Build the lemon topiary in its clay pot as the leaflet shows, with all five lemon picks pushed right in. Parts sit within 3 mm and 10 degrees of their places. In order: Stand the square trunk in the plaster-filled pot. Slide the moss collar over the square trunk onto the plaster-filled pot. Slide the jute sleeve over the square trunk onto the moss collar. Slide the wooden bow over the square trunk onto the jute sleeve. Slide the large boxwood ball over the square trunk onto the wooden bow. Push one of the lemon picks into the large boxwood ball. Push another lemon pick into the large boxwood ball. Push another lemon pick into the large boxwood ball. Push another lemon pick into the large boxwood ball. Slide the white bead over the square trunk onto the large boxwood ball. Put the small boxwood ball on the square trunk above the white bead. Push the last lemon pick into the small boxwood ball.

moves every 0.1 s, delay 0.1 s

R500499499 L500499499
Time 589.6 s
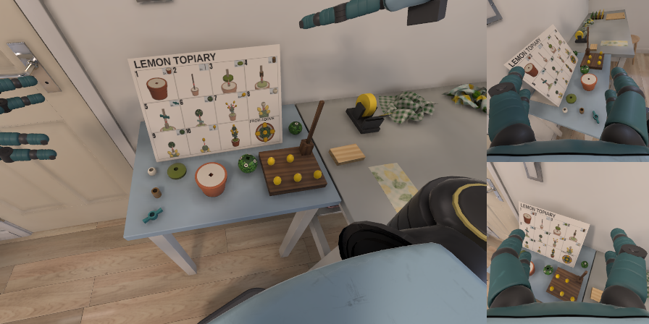C553 R535525345453544576583493556111t519434631i519566631m481566631r481434631e617540270 L416559319580529552550516415112t519566631i519434631m481434631r481566631e393585230

L500499499 B495499498
B483495494
R502499496 B468491488
B457488484
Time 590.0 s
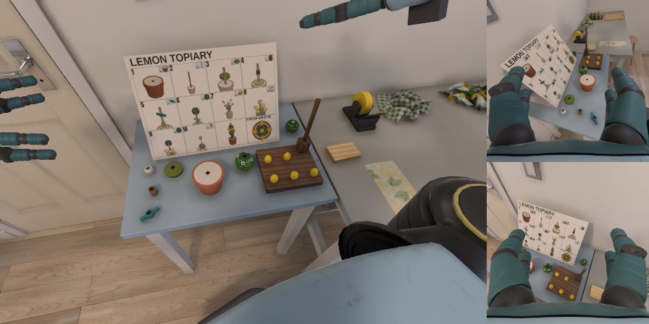C553 R535525344453545576583493556111t519434631i519566631m481566631r481434631e619540268 L416560318581529552550515415112t519566631i519434631m481434631r481566631e395585228

B453487482
B456488484
B467491488
B483495493
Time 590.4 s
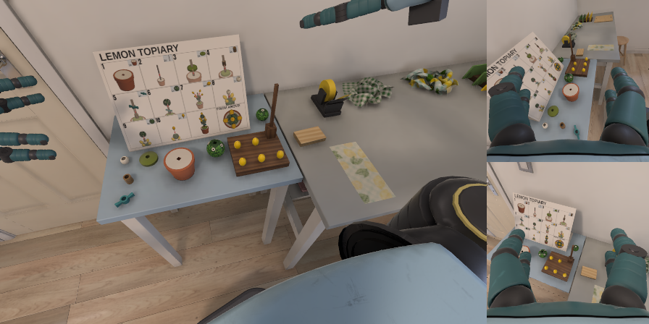C553 R534525345452544576583493556111t519434631i519566631m481566631r481434631e615540272 L415559320580529552549517415112t519566631i519434631m481434631r481566631e391585232

hold
hold
hold
hold
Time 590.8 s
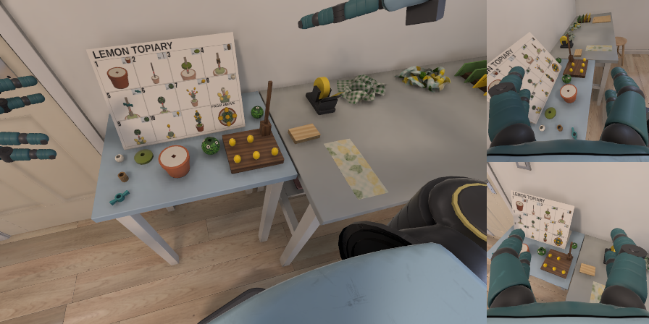C553 R534525345453545576583493556111t519434631i519566631m481566631r481434631e618540270 L416560319580529552550516415112t519566631i519434631m481434631r481566631e394585230

hold
hold
hold
hold
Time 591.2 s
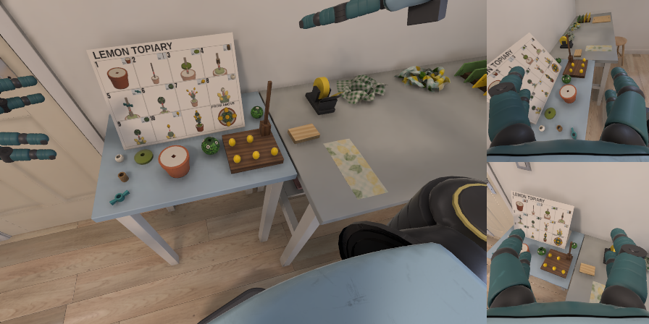C553 R534525345453544576583493556111t519434631i519566631m481566631r481434631e617540271 L415559319580529552550516415112t519566631i519434631m481434631r481566631e393585230

hold
hold
hold
L501499499500500499500
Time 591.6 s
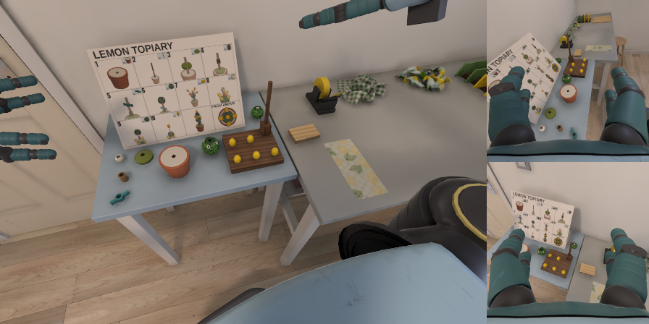C553 R534525345453544576583493556111t519434631i519566631m481566631r481434631e617540271 L416559319580529552550516415112t519566631i519434631m481434631r481566631e393585230

L502498501499499496500
L504495504496497491500
L507490506493496484500e503503501
L510486509490494476500e503505500
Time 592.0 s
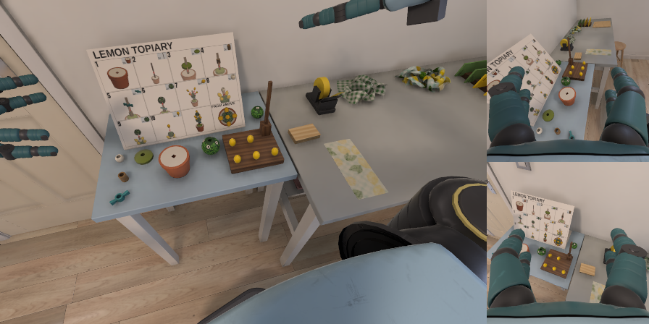C553 R534525345453544576583493556111t519434631i519566631m481566631r481434631e617540270 L417558320581524553553508415112t519566631i519434631m481434631r481566631e394586231

L511481513486493468500e505507500
L511478515482493459500e507510500
L508474518478494450500e509512500
L503472520473495442500e511514500
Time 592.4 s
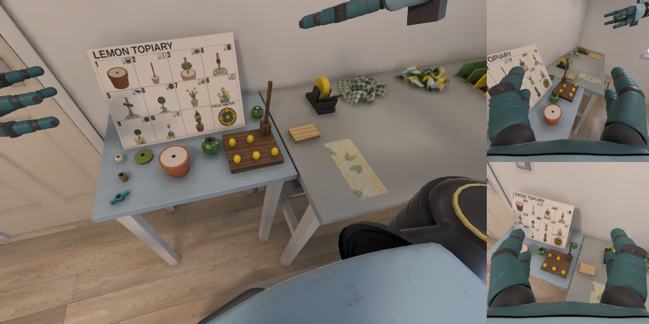C553 R534525345453544576583493556111t519434631i519566631m481566631r481434631e617540270 L420550326582499557554469422112t519566631i519434631m481434631r481566631e396588231

L496472522468498434500e513516500
L488475525464501426500e515517499
L479482527461506418500e516519498
L469493530459510410500
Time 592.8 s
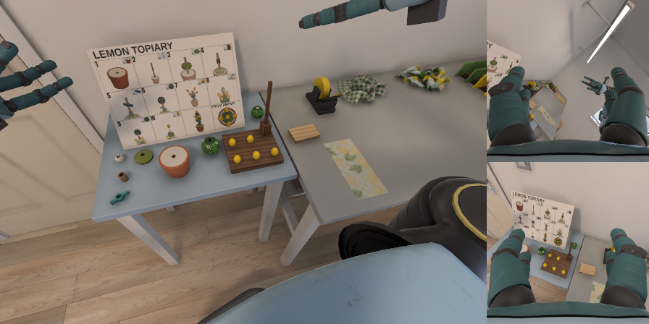C553 R534525345453544576583493556111t519434631i519566631m481566631r481434631e617540270 L417541334565462566504415447112t519566631i519434631m481434631r481566631e400593231

L462509532458514403500
L456527535458518397500
L456548535460520392500
L460567533463520388500
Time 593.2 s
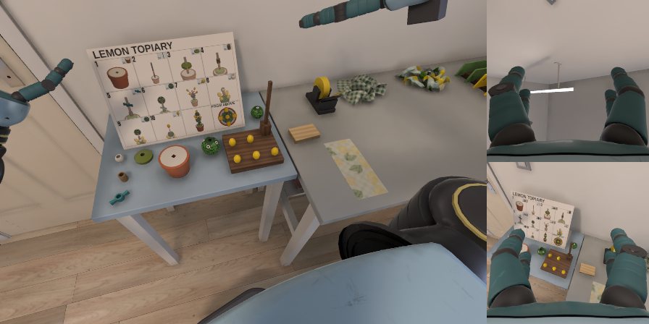C553 R534525345453544576583493556111t519434631i519566631m481566631r481434631e617540271 L402546346521446582411455493112t519566631i519434631m481434631r481566631e406599230

L469581529467518388500
L480585523472514390500e521515498
L490580516478510395500e518512500
L497567509484505401500e514508502
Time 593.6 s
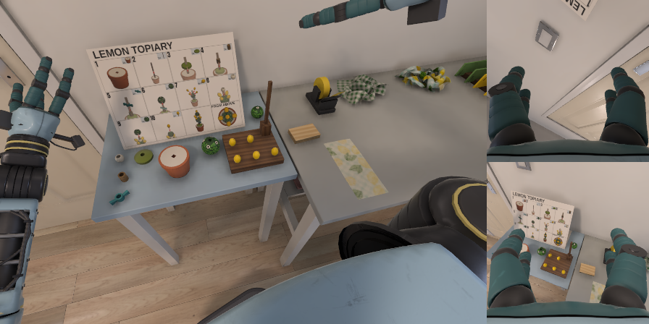C553 R534525345453544576583493556111t519434631i519566631m481566631r481434631e617540271 L393573355485476596432573507112t519566631i519434631m481434631r481566631e412604229

L501554504488501408500e510504503
L506546501491497414500e508502505
L509541498492493420500e506501505
L513537496493490426500e505501505
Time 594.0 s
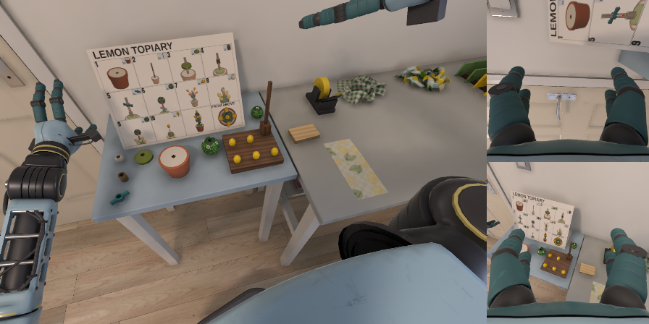C553 R534525345453544576583493556111t519434631i519566631m481566631r481434631e617540270 L394591357476510597528596497112t519566631i519434631m481434631r481566631e415606230

L515533494493488432500e505501505
L517531492493487438500e505500505
L517528491492486445500e504500505
L518524491492486452500e503500504
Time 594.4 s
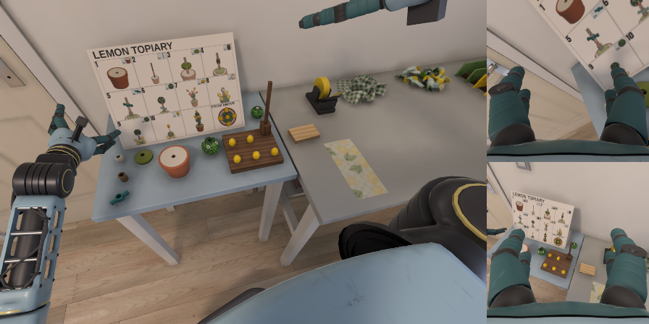C553 R534525345453544576583493556111t519434631i519566631m481566631r481434631e617540270 L399603355479535591586551500112t519566631i519434631m481434631r481566631e417606231

L516519491493487459500e502500504
L514516492493489466500e502500503
L512512492494491473500e502499503
L509509494495493480500e501499502
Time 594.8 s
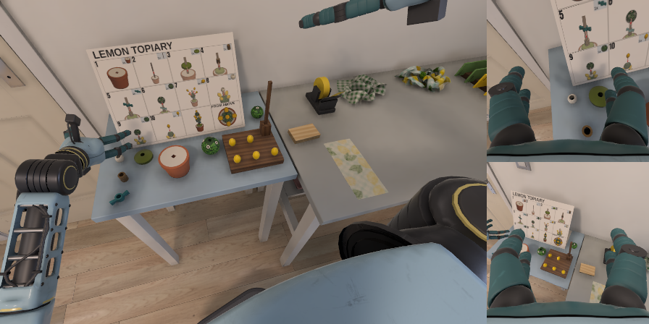C553 R534525345453544576583493556111t519434631i519566631m481566631r481434631e617540271 L404609352485549586599511511112t519566631i519434631m481434631r481566631e418606232

L506505495497495487500e501499502
L503503497
hold
hold
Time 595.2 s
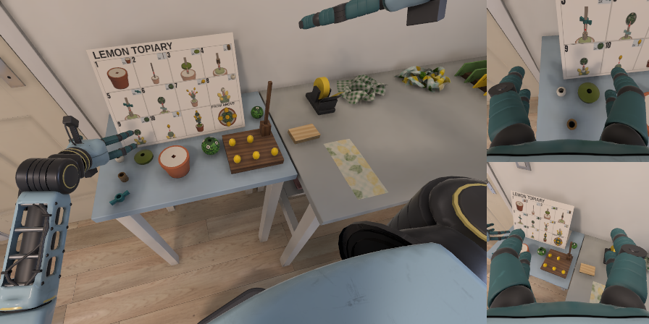C553 R534525345453544576583493556111t519434631i519566631m481566631r481434631e617540270 L406611351487553584599500515112t519566631i519434631m481434631r481566631e418606233

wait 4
L499498498
hold
hold
hold
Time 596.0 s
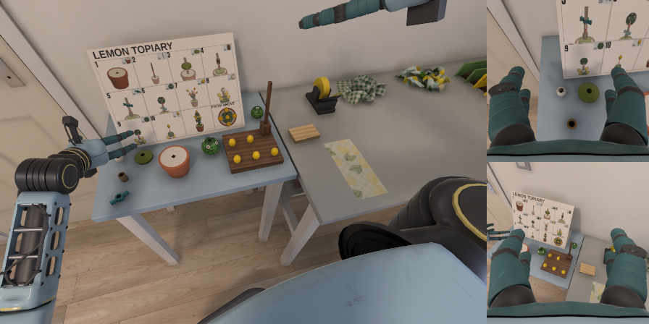C553 R534525345453544576583493556111t519434631i519566631m481566631r481434631e617540270 L406611351487553584599500515112t519566631i519434631m481434631r481566631e418606232

hold
R497499498499500502500
R491499497497498506500
R481499495492497513500e499497507
R469499491486495521500e498495511
R458497487478494530500e497493516
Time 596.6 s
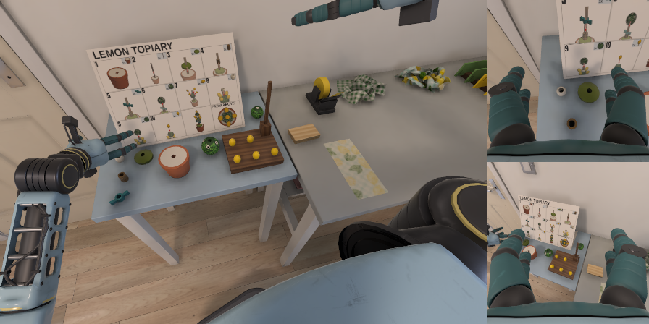C553 R529525344445544571581508558111t519434631i519566631m481566631r481434631e616539273 L406611351487553584599500515112t519566631i519434631m481434631r481566631e418606233

R448493483470492539500e497494520
R442488480460492547500e495493524
R440482477449492553500e494494527
R441474477438492557500e492495531
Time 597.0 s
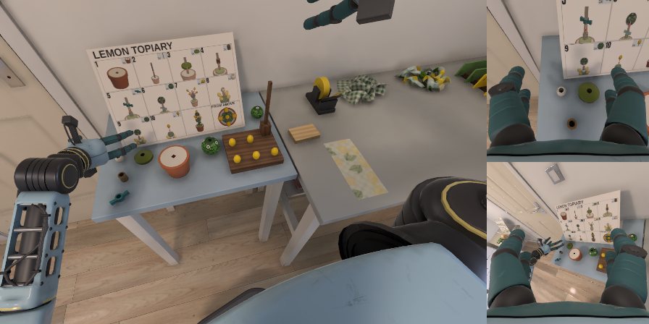C553 R510522337420535548558567547111t519434631i519566631m481566631r481434631e615537280 L406611351487553584599500515112t519566631i519434631m481434631r481566631e418606232

R446465481426492561500e491500534
R455458491414493563500e489503536
R466455506403492564500
R479457526394492565500
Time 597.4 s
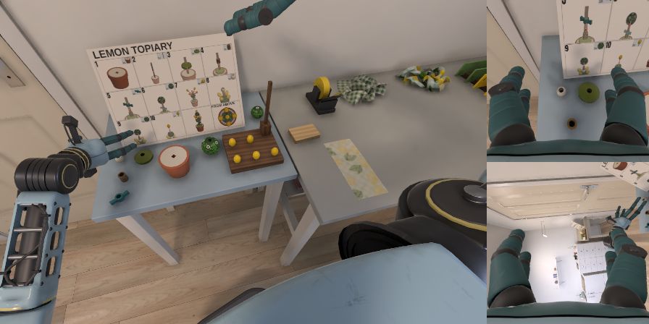C553 R494508333402502522494593464111t519434631i519566631m481566631r481434631e612537291 L406611351487553584599500515112t519566631i519434631m481434631r481566631e418606232

R491466548387491566500
R503483569383492566500e484522535
R513506585382493567500e484527532
R521533592384496569500e485529527
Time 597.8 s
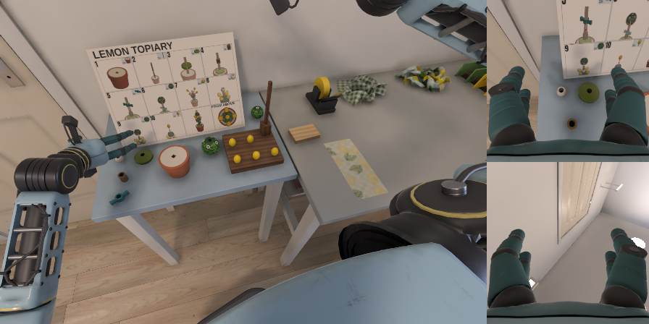C553 R493500353414466538472471409111t519434631i519566631m481566631r481434631e607543303 L406611351487553584599500515112t519566631i519434631m481434631r481566631e418606232

R527559589389502569500e486530522
R530581577396508568500e488531517 Le499501501
R531596560404515564500 L500499498
R531603540413521559500
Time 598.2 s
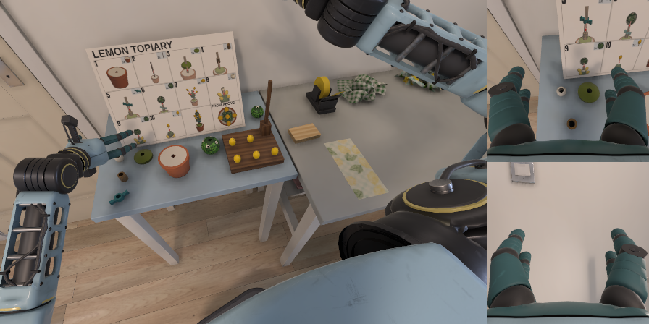C553 R502522381440483578529404502111t519434631i519566631m481566631r481434631e603552309 L406610351487553584599500515112t519566631i519434631m481434631r481566631e418606232

R531603520422526553500
R529597503432529545500
R527587490441531537500
R524575481451530529500e493519503
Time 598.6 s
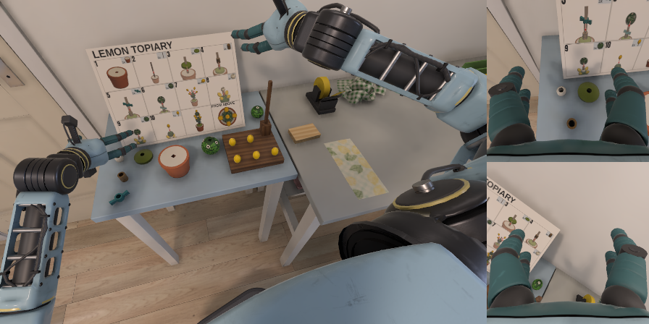C553 R512555386463529588579460546111t519434631i519566631m481566631r481434631e601558310 L406610351487553584599500515112t519566631i519434631m481434631r481566631e418606232

R521562478459528522500e494515503
R518548478468524516500e495512502
R513535480477518511500
R509522485485512506500
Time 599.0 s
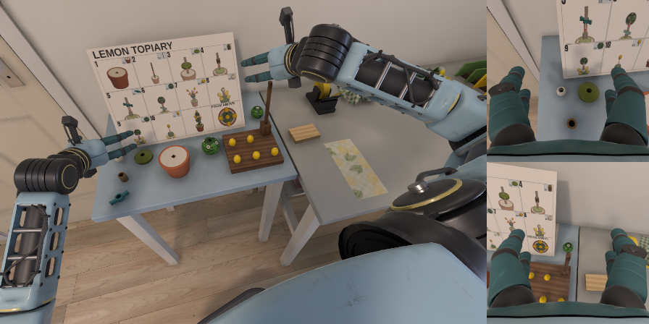C553 R518574380477556579595496530111t519434631i519566631m481566631r481434631e600562310 L406611351487553584599500515112t519566631i519434631m481434631r481566631e418606232

hold
hold
hold
hold
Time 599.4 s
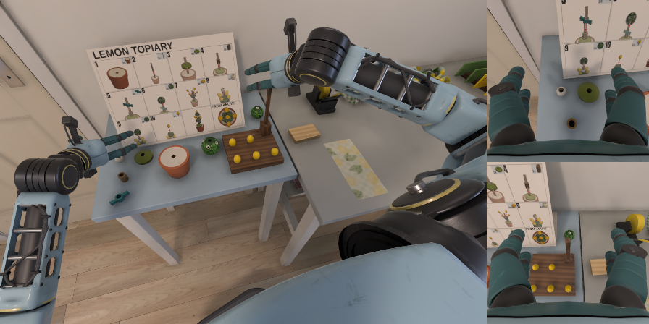C553 R520578378480561576597500525111t519434631i519566631m481566631r481434631e600563310 L406611351487553584599500515112t519566631i519434631m481434631r481566631e418606232

hold
hold
hold
R501499497
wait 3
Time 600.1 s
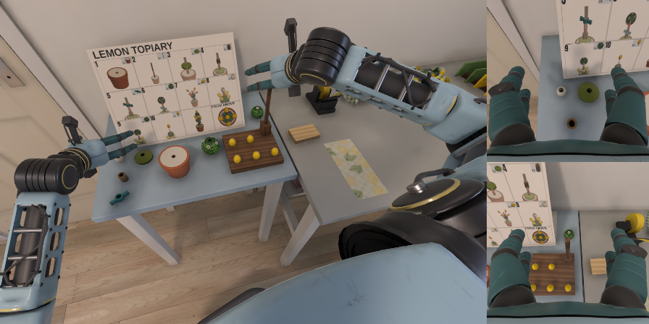C553 R520578378480561576597500525111t519434631i519566631m481566631r481434631e600563310 L406611351487553584599500515112t519566631i519434631m481434631r481566631e418606232

hold
R500505498t500511500i500489500m500489500r500511500
R499512498t500512500i500488500m500488500r500512500
R499521498t500511500i500489500m500489500r500511500
R499528499499501500500t500511499i500490499m500490499r500510499
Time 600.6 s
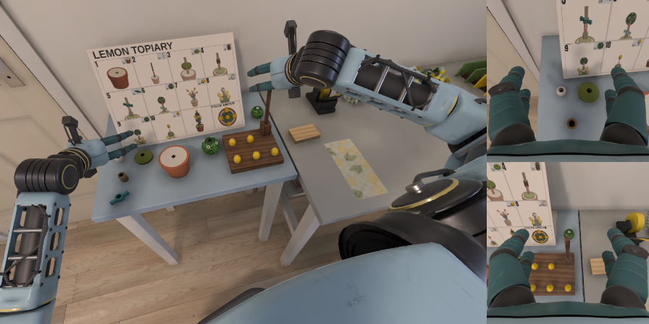C553 R520580378480561576597500525096t519444631i519557632m481557632r481443632e601563309 L406611351487553584599500515112t519566631i519434631m481434631r481566631e418606232

R500528499t500511500i500489500m500489500r500511500
R500523498t500511500i500489500m500489500r500511500
R500514498500500500500t500512500i500488500m500488500r500512500
Rt500512500i500489500m500489500r500511500
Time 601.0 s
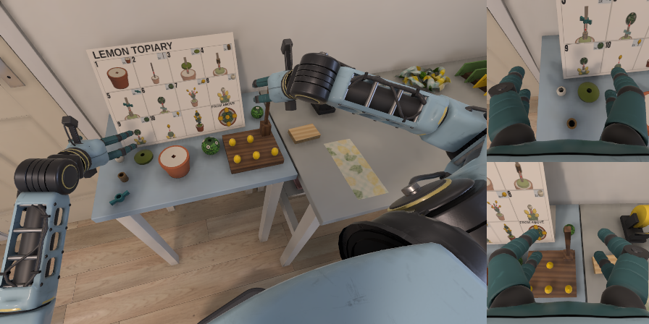C553 R520589378481562576597500524072t519457631i519545631m481545631r481455631e601565308 L406611351487553584599500515112t519566631i519434631m481434631r481566631e418606232

Rt500512500i500489500m500489500r500511500
Rt500512500i500488500m500488500r500512500
Rt500512500i500488500m500488500r500512500
Rt500505500i500488500m500488500r500512500
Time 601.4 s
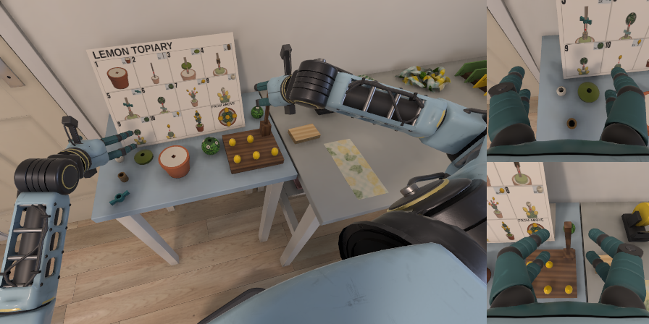C553 R520590378481562576597500525044t519472631i519532631m481532631r481468631e601565308 L406611351487553584599500515112t519566631i519434631m481434631r481566631e418606232

Rt500504500i500494500m500494500r500506500
Rt500501500
R500501500t500506498i500494498m500494498r500506498
R499506505t500502499i500497499m500497499r500503499
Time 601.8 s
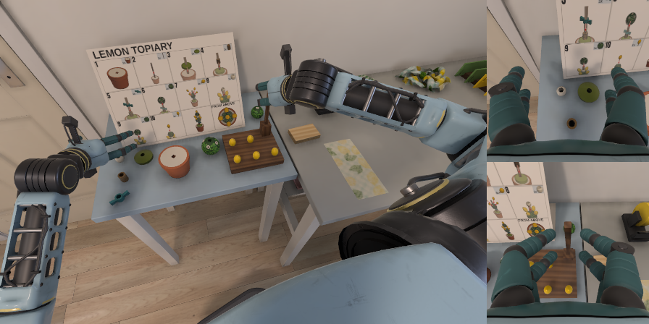C553 R520590378481562576597500525031t519477631i519524631m481524631r481476631e601565308 L406611351487553584599500515112t519566631i519434631m481434631r481566631e418606232

R497511511t500500501i500498500m500498500r500502500
R496516515t500498501
R495517517501500500500
R496516515
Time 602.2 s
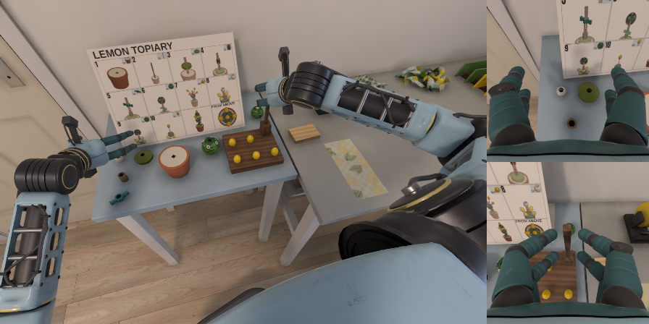C553 R519594382481562576597500524027t519478631i519522631m481522631r481478631e598571309 L406611351487553584599500515112t519566631i519434631m481434631r481566631e418606232

R497512511
R498507506
hold
hold
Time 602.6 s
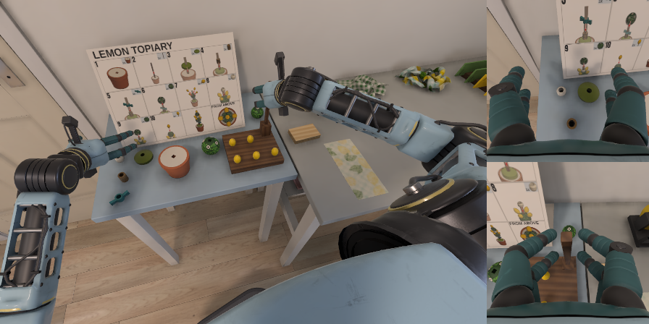C553 R518598386481562576597500525027t519478631i519522631m481522631r481478631e596574309 L406611351487553584599500515112t519566631i519434631m481434631r481566631e418606232

hold
R500499499t500503500i500497500m500497500r500503500
R500500500t500505500i500495500m500495500r500505500
Rt500505500i500495500m500495500r500505500
Rt500505500i500495500m500495500r500505500
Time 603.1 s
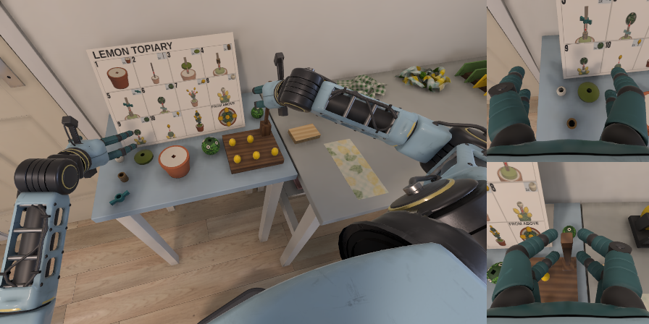C553 R518598386481562576597500524021t519481631i519519631m481519631r481481631e596575309 L406611351487553584599500515112t519566631i519434631m481434631r481566631e418606232

Rt500505500i500495500m500495500r500505500
Rt500505500i500495500m500495500r500505500
Rt500505500i500495500m500495500r500505500
R500497499t500505500i500495500m500495500r500505500
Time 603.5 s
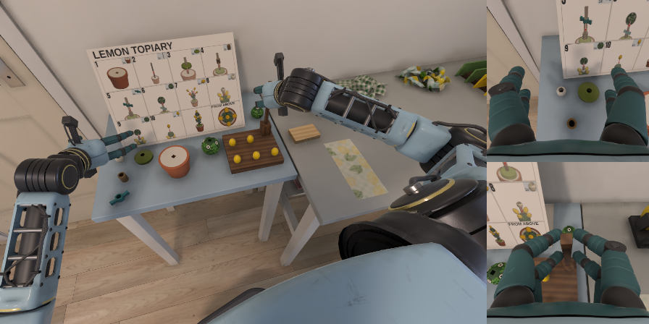C553 R518598386481562576597500524010t519487631i519513631m481513631r481487631e596575309 L406611351487553584599500515112t519566631i519434631m481434631r481566631e418606232

R500489499t500505500i500495500m500495500r500505500
R500479498t500505500i500495500m500499500r500501500
R500465498t500505500i500495500m500500499r500500499e498491507
R498456497500499500500t500501499i500497499m500495498r500505498e496490510
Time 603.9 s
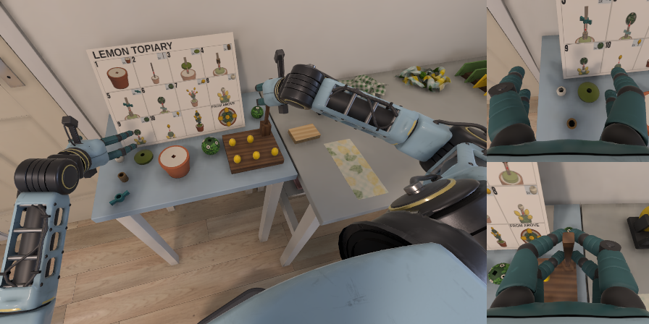C553 R518594386481562576597500524000t519493631i519508631m481512632r481488632e596573310 L406611351487553584599500515112t519566631i519434631m481434631r481566631e418606232

R491455494500496500500t500504497i500493496m500488495r500512495
R481462489500493500500t500508495i500487492m500483492r500518492
R466475482500488500500t500510495i500484491m500480491r500520491
R452488475500484500500i500485492
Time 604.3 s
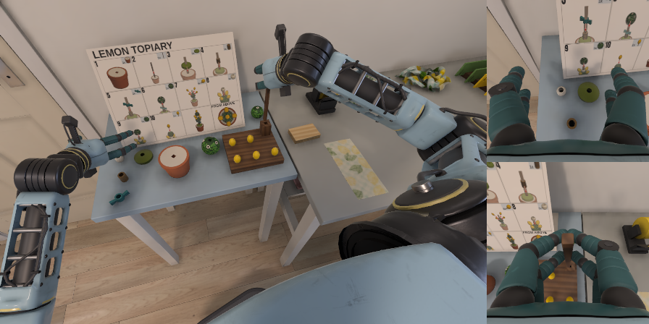C553 R514581384477562575596500529000t519494630i519506630m481511631r481490631e592572315 L406611351487553584599500515112t519566631i519434631m481434631r481566631e418606232

R444498470501481500500r500519491
R440502468501480501500e471517512
R439504467500479501500
R439505467500479501500
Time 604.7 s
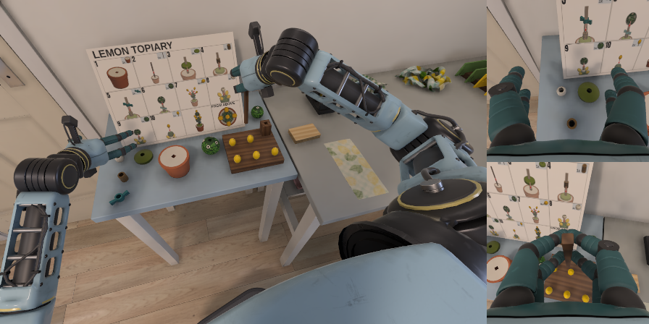C553 R496580375462561569587500548000t519495630i519506630m481510631r481490631e582578319 L406611351487553584599500515112t519566631i519434631m481434631r481566631e418606232

R439505467500479500500
R439505468500479500500
R439506468500479500500
R439507468500479501500e462509507
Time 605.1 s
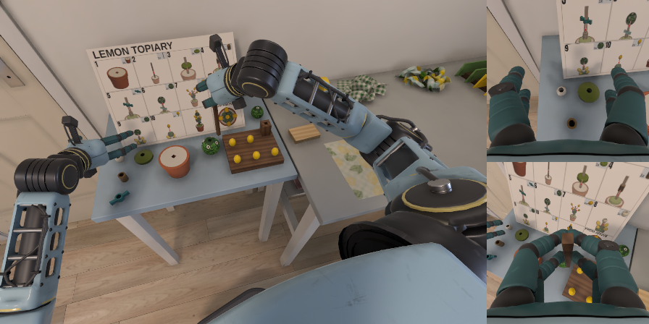C553 R475582364447562558574500568000t519495630i519506630m481510631r481490631e569584322 L406611351487553584599500515112t519566631i519434631m481434631r481566631e418606232

R440508469500479501500e463507506
R443508472500481501500e463505505
R453507477500485501500
R465507483500490501500
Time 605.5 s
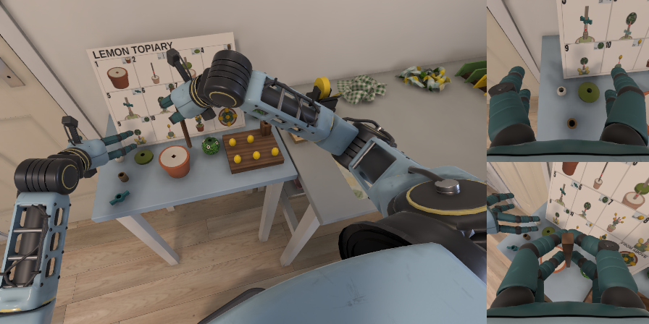C553 R455584354435562545556500583000t519495630i519506630m481510631r481490631e557586324 L406611351487553584599500515112t519566631i519434631m481434631r481566631e418607232

R479504490
hold
hold
R500500499
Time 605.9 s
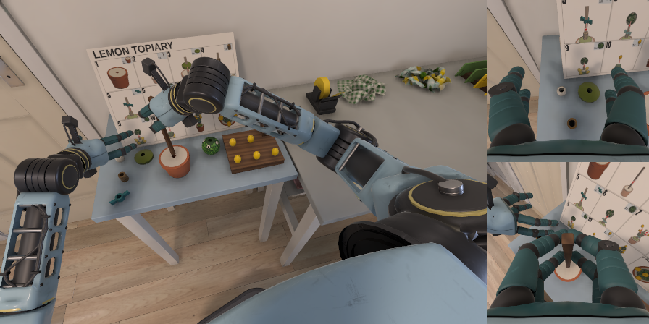C553 R448586351432562540551500586000t519495630i519506630m481510631r481490631e553586324 L406611351487553584599500515112t519566631i519434631m481434631r481566631e418606232

hold
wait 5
R501502500
R502504500
R502505499
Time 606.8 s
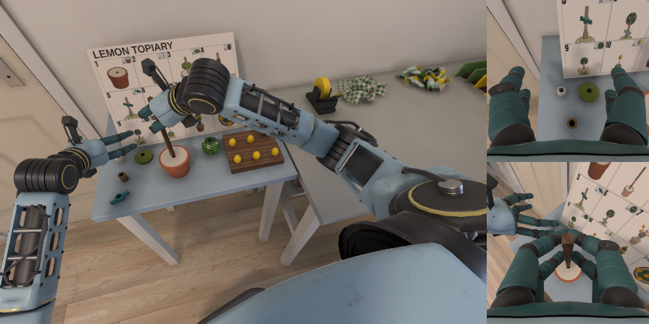C553 R448586351432561540551500586000t519495630i519506630m481510631r481490631e554587324 L406611351487553584599500515112t519566631i519434631m481434631r481566631e418606232

R501505499
R500506499
R500507499
R500510499
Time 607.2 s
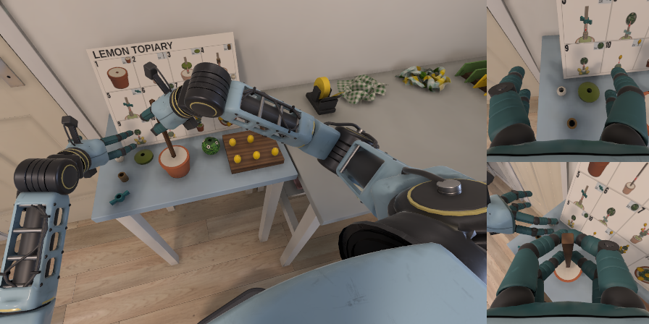C553 R448588351432561540551500586000t519495630i519506630m481510631r481490631e554588323 L406611351487553584599500515112t519566631i519434631m481434631r481566631e418606232

R501513499
R501517498
R501521498
R500520498
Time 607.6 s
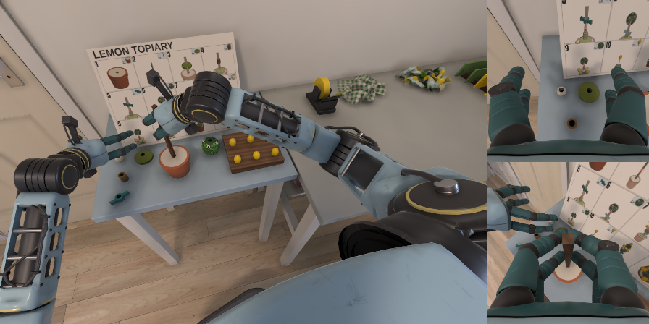C553 R448593351432561540551500586000t519495630i519506630m481510631r481490631e556590321 L406611351487553584599500515112t519566631i519434631m481434631r481566631e418606232

R500517499
hold
R501504499
R501501499
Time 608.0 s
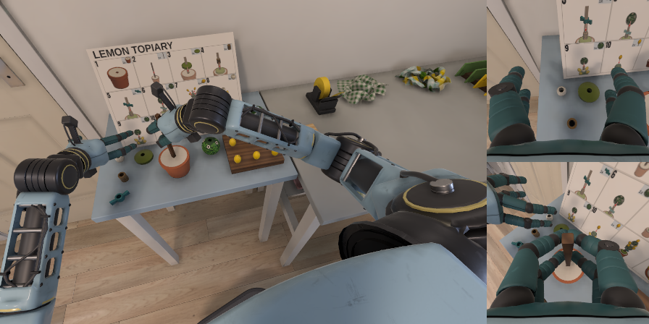C553 R448598351432561540551500586000t519495630i519506630m481510631r481490631e557591320 L406611351487553584599500515112t519566631i519434631m481434631r481566631e418606232

hold
hold
Ri500486493m500482491 L507506503t500494500i500506500m500506500r500494500
Rt500499499i500497497m500492495r500508495 L514512507t500488500i500512500m500512500r500488500
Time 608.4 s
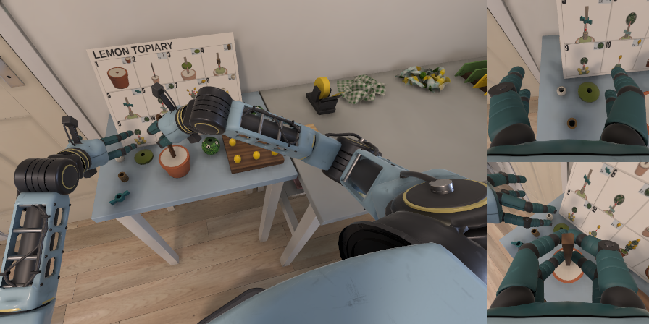C553 R448598351432561540551500586000t519495630i519506630m481510631r481490631e557591320 L407611351487553584599500515112t519565631i519435631m481435631r481565631e419607232

Rt500480502i500518502m500513500r500487500 L524522513t500488500i500512500m500512500r500488500
Rt500469501i500533501m500528500r500472500 L531529517t500489500i500511500m500511500r500489500
Rt500470501i500533502m500531500r500469500 L531529516t500489500i500511500m500511500r500489500
R502498498i500522500m500522500r500478500 L526523512t500496500i500502500m500502500r500498500
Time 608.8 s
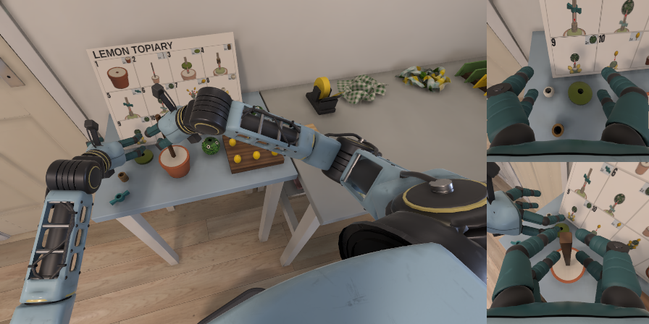C553 R448599351432561540551500586046t519468631i519530632m481531632r481470632e557591320 L415620356487553584599500515085t519550631i519449631m481449631r481551631e425608235

R509491494500498499500m500510499r500490499 L517513506t500496500i500506500m500506500r500494500
R518484491500496498500t500497500r500497500 L508506502t500496500r500497500
R528483494500490495500
R534487502499485492500e531476508 Li500504500m500504500r500496500
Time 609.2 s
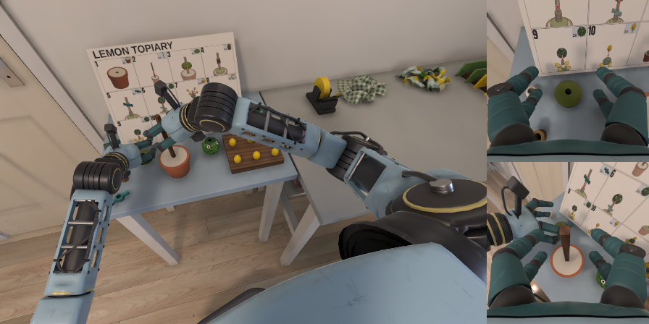C553 R453595349432563537547499588063t519460631i519539631m481540631r481460631e561589321 L419623358487553584599500515074t519544631i519454631m481454631r481547631e428609236

R536494512498481490500 Lt500497500i500506500m500506500r500494500
R535499519498480489500 Lt500500499i500502500m500502500r500498500
R534503523498479489500 Lt500496500i500506500m500506500r500495500
R533505525498479489500 Lt500501500i500499500m500499500r500501500
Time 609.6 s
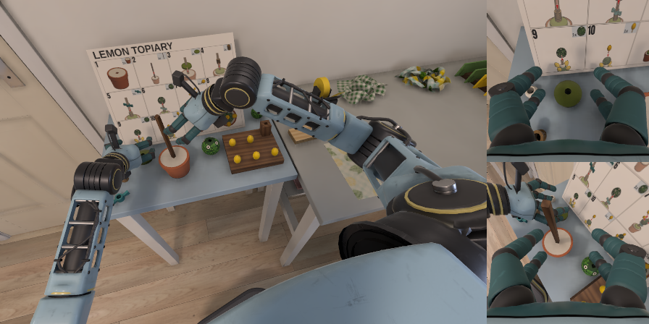C553 R464595354433572521526496596063t519460631i519540631m481541631r481460631e570582323 L419624358487553584599500515068t519542631i519458631m481458631r481543631e428609236

R532506526498479489500 L500499499
R532506526498479489500
R532507526499479489500
R531507526499480489500
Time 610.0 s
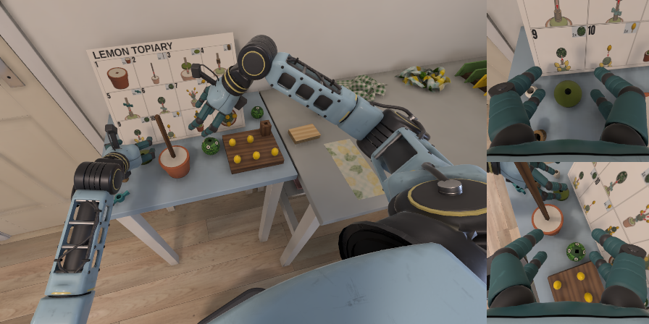C553 R475598363440580504502496600063t519460631i519540631m481541631r481460631e572577325 L419624358487553584599500515070t519543631i519457631m481457631r481543631e428609236

R531507526499480489500
R530507525499480489500
R528507523499484490500
R524506519499488493500
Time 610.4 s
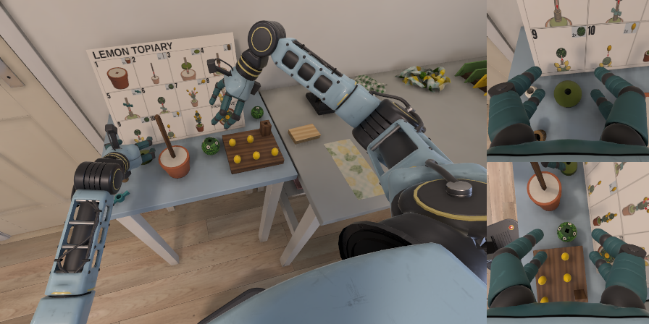C553 R486600371450586490479499598063t519460631i519540631m481541631r481460631e568574327 L419624358487553584599500515070t519543631i519457631m481457631r481544631e428609236

R516504512500493495500
hold
hold
hold
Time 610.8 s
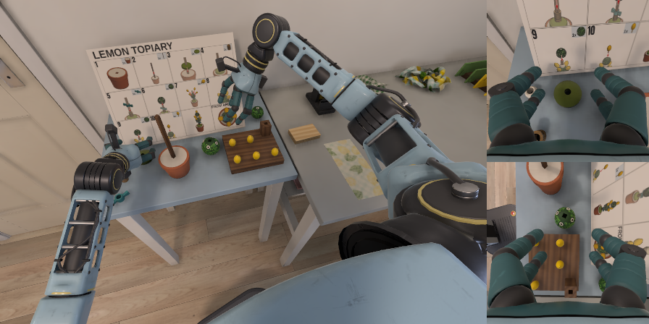C553 R490602375455588487473500596063t519460631i519540631m481541631r481460631e567572328 L419624358487553584599500515070t519543631i519457631m481457631r481544631e428609236

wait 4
R499499498
hold
hold
L499506501
L499513504
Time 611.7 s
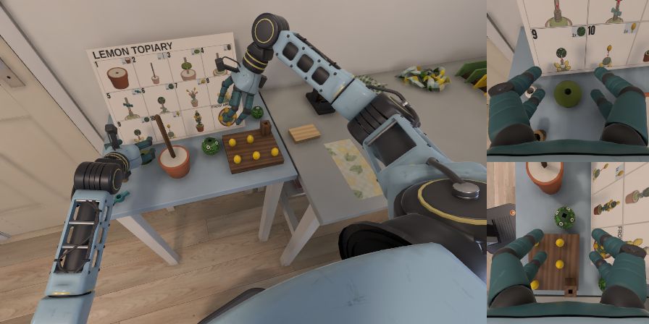C553 R490602375455588487473500596063t519460631i519540631m481541631r481460631e566572328 L419624358487553584599500515070t519543631i519457631m481457631r481544631e428608236

L499519507500499500500
L499521508
L499519507
L498515505
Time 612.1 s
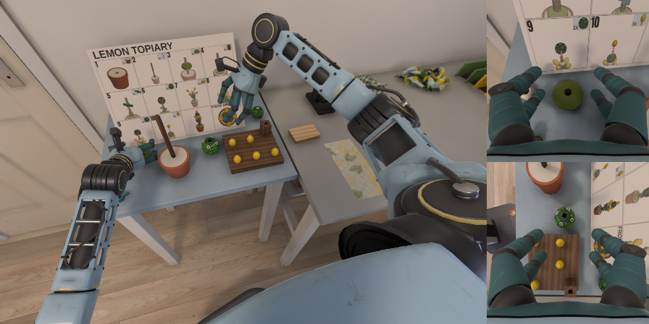C553 R490602375455588487473500596063t519460631i519540631m481541631r481460631e566572328 L419630361487553584599500516070t519543631i519457631m481457631r481544631e430608238

L499509502
hold
L500501499
hold
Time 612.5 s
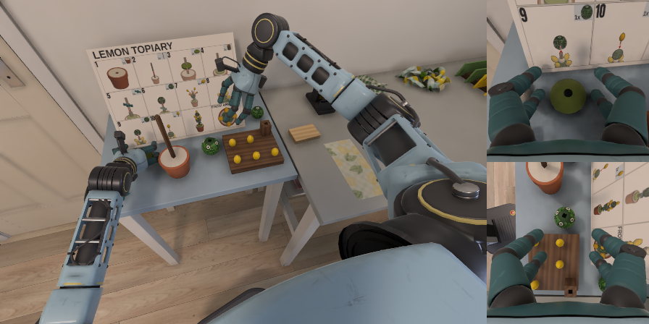C553 R490602375455588487473500596063t519460631i519540631m481541631r481460631e566572328 L419633362486553584599500516070t519543631i519457631m481457631r481544631e430608239

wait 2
L499500499t500495500i500504500m500504500r500491500
L499501500
Li500504500m500504500r500496500
L500500499t500495500i500504500m500504500r500496500
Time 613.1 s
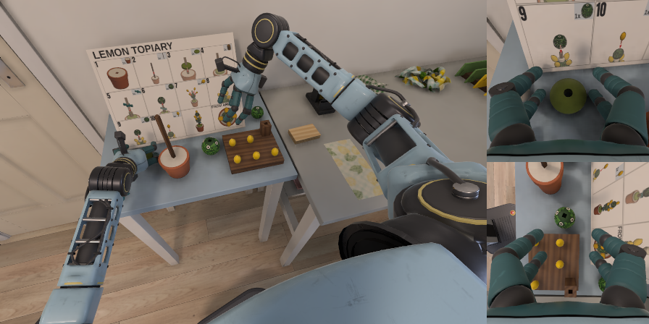C553 R490602375455588487473500596063t519460631i519540631m481541631r481460631e566572328 L419634362486553584599500516063t519539631i519460631m481460631r481537632e430607239

Li500504500m500504500
Li500505500m500505500
Lt500497499i500504499m500504499r500495499
L500498499t500494499i500510499m500510499r500489498
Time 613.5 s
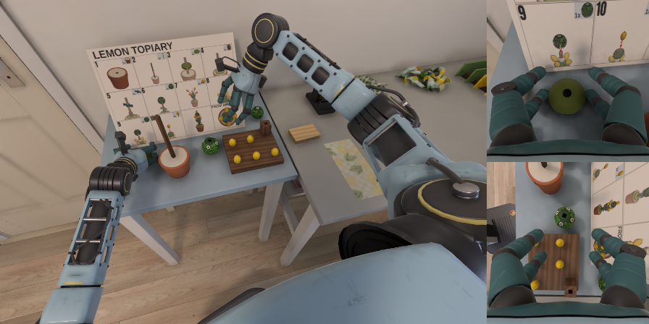C553 R490602375455588487473500596063t519460631i519540631m481541631r481460631e566572328 L419634362486553584599500516055t519535631i519464631m481463631r481536632e430608239

L500492499t500490498i500515497m500516497r500482496e494498502
L500482499t500501501i500499500m500502500r500500499
L501467499500501500500m500502500r500501500
L503452500t500506501
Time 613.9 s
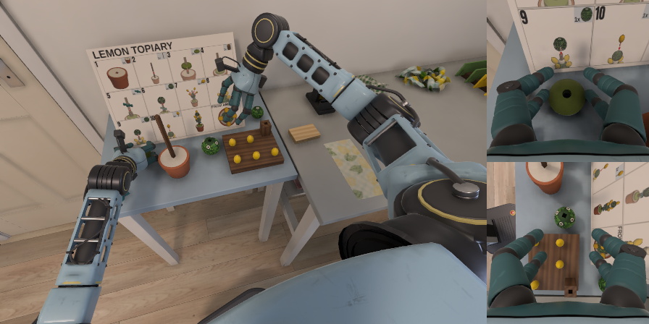C553 R490602375455588487473500596063t519460631i519540631m481541631r481460631e566572328 L419630362486553584599500516042t519530631i519472630m481464631r481534631e429607239

L505440502500502500500m500503500
L507433503
L509430505500502500500m500503500e493482522
L510429505500502500500m500503500r500498500
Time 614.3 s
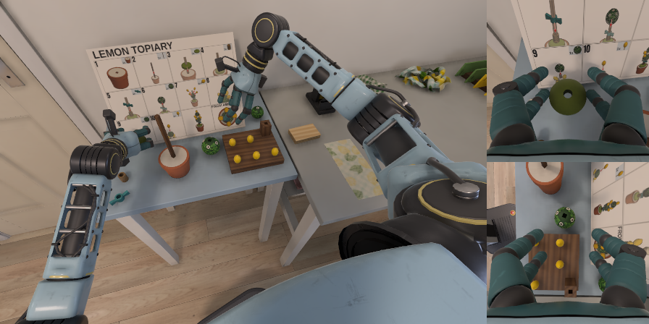C553 R490602375455588487473500596063t519460631i519540631m481541631r481460631e566572328 L420611363488553584599500514052t519534631i519466631m481465631r481536631e427603244

L511429504500503500500m500504500r500497500
L513429502
L518432498500502500500
L524438494500502500500r500496500e502477522
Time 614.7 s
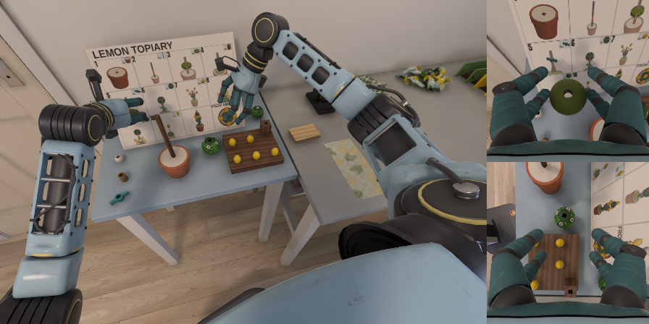C553 R490601375455588487473500596063t519460631i519540631m481541631r481460631e567572328 L424587365490553584599500512052t519534631i519466631m481465631r481536631e426595253

L531452486500502500500
L538468479500502500500r500495500
L543488472500502500500m500504499
L545504469500502500500
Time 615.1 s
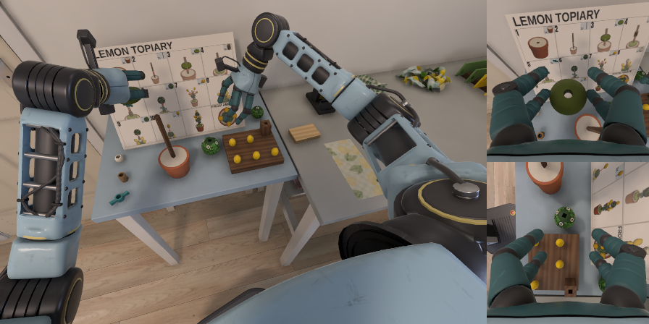C553 R490602375455588487473500596063t519460631i519540631m481541631r481460631e566572328 L435572360492553584600500509052t519534631i519466631m481465631r481536631e429593256

L539513471500502499500r500495500
L530514477
L517510485
Lr500494500
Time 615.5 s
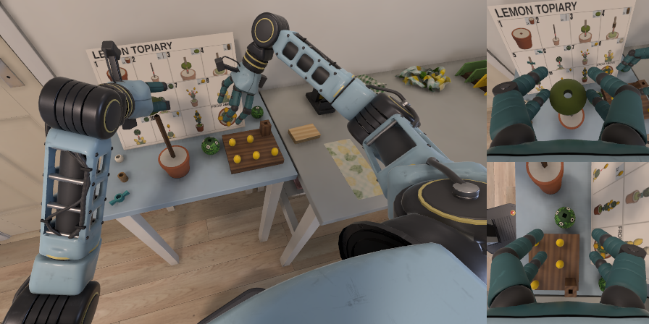C553 R490601375455588487473500596063t519460631i519540631m481541631r481460631e566572328 L448575352494553585600500508052t519534631i519466631m481465631r481535631e432599252

hold
hold
Lm500505500r500494499
hold
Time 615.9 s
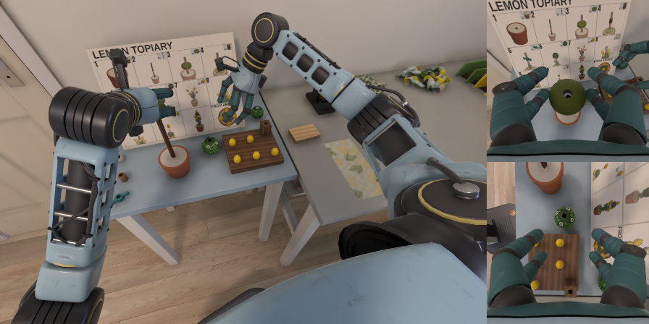C553 R490602375455588487473500596063t519460631i519540631m481541631r481460631e566572328 L449576351494553584600500507052t519534631i519466631m481465631r481535632e433599252

L500501499
L501502500
L501504500m500507499e497500499
L500505499
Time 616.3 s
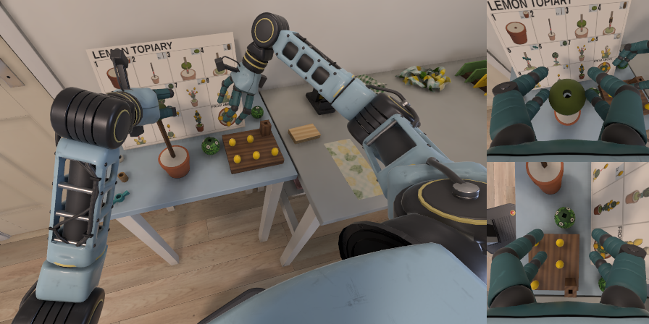C553 R490602375455588487473500596063t519460631i519540631m481541631r481460631e566572328 L449577351494553584600500507052t519534631i519466631m481464631r481534631e433599252

L499506499
L499506498
L500508498m500507500
L500511498
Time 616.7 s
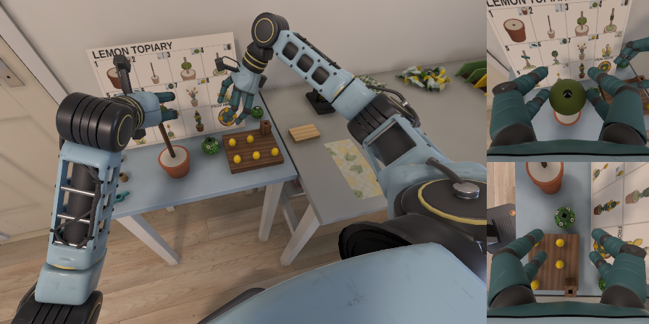C553 R490602375455588487473500596063t519460631i519540631m481541631r481460631e566572328 L449580351494553584600500507052t519534631i519466631m481465631r481535631e432600250

L500523499r500494499
L500539499
L500553498m500507499
L500561498e499519472
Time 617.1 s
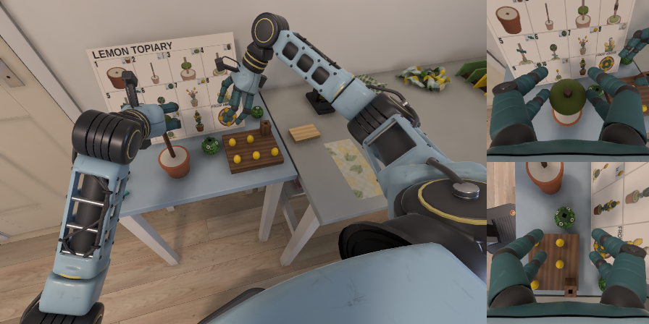C553 R490602375455588487473500596063t519460631i519540631m481541631r481460631e566572328 L449591351494553584600500508052t519534631i519466631m481465631r481535631e433605245

L500564498m500508499e499517473
L500564498e500514475
L500555498r500493499
L500539497
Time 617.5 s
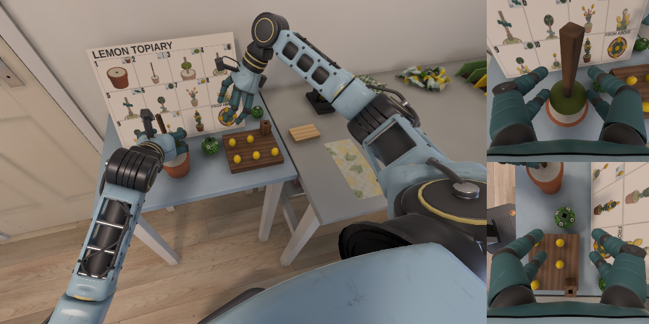C553 R490601375455588487473500596063t519460631i519540631m481541631r481460631e566572328 L449612351494553584600500508052t519534631i519466631m481465631r481535631e433610236

L500522498
hold
hold
hold
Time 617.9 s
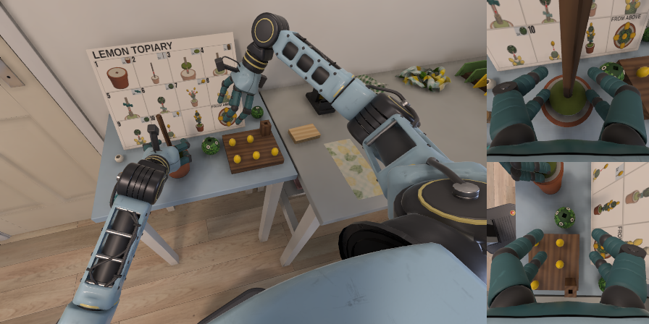C553 R490602375455588487473500596063t519460631i519540631m481541631r481460631e566572328 L449617351494553584600500507052t519534631i519466631m481465631r481535631e433611234

Lr500492499
hold
Lt500506500i500494500m500502499r500498499
Lt500509500i500491500m500497499r500503500
Lm500496500r500504500
Lm500495500r500505500
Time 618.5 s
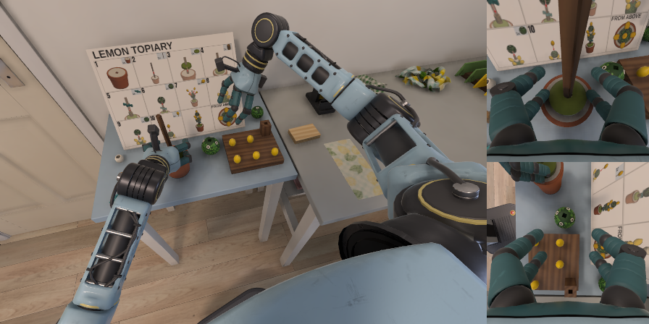C553 R490602375455588487473500596063t519460631i519540631m481541631r481460631e566572328 L449617351494553584600500507066t519542631i519459631m481463631r481537631e433611234

Lm500495500r500505500
Lm500494500r500505500
L499498496m500494500
L500491486m500497500
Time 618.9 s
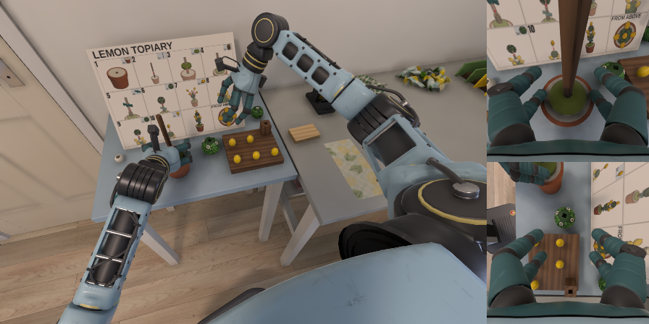C553 R490602375455588487473500596063t519460631i519540631m481541631r481460631e566572328 L449617351494553584600500507070t519543631i519457631m481458631r481542631e433611234

L501484474
L497479465
L490480462500501500500e485504477
L473490470e476501477
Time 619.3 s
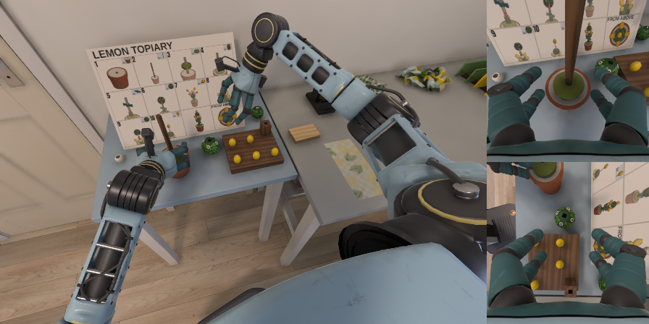C553 R490602375455588487473500596063t519460631i519540631m481541631r481460631e566572328 L448612342494553584600500507070t519543631i519457631m481457631r481543631e431613228

L457502480499502500500
L443512490499502500500
L436518496499502500500
L434520499500502500500
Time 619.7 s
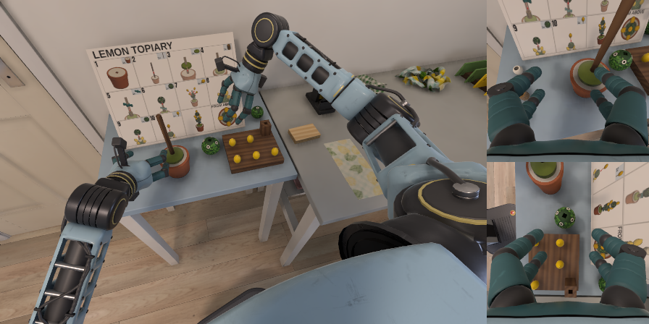C553 R490601375455588487473500596063t519460631i519540631m481541631r481460631e566572328 L432615337496554584600500505070t519543631i519457631m481457631r481543631e421612220

L436520499500502500500
L445517499e471486490
L457512499500501500500e477488493
L473507499
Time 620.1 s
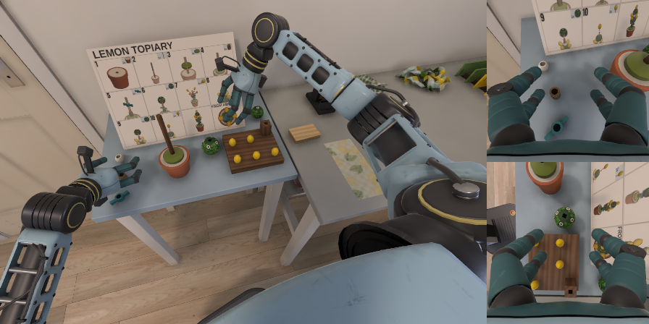C553 R490601375455588487473500596063t519460631i519540631m481541631r481460631e567572329 L413621337498554584600500503070t519543631i519457631m481457631r481543631e411607216

hold
hold
hold
hold
hold
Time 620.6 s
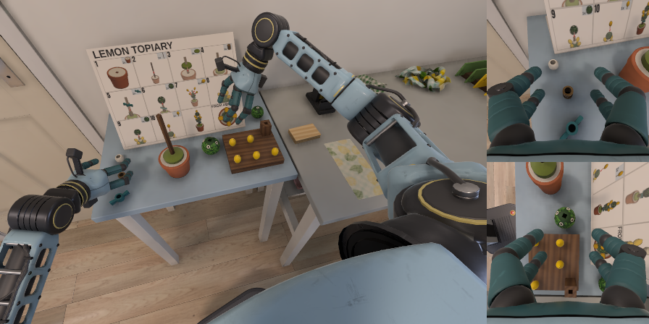C553 R490601375455588487473500596063t519460631i519540631m481541631r481460631e567572329 L410622337498555584600500502070t519543631i519457631m481457631r481543631e410606215

hold
L501500499
hold
L501500499
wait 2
L500506502t500488500i500512500m500512500r500488500
L500513505m500513500
L500519507t500488500i500512500m500512500r500488500
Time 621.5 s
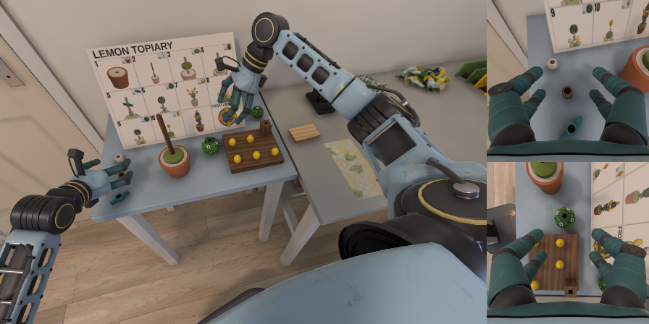C553 R490601375455588487473500596063t519460631i519540631m481541631r481460631e566572329 L410624338498554584600500502054t519535631i519464631m481464631r481536631e410607216

L500522508t500497500i500504500m500504500r500497500
L501520507t500495499i500507499m500506499r500493499
L501516505t500495500i500504500m500504500r500495500
L500509502i500505500m500505500
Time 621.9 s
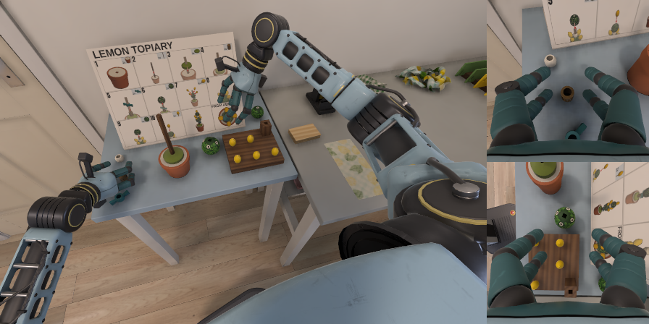C553 R490601375455588487473500596063t519460631i519540631m481541631r481460631e567572328 L410630341498554584600500502040t519528631i519471631m481471631r481528631e412608218

L500504501t500499500i500503500m500503500r500497500
Lt500494499i500511498m500511498r500490498
L500500499t500498500i500503500m500503500r500497500
Lt500493499i500509498m500509498r500491498
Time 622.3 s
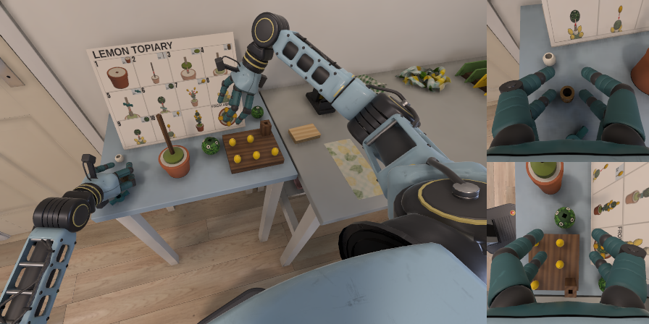C553 R490601375455588487473500596063t519460631i519540631m481541631r481460631e567572328 L410632341498554584600500502028t519523630i519478630m481478630r481522630e413608218

Lt500503501i500496501m500496501r500504501
hold
Lt500497500i500502501m500502501r500498501
L500500499t500495500i500503501m500503501r500496501
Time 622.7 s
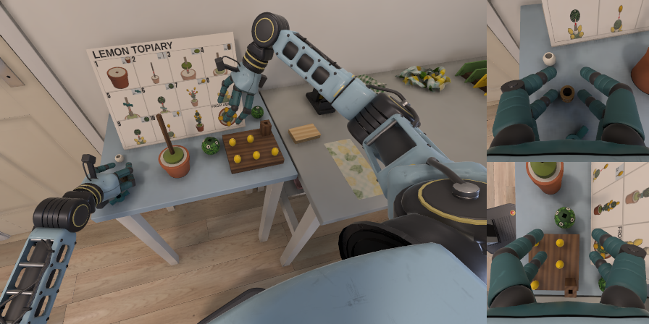C553 R490601375455588487473500596063t519460631i519540631m481541631r481460631e566572328 L410632341498555584600500502031t519524631i519477631m481477631r481523631e413608218

L500500500i500504500
Lt500495500i500505500m500504500r500495500
L500500500t500498499i500504499m500504499r500496499
L500500499t500494498i500510497m500510497r500491497
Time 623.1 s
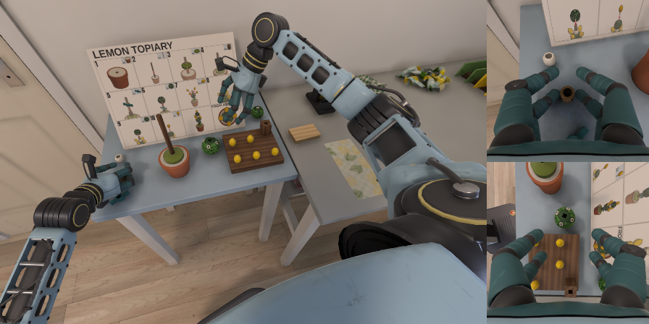C553 R490601375455588487473500596063t519460631i519540631m481541631r481460631e566572328 L410632341498555584600500502019t519517631i519482631m481482631r481517631e413608219

Lt500498499i500502499m500503499r500497499
Lt500495499i500507498m500509497r500491497
L500498499t500492497i500511495m500515494r500485494
L500493499t500491497i500513495m500517493r500483493
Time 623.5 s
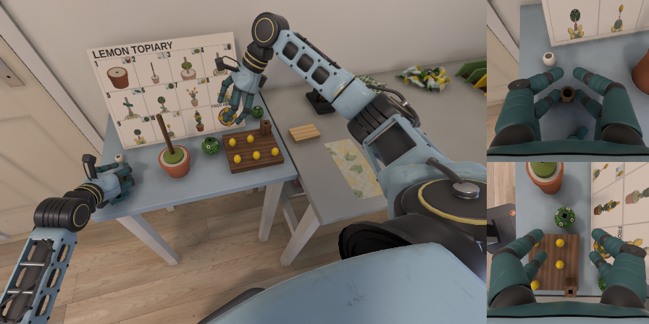C553 R490601375455588487473500596063t519460631i519540631m481541631r481460631e566572328 L410632341498555584600500502006t519512629i519490628m481484630r481516630e413608219

L500484499t500494498i500509496m500516494
L504469500t500508504i500490505m500500501r500501501
L509454502500501500500i500489505
R500499499 L516443506500502500500t500507503e493490519
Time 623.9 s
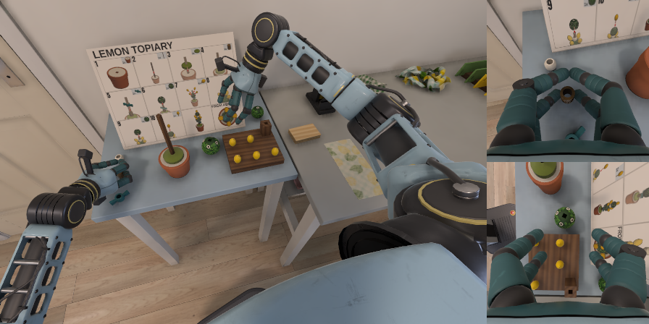C553 R490601375455588487473500596063t519460631i519540631m481541631r481460631e567572329 L411623342498555584600500502008t519513630i519489629m481482631r481517631e412607220

L523437509e494488526
L527436511500503500500m500502500r500499500
L530435511m500503500
L532436511500503500500r500498500
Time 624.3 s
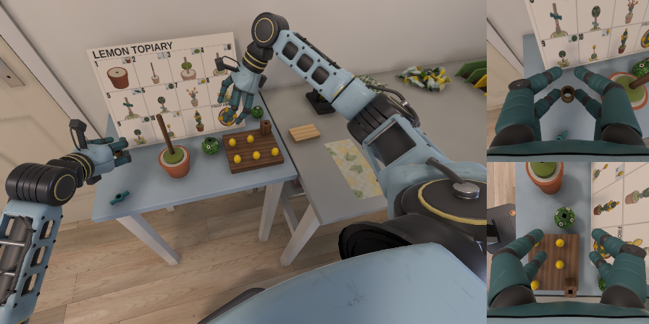C553 R490601375455588487473500596063t519460631i519540631m481541631r481460631e566572328 L420603345501555584600500499015t519516631i519485631m481483632r481518632e411603229

L534437511500503500500
L537439511
L542443510501502500500m500503499r500497499
L548454508501502500500
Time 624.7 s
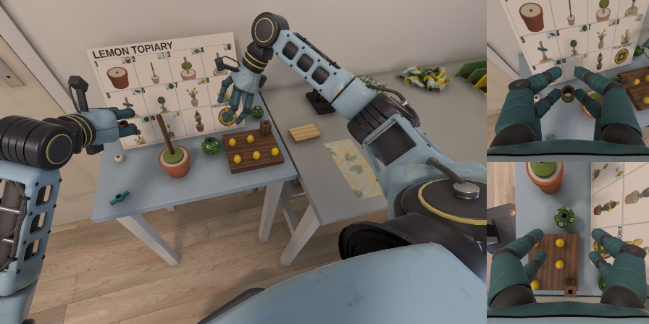C553 R490601375455588487473500596063t519460631i519540631m481541631r481460631e566572328 L432582349503555584600500497015t519516631i519485631m481483632r481518632e414597243

L551467506500503500500e518484531
L546482503r500496499e516490521
L537494500e513496512
L522501498m500503498
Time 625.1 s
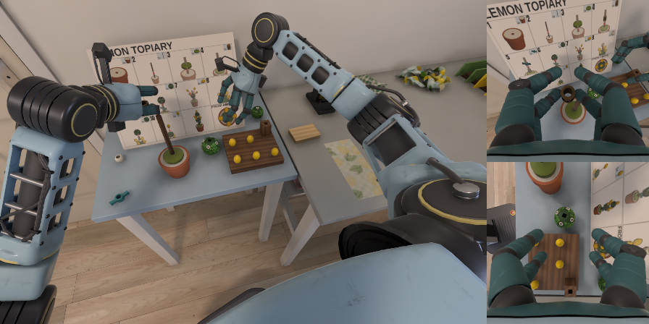C553 R490602375455588487473500596063t519460631i519540631m481541631r481460631e566572328 L447575351504555583600500495015t519516631i519485631m481483632r481517632e419593252

L510501498r500496498
hold
Lr500496498
Lm500504499
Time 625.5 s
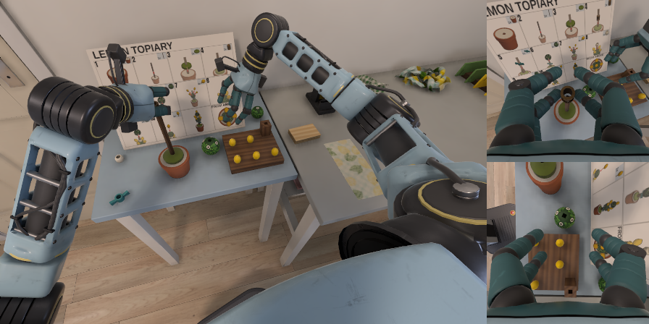C553 R490602375455588487473500596063t519460631i519540631m481541631r481460631e566572328 L450575351505555583600500494015t519516631i519485631m481483631r481517631e420593252

Lr500496499
hold
Lm500505499
L499499498
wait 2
L499501499r500495499
L500503499m500505498
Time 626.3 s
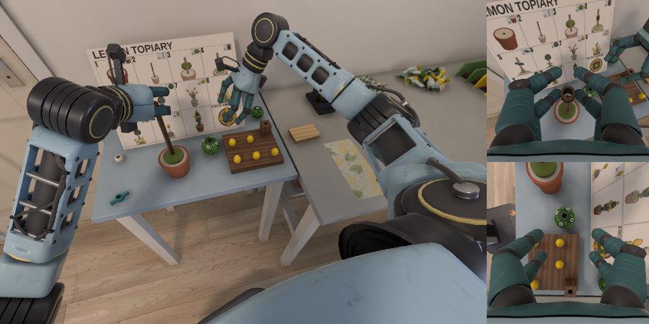C553 R490602375455588487473500596063t519460631i519540631m481541631r481460631e566572328 L450575351505555583600500494015t519516631i519485631m481483631r481517631e420593252

L500504499
L500505499
L499506499
L499508498
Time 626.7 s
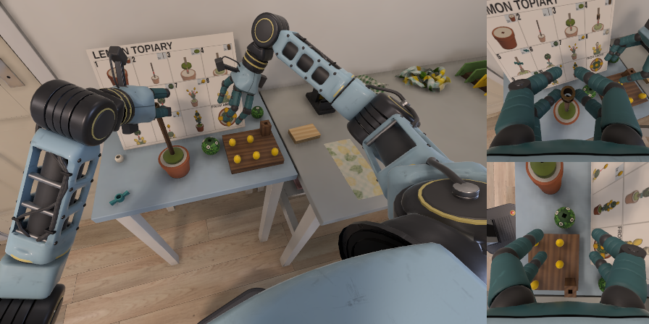C553 R490602375455588487473500596063t519460631i519540631m481541631r481460631e566572328 L450577351505555584600500494015t519516631i519485631m481484631r481517631e420594251

L499511498r500494498
L499515498m500505499
L498528498
L498541497
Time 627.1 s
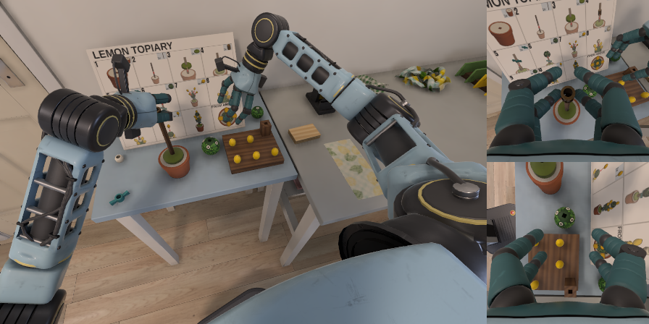C553 R490602375455588487473500596063t519460631i519540631m481541631r481460631e566572328 L450581351505555584600500494015t519516631i519485631m481483631r481517631e421597249

L498550497e499519477
L499554497m500506498r500494498e500518476
L499556498e501516477
L500554498e503514479
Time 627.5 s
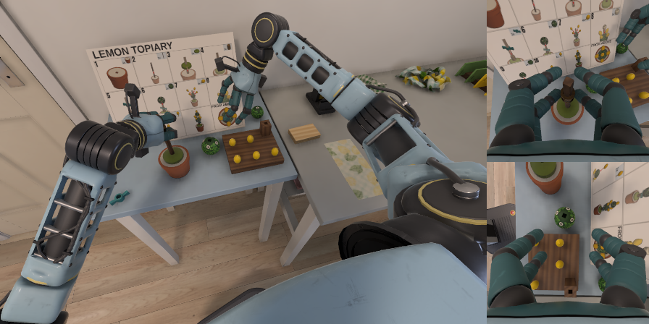C553 R490601375455588487473500596063t519460631i519540631m481541631r481460631e566572328 L449597351505555584600500494015t519516631i519485631m481483631r481516631e421603241

L500542498
L500527498
L500514498
hold
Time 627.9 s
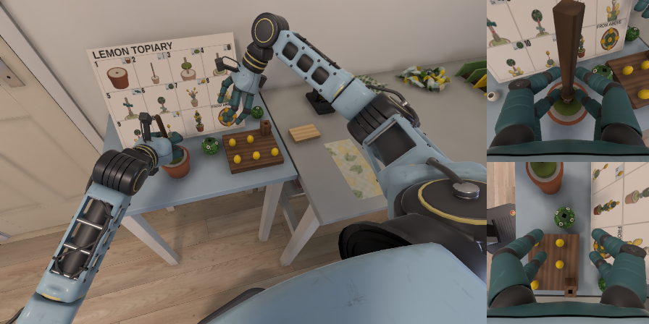C553 R490602375455588487473500596063t519460631i519540631m481541631r481460631e566572328 L449611351505555584600500494015t519516631i519485631m481483631r481516631e422606237

Lm500507498
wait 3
Lr500493498
Lt500509500i500490500m500497499r500503499
Lt500510500m500495499r500505499
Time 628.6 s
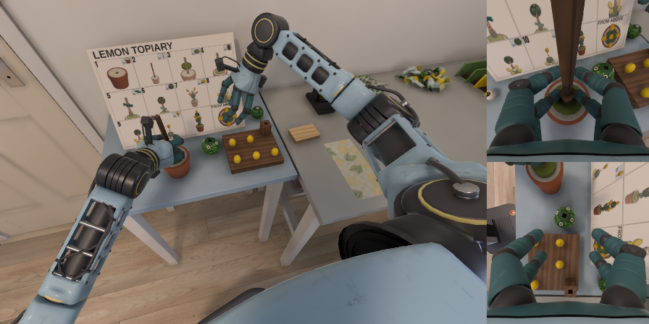C553 R490602375455588487473500596063t519460631i519540631m481541631r481460631e566572328 L449612351505555583600500494018t519518631i519483631m481483631r481517631e422606236

Lm500494499r500507499
Lm500494500r500507500
Lm500495501
hold
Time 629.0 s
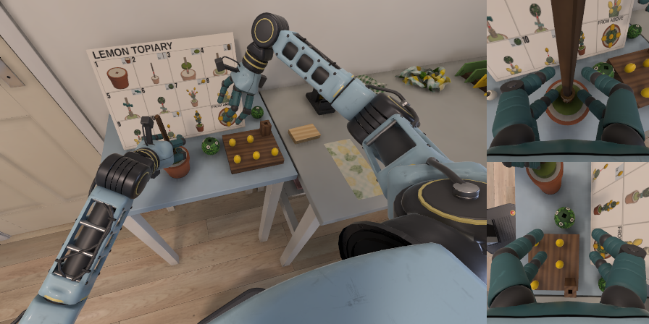C553 R490602375455588487473500596063t519460631i519540631m481541631r481460631e566572328 L449612351505555583600500494035t519526631i519475631m481477631r481524630e422606236

L499496494
L498489483
L495483471500501501500m500499500
L488482462499503501500
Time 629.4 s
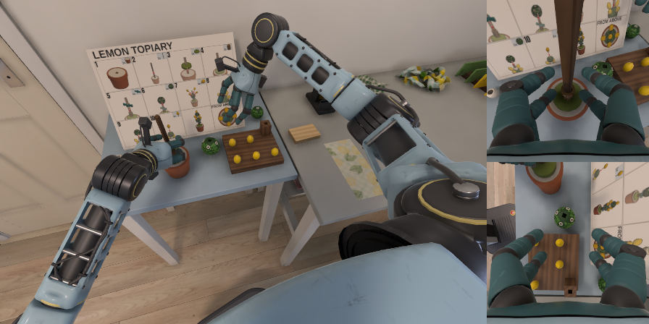C553 R490602375455588487473500596063t519460631i519540631m481541631r481460631e566572328 L449609347505555584600500494035t519526631i519475631m481475631r481525631e420607234

L477490459497505501500
L463503462495508501500
L452516467494510501500e459486462
L445524471493511501500
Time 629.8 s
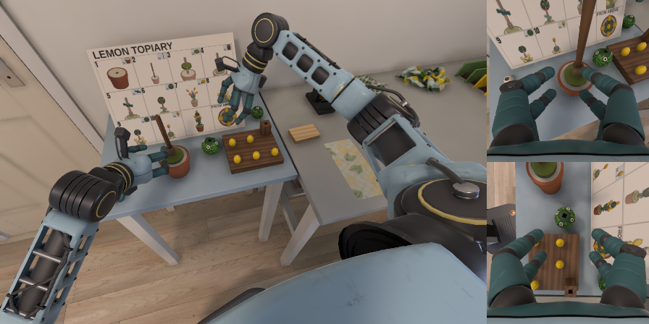C553 R490602375455588487473500596063t519460631i519540631m481541631r481460631e566572329 L439609334510558581599501486035t519526631i519475631m481474631r481525631e410605223

L441528472493512501500
L441529473493512501500
L445526476494510501500
L454521480495507501500
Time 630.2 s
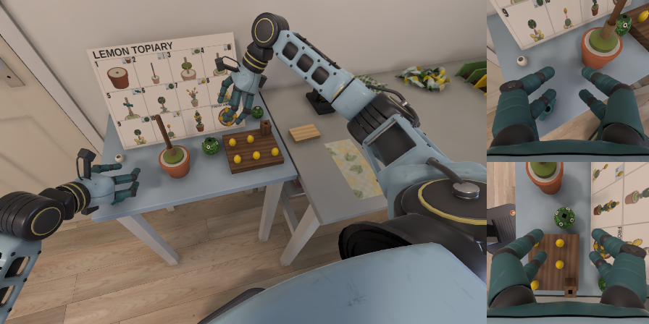C553 R490602375455588487473500596063t519460631i519540631m481541631r481460631e567572329 L420619326520565574596501473035t519526631i519475631m481474631r481525631e399598210

L467515485497505500500
L481509491
hold
hold
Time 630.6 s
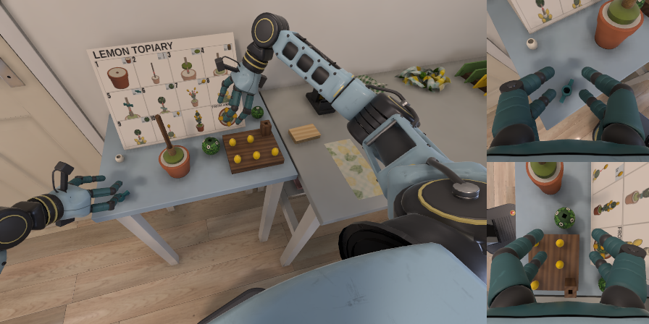C553 R490602375455588487473500596063t519460631i519540631m481541631r481460631e567572329 L412623322523566571595500469035t519526631i519475631m481474631r481525631e396595207

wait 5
L501500500
hold
hold
hold
L501506501
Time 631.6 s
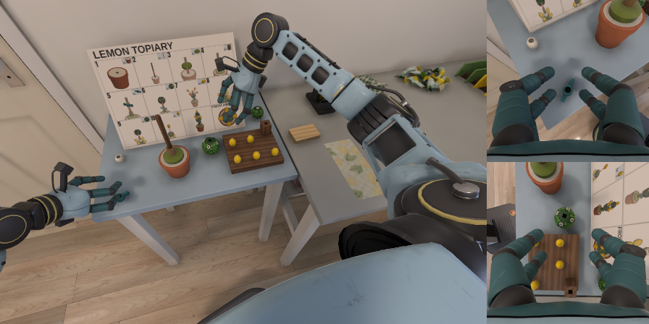C553 R490602375455588487473500596063t519460631i519540631m481541631r481460631e566572329 L412623322523567571595500469035t519526631i519475631m481474631r481525631e396595207

L502513503
L503520506
L504523507
L503521506
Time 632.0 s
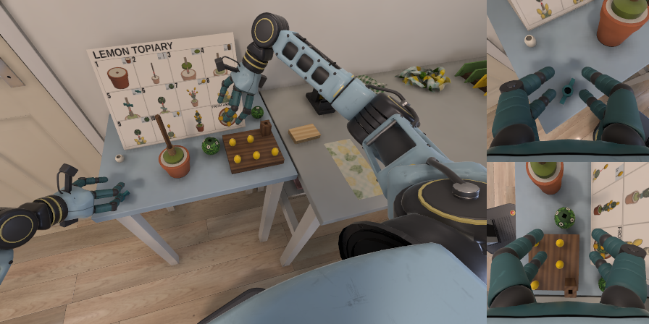C553 R490602375455588487473500596063t519460631i519540631m481541631r481460631e566572329 L413628324523567571595500469035t519526631i519475631m481474631r481525631e398597208

L502517504
L501510502
hold
hold
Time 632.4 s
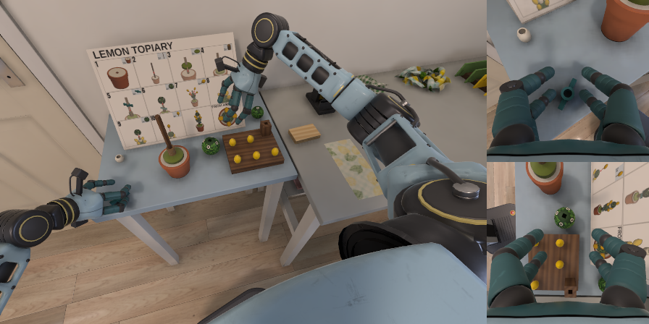C553 R490602375455588487473500596063t519460631i519540631m481541631r481460631e566572329 L413633325523567571595500469035t519526631i519475631m481474631r481525631e399599209

hold
hold
R494508496 L500501499t500494500i500505500m500506500r500496501
R486518493
R475531488 Lt500494500i500505500
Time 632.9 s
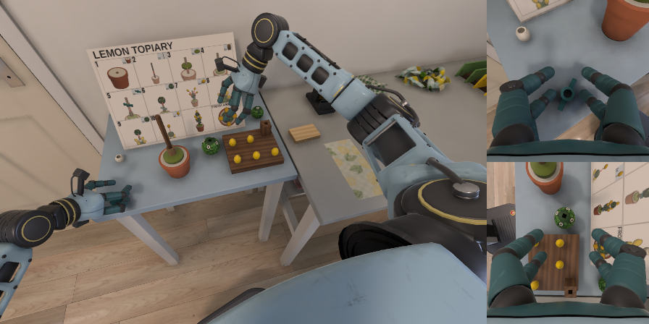C553 R489603374455588487473500596063t519460631i519540631m481541631r481460631e566573328 L413634325523567571595500469031t519523631i519476631m481477631r481524631e399599210

R468540485 Lt500495500i500505500m500506500r500495500
R468540485 Lt500498500i500502500m500502500r500497500
R474532487 Lt500496498i500506498m500507498r500493498
R484520492 L501500500t500491497i500512496m500513496r500487496
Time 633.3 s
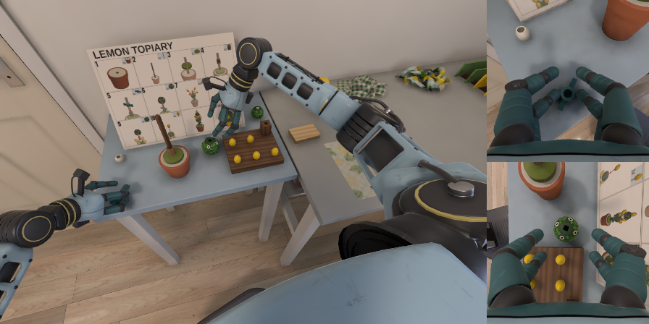C553 R479615370455588487473501596063t519460631i519540631m481541631r481460631e560579327 L413634325523567571595500469021t519518631i519481631m481482631r481519631e400599210

R492509495 L501499500t500488495i500518493m500519492r500481492
L501493499m500517493
L501484499t500506502i500493503m500499500r500499500
L503471501500499501500i500489505m500499501r500500501
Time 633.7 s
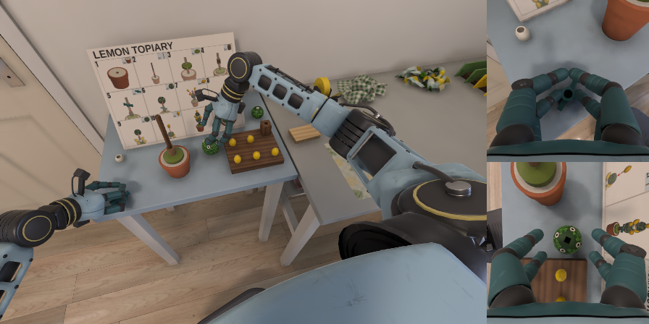C553 R476619369455588487473500596063t519460631i519540631m481541631r481460631e559580327 L413633325523567571595500469000t519508627i519495626m481484631r481517630e399599210

L507459504500497500500
L514449508500496500500t500503502
L520444511500495500500t500501501m500502500r500498500
L524443513500494500500
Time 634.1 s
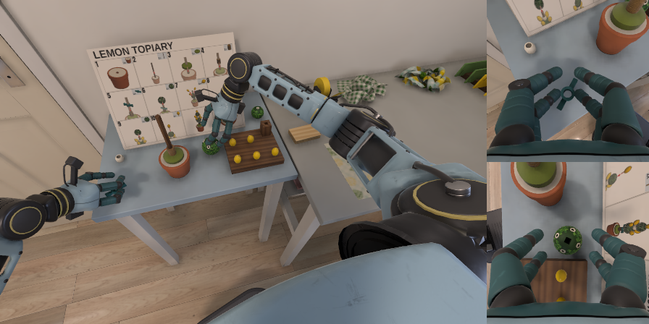C553 R476619369455588487473500596063t519460631i519540631m481541631r481460631e559580327 L416619327521567572596500472016t519516631i519484631m481482632r481518631e398597214

L526442515500494500500r500497500e501492536
L527443516500494500500m500503499e502489541
L527443516500494500500
L529444517500494500500r500497499
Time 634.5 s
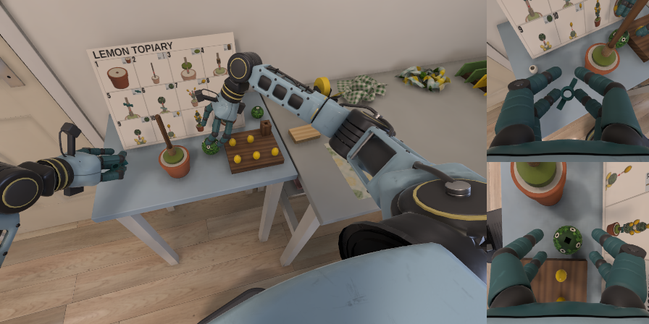C553 R476619369455588487473500596063t519460631i519540631m481541631r481460631e559580327 L424600333516567573598500479016t519516631i519484631m481482632r481517632e399594227

L531446519501494500500m500503499
L535451522501494500500
L538456526501494500500m500504499
L540467528500494500500m500504498r500497498
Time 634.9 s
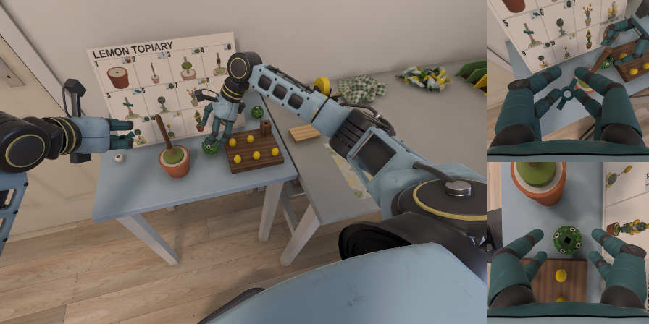C553 R476619369455588487473500596063t519460631i519540631m481541631r481460631e559580327 L435583340510567574599500486016t519516631i519484631m481482632r481517632e404588244

L540479529500495500500r500496498
L534491525m500504498
L526498519501498500500
L515501510
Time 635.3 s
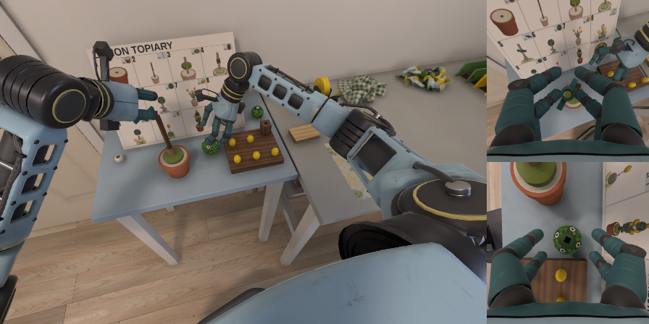C553 R476619369455588487473500596063t519460631i519540631m481541631r481460631e559580327 L447576349506567574600500491016t519516631i519484631m481483631r481517631e412583255

Lm500505499
hold
L500500499
hold
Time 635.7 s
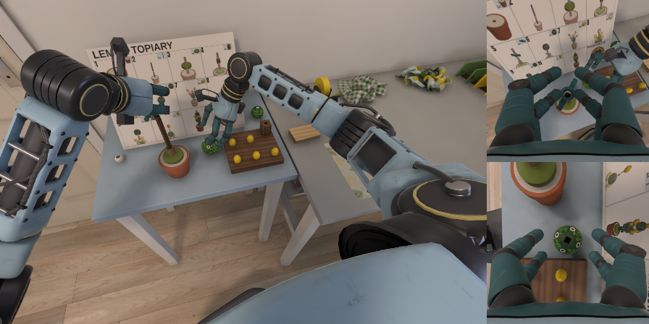C553 R476619369455588487473500596063t519460631i519540631m481541631r481460631e559580327 L450577351506567574600500492016t519516631i519484631m481483631r481517631e414583256

Lr500495499
R500504499 L500500499500498500500
R498513498 L499502498500495500500m500505499
R497522497 L499503498501494500500e500500500
R495528497 L500505498m500506498
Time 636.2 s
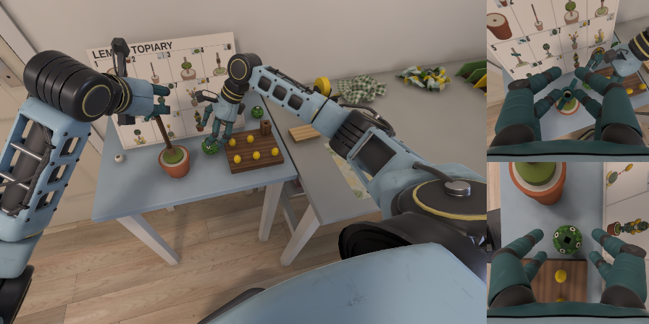C553 R476621369455588487473500596063t519460631i519540631m481541631r481460631e559581326 L449577352504567574600500495016t519516631i519484631m481483631r481517631e414583256

R495528498 L500506498500497500500m500506498
R496525497 L499507499
R497518498 L500509499r500494498
L500512498
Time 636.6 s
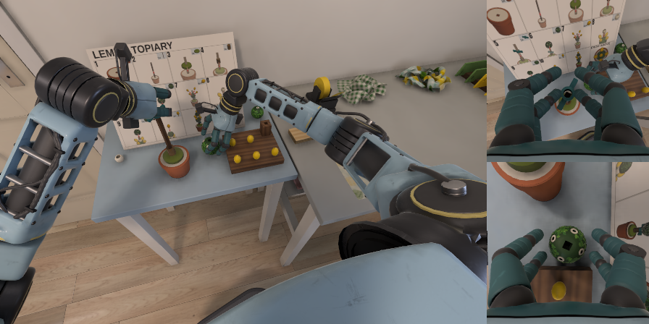C553 R474631368455588487473500596063t519460631i519540631m481541631r481460631e557584325 L449579352501567575600500499016t519516631i519484631m481483631r481517631e414584256

R499504498 L500523498m500506498
L499539498
L499553498
L499561498e500523478
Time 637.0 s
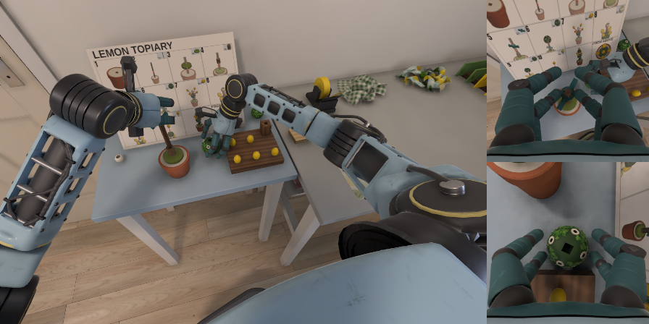C553 R474633368455588487473500596063t519460631i519540631m481541631r481460631e557584325 L449589352501567575600500499016t519516631i519484631m481483631r481517631e414589252

R500499499 L500555498e500519481
L500540498
L500523498r500493498
Lm500507498
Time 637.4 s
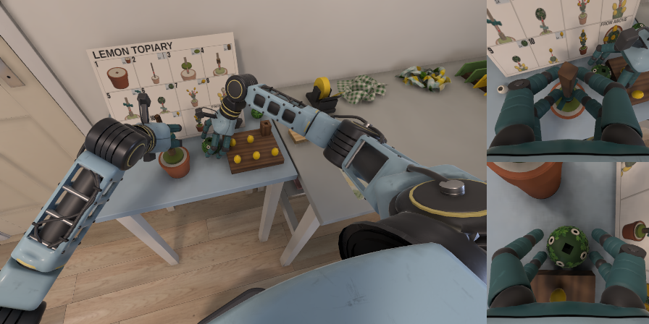C553 R474633368455588487473500596063t519460631i519540631m481541631r481460631e557584325 L449606352501567575600500499016t519516631i519484631m481483631r481517631e415595247

hold
hold
Rt500506500i500494500m500493501r500506500 L500500499t500506500i500494500m500501498r500499498
R499500499t500512500i500488500m500487501r500512500 Lt500511500i500489500m500494498r500506498
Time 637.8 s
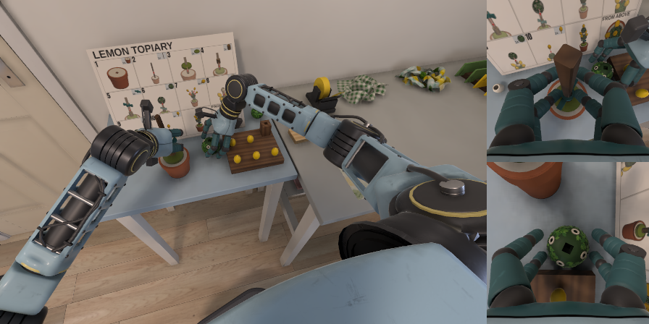C553 R474633368455588487473500596062t519461631i519539631m481540631r481460631e557584325 L449607352501567575600500499018t519517631i519483631m481483631r481517631e415595246

Ri500489500m500488500 Lm500492498r500508498
R500500499t500504499i500494499m500494499r500506499 L500498497m500491499r500509499
Rt500503500i500497500m500497500r500504500 L500489488m500494501r500506501
Rt500505499i500494499m500494499r500506499 L498480476
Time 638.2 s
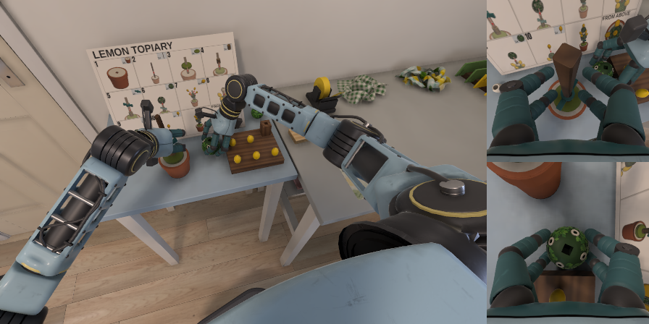C553 R474633368455588487473500596044t519470631i519530631m481530631r481470631e557584324 L450606350501567575600500499038t519527631i519473631m481475630r481525630e414595246

R500499498t500510498i500487497m500486497r500513497 L493475462499500500500
Rt500513497i500481495m500480495r500519495 L486476453498499500500m500499501r500501501
Rt500510498i500483496m500483496r500516496 L475486452496499500500e474499472
R500498499t500506498i500488497m500488497r500512497 L465496459495498500500
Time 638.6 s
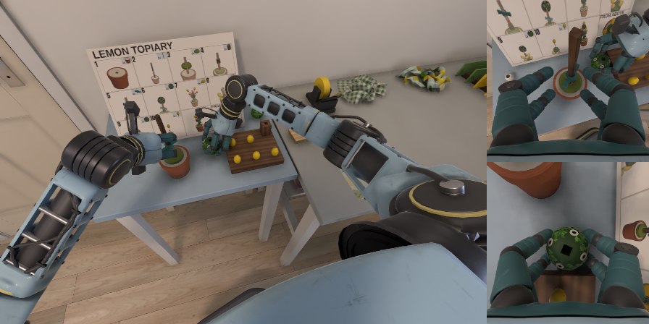C553 R474633368455588487473500596037t519474630i519527630m481527631r481472631e557585325 L445599337501568574600500499038t519527631i519473631m481473631r481527631e408596239

R500492499t500504499i500492498m500492498r500508498 L454504477494498500500
R499484499500501500500t499502500i500495499m500495499r500506499e502492504 L447507497494498500500
R497470497500503500500t499501500i500497499m500497499r500504499 L442508515494498500500
R495456495500505500500i500497500 L441507526495498500500
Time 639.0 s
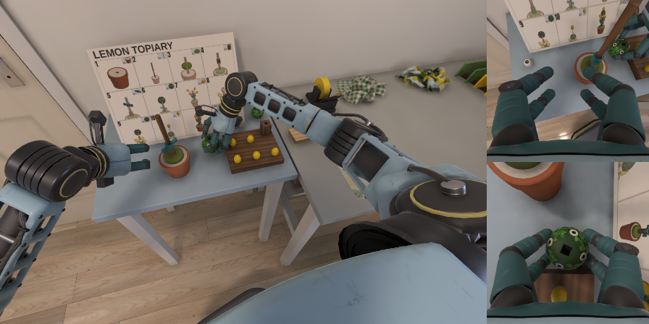C553 R474628368455588488474500597039t519472631i519528630m481528631r481471631e558583326 L429601334499572569600500501038t519527631i519473631m481473631r481527631e401594232

R491445492500507500500i500496499r500505499 L442505533495497500500
R487438488500509500500t500504499i500493499m500493499r500509499 L443504537495497500500
R483436485500510500500t500506499i500490498m500491498r500510498 L444503539495497500500e501476530
R481435484500511500500m500490498r500511498 L447503539496498501500e503474532
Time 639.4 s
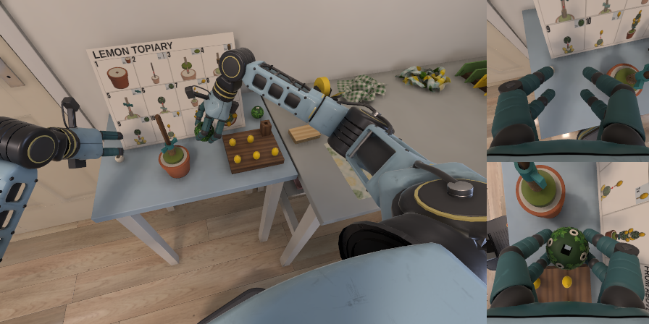C553 R470609365454588493483500599038t519473630i519528631m481528631r481472631e558578328 L410604346498577564600499504038t519527631i519473631m481473631r481527631e401588239

R480435483500511500500t500505499i500491498m500491498r500509498 L455502533497498501500
R480435483500510500500t500503500i500493499m500493499r500507499 L466502525
R478436481500510501500t500502500i500495499m500495499r500506499 L480500515
R476440479499510501500i500496499m500496499r500505499
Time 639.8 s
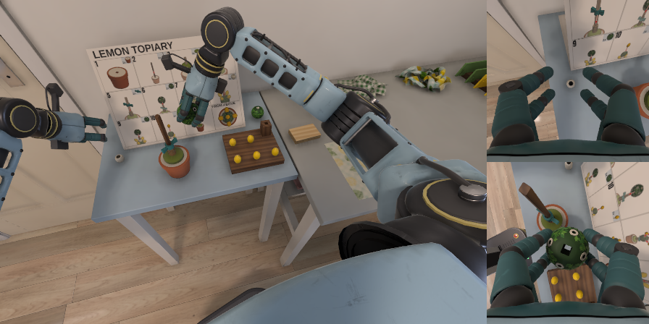C553 R463588360453588499496500600038t519473631i519528631m481527631r481471631e552571331 L397605355497579561600500505038t519527631i519473631m481473631r481527631e402581247

R471451476499510500500t499501500i500497500m500497500r500504500
R469464474500509500500m500498500r500503500
R472483477500507500500i500498500
R478498482t500501500
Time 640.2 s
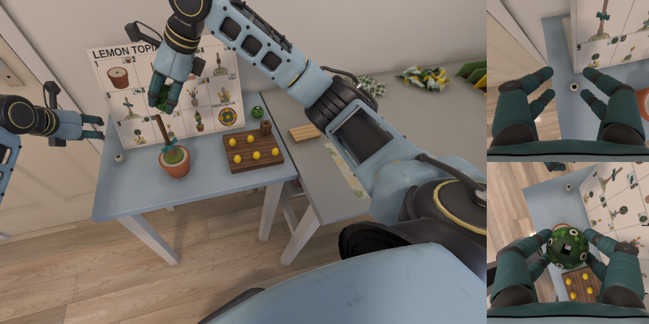C553 R453575352454589503507500600040t519472631i519528631m481528631r481471631e542565332 L396605356496579562600500506038t519527631i519473631m481473631r481527631e402581248

R487504489500502501500m500498500r500502500
R494503494i500498500
Rt500500499i500499500
Rm500499500
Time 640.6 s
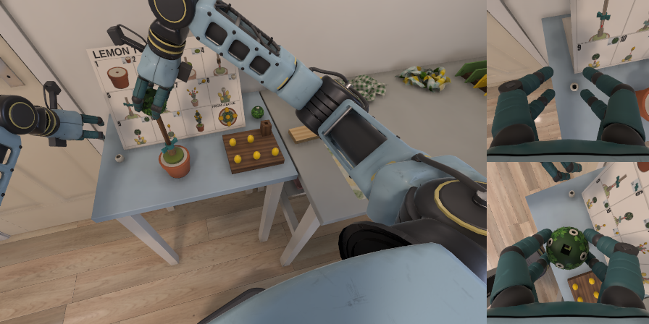C553 R450576349453588504509500600040t519472631i519529631m481529631r481471631e540566332 L396605356496579562600500506038t519527631i519473631m481473631r481527631e402581248

hold
Rt500503500i500495499m500495499r500506499
Rt500507499i500489497m500489497r500511497
Rt500510498i500485496m500484496r500516496
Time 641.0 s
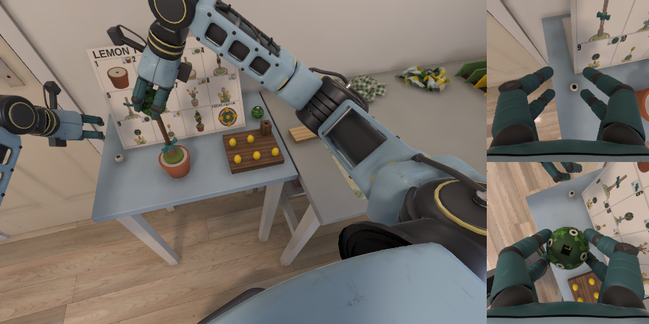C553 R450576349453588504508500600039t519473631i519528631m481528631r481472631e540566332 L396605356496579562600500506038t519527631i519473631m481473631r481527631e402581248

R502500499t500507499i500488497m500488497r500513497
Rt499504499i500492498m500492498r500508498
Rt499502500i500495499m500495499r500506499
Rt499501500i500497499m500497499r500504499
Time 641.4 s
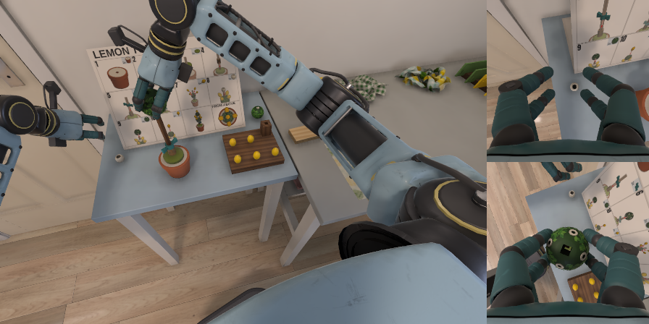C553 R450576350453588504508500600038t519473631i519528630m481527631r481472631e540566332 L396605356496579562600500506038t519527631i519473631m481473631r481527631e402581248

Rt500501500i500498500m500498500r500503500
Rt500501500m500499500r500502500
Ri500497500m500497500r500503500
R500500499499502501500i500495499m500496499r500505499
R500503500496505503500e504502500
R500505500495506504500i500496499r500504499
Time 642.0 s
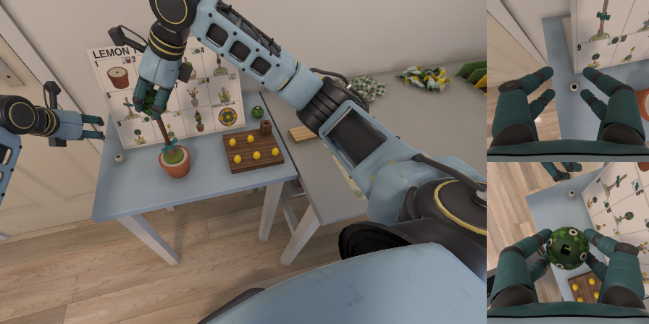C553 R450576350453588504510501600039t519472631i519528631m481528631r481471631e541566332 L396605356496579562600500506038t519527631i519473631m481473631r481527631e402581248

R500506499i500497500m500498500
R500506498i500498500r500503499
R500506499
R500509499
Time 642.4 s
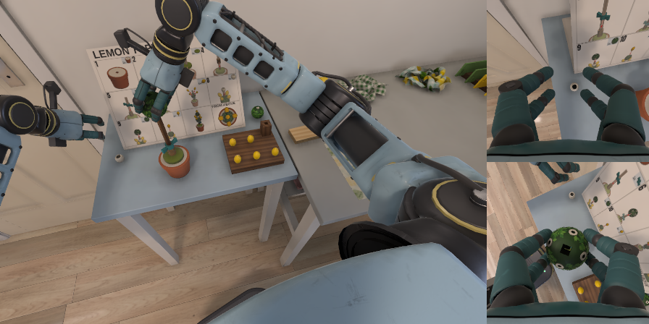C553 R450578350450587502514505599039t519472631i519528631m481528631r481471631e542568332 L396605356496579562600500506038t519527631i519473631m481473631r481527631e402581248

R501512499i500497499r500504499
R501521499i500496499m500497499
R501534499
R501546499m501496499
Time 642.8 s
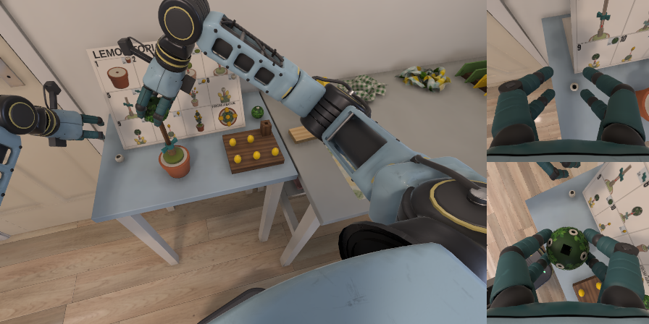C553 R450584350450587502514505599039t519472631i519528631m481528631r481471631e544571331 L396605356496579562600500506038t519527631i519473631m481473631r481527631e402581248

R501552498t500502499r501505499
R501547498t500503499i501495499
R501534498m501496499r501506499
R501520499i501494499m501494499r501507499
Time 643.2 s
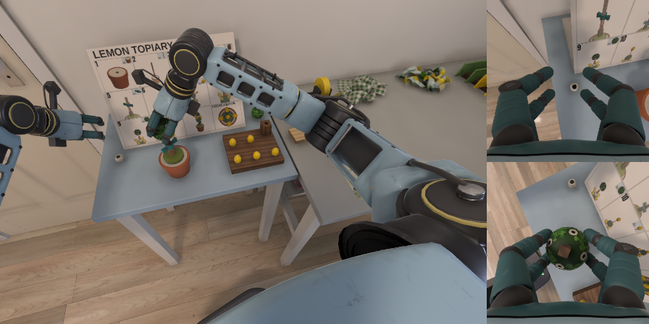C553 R450600349450587502514506599039t519473630i519528631m481528631r481471630e547578328 L396605356496579562600500506038t519527631i519473631m481473631r481527631e402581248

Rt500503500i501493499
hold
hold
Rt500502499i500496499m500497499r500504499
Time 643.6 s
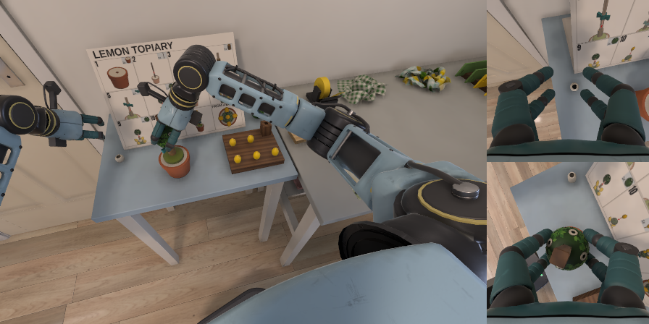C553 R450603350450586502514505599038t519473631i519527631m481527631r481472631e547579328 L396605356496579562600500506038t519527631i519473631m481473631r481527631e402581248

Rt500501500i500499500m500499500r500502500
Rt500499500i500501500m500501500r500499500
Rt500497500i500503500m500503500r500497500
Rt500495500i500505500m500505500r500495500
Rt500488500i500512500m500512500r500488500
Ri500510500m500510500r500491500
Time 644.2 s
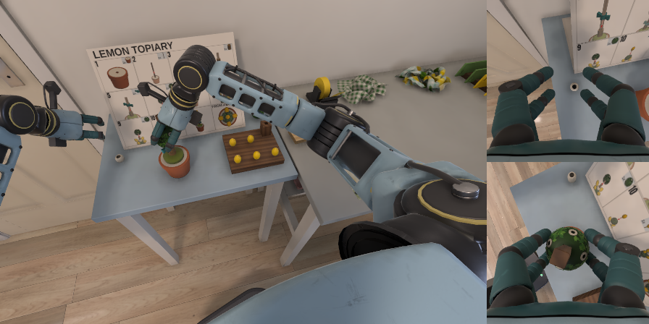C553 R450603350450587502514505599046t519469631i519531631m481531631r481468631e547579328 L396605356496579562600500506038t519527631i519473631m481473631r481527631e402581248

Rt500493500i500507500
Rr500498500
hold
R502497499
R508487499
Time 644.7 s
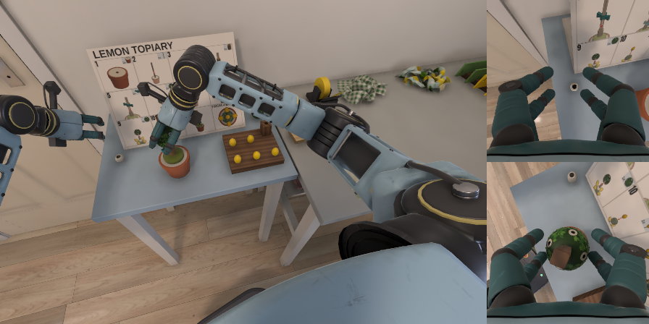C553 R450603350450587502514505599063t519460631i519539631m481539631r481460631e547579328 L396605356496579562600500506038t519527631i519473631m481473631r481527631e402581248

R516476498501501501500
R529475498502504503500
R540482499503506505500
R551500501503509507500e561503489
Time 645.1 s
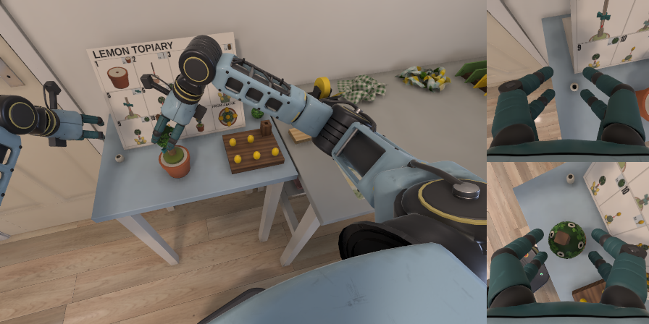C553 R456597349448585505516504599063t519460631i519539631m481539631r481460631e556578328 L396605356496579562600500506038t519527631i519473631m481473631r481527631e402581248

R558517502504510509500
R561530502504511509500
R562535501505511509500
R561536501505511509500
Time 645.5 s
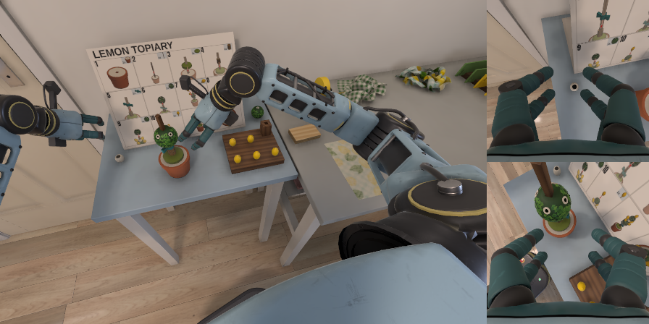C553 R474602351441579516528502596063t519460631i519539631m481539631r481460631e581578319 L396604356496579562600500506038t519527631i519473631m481473631r481527631e402581248

R558534500505510509500
R549528500504508507500
R538522499502505505500
R522513499
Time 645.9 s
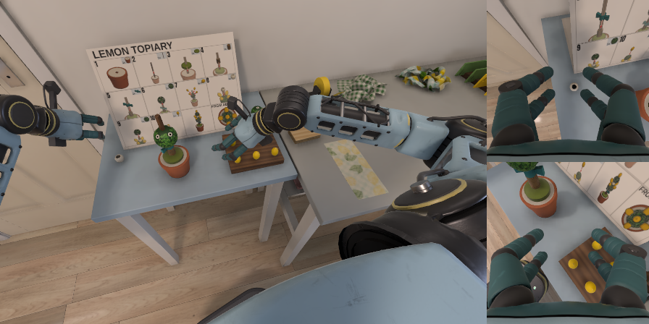C553 R492613352436572527539500592063t519460631i519539631m481539631r481460631e600566309 L396604356496579562600500506038t519527631i519473631m481473631r481527631e402581248

R511506499
hold
hold
hold
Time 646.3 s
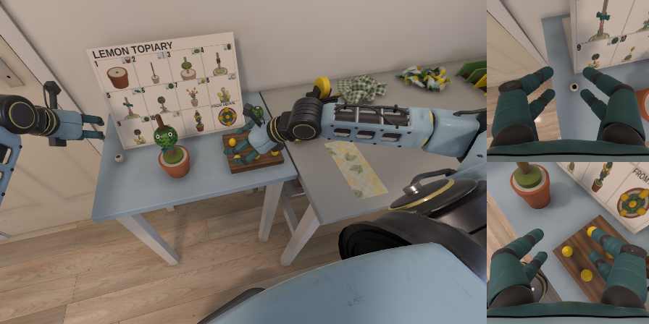C553 R497615352435571528540501592063t519460631i519539631m481539631r481460631e602562308 L396604356496579562600500506038t519527631i519473631m481473631r481527631e402580248

hold
hold
R499499498
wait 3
R497506500501500500500t499506500i500494500m500494500r500506500
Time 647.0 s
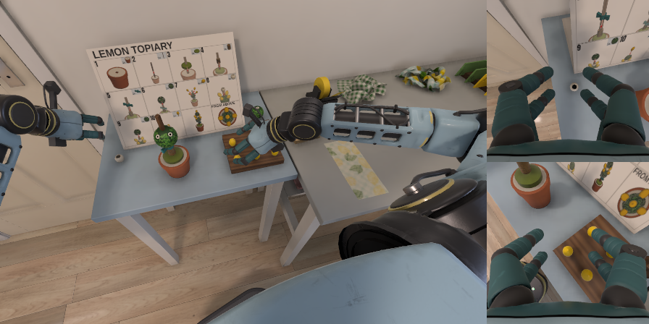C553 R497615352435571528540501592063t519460631i519539631m481539631r481460631e602562308 L396604356496579562600500506038t519527631i519473631m481473631r481527631e402581248

R495513501t499512500i500488500m500488500r500512500
R493521501t500512500i500488500m500488500r500512500
R493524501t500501500i500498500m500498500r500502500
R494522501t500504499i500493499m500493499r500507499
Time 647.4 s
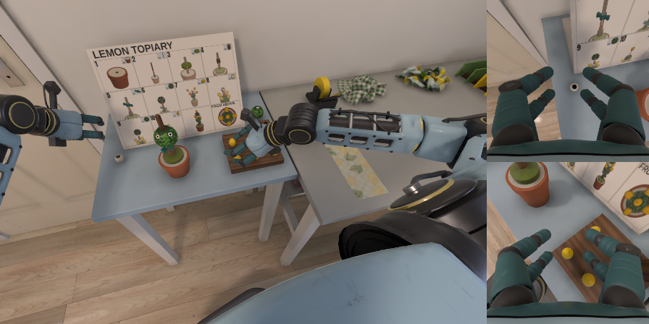C553 R495621353435571528540500592042t519471631i519530631m481529631r481470631e600568308 L396604356496579562600500506038t519527631i519473631m481473631r481527631e402580248

R495517501t500504500i500496500m500496500r500504500
R497510500t500504500i500494500m500495500r500506500
R498505499t500508499i500489498m500489498r500511498
Rt500501500i500497500m500497500r500503500
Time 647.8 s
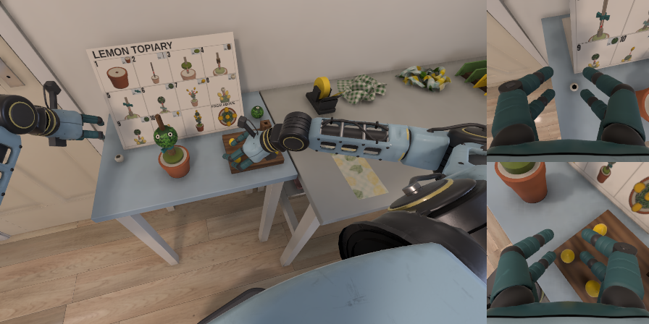C553 R493626353435571528540500592033t519475631i519524631m481524630r481476630e598572308 L396604356496579562600500506038t519527631i519473631m481473631r481527631e402581248

Rt500506499i500491498m500491498r500509498
Rt500498501i500504501m500504501r500496501
hold
Rt500503501i500498502m500498502r500502502
R500500499i500497501m500497501r500503501
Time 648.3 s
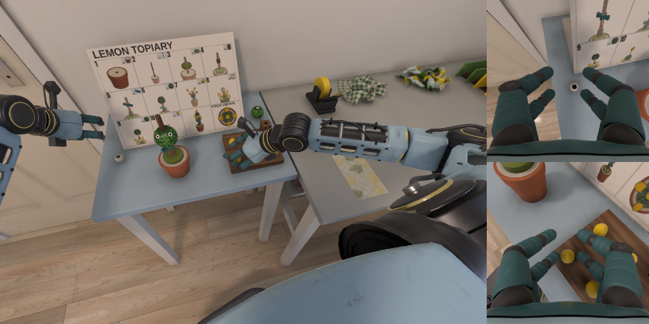C553 R493626353435571528540500592030t519476631i519523631m481523630r481477630e598573308 L396604356496579562600500506038t519527631i519473631m481473631r481527631e402581248

Rt500505500i500496500
Rt500505500i500495500m500495500r500505500
R500500499t500502499i500496499m500497499r500504499
Rt500506498i500490497m500491497r500510497
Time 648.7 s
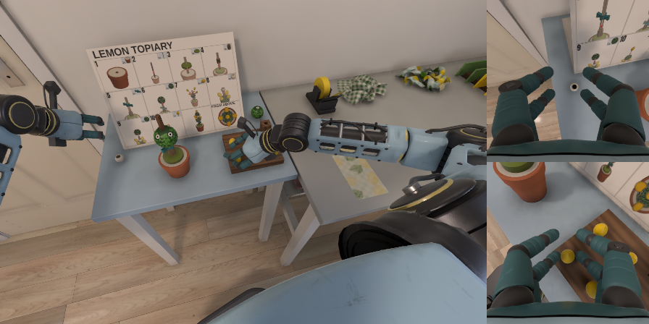C553 R493626353435571528540500592019t519483631i519518631m481518631r481482631e598573308 L396604356496579562600500506038t519527631i519473631m481473631r481527631e402581248

Rt500502500i500497499m500497499r500504499
Rt500505499i500492497m500490497r500510497
R500494499t500508497i500489495m500484494r500516494
R500485499t500509496i500487494m500482493r500518493
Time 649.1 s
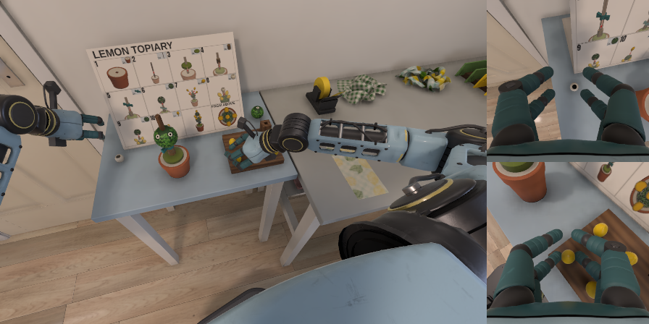C553 R493626354435571528540500592007t519487630i519511629m481517631r481484631e598573308 L396604356496579562600500506038t519527631i519473631m481473631r481527631e402581248

R497475496502499498500i500491496
R490466492504495495500t500494503i500510504m500499500r500501500
R481463485507492491500i500510505m500499501
R471466479509489489500t500494503m500498501r500501500e474517517
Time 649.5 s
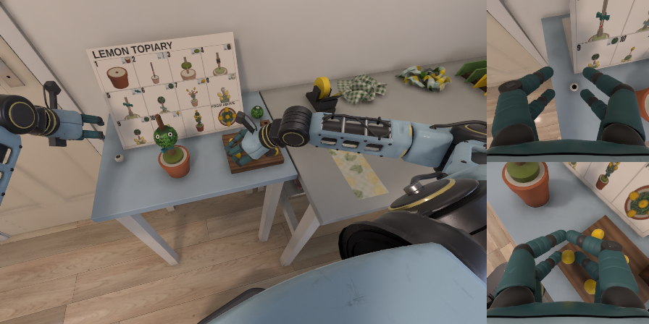C553 R491618352437572529537496593001t519490629i519507628m481517631r481484631e597572310 L396604356496579562600500506038t519527631i519473631m481473631r481527631e402581248

R464471474511487487500i500505502r500502500
R460475471511486486500m500496500r500503500
R458476470512486486500m500496499
R458477470512485486500m500495498r500504499
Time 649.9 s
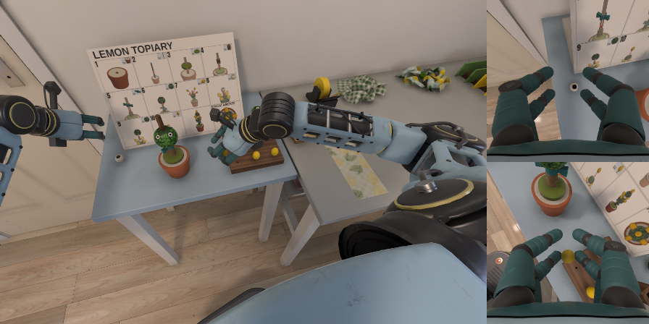C553 R480609344444577529522481596013t519485631i519514631m481517632r481483632e583580317 L396605356496579562600500506038t519527631i519473631m481473631r481527631e402581248

R457477471512486486500
R456478472512486486500m500495498r500505498
R455478475512486486500
R453479478512486486500m500495498r500506498
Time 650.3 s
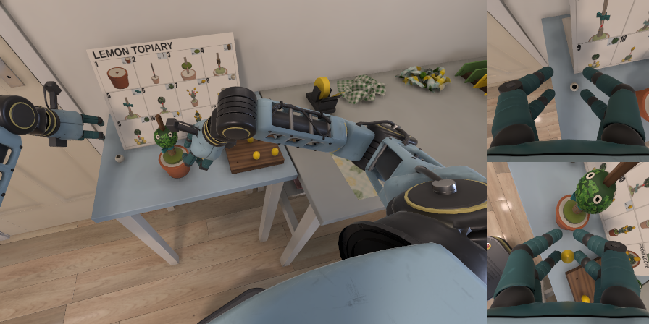C553 R466602335452582531502465594013t519485631i519515631m481516632r481483632e561584325 L396605356496579562600500506038t519527631i519473631m481473631r481527631e402581248

R452479483512486486500e429482513
R450479489511485486500m500494498r500506498
R450480496511485486500
R450482502512486486500m500494498r500507498
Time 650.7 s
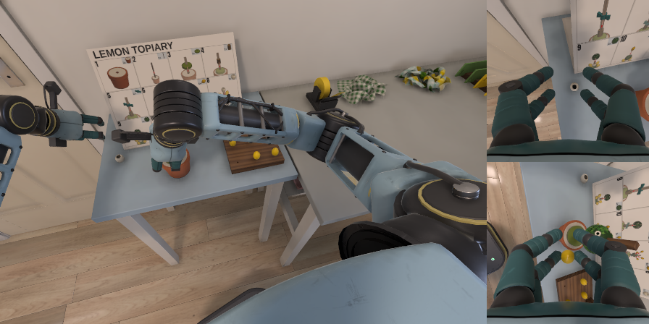C553 R450595330460585535480454587013t519485631i519515631m481516632r481483632e537577328 L396605356496579562600500506038t519527631i519473631m481473631r481527631e402581248

R456487507510488489500
R468494511508491492500
R481499511m500493497r500508497
R492501507502497499500
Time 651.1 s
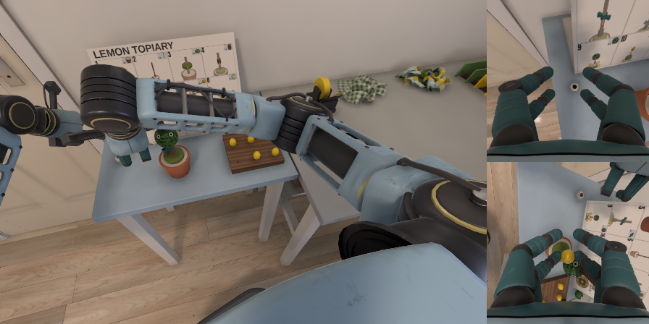C553 R436592333467586540462449577013t519485631i519515631m481516632r481484632e524570327 L396605356496579562600500506038t519527631i519473631m481473631r481527631e403581248

hold
R501500501m500492497r500508497
Rr500508497
Rr500509497
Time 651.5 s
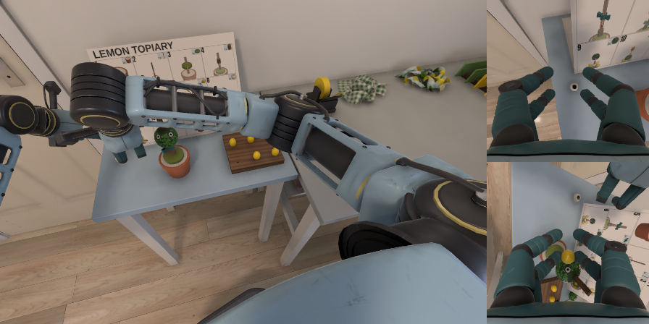C553 R434592334467585540461449576013t519485631i519515631m481516631r481484631e524570326 L396605356496579562600500506038t519527631i519473631m481473631r481527631e402581248

Rm500491497
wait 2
R502500500m500490497
Rr500510497
hold
Rm500490497
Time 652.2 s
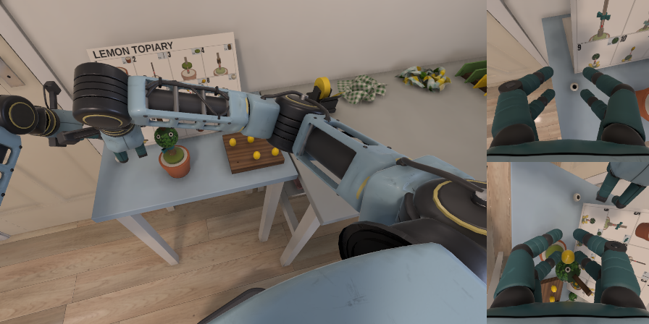C553 R435592334466585540461449576013t519485631i519515631m481516631r481484631e524570326 L396605356496579562600500506038t519527631i519473631m481473631r481527631e402581248

hold
Rm500489497
R502499499r500511496
R507497500501500499500
R513495502
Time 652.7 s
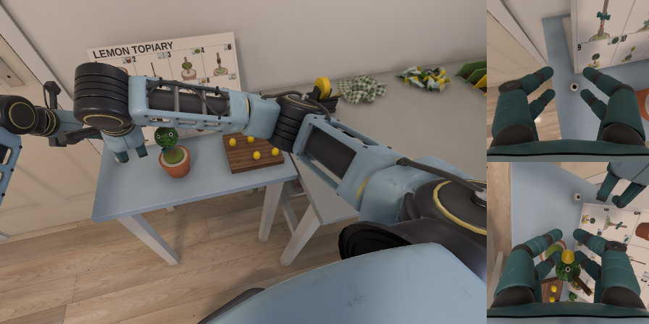C553 R435592334467585540461449576013t519485631i519515631m481516632r481484631e525570327 L396605356496579562600500506038t519527631i519473631m481473631r481527631e402581248

R515494503501500499500m500489496
R514495503501501499500m500488496
R510498502r500512496
R506501502
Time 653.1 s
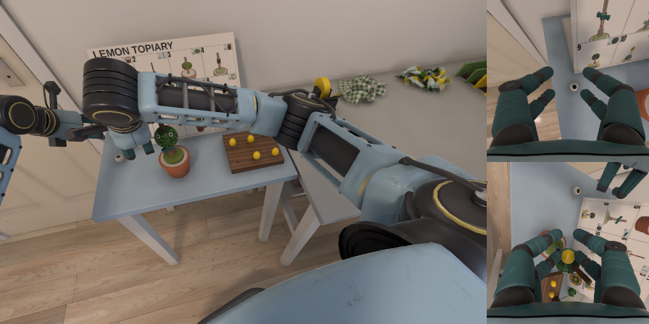C553 R440590336468585541461448576013t519485631i519515631m481516632r481484631e528570328 L396605356496579562600500506038t519527631i519473631m481473631r481527631e402581248

R504503503
R503503503m500488495r500512495
R503504503
R504504504r500513495
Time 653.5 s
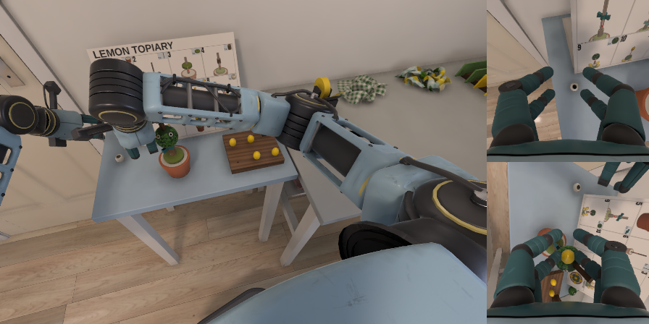C553 R441592337468585541461448576013t519485631i519515631m481516632r481484631e529570328 L396605356496579562600500506038t519527631i519473631m481473631r481527631e402581248

R504505505m500487495
R504505505
R503505505
R503505504
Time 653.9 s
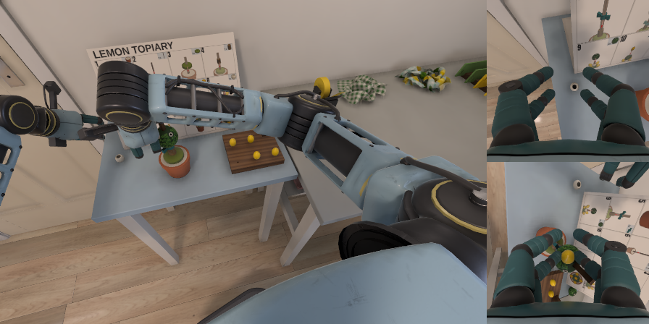C553 R441594339468585541461448576013t519485631i519515631m481516631r481484631e530571328 L396605356496579562600500506038t519527631i519473631m481473631r481527631e402581248

R502503503r500514495
hold
hold
hold
Rt500490500i500510500m500497496r500503496
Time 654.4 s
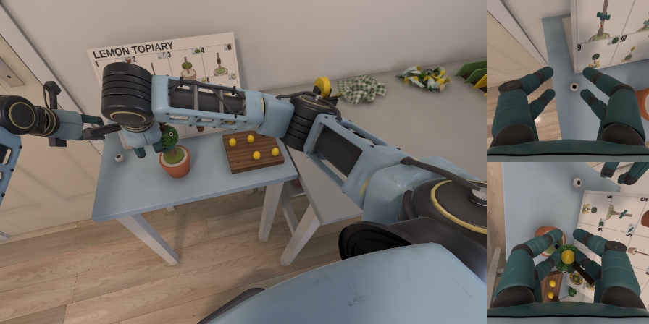C553 R442594340468585542461448576013t519485631i519515631m481516631r481484631e531572328 L396605356496579562600500506038t519527631i519473631m481473631r481527631e402581248

Rm500499496r500501496
Rm500500496r500500497
Rm500502498r500499498
Rm500503499r500497499
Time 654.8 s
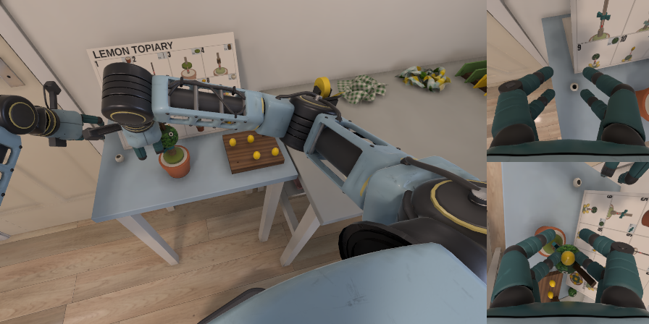C553 R442594340468585541461448576032t519476631i519524631m481517628r481483629e531572328 L396605356496579562600500506038t519527631i519473631m481473631r481527631e402581248

Rm500504500r500496500
R501494495m500505502r500494502
R502484488500501501500m500505503r500495503
R510478484498504503500m500504503r500496503e502493503
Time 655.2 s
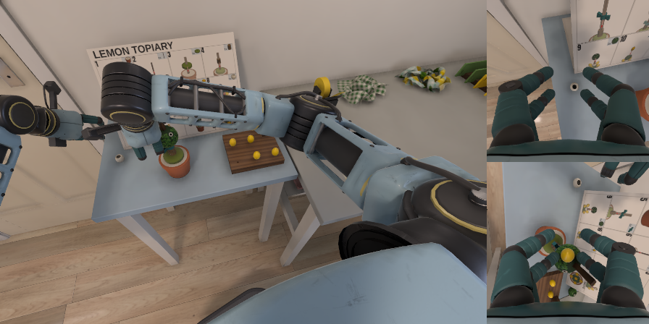C553 R442593338468585542461448576033t519475631i519525631m481522629r481478630e531571328 L396605356496579562600500506038t519527631i519473631m481473631r481527631e402581248

R524481485495508505500
R538490491492512508500
R548500497490515509500r500499500
R553507502489517510500
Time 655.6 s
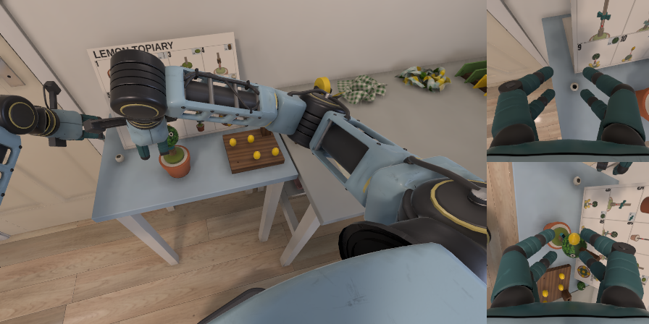C553 R452588335465585539474451583033t519475631i519525631m481525631r481475631e539573330 L396605356496579562600500506038t519527631i519473631m481473631r481527631e402581248

R555512505489518511500
R555514507489518511500
R555517509489518511500
R554519512489518510500
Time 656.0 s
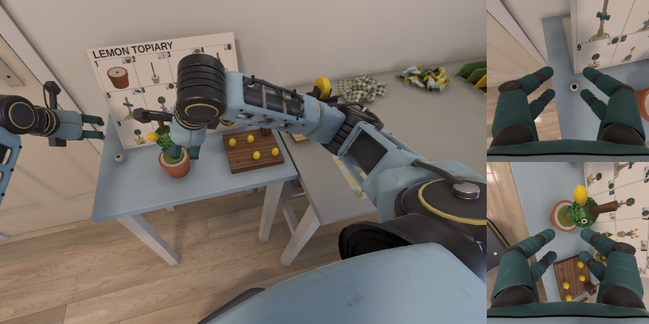C553 R470593337461585535498461592033t519475631i519525631m481525631r481475631e559579327 L396604356496579562600500506038t519527631i519473631m481473631r481527631e402581248

R552521515489518510500e567499479
R550522517489518510500
R548523519489518510500
R547524520489518511500
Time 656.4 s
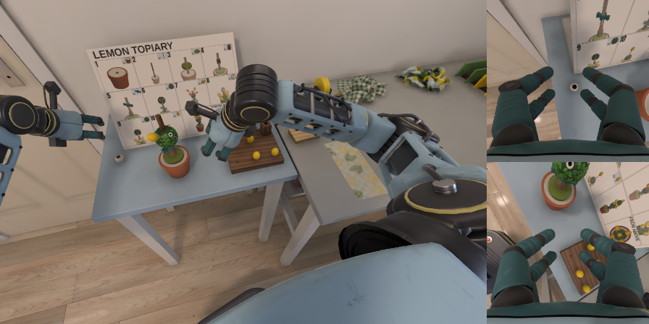C553 R486600343458585532522475594033t519475631i519525631m481525631r481475631e582578320 L396605356496579562600500506038t519527631i519473631m481473631r481527631e402581248

R545525521489518511500
R544526522490517511500
R543527524490517510500
R539525523491515509500
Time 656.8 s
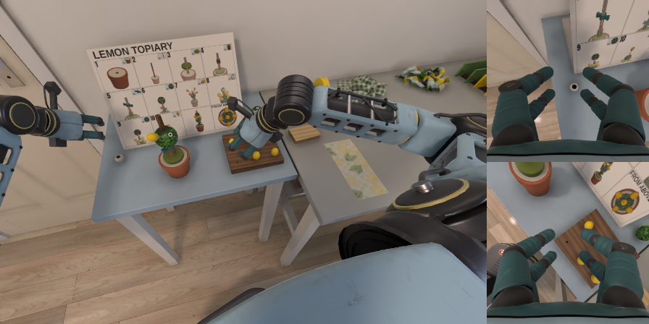C553 R501609351454583531543491590033t519475631i519525631m481525631r481475631e599566310 L396605356496579562600500506038t519527631i519473631m481473631r481527631e402581248

R533521520493512507500
R524514514
R514507507498504502500
hold
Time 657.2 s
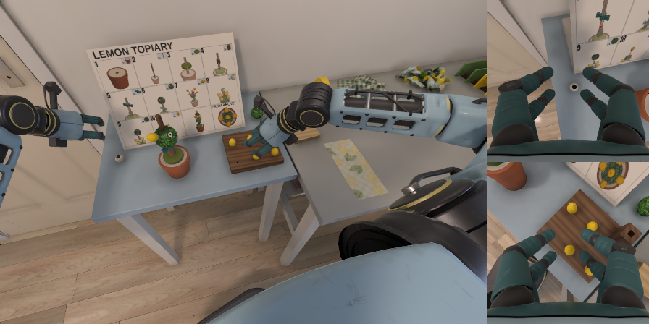C553 R510615356451582530552500585033t519475631i519525631m481525631r481475631e604555307 L396605356496579562600500506038t519527631i519473631m481473631r481527631e402581248

hold
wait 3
R499499499
R498499498
hold
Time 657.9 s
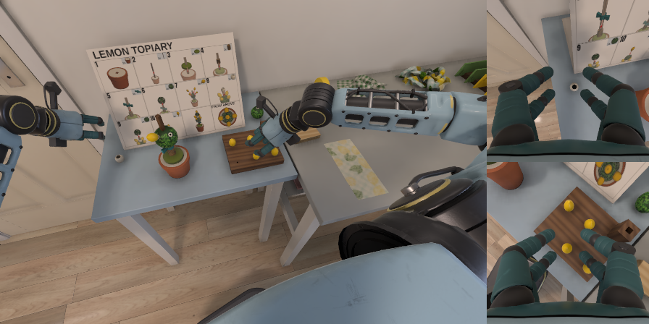C553 R510615357452582530553500585033t519475631i519525631m481525631r481475631e604555307 L396605356496579562600500506038t519527631i519473631m481473631r481527631e402581248

hold
hold
R498507499
R497515500
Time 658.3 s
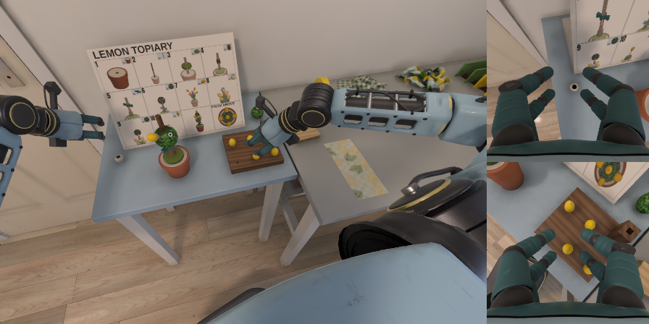C553 R509616357452582530553500585033t519475631i519525631m481525631r481475631e604556307 L396605356496579562600500506038t519527631i519473631m481473631r481527631e402581248

R495522501
R495525502
R495523501
R496519501
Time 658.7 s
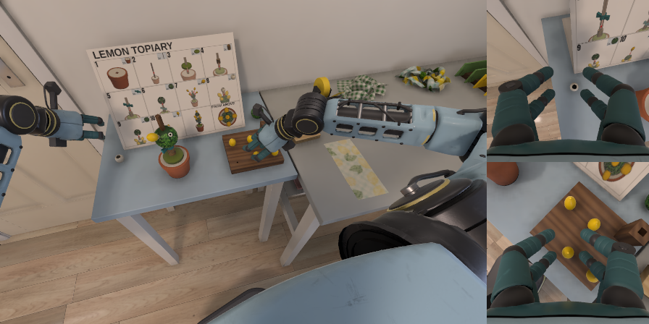C553 R508624357452582530553500585033t519475631i519525631m481525631r481475631e602564307 L396605356496579562600500506038t519527631i519473631m481473631r481527631e402581248

R497511500
R499505499
hold
hold
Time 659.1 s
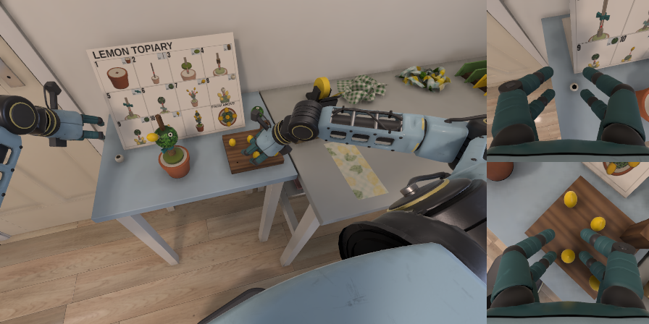C553 R507627358452582530553500585033t519475631i519525631m481525631r481475631e601566307 L396605356496579562600500506038t519527631i519473631m481473631r481527631e402581248

hold
R500500499t500505500i500490500m500495500r500510500
hold
R499500499t500505500i500495500m500494500r500505500
R499500499t500505500i500496500m500494500r500505500
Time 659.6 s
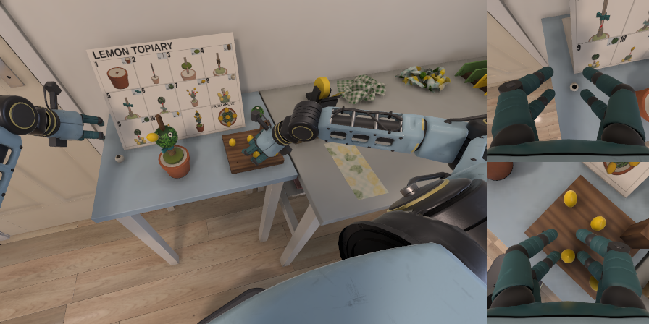C553 R507627358452582530553500585020t519480631i519517631m481520631r481483631e601567307 L396605356496579562600500506038t519527631i519473631m481473631r481527631e402581248

Rt500505500m500494500
Rt500503499i500495498m500495498r500506498
Rt500505498i500489496m500490496r500512496
R500498499t500508496i500484493m500484493r500518492
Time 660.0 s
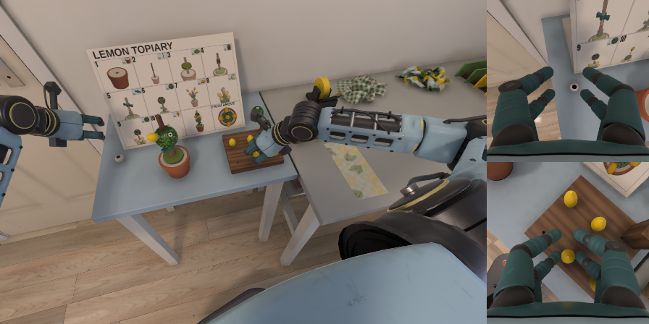C553 R507627358452582530553500585011t519485630i519512630m481517631r481484631e601567307 L396605356496579562600500506038t519527631i519473631m481473631r481527631e402581248

R500490499t500508496i500486494m500483493r500518492
R500480499t500505498
R495470500496502501500i500496498
R489465501492506502500
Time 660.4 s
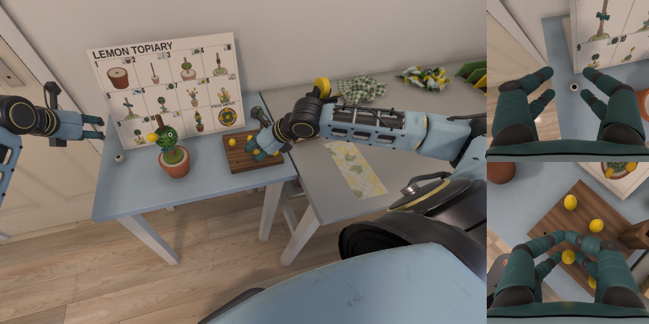C553 R507622358452582530554501584000t519490628i519503626m481517631r481485631e601565308 L396605356496579562600500506038t519527631i519473631m481473631r481527631e402581248

R481465503487509503500
R474467504485511504500e472527518
R468470505483512504500
R465473505483512504500
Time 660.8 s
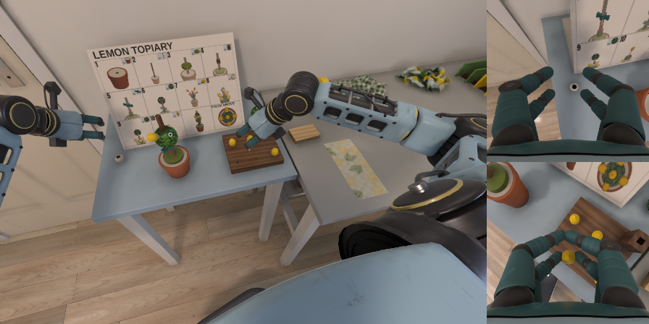C553 R499611359451585522563516576000t519490628i519503626m481517631r481485631e594572313 L396605356496579562600500506038t519527631i519473631m481473631r481527631e402581248

R463475504482512504500
R463475504482512503500t500502499i500497499
R463475504483512503500m500484494r500516493
R463475504483513504500
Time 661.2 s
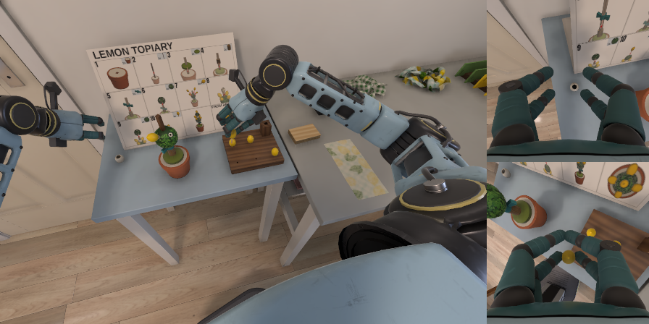C553 R487603361450586510571534561000t519490628i519503626m481517631r481485631e579579320 L396605356496579562600500506038t519527631i519473631m481473631r481527631e402581248

R463476504483513504500
R464477504483513504500
R463477504483513504500
R463477504483513504500
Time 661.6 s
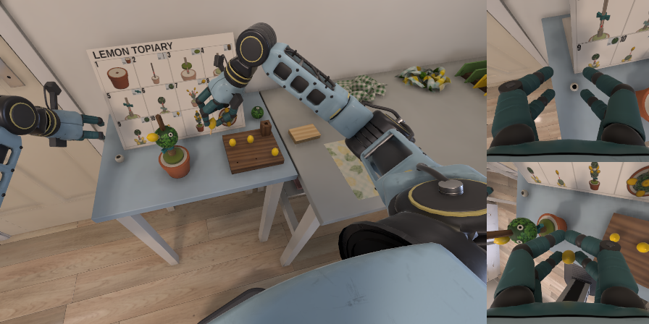C553 R475595363448585500577548542000t519490628i519503626m481517631r481485631e564579326 L396605356496579562600500506038t519527631i519473631m481473631r481527631e402581248

R463477503483513504500
R463479502484512504500
R468485499487510503500
R475492496492507502500
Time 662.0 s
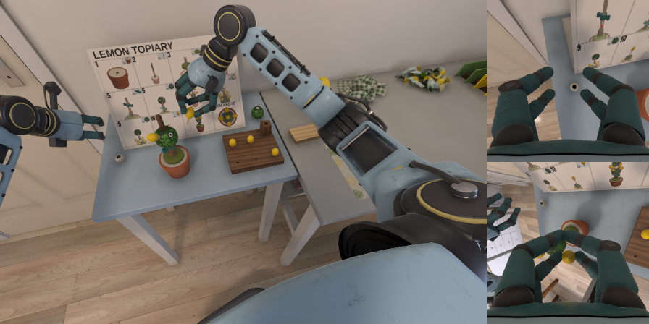C553 R463589363444582491580557520000t519490628i519503626m481517631r481485631e550577329 L396605356496579562600500506038t519527631i519473631m481473631r481527631e402581248

R485496496
R493498497
R498499498500501501500
R500499499
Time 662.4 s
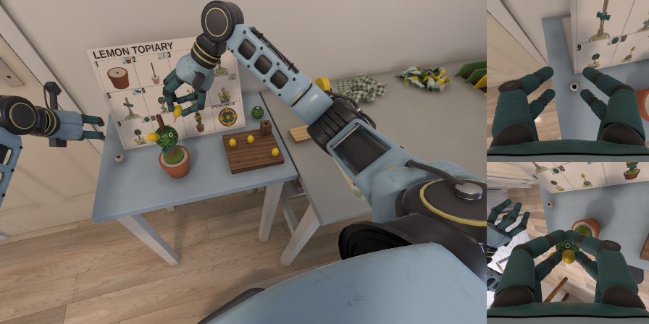C553 R459588363443582490580558516000t519490628i519503626m481517631r481485631e547576329 L396605356496579562600500506038t519527631i519473631m481473631r481527631e402581248

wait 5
R501499499
hold
hold
R497504502
R494507505
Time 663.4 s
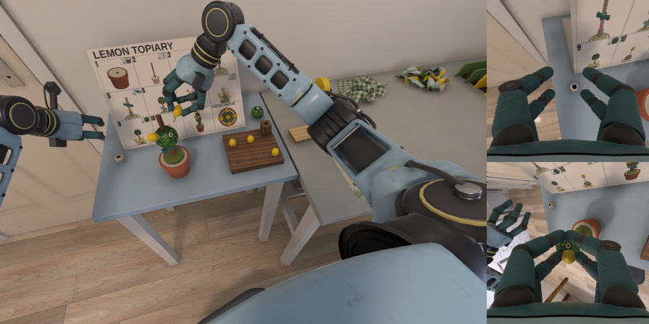C553 R459588363442581491580558516000t519490628i519503626m481517631r481485631e547577329 L396605356496579562600500506038t519527631i519473631m481473631r481527631e402581248

R492508506
R493507505
R495506502
R497505499
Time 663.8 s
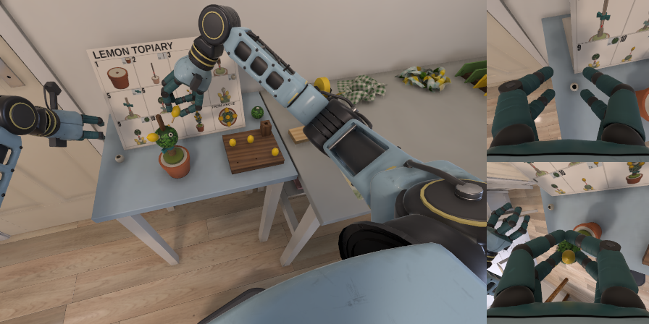C553 R456591365443581490580558516000t519490628i519503626m481517631r481485631e545576329 L396605356496579562600500506038t519527631i519473631m481473631r481527631e402581248

R498504496
R498503495
R498503495
R498504494
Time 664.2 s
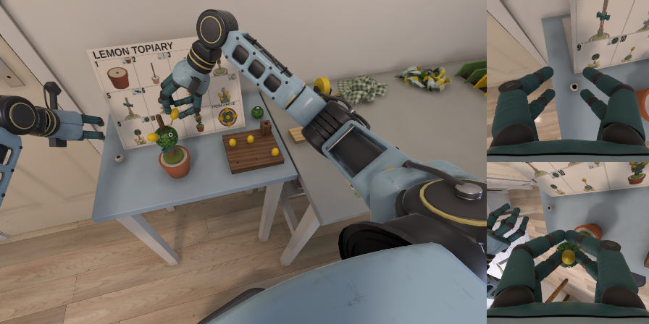C553 R455592364442581491580558516000t519490628i519503626m481517631r481485631e545577328 L396605356496579562600500506038t519527631i519473631m481473631r481527631e402581248

R497505493
R497505493
R497505493
R497505494
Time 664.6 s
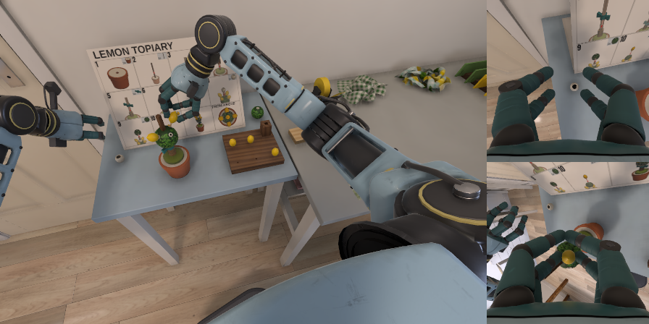C553 R454594363443581491580558516000t519490628i519503626m481517631r481485631e545579328 L396605356496579562600500506038t519527631i519473631m481473631r481527631e402581248

R498503495
hold
hold
Rm500484493
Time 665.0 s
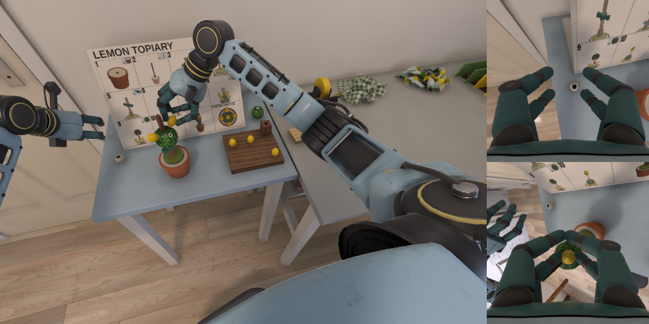C553 R453595361442581491580558516000t519490628i519503626m481517631r481485631e545579328 L396605356496579562600500506038t519527631i519473631m481473631r481527631e402581248

hold
hold
Rt500501500i500499499m500486495r500514494
Rt500494501i500508502m500495497r500505497
Rt500487503i500518504m500505500r500494500
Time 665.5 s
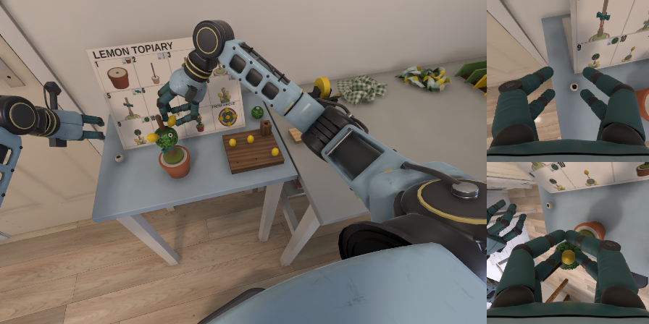C553 R453595361442581491580558516000t519489628i519504627m481517630r481485631e545579328 L396605356496579562600500506038t519527631i519473631m481473631r481527631e402581248

Rt500486503i500521505m500508501r500490501
Ri500516503m500509501r500489501
Rm500506501r500493501
Rr500497500
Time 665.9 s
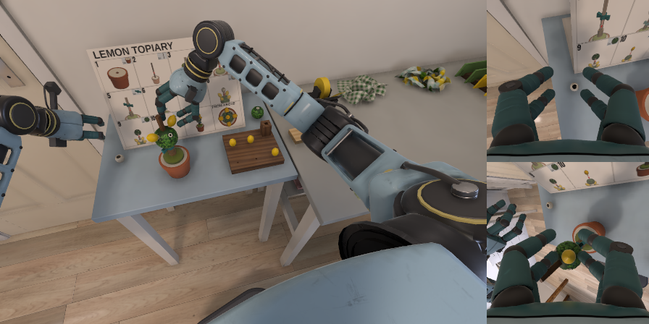C553 R453595361442581491580558516031t519476631i519524631m481525631r481475631e545579328 L396605356496579562600500506038t519527631i519473631m481473631r481527631e402581248

hold
R504494502501499500500
R511485506502498499500
R520482510505496497500
R529486511510492495500
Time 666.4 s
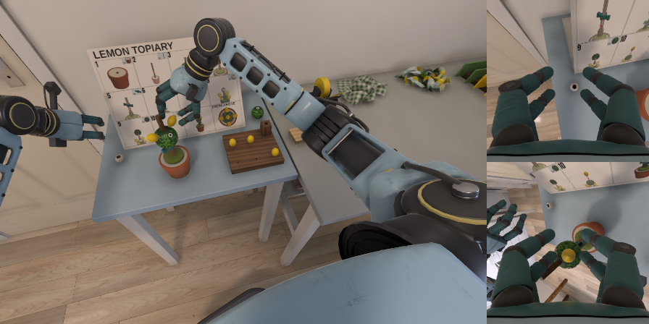C553 R455593363443582491580558517033t519475631i519525631m481525631r481475631e546577329 L396605356496579562600500506038t519527631i519473631m481473631r481527631e402581248

R534496510514489493500
R536506508516488492500e525495502
R535513506517487491500e527497500
R535517504517487491500
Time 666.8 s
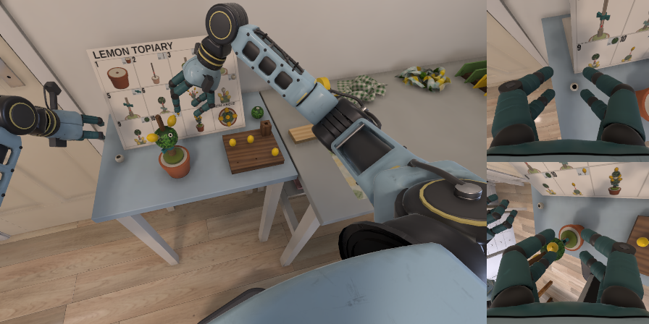C553 R466592366450587498581547535033t519475631i519525631m481525631r481475631e554576329 L396605356496579562600500506038t519527631i519473631m481473631r481527631e402581248

R534520503517487491500
R534521503517487491500
R533522503517487491500
R532523503517486491500
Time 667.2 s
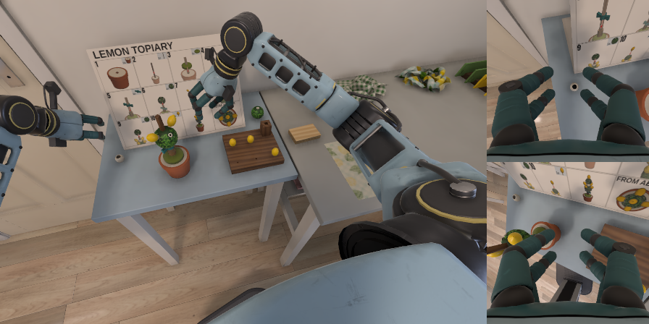C553 R478599368458590509578530555033t519475631i519525631m481525631r481475631e564576327 L396605356496579562600500506038t519527631i519473631m481473631r481527631e402581248

R529526502517486491500
R526529502517487490500
R520531501515488491500
R513531500512491493500
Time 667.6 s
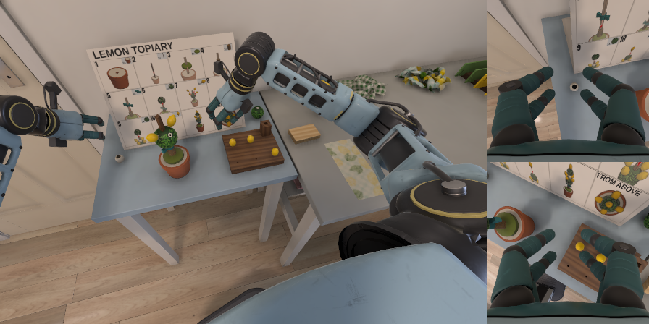C553 R487608370465591522570510571033t519475631i519525631m481525631r481475631e573577324 L396605356496579562600500506038t519527631i519473631m481473631r481527631e402581248

R507524499508494496500
R503514499
hold
R501501499
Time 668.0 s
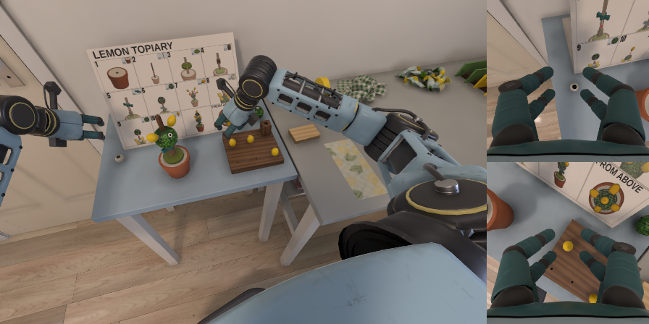C553 R490615370468591527565500576033t519475631i519525631m481525631r481475631e576578322 L396605356496579562600500506038t519527631i519473631m481473631r481527631e402581248

hold
hold
R499507500
R498515501
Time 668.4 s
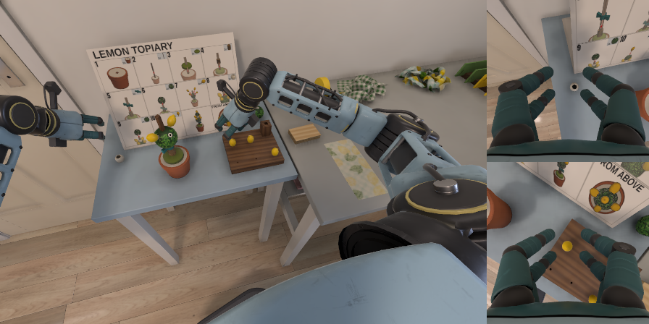C553 R490616371468591528565500576033t519475631i519525631m481525631r481475631e576579322 L396605356496579562600500506038t519527631i519473631m481473631r481527631e402581248

R496523502
R496526502
R497524501
R497519500
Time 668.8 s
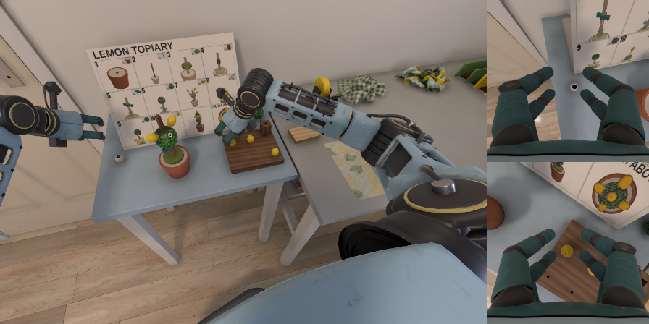C553 R489624372468591527565500576033t519475631i519525631m481525631r481475631e574581321 L396605356496579562600500506038t519527631i519473631m481473631r481527631e402581248

R499511500
R499505499
hold
hold
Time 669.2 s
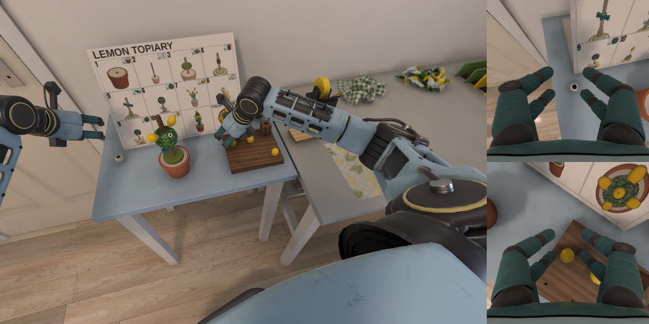C553 R488627372468591527565500576033t519475631i519525631m481525631r481475631e574583321 L396605356496579562600500506038t519527631i519473631m481473631r481527631e402581248

hold
R500500499t500505500i500494500m500493500r500506500
Ri500490500m500489500r500511500
R499501499t500505500i500493500m500494500r500505500
Rt500505500i500495500m500494500r500505500
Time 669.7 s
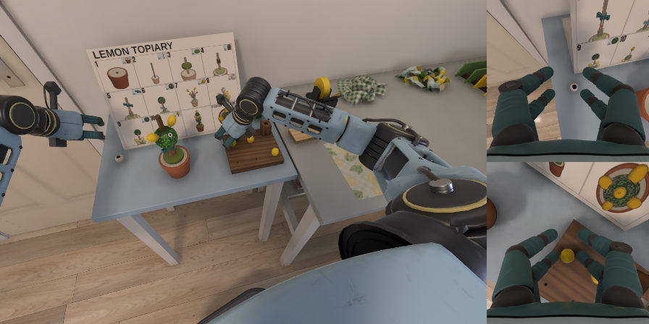C553 R488628372468591527565500576022t519480631i519518631m481518631r481482631e574583321 L396605356496579562600500506038t519527631i519473631m481473631r481527631e402581248

Rt500501500i500499500m500498500r500501500
Rt500503499i500495498m500493498r500507498
Rt500506497i500489496m500487495r500513495
R501497499t500510495i500484493m500482492r500519492
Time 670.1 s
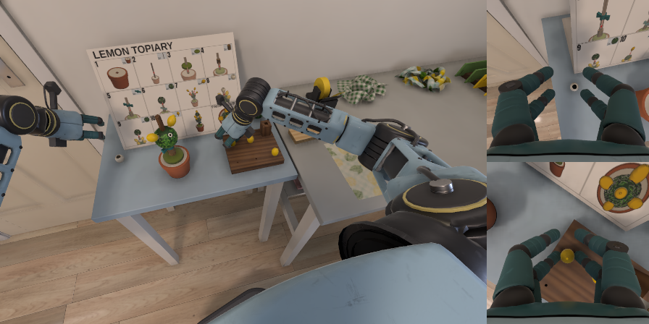C553 R488628372468591527565500576013t519484630i519513630m481516631r481483631e574583321 L396605356496579562600500506038t519527631i519473631m481473631r481527631e402581248

R501490499
R500480499t500505498r500517493e501492505
R498471495503498504500t500502500i500497499
R494465491506496507500
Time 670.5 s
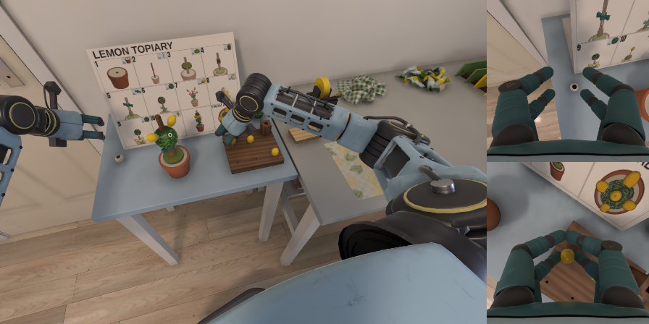C553 R488622371467590528565500576000t519491627i519504626m481515631r481484631e575581322 L396604356496579562600500506038t519527631i519473631m481473631r481527631e402581248

R491464485510494511500
R487465479512492514500
R484468475513491515500
R482471473513491516500
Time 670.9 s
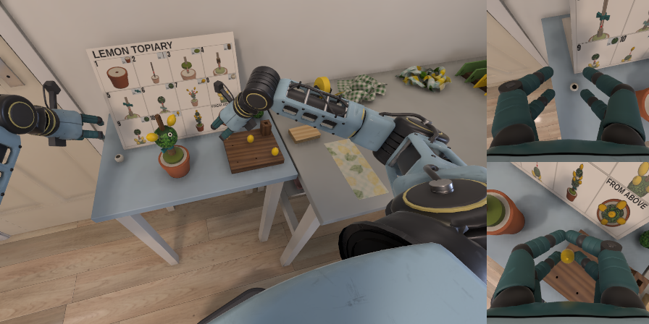C553 R484610366452580536559499581000t519491628i519504626m481515631r481484631e581578320 L396604356496579562600500506038t519527631i519473631m481473631r481527631e402581248

R481473471513491515500
R480473471513491516500
R480474470513491516500
R480474471513491516500
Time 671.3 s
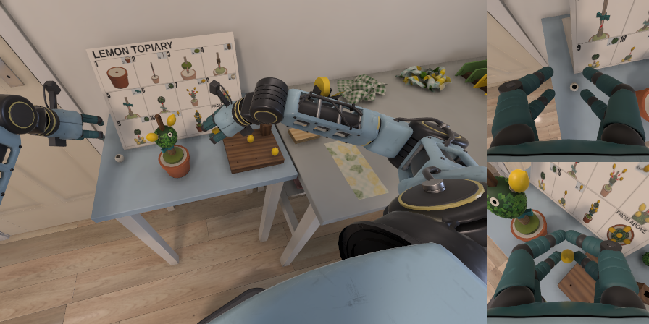C553 R477601357435564541551496586000t519491628i519504626m481515631r481484631e586578316 L396604356496579562600500506038t519527631i519473631m481473631r481527631e402580248

R480474471514491516500
R479474471514491516500
R478475471513492516500e500510493
R477477473513492515500
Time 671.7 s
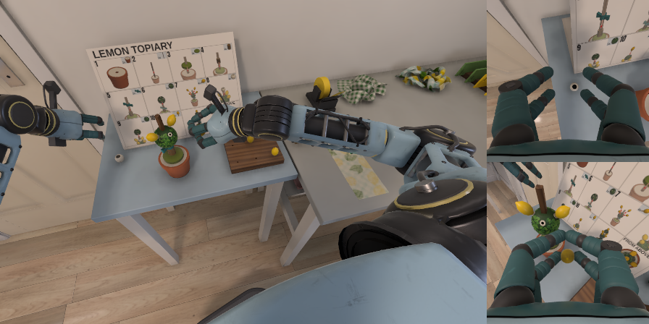C553 R470592348421545543544490589000t519491628i519504626m481515631r481484631e588580314 L396604356496579562600500506038t519527631i519473631m481473631r481527631e402580248

R478483478510493512500
R481489485507495508500
R488495491504497505500
hold
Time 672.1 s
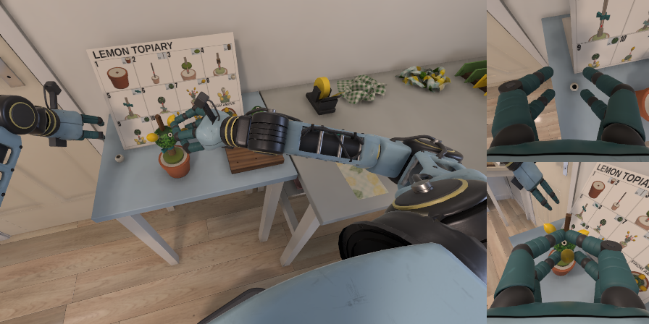C553 R463588342415532541539486591000t519491628i519504626m481515631r481484631e585585313 L396605356496579562600500506038t519527631i519473631m481473631r481527631e402581248

R498499498
hold
hold
hold
R495498500
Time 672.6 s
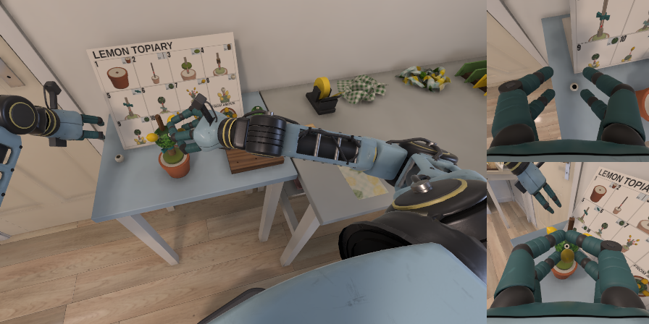C553 R463588342414530541539486591000t519491628i519504626m481515631r481484631e585586312 L396605356496579562600500506038t519527631i519473631m481473631r481527631e402581248

R491498501500500501500
R490499501
R493501502
R495502501500499500500
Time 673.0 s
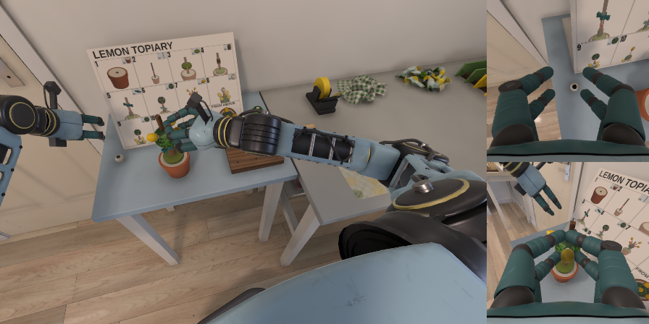C553 R460588343414530541539487591000t519491628i519504626m481515631r481484631e582588313 L396605356496579562600500506038t519527631i519473631m481473631r481527631e402581248

R497503501
R497504501
R496504502
R495504502
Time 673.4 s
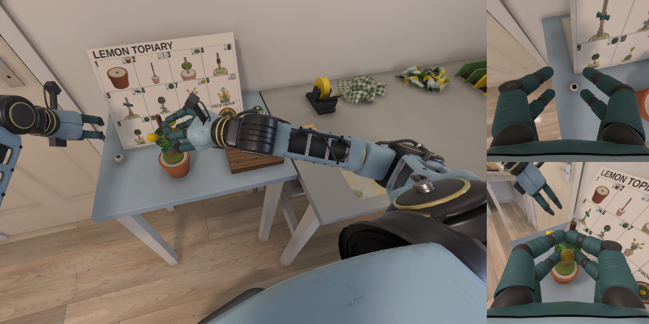C553 R459589344414530540538487591000t519491628i519504626m481515631r481484631e581588313 L396605356496579562600500506038t519527631i519473631m481473631r481527631e402581248

R494505502
R494505502
R495505502
hold
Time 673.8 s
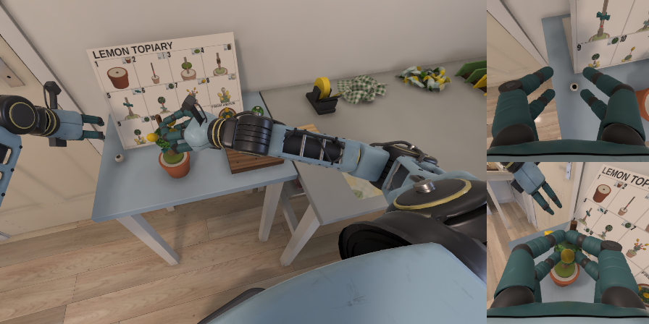C553 R457591345413530540538487592000t519491628i519504626m481515631r481484631e579590313 L396605356496579562600500506038t519527631i519473631m481473631r481527631e402581248

hold
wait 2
Rt500499500i500499499m500486494r500515494
Rt500494502i500508503m500495498r500506498
Rt500487503i500517505m500506500r500495500
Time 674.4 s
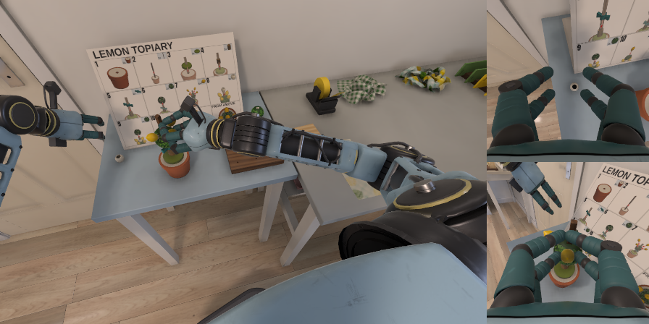C553 R456591345414530540538487592000t519489628i519505626m481516631r481484631e578590313 L396605356496579562600500506038t519527631i519473631m481473631r481527631e402581248

Rt500486503i500520505m500509501r500491501
Rm500510501r500490501
Rm500506500r500493500
Rr500497500
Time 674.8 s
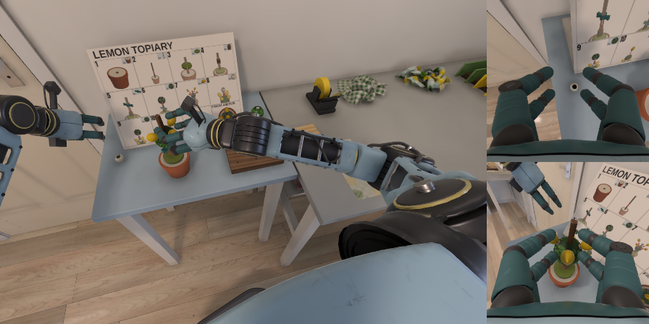C553 R456591345414530540538487592031t519476631i519523631m481525632r481475631e578590313 L396605356496579562600500506038t519527631i519473631m481473631r481527631e402581248

hold
R506496497500501500500r500501500
R517490492499503500500
R530490492498507500500
R539498498497514500500e527493486
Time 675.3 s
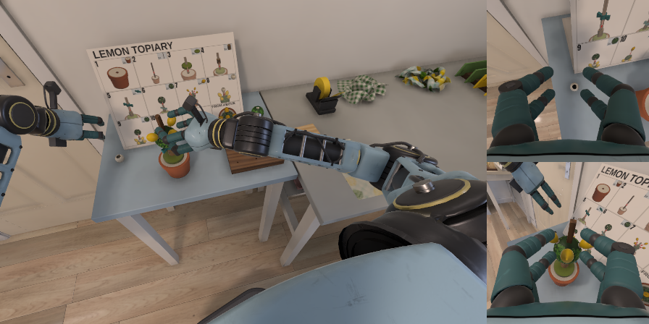C553 R459589344414530542540487591033t519475631i519525631m481525631r481475631e582589312 L396605356496579562600500506038t519527631i519473631m481473631r481527631e402581248

R542509507495519500500
R541518516494523499500
R539523521494524499500
R539525524494525499500
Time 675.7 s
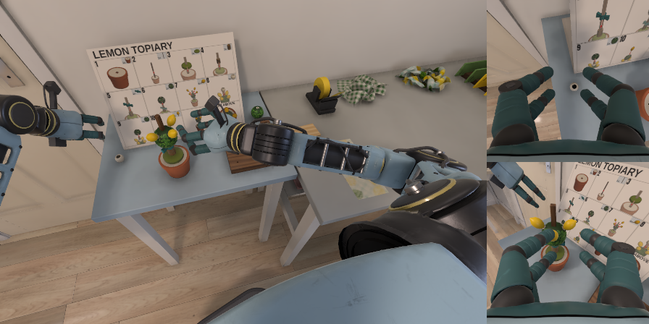C553 R473593347425533557558492581033t519475631i519525631m481525631r481475631e590588306 L396604356496579562600500506038t519527631i519473631m481473631r481527631e402581248

R539526524495525499500e506510483
R538527524494525499500e503510485
R538527524494525499500e500511486
R538527525494525499500e497513487
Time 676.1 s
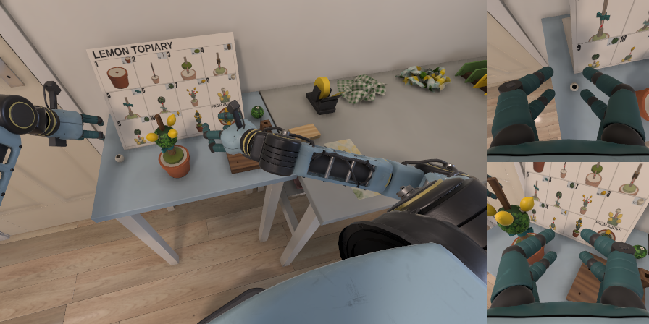C553 R486601356443538573578497563033t519475631i519525631m481525631r481475631e592591301 L396604356496579562600500506038t519527631i519473631m481473631r481527631e402580248

R538527525494525499500e493518485
R538527525494526499500e488524481
R536526523495523499500e487524480
R532523520496518499500e488521480
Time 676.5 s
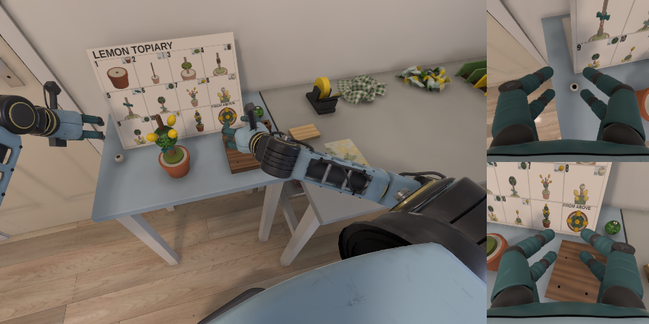C553 R499610365465544582592500539033t519475631i519525631m481525631r481475631e590597295 L396605356496579562600500506038t519527631i519473631m481473631r481527631e402581248

R524517514498512499500e491516484
R514510508e494510490
hold
hold
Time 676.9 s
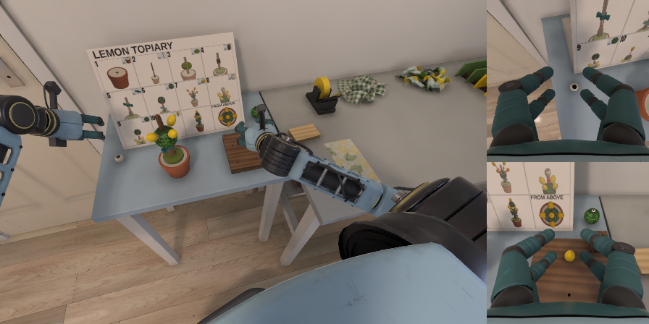C553 R506616370476547585596500527033t519475631i519525631m481525631r481475631e588601291 L396605356496579562600500506038t519527631i519473631m481473631r481527631e402581248

hold
hold
R500506502
R499512504
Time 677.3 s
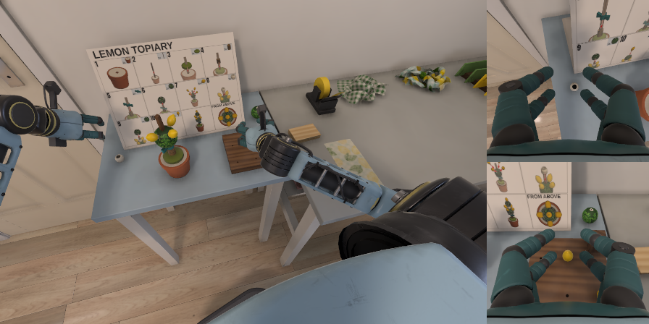C553 R506617370477547585596500527033t519475631i519525631m481525631r481475631e588601291 L396605356496579562600500506038t519527631i519473631m481473631r481527631e402581248

R498519507
R498521508
R498520507
R498515506
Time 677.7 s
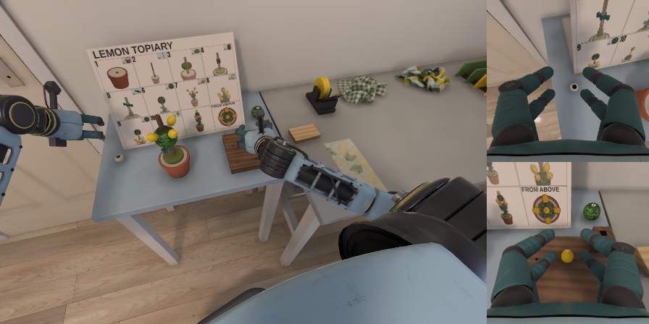C553 R506623373477547585596500526033t519475631i519525631m481525631r481475631e586603290 L396605356496579562600500506038t519527631i519473631m481473631r481527631e402581248

R499509503
hold
hold
hold
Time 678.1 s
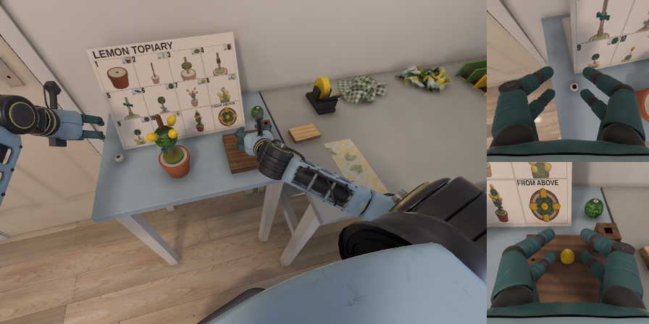C553 R505626374477547585596500527033t519475631i519525631m481525631r481475631e585604289 L396605356496579562600500506038t519527631i519473631m481473631r481527631e402581248

hold
R500500499t500510500i500495500m500489500r500510500 L502508500
R500501500 L505518501
Rt500505500i500494500m500495500r500505500 L509531502
Rt500503500i500494500m500496500r500504500 L511540503
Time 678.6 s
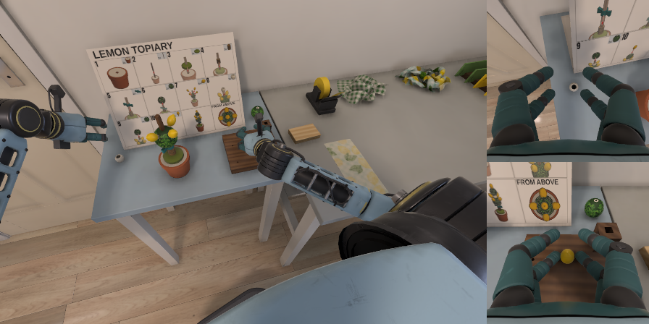C553 R505626374477547585596500527020t519484631i519520631m481517631r481482631e585604289 L397610357496579561600500506038t519527631i519473631m481473631r481527631e403582248

Ri500495500m500500499r500501500 L511540503500500500500
Rt500504499i500496498m500495498r500506498 L509533502
Rt500507497i500491496m500489496r500512496 L506520500
R500498499t500510496i500486494m500482494r500518493
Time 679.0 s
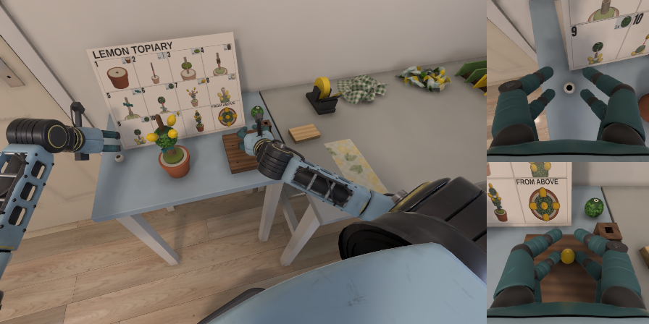C553 R505626374477547585596500527011t519487630i519514630m481517630r481484631e585604289 L400621358496579561600500506038t519527631i519473631m481473631r481527631e407586248

R500490499t500509496i500487494m500482493r500518492e501497506
R499480499499500500500t500505498i500492496e501494510
R493466502496497498500t500492503i500508504m500499500r500501500e498491521
R484456506493494495500i500509505m500499501e490489532
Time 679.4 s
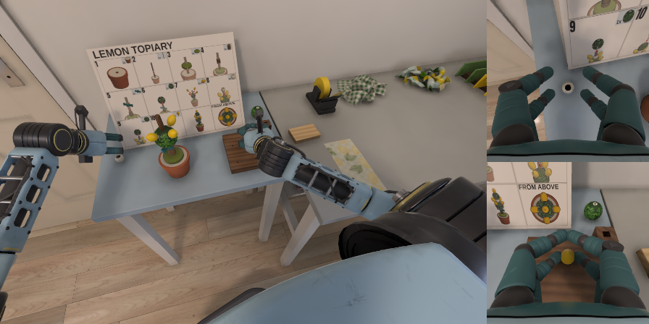C553 R505621375476548584596500527000t519492628i519507627m481516631r481484631e585602292 L401622358496579561600500506038t519527631i519473631m481473631r481527631e407587248

R473452511490490492500t500493503r500502500e477488544
R462453514488487490500m500497500e463487551
R454455516486485489500r500504500
R450456515485484489500m500496499
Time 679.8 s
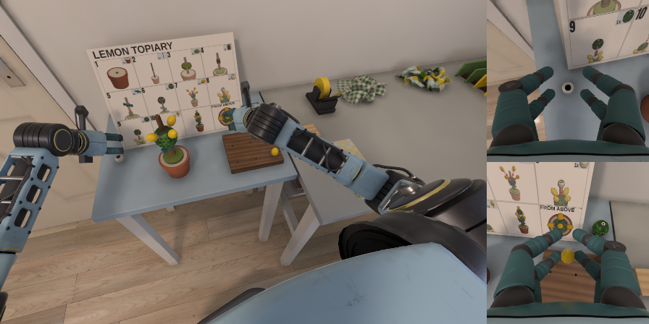C553 R494606379472561574592494539013t519485631i519514631m481517632r481483632e574598308 L401622358496579561600500506038t519527631i519473631m481473631r481527631e407587248

R446459510485483489500m500496499r500505499
R442462504485483490500m500495499
R439468496485483489500r500506498
R438473488486484489500m500494498
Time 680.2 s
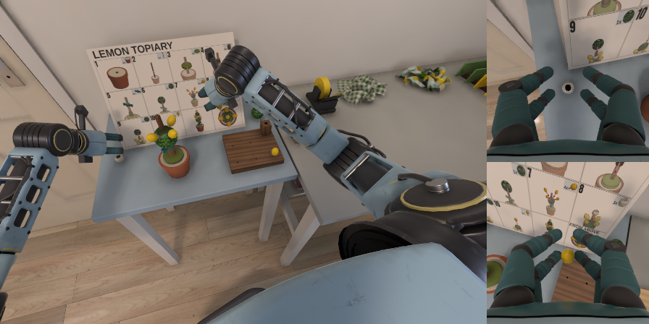C553 R475594381469577556582491557013t519485631i519515631m481517632r481483632e552590321 L401622358496579561600500506038t519527631i519473631m481473631r481527631e407587247

R438479481486484489500
R438485475486484490500r500506498
R439489471486484490500m500494498r500507497
R441493468486484489500m500493498
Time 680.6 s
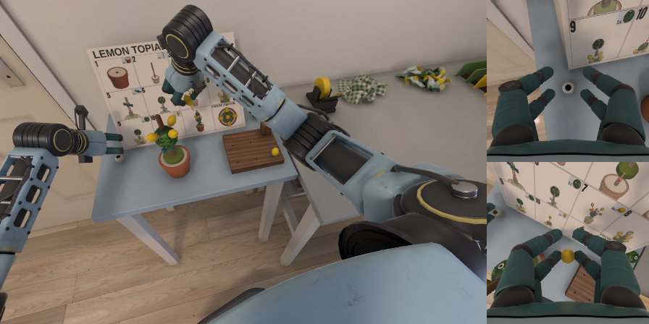C553 R454589374472589536569492572013t519485631i519515631m481517632r481483632e530578325 L401622358496579561600500506038t519527631i519473631m481473631r481527631e407587247

R442496467486485489500m500493497
R446498466486486490500r500507497
R459502470490489493500m500492497r500508497
R474505475494493496500
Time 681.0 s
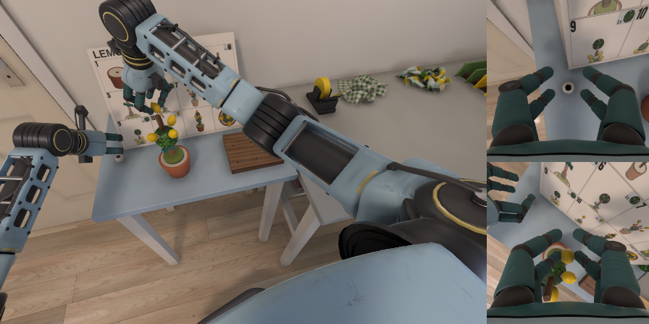C553 R437589363479596517555497584013t519485631i519515631m481516631r481484631e511565321 L401622358496579561600500506038t519527631i519473631m481473631r481527631e407587247

R488505485
R496502493499499500500m500492497r500509497
Rm500491497
R501500499
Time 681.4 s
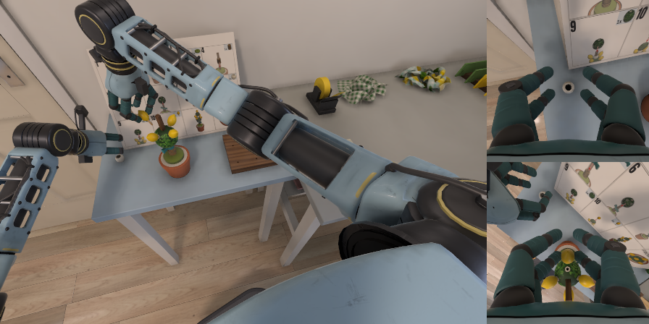C553 R433590359480597514552498585013t519485631i519515631m481516631r481484631e508564319 L401622358496579561600500506038t519527631i519473631m481473631r481527631e407587247

R501500499500500500500r500510497
hold
Rm500490497
Rr500511497
R503498497501499500500 L501503500
R507497494502498500500r500511496e508505504 L501510502
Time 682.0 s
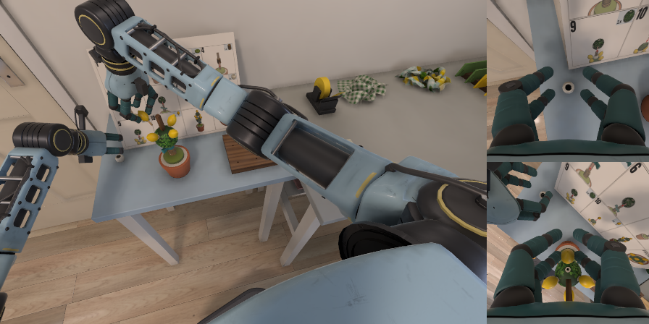C553 R433590359480597515552498585013t519485631i519515631m481516631r481484632e508564319 L401622358496579561600500506038t519527631i519473631m481473631r481527631e407587248

R509498492502498500500m500489496r500511496e511508505 L501518504
R509501493 L501523505
R507503495m500488496r500511496 L501523505
R506503497500499500500 L501520505
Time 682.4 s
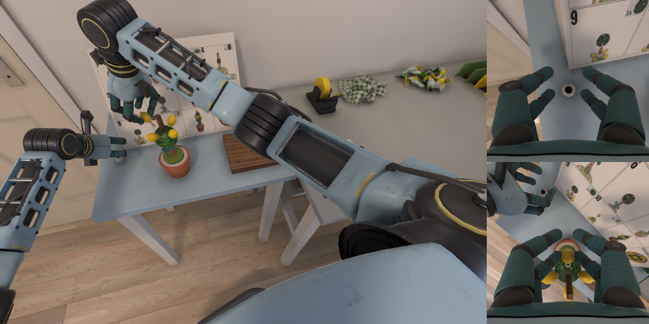C553 R435590357480597516551496586013t519485631i519515631m481516631r481484632e511567320 L401629360496579561600500506038t519527631i519473631m481473631r481527631e410588249

R505503497r500512495 L501514503
R505504496 L501508501
R506504496m500487496
R507505496
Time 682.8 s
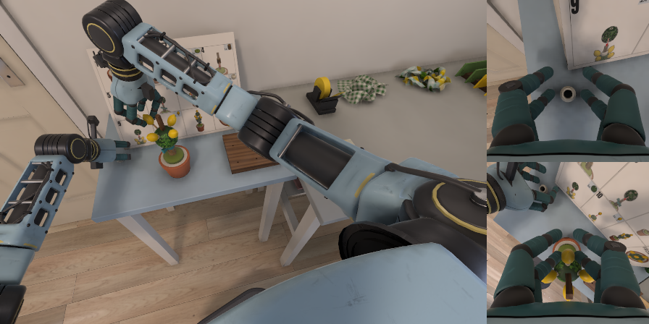C553 R437591356479597516550496587013t519485631i519515631m481516632r481484631e513569321 L401633361496579561600500506038t519527631i519473631m481473631r481527631e411588250

R507505497m500487495r500512495
R506505497m500487495
R505504497r500513495
Rm500487495
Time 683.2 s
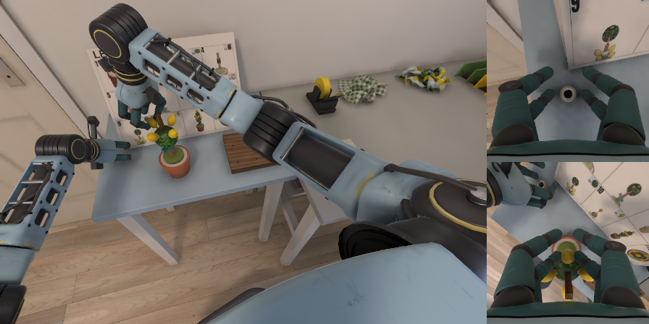C553 R439593356479597516550496587013t519485631i519515631m481516631r481484631e515572321 L401633361496579561600500506038t519527631i519473631m481473631r481527631e411588250

Rm500486495
Rr500514495
hold
hold
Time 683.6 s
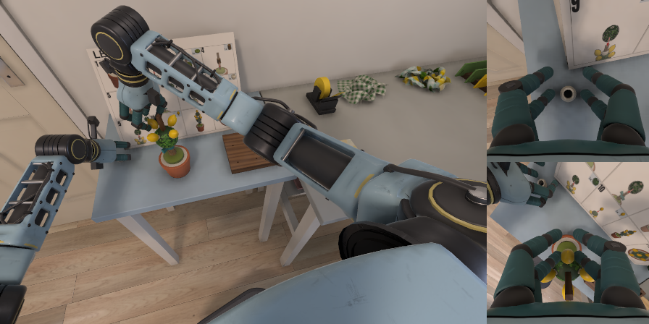C553 R439593356480597516550496587013t519485631i519515631m481516631r481484631e515572321 L401633361496579561600500506038t519527631i519473631m481473631r481527631e411588250

Rm500486494
Rt500488500i500512500m500499496r500502496
Rt500481500i500519500m500508497r500492497
Rm500511498r500489498
Rm500513499r500487499
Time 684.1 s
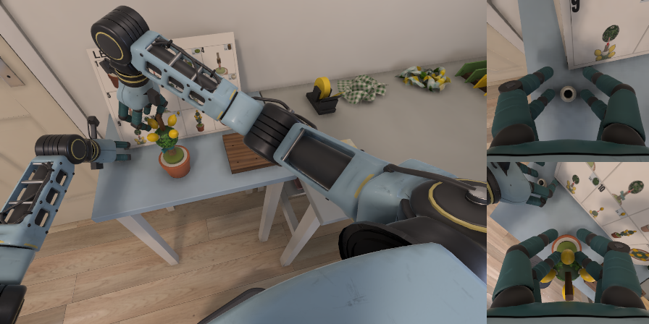C553 R439594356480597516550496587038t519472631i519526632m481519629r481481629e515572321 L401633361496579561600500506038t519527631i519473631m481473631r481527631e411588250

Rt500497500m500512502r500489502
Rr500492502
Rm500505502r500495502
hold
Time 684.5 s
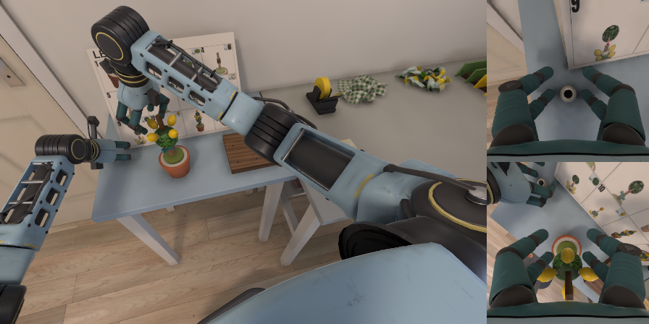C553 R439593356480597516550496587051t519466631i519533631m481532631r481468631e515572321 L401633361496579561600500506038t519527631i519473631m481473631r481527631e411588250

R500492500
R497478503
R502465508501501502500
R514456515502501503500
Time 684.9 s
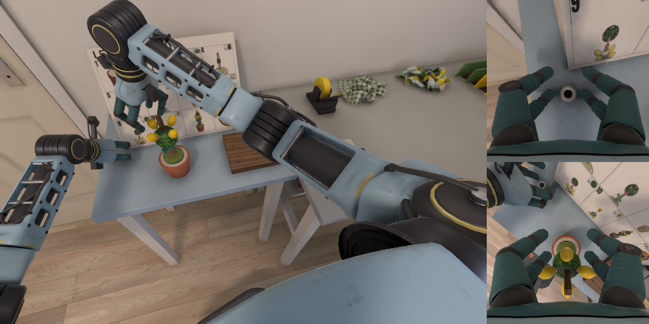C553 R438588357479596516550496586051t519466631i519533631m481533631r481467631e514568321 L401633361496579561600500506038t519527631i519473631m481473631r481527631e411588250

R529462522503501505500
R542475528503501505500
R550492532503501506500
R555505535503502505500
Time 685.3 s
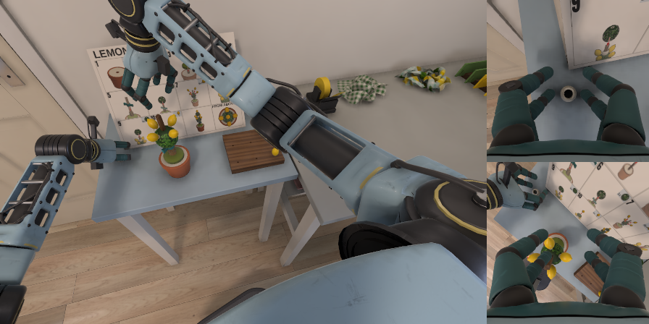C553 R450578366473594519551497586051t519466631i519533631m481533631r481467631e522568326 L401633361496579561600500506038t519527631i519473631m481473631r481527631e411588250

R558514535503502506500
R559519535503502505500e552521506
R559522535503501505500
R558524535503501505500
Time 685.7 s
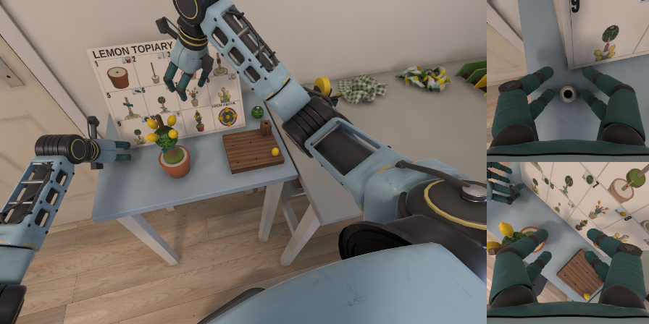C553 R468584378467592523553498585051t519466631i519533631m481533631r481467631e539576328 L401633361496579561600500506038t519527631i519473631m481473631r481527631e411588250

R557526535503502506500
R556527534504502506500
R555530533504502506500
R555532532504502505500
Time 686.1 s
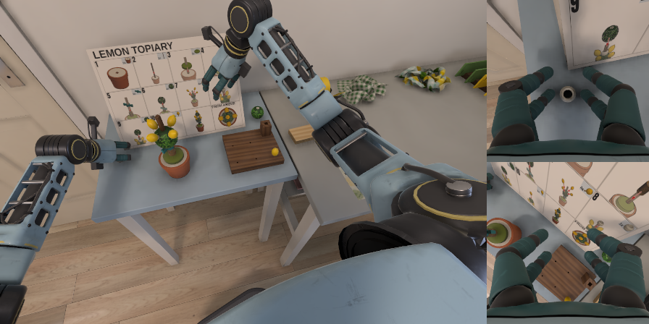C553 R487593390461588527555499584051t519466631i519533631m481533631r481467631e554582326 L401633361496579561600500506038t519527631i519473631m481473631r481527631e411588250

R553535532503502506500
R551538531503502506500
R548542529504502506500
R546546527504502505500
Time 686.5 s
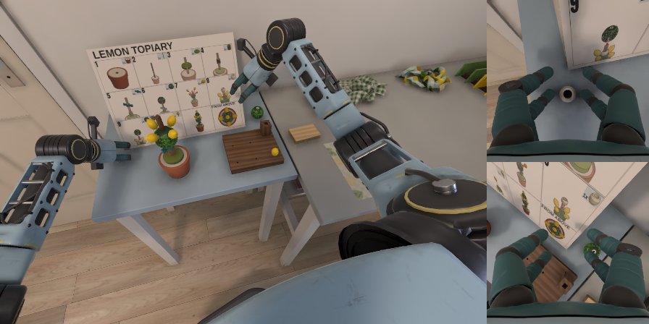C553 R504606401455584530556500583051t519466631i519533631m481533631r481467631e564586322 L401633361496579561600500506038t519527631i519473631m481473631r481527631e411588250

R539545522504501504500
R530539517503501503500
R519528510
R509515504
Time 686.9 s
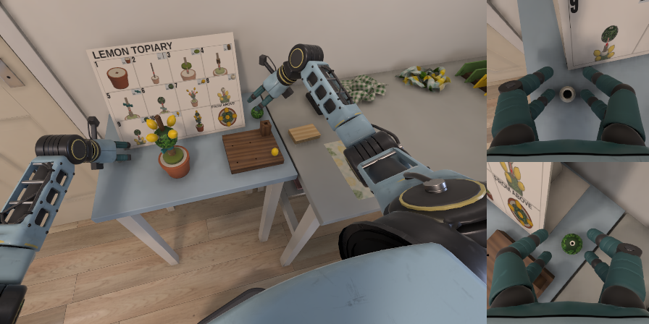C553 R515620408452581533557500582051t519466631i519533631m481533631r481467631e567589319 L401633361496579561600500506038t519527631i519473631m481473631r481527631e411588250

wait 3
R500499499
hold
Lt500495500i500505500m500505500r500495500
L500499499
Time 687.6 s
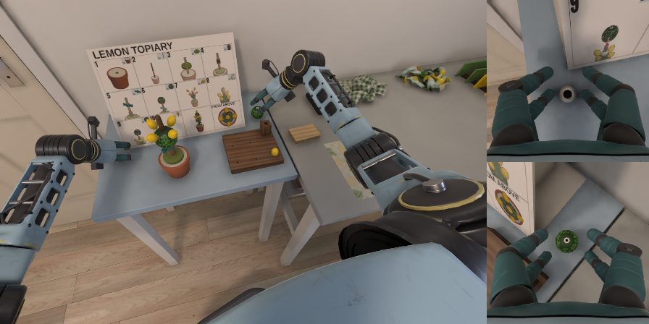C553 R516621409452581534557500582051t519466631i519533631m481533631r481467631e568589319 L401633361496579561600500506038t519527631i519473631m481473631r481527631e411588250

L500500499t500495500i500505500m500505500r500495500
Lt500495500i500505500m500505500r500495500
L500500499t500497500i500502500m500502500r500498500
Lt500496499i500506499m500506499r500494499
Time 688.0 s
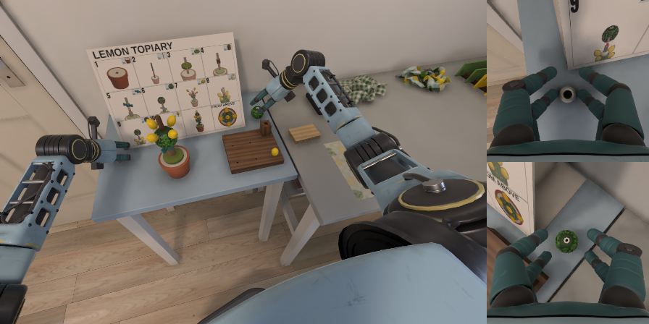C553 R516621409452581534557500582051t519466631i519533631m481533631r481467631e568589319 L401634361496579561600500506026t519521631i519479631m481479631r481521631e411588250

Lt500498500i500503500m500503500r500497500
Lt500495499i500507498m500507498r500493498
L500498499t500492498i500512496m500512496r500487496
L500492499t500501500i500499500m500501500r500499500
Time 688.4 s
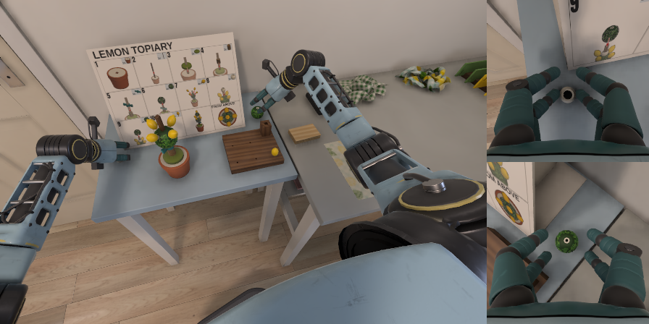C553 R516621409452581534557500582051t519466631i519533631m481533631r481467631e568589319 L401634361496579561600500506016t519517631i519484630m481481631r481519631e411588251

L501484498t500503501
L504470497500499500500
L509459496500498500500e491491500
L518449495500497500500m500502500r500498500
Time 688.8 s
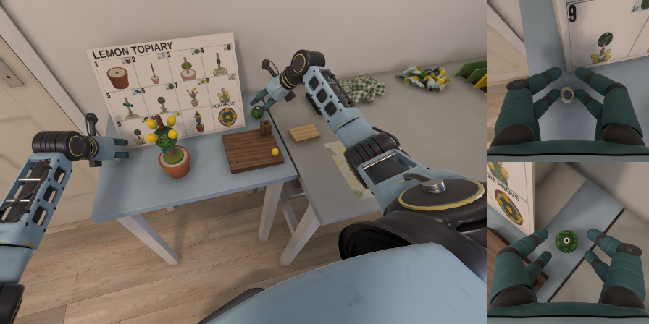C553 R516621409452581534557500582051t519466631i519533631m481533631r481467631e568589319 L402627361496579561600500506019t519518631i519483630m481481631r481519631e409587250

L526445494500497500500
L532444493500497500500m500503500
L535444493500497500500r500497499
L536444493499496499500m500503499
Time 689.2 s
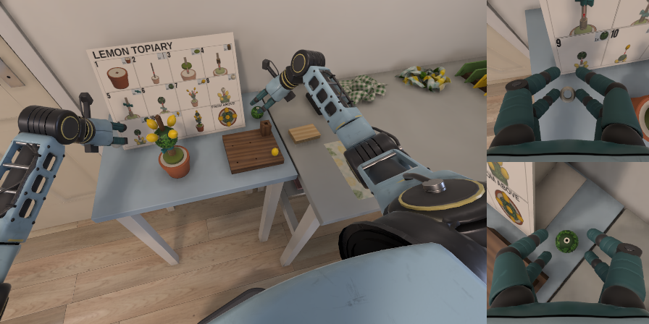C553 R516621409452581534557500582051t519466631i519533631m481533631r481467631e568589319 L410610359493579561600501510019t519518631i519482631m481481632r481519632e408584251

L537444493499496499500
L539446492499496499500m500503499r500497499e507481518
L541447491500496500500
L544450490500496500500
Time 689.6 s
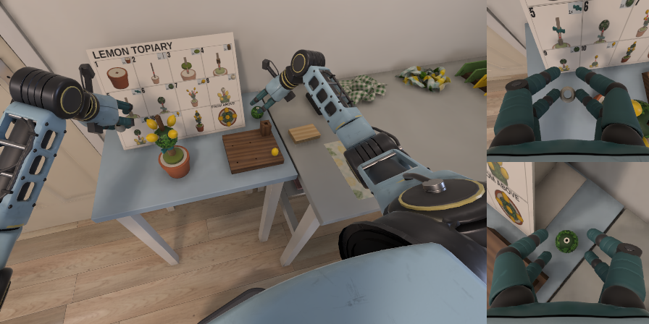C553 R516621409452581534557500582051t519466631i519533631m481533631r481467631e568589319 L422591357491579561599500515019t519518631i519482631m481481632r481519631e410578257

L547455490500496500500m500504499
L550465489r500496499
L551477489500497500500
L543489490
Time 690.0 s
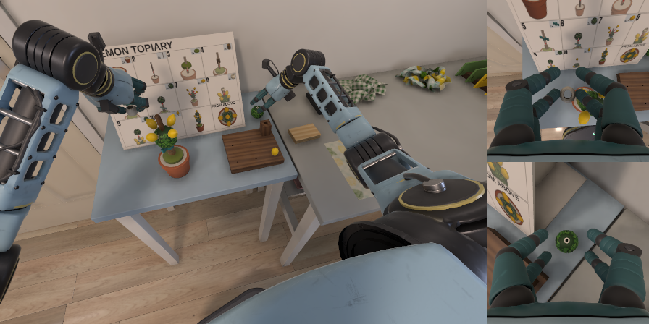C553 R516621409452581534557500582051t519466631i519533631m481533631r481467631e568589319 L438577354488579560598500519019t519518631i519482631m481481632r481519631e416573263

L533497492m500504498
L519501495
L509501497
Lr500495498
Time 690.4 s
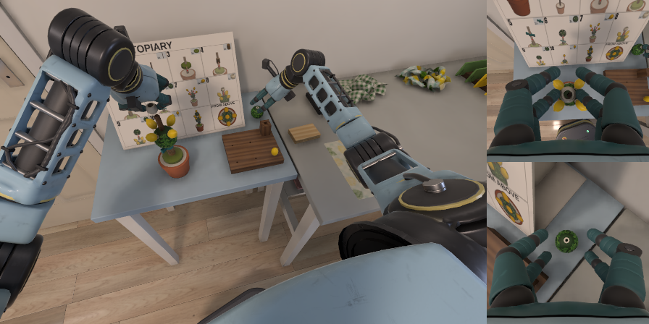C553 R516621409452581534557500582051t519466631i519533631m481533631r481467631e567589319 L448576352487579560598501520019t519518631i519482631m481481631r481519631e420573265

Lm500504499
hold
Lm500505499
hold
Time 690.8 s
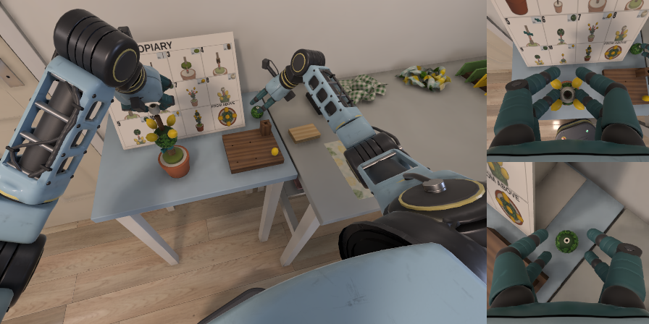C553 R516621409452581534557500582051t519466631i519533631m481533631r481467631e567589319 L449576352487579560598500520019t519518631i519482631m481481631r481518631e420573265

hold
L499499497
Lr500495499
hold
Lm500506499
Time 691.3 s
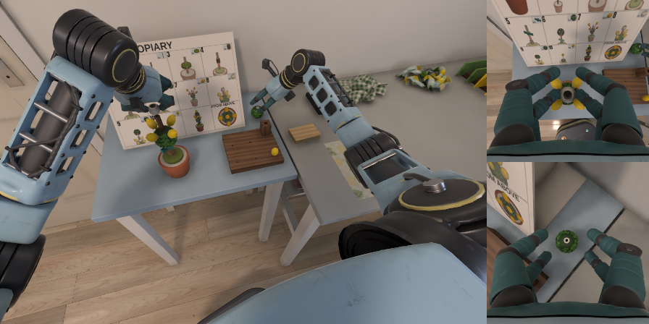C553 R516621409452581534557500582051t519466631i519533631m481533631r481467631e567589319 L449576352487579560598500520019t519518631i519482631m481481631r481519631e420574265

hold
hold
R498508499 L499502499
R496516501 L499504499
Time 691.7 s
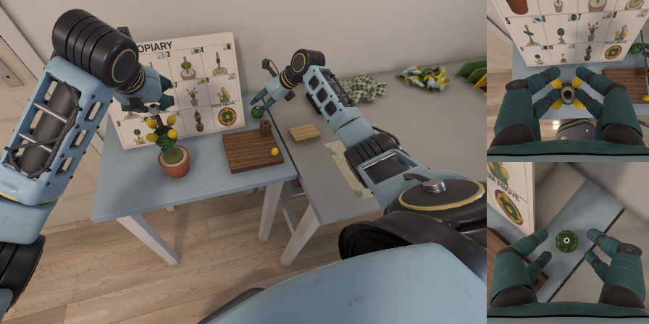C553 R516621409452581534557500582051t519466631i519533631m481533631r481467631e567589319 L449576352487579560598500520019t519518631i519482631m481482631r481519631e420574265

R494525502 L499505499r500494498
R494528502 L499505499m500506498
R495526501 L500506499
R495521501 L500507499
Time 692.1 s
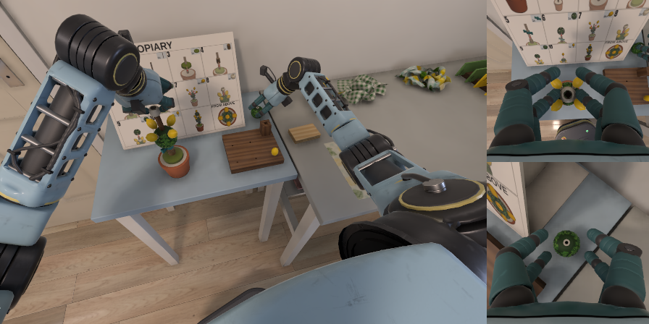C553 R514629410452581533557500582051t519466631i519533631m481533631r481467631e564591319 L449578352487579560598500520019t519518631i519482631m481482631r481519631e420575264

R497513500 L500510498r500494498
L500514498e498504497
L500519498r500493498
L499524498
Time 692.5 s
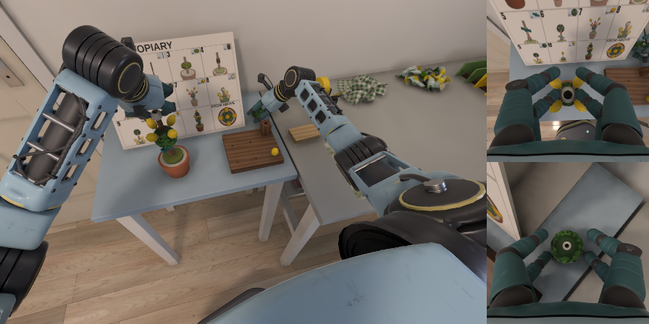C553 R513634411452581534557500582051t519466631i519533631m481533631r481467631e563591319 L449582352487579560598500520019t519518631i519482631m481482631r481519631e419577263

R500500499500500500500 L499522499
Rr500499500 L499518499
L500510499
hold
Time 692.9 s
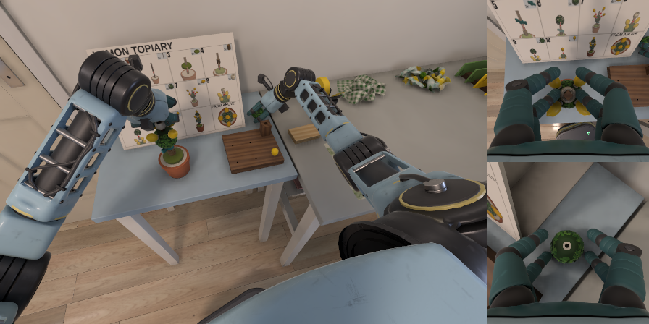C553 R513634411452581534557500582051t519466631i519533631m481533631r481467631e563591319 L449589352487579560598500520019t519518631i519482631m481482631r481519631e419580261

Rm500501500r500499500 Lm500506497
hold
Lr500492498
Lm500506498
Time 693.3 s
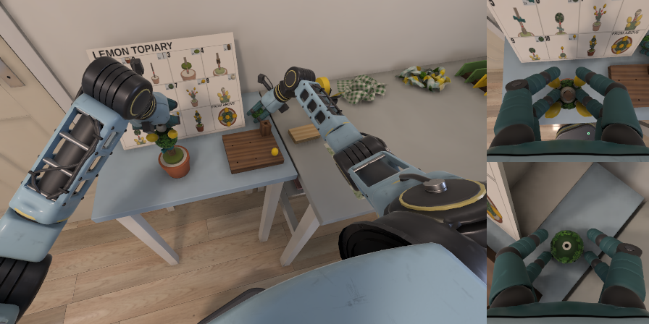C553 R513634411452581534557500582051t519466631i519533631m481533631r481467631e563591319 L449590352487579560598500520019t519518631i519482631m481482631r481519631e419580261

hold
Rt500512500i500488500m500489500r500512500 Lt500509500i500491501m500497499r500502499
Rt500504499i500495499m500495499r500505499 Lm500495499r500504499
R499501499t500508499i500488498m500487498r500513498 Lm500494499r500505499
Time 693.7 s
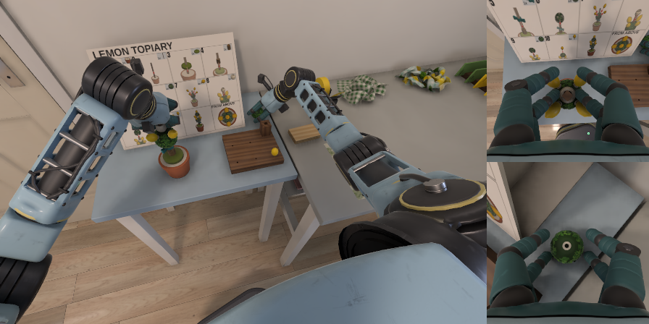C553 R513634411452581533557500582038t519473631i519528631m481528631r481471631e563591319 L449590352487579560598500520031t519524631i519477631m481479630r481520631e419580261

Rt500512497i500481495m500481495r500520495 L500500499m500495501r500506500
Rt500513497i500481495m500481495r500520495 L500495494m500496501
Rt500511497i500485495m500484495r500516495 L502485487r500504501
Rm500486496r500515495 L499477474
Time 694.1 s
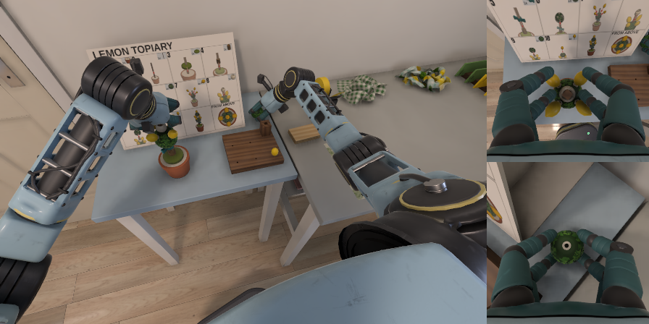C553 R513634411452581533557500582025t519478630i519519630m481519629r481479629e562591319 L449588351487579560598500520037t519527631i519474631m481474631r481525631e419580261

L493475461
Rm500487496 L484481451e476506482
L476488445e471510474
R500496498 L471495443e469513467
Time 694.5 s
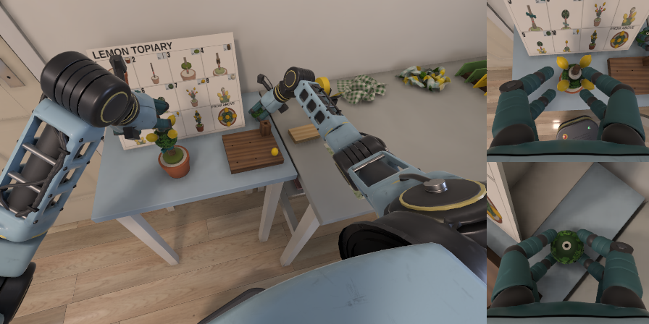C553 R513634411452581533557500582024t519479630i519519629m481519629r481479629e562591319 L445581337488578561598500520037t519527631i519474631m481474631r481526631e412582255

R500490498 L468498442e469512463
R500477495 L468500442e462503458
R499463489t500505499i500492498m500492498r500510498 L468500441498499500500e456491453
R498453478500498500500 L472500447e461489454
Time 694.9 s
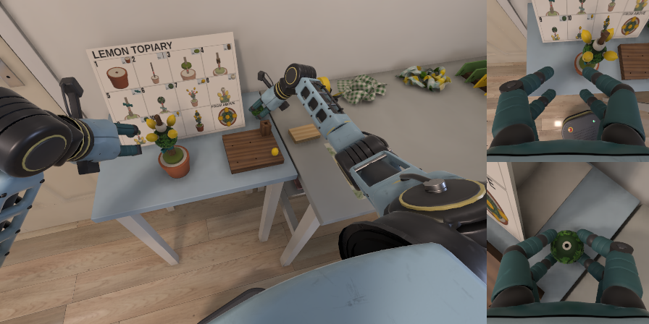C553 R513628409452581534557500582024t519479630i519520630m481519630r481479629e565591318 L435581318487578561598500520037t519527631i519474631m481474631r481526631e399585241

R497449467t500506499i500490497m500490497r500512497e525497493 L477500456e470489460
R494449458500497500500t500508498i500488496m500487496r500514496 L484500470e480491471
R489451453500497501500t500509497i500486495m500485495r500515495
R483454451499496501500
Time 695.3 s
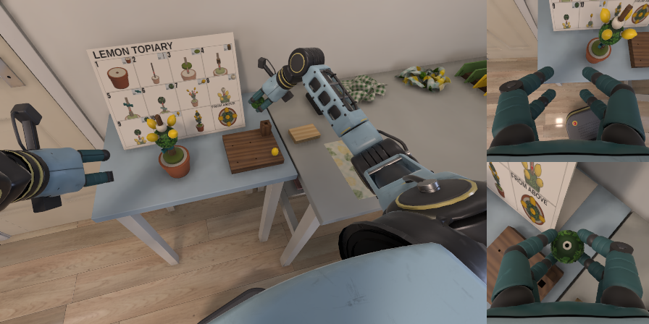C553 R511612398452581533556499583024t519479630i519520630m481520630r481480630e573591316 L429581307487579560598500521037t519527631i519473631m481474631r481526631e391582230

R476456451499496501500i500485495 L499500497
R470459452499496500500t499508498
R466460453499496500500
R463462453
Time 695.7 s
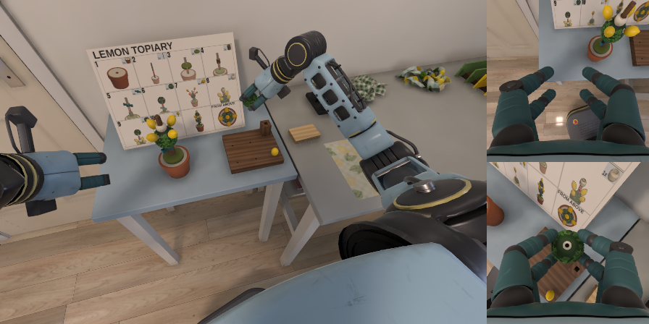C553 R502598382450581531552499585024t519479630i519520630m481519630r481480630e575590315 L428581306487579560598500521037t519527631i519473631m481474631r481526631e391582230

R460463454499497500500
R458464455499497500500
R456466456499496500500
R454467457
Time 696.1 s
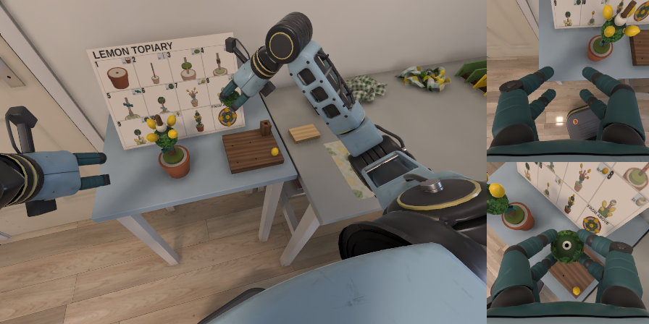C553 R489586367450581529550499587024t519479630i519519630m481519630r481480630e567589319 L428581306487579560598500521037t519527631i519473631m481474631r481526631e391581230

R452469458500496501500
R449472460500496501500e460485517
R445476463t500507498i500488496m500488496r500513496e460480517
R442484470500497500500t500506499i500490497m500490497r500511497e457481514
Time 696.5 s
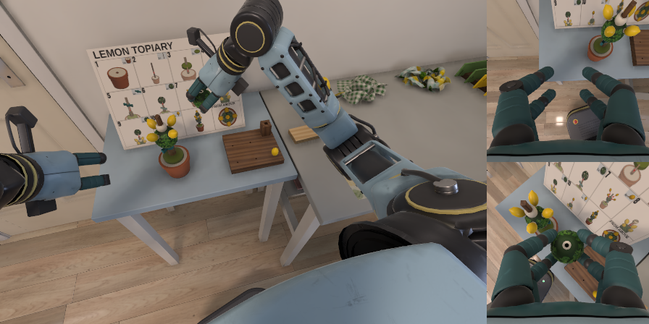C553 R472577354448581528547500588024t519479630i519519630m481519630r481480630e554585325 L428581306487579560598500521037t519527631i519473631m481474631r481526631e391581230

R440493479500497500500t500507498i500488496m500488496r500513496
R445501488500497501500t499508497i500486495m500486495r500515494
R456506496
R472507499t499508498r500515495
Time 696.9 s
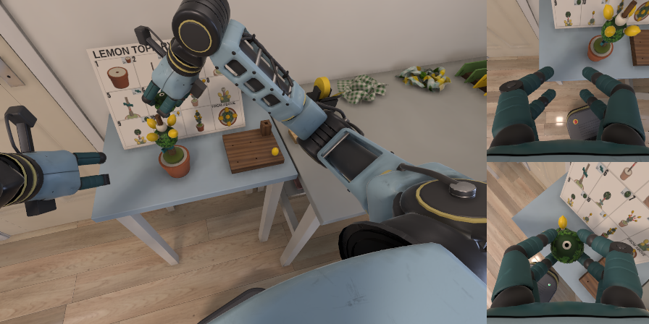C553 R454576349448581526544500590024t519479630i519520630m481519630r481480630e540581327 L429581306487579560598500521037t519527631i519473631m481474631r481526631e391581230

R486505500500499501500
R495502500
Rt500504499i501492497m501491497r501509497
hold
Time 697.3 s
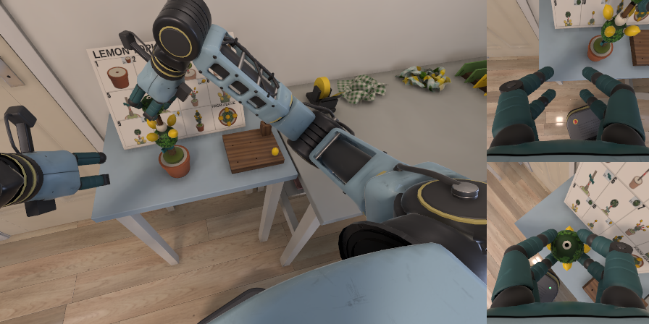C553 R450577349447581525543500590025t519479630i519520630m481519630r481479630e538581326 L429581306487579560598500521037t519527631i519473631m481474631r481526631e391581230

hold
hold
hold
L501500500
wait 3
R502501500500500503500 L501499499
R502503500500500505500
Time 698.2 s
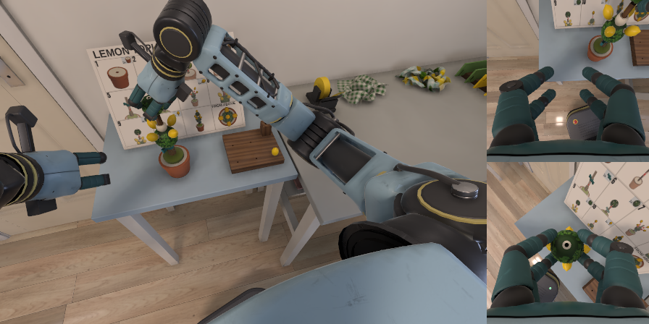C553 R450577349447581525543500590025t519479630i519520630m481519630r481479630e538581326 L429581306487579560598500521037t519527631i519473631m481474631r481526631e391581230

R502505500
R501505499
R501506499
R501507499
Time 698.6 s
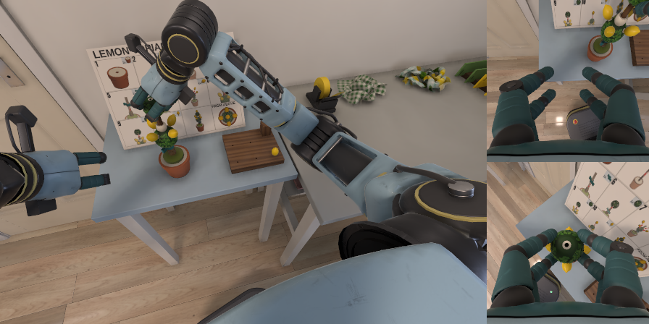C553 R450579349444579525543502590025t519479630i519520630m481519630r481479630e540583325 L429581306487579560598500521037t519527631i519473631m481474631r481526631e391581230

R501510499
R501512499
R501511499
R501507499
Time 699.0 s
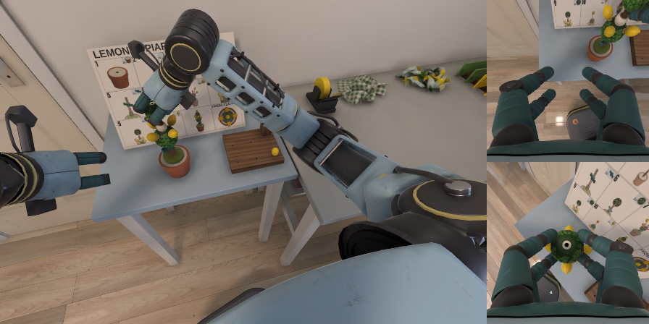C553 R450582349444579525543502590025t519479630i519520630m481519630r481479630e541585324 L429581306487579560598500521037t519527631i519473631m481474631r481526631e391581230

R500506499
R500508499i501492498m501491497r501510497
R501507499
hold
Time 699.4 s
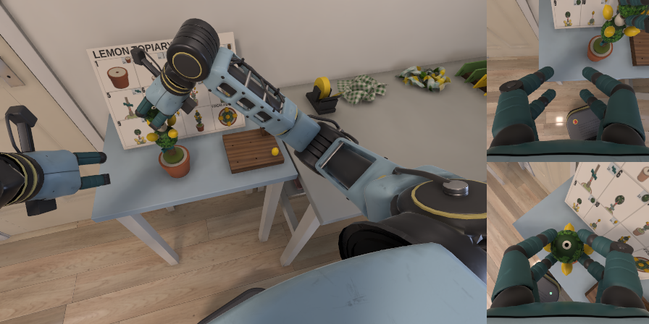C553 R450585349444579525543502590025t519479630i519520630m481519630r481479630e542587324 L429581306487579560598500521037t519527631i519473631m481474631r481526631e391581230

R501501499
hold
Ri501491498m501491497r501510497
Rt499505499i501490498m501490497r501511497
Rt499506498i501489497m501489496r501513496
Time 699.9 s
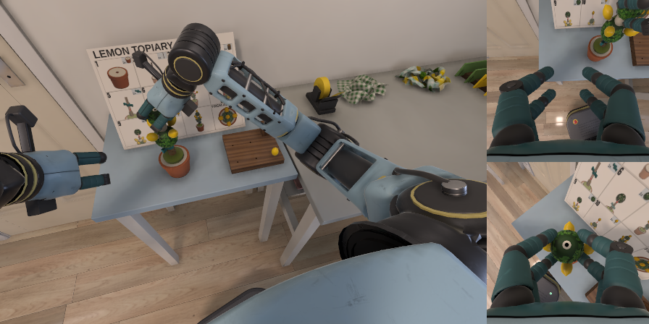C553 R450586350444579525543502590025t519479630i519520630m481519630r481479630e542587324 L429581307487579560598500521037t519527631i519473631m481474631r481526631e391581230

Rt500503499i501494498m501494498r501506498
Rt501500500i500500499m500501500r500499500
Rt500498500i500503500m500502500r500498500
Rt500496500i500504500m500504500r500496500
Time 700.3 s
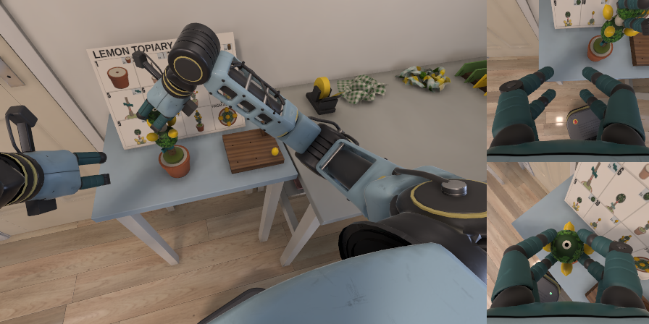C553 R450586350444579525543502590026t520478630i519521630m481520630r481478630e542587324 L429581307487579560598500521037t519527631i519473631m481474631r481526631e391581230

Rt499489500i500511500m500512500r500489500
Rt499488501i500513501m500513501r500488501
Rt499492501i500510501m500510501r500492501
Ri500505501
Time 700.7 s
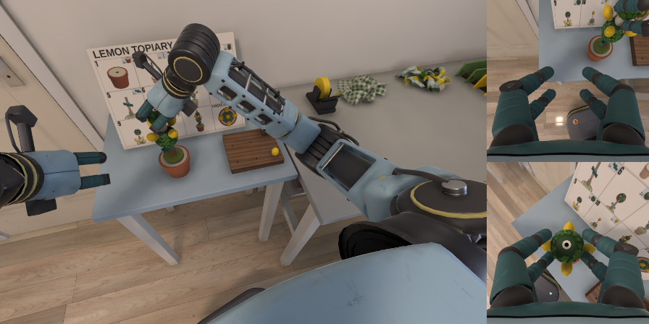C553 R450586349444579525543502590047t519467631i519531631m481531630r481469631e542587323 L429581306487579560598500521037t519527631i519473631m481474631r481526631e391581230

Rt500501500i500501500
Rt500501500
R505494498
R512485495
R524481494
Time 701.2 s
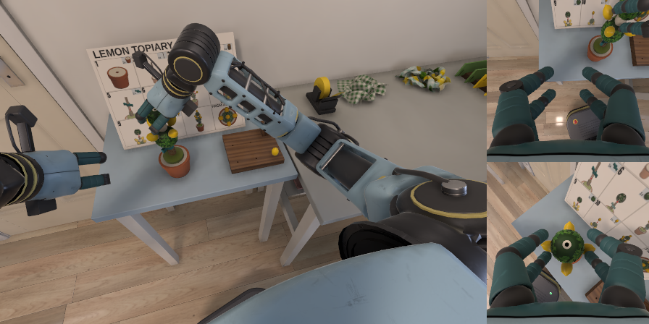C553 R451585349444579525543502590050t518467631i519533631m481533631r481467631e543586324 L429581306487579560598500521037t519527631i519473631m481474631r481526631e391581230

R536486495
R547499499
R554513504
R557524508e560510484
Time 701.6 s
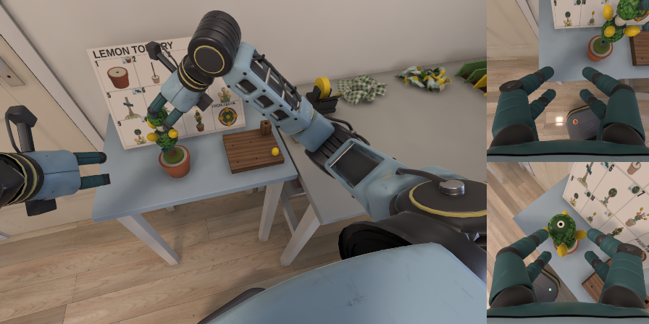C553 R463582348443578526543502590050t518467631i519533631m481534631r481467631e554588323 L429581306487579560598500521037t519527631i519473631m481474631r481526631e391581230

R558530510
R558531511499504499500
R558532510499510497500
R557532510498515496500
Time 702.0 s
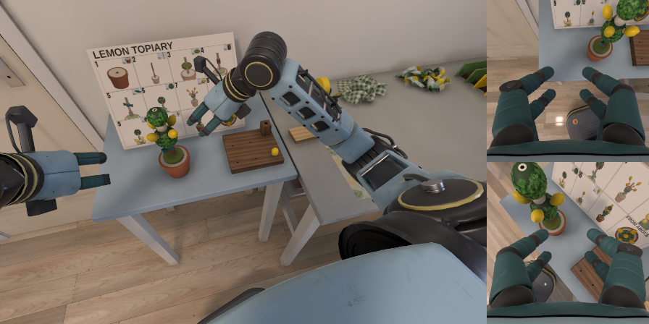C553 R482591352444578526545503589050t518467631i519533631m481534631r481467631e575591315 L429581306487579560598500521037t519527631i519473631m481474631r481526631e391582230

R557532510498518495500
R556532510497520494500
R557532509497521494500
R556531509497521494500
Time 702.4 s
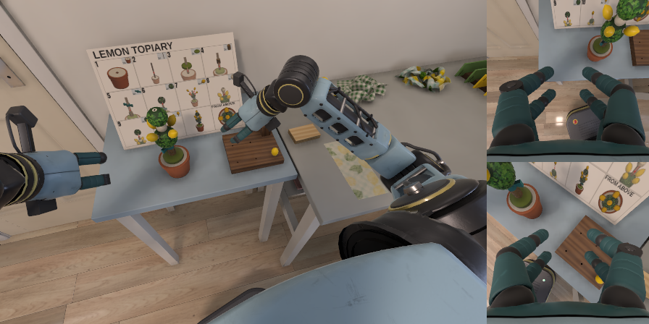C553 R501602356454582534563503578050t518467631i519533631m481534631r481467631e590589305 L428581307487579560598500521037t519527631i519473631m481474631r481526631e391582230

R556531509498520495500
R550528509498517495500
R542523507499513496500
R529516505499509497500
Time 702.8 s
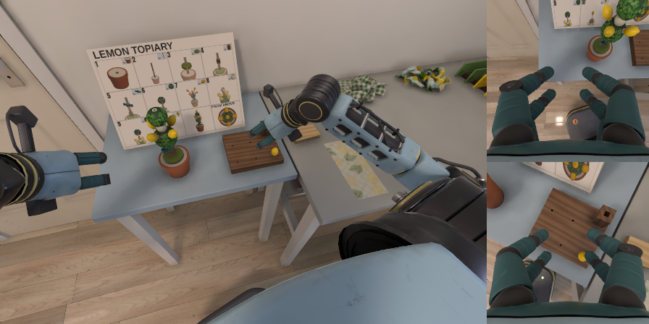C553 R518612360466585540578501563050t518467631i519533631m481534631r481467631e598589295 L428581307487579560598500521037t519527631i519473631m481474631r481526631e391582230

R516509502
hold
hold
R501500499500500499500
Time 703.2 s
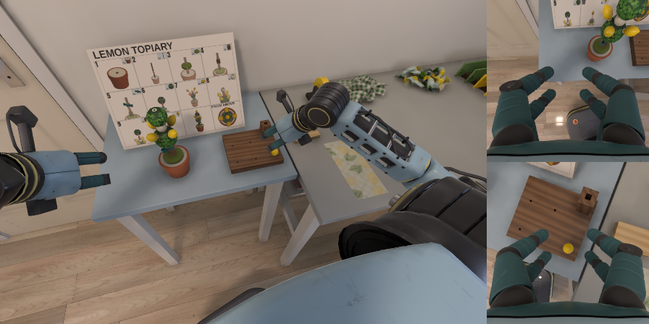C553 R524616361469586542581500559050t518467631i519533631m481534631r481467631e599589293 L428581307487579560598500521037t519527631i519473631m481474631r481526631e391582230

hold
R500500499t500505500i500495500m500495500r500505500
R499506500
R498514502t500505500i500495500m500495500r500505500
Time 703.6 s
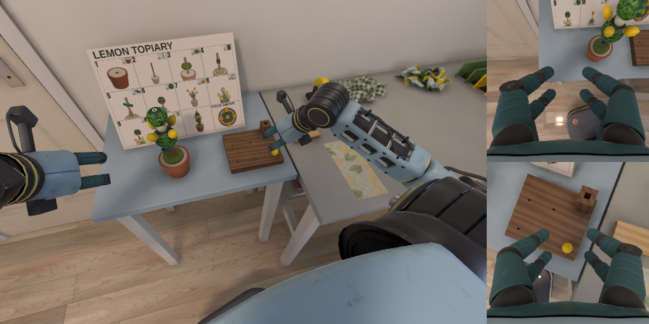C553 R524616361470586542581500559044t518470631i519531631m481531631r481469631e599589293 L428581307487579560598500521037t519527631i519473631m481474631r481526631e391582230

R497521503t500505500i500495500m500495500r500505500
R497525503t500502500i500498500m500498500r500502500
R497523503t500506498i500492498m500492498r500509498
R498519502t500503499i500497499m500497499r500504499
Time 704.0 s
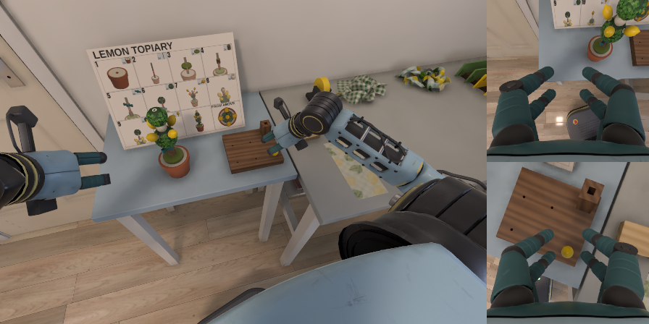C553 R523624363470586542581500559036t518474631i519526631m481527631r481474631e597591292 L428581307487579560598500521037t519527631i519473631m481474631r481526631e391582230

R498511500t500507499i500490498m500490498r500510498
Rt500498501i500501501m500501501r500498501
R500501499
R500500499t500496501
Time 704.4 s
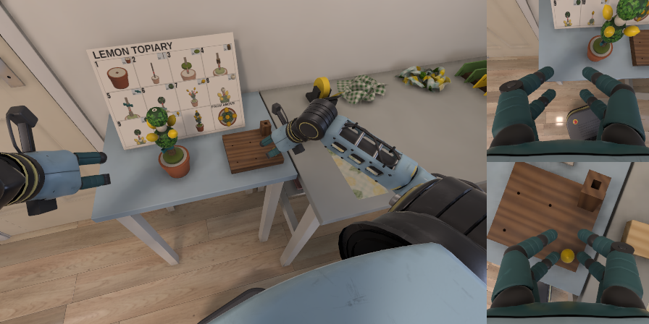C553 R522627363470586542581500559030t518476631i519523630m481523630r481478631e597592291 L428581307487579560598500521037t519527631i519473631m481474631r481526631e391582230

hold
hold
R500500499t500510500i500495500m500492500r500505500
Ri500495500m500490500
R500500499t500506500m500495500r500505500
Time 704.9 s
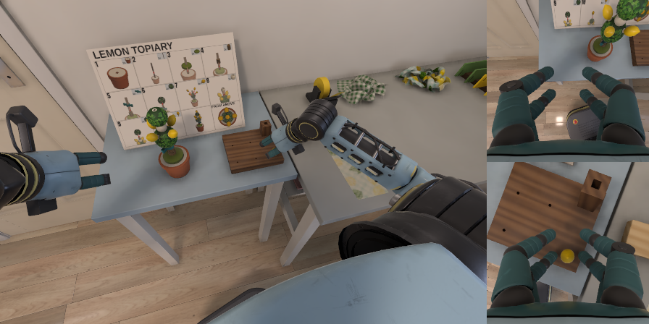C553 R522627363470586542581500559023t518482631i519521631m481520631r481478631e597592291 L428581307487579560598500521037t519527631i519473631m481474631r481526631e391582230

Rt500504500i500495500m500495500r500505500
Rt500502500i500495500r500505500
hold
Rt500503498i500497498m500495498r500505498
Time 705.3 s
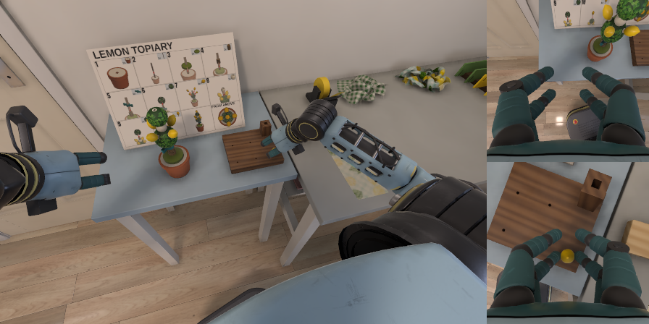C553 R522627363470586542581500559015t518485631i519516631m481517631r481482631e597592291 L428581307487579560598500521037t519527631i519473631m481474631r481526631e391582230

R500498499t501500500i500498500m500498500r500503500
R500491499t500499500r500504499
R498480499i500500501m500498500r500504500
R492467498500498500500m500497499r500505499
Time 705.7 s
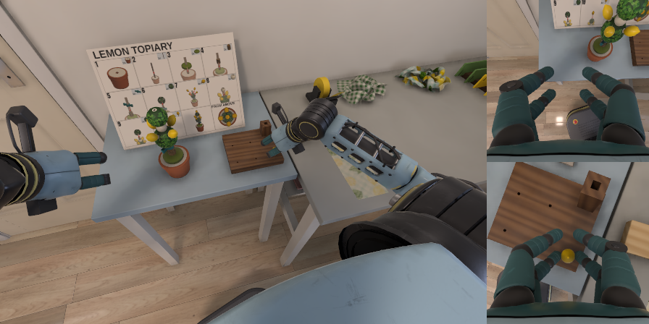C553 R522625363470586542581500559013t519485631i519515631m481517632r481483632e597592292 L428581307487579560598500521037t519527631i519473631m481474631r481526631e391582230

R483457497500495500500m500496499
R469453494500492500500m500495499r500505499
R458454492500491500500
R450456490500490500500m500494498r500506498
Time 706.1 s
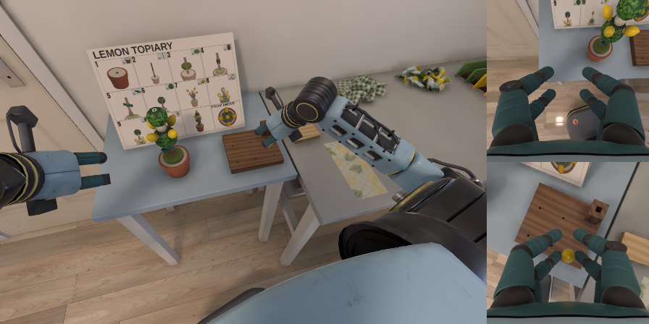C553 R514611362467586539577500564014t518485631i519515631m481517632r481483632e592590302 L428581307487579560598500521037t519527631i519473631m481474631r481526631e391582230

R446457490500489500500
R445458489500488501500m500494498
R444458489500488501500m500493498r500506498
R444458489500489501500r500507498
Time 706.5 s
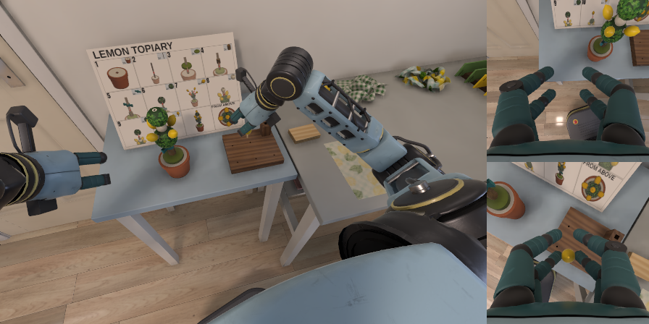C553 R496597358463586535568500573014t518485631i519515631m481517632r481484632e577589315 L429581307487579560598500521037t519527631i519473631m481474631r481526631e391581230

R444458489500489501500m500493497
R444458489500489501500m500492497e445478530
R444458489501488501500e450469528
R444458489501489500500m500492497r500508497e455461526
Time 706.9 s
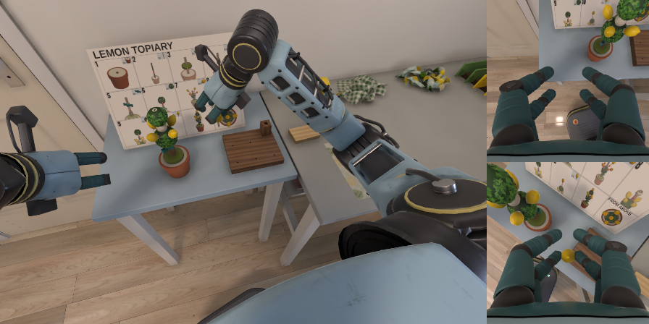C553 R477583355459586530558500581014t518485631i519515631m481516631r481483632e558583325 L429581306487579560598500521037t519527631i519473631m481474631r481526631e391581230

R444459489501489501500e453461520
R444461489500489501500m500491497r500509497
R446464489500490501500
R456474491500492501500r500509497
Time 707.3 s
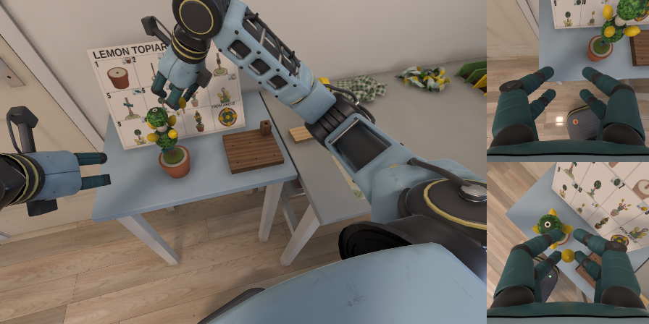C553 R458570351456586524548500588014t518485631i519515631m481516631r481484632e541571331 L429581306487579560598500521037t519527631i519473631m481474631r481526631e391582230

R468485493
R482494496m500490496r500510496
hold
hold
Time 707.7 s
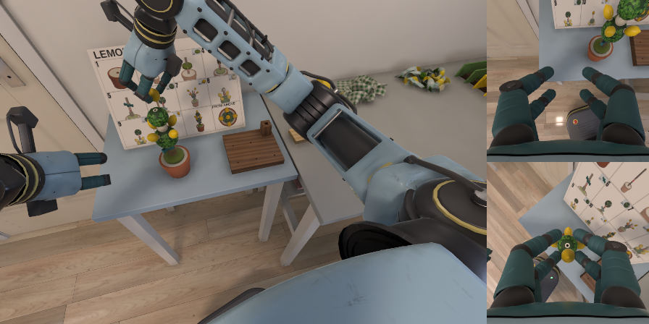C553 R450566350455586523544500590014t518485631i519515631m481516631r481484631e534567331 L429581306487579560598500521037t519527631i519473631m481474631r481526631e391582230

Rm500489497
Rr500511496
hold
R501499499
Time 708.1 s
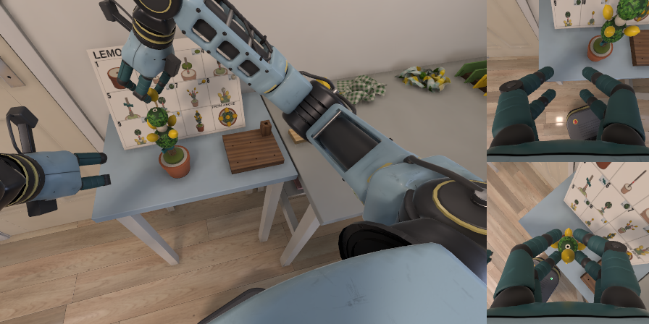C553 R449567350454586523544500590014t518485631i519515631m481516632r481484631e534567331 L429581306487579560598500521037t519527631i519473631m481474631r481526631e391582230

Rm500488496
R499500500r500512496
R494503502501499500500
R491505503502499500500
R492506502m500488495
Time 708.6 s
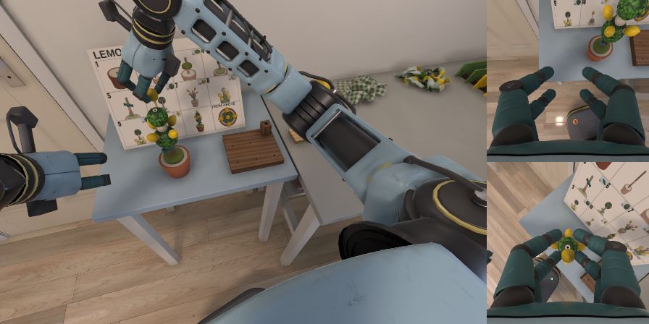C553 R448567350454586523543499590014t518485631i519515631m481516632r481484631e533567330 L429581306487579560598500521037t519527631i519473631m481474631r481526631e391582230

R496506500m500487495r500513495
R500506499
R501506499
R501506500r500514495
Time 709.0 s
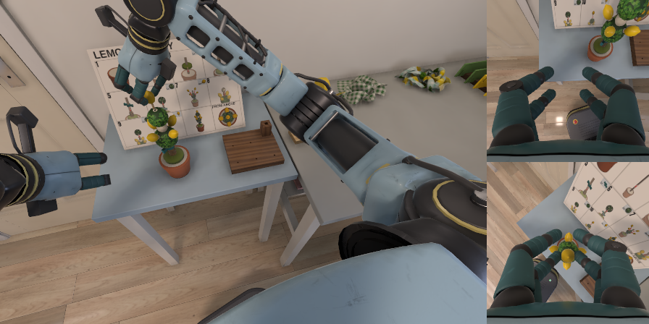C553 R447569351454586524543498590014t518485631i519515631m481516631r481484631e533568330 L429581306487579560598500521037t519527631i519473631m481474631r481526631e391582230

R501506500m500487495
R501507499
R501507499
R501507499m500486494r500515494
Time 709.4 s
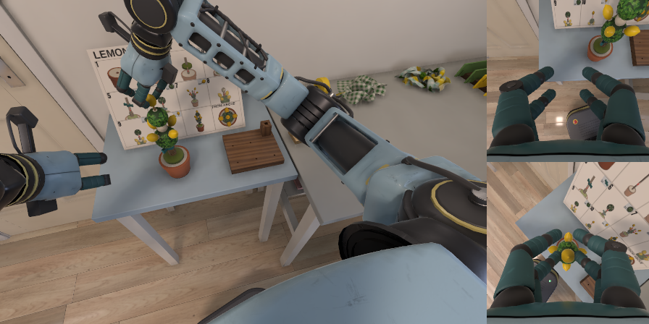C553 R447572351454586524543498590014t518485631i519515631m481516631r481484631e533570330 L429581306487579560598500521037t519527631i519473631m481474631r481526631e391582230

R501506499
hold
Rr500516494
hold
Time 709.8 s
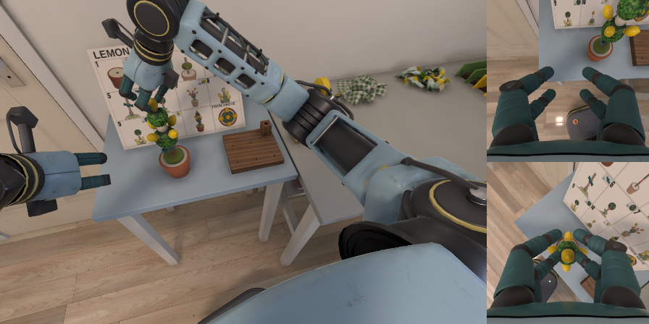C553 R447573351454586524543498590014t518485631i519515631m481516631r481484631e534571330 L429581306487579560598500521037t519527631i519473631m481474631r481526631e391582230

hold
Rt500490500i500510500m500496496r500505496
Rm500498496r500504496
Rm500499496r500502496
Rm500500498r500500498
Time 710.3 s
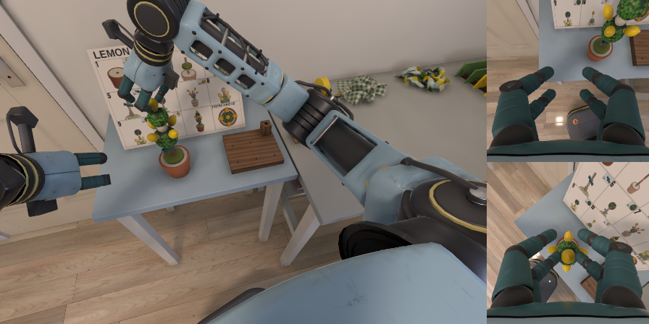C553 R447574351454586524543498590031t518476631i519523631m481518629r481484629e534571330 L429581306487579560598500521037t519527631i519473631m481474631r481526631e391582230

Rm500501499r500499499
Rm500502500r500498500
R502495498m500503501r500496501
R506484497m500505502r500495502
R514474496m500505502r500494502
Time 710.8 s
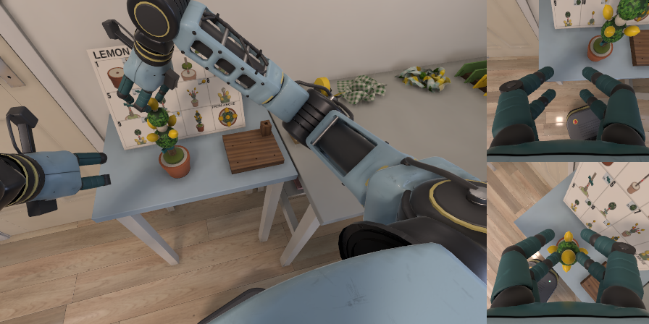C553 R447573351454586524543498590033t518475631i519525631m481520629r481481629e534570330 L429581306487579560598500521037t519527631i519473631m481474631r481526631e391582230

R529471495m500504502r500495502e517485508
R544476496e538482511
R557485497e556484510
R563492498e560492504
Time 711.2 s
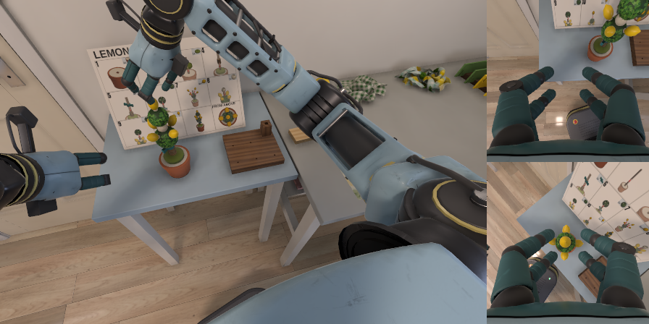C553 R457564350454585524543498590034t518475631i519525631m481524631r481476631e544565333 L429581306487579560598500521037t519527631i519473631m481474631r481526631e392582230

R565497498e565494498
R561499498e560493494
R550500497e551494492
R536500497
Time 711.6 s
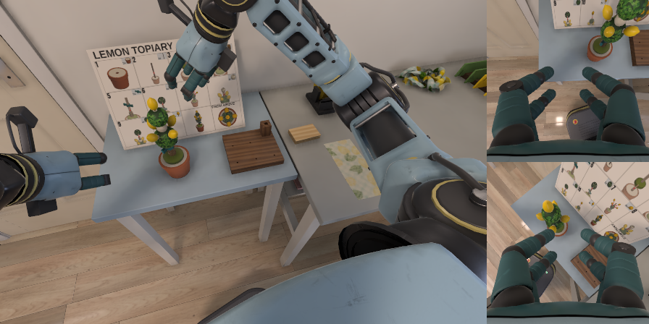C553 R477563349453585525543498590034t518475631i519525631m481525631r481475631e564563332 L429581306487579560598500521037t519527631i519473631m481474631r481526631e391582230

R520500498
R509500499
hold
hold
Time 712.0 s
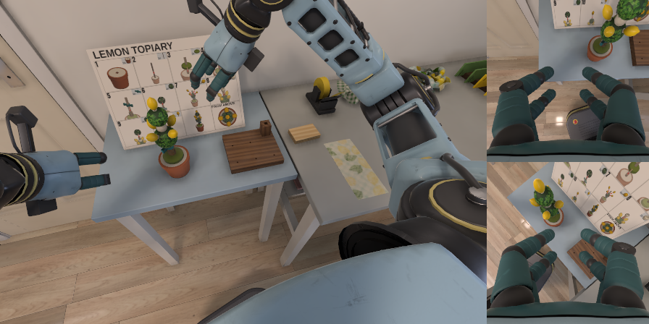C553 R484563349454585524543498590034t518475631i519525631m481525631r481475631e569563330 L429581307487579560598500521037t519527631i519473631m481474631r481526631e391582230

hold
hold
hold
hold
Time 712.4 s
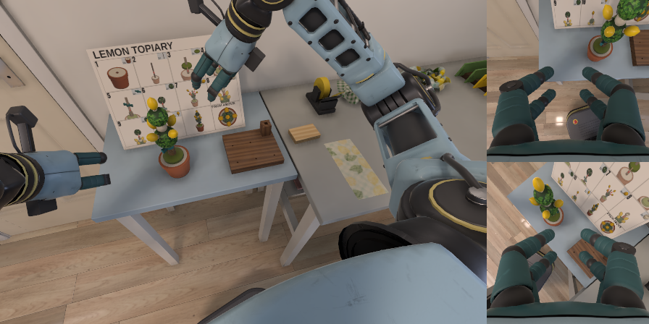C553 R484563349454586524543498590034t518475631i519525631m481525631r481475631e569563330 L429581306487579560598500521037t519527631i519473631m481474631r481526631e391582230

hold
hold
hold
hold
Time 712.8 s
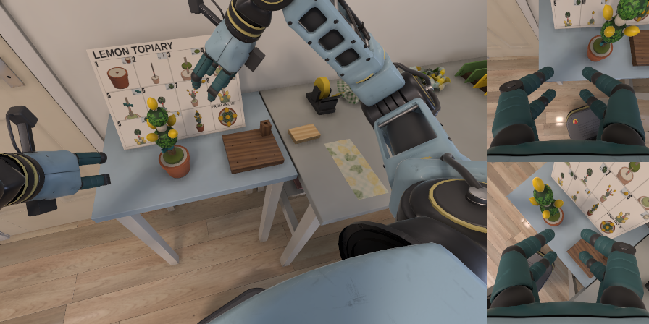C553 R484563349454586524543498590034t518475631i519525631m481525631r481475631e569563330 L429581306487579560598500521037t519527631i519473631m481474631r481526631e391581230

done
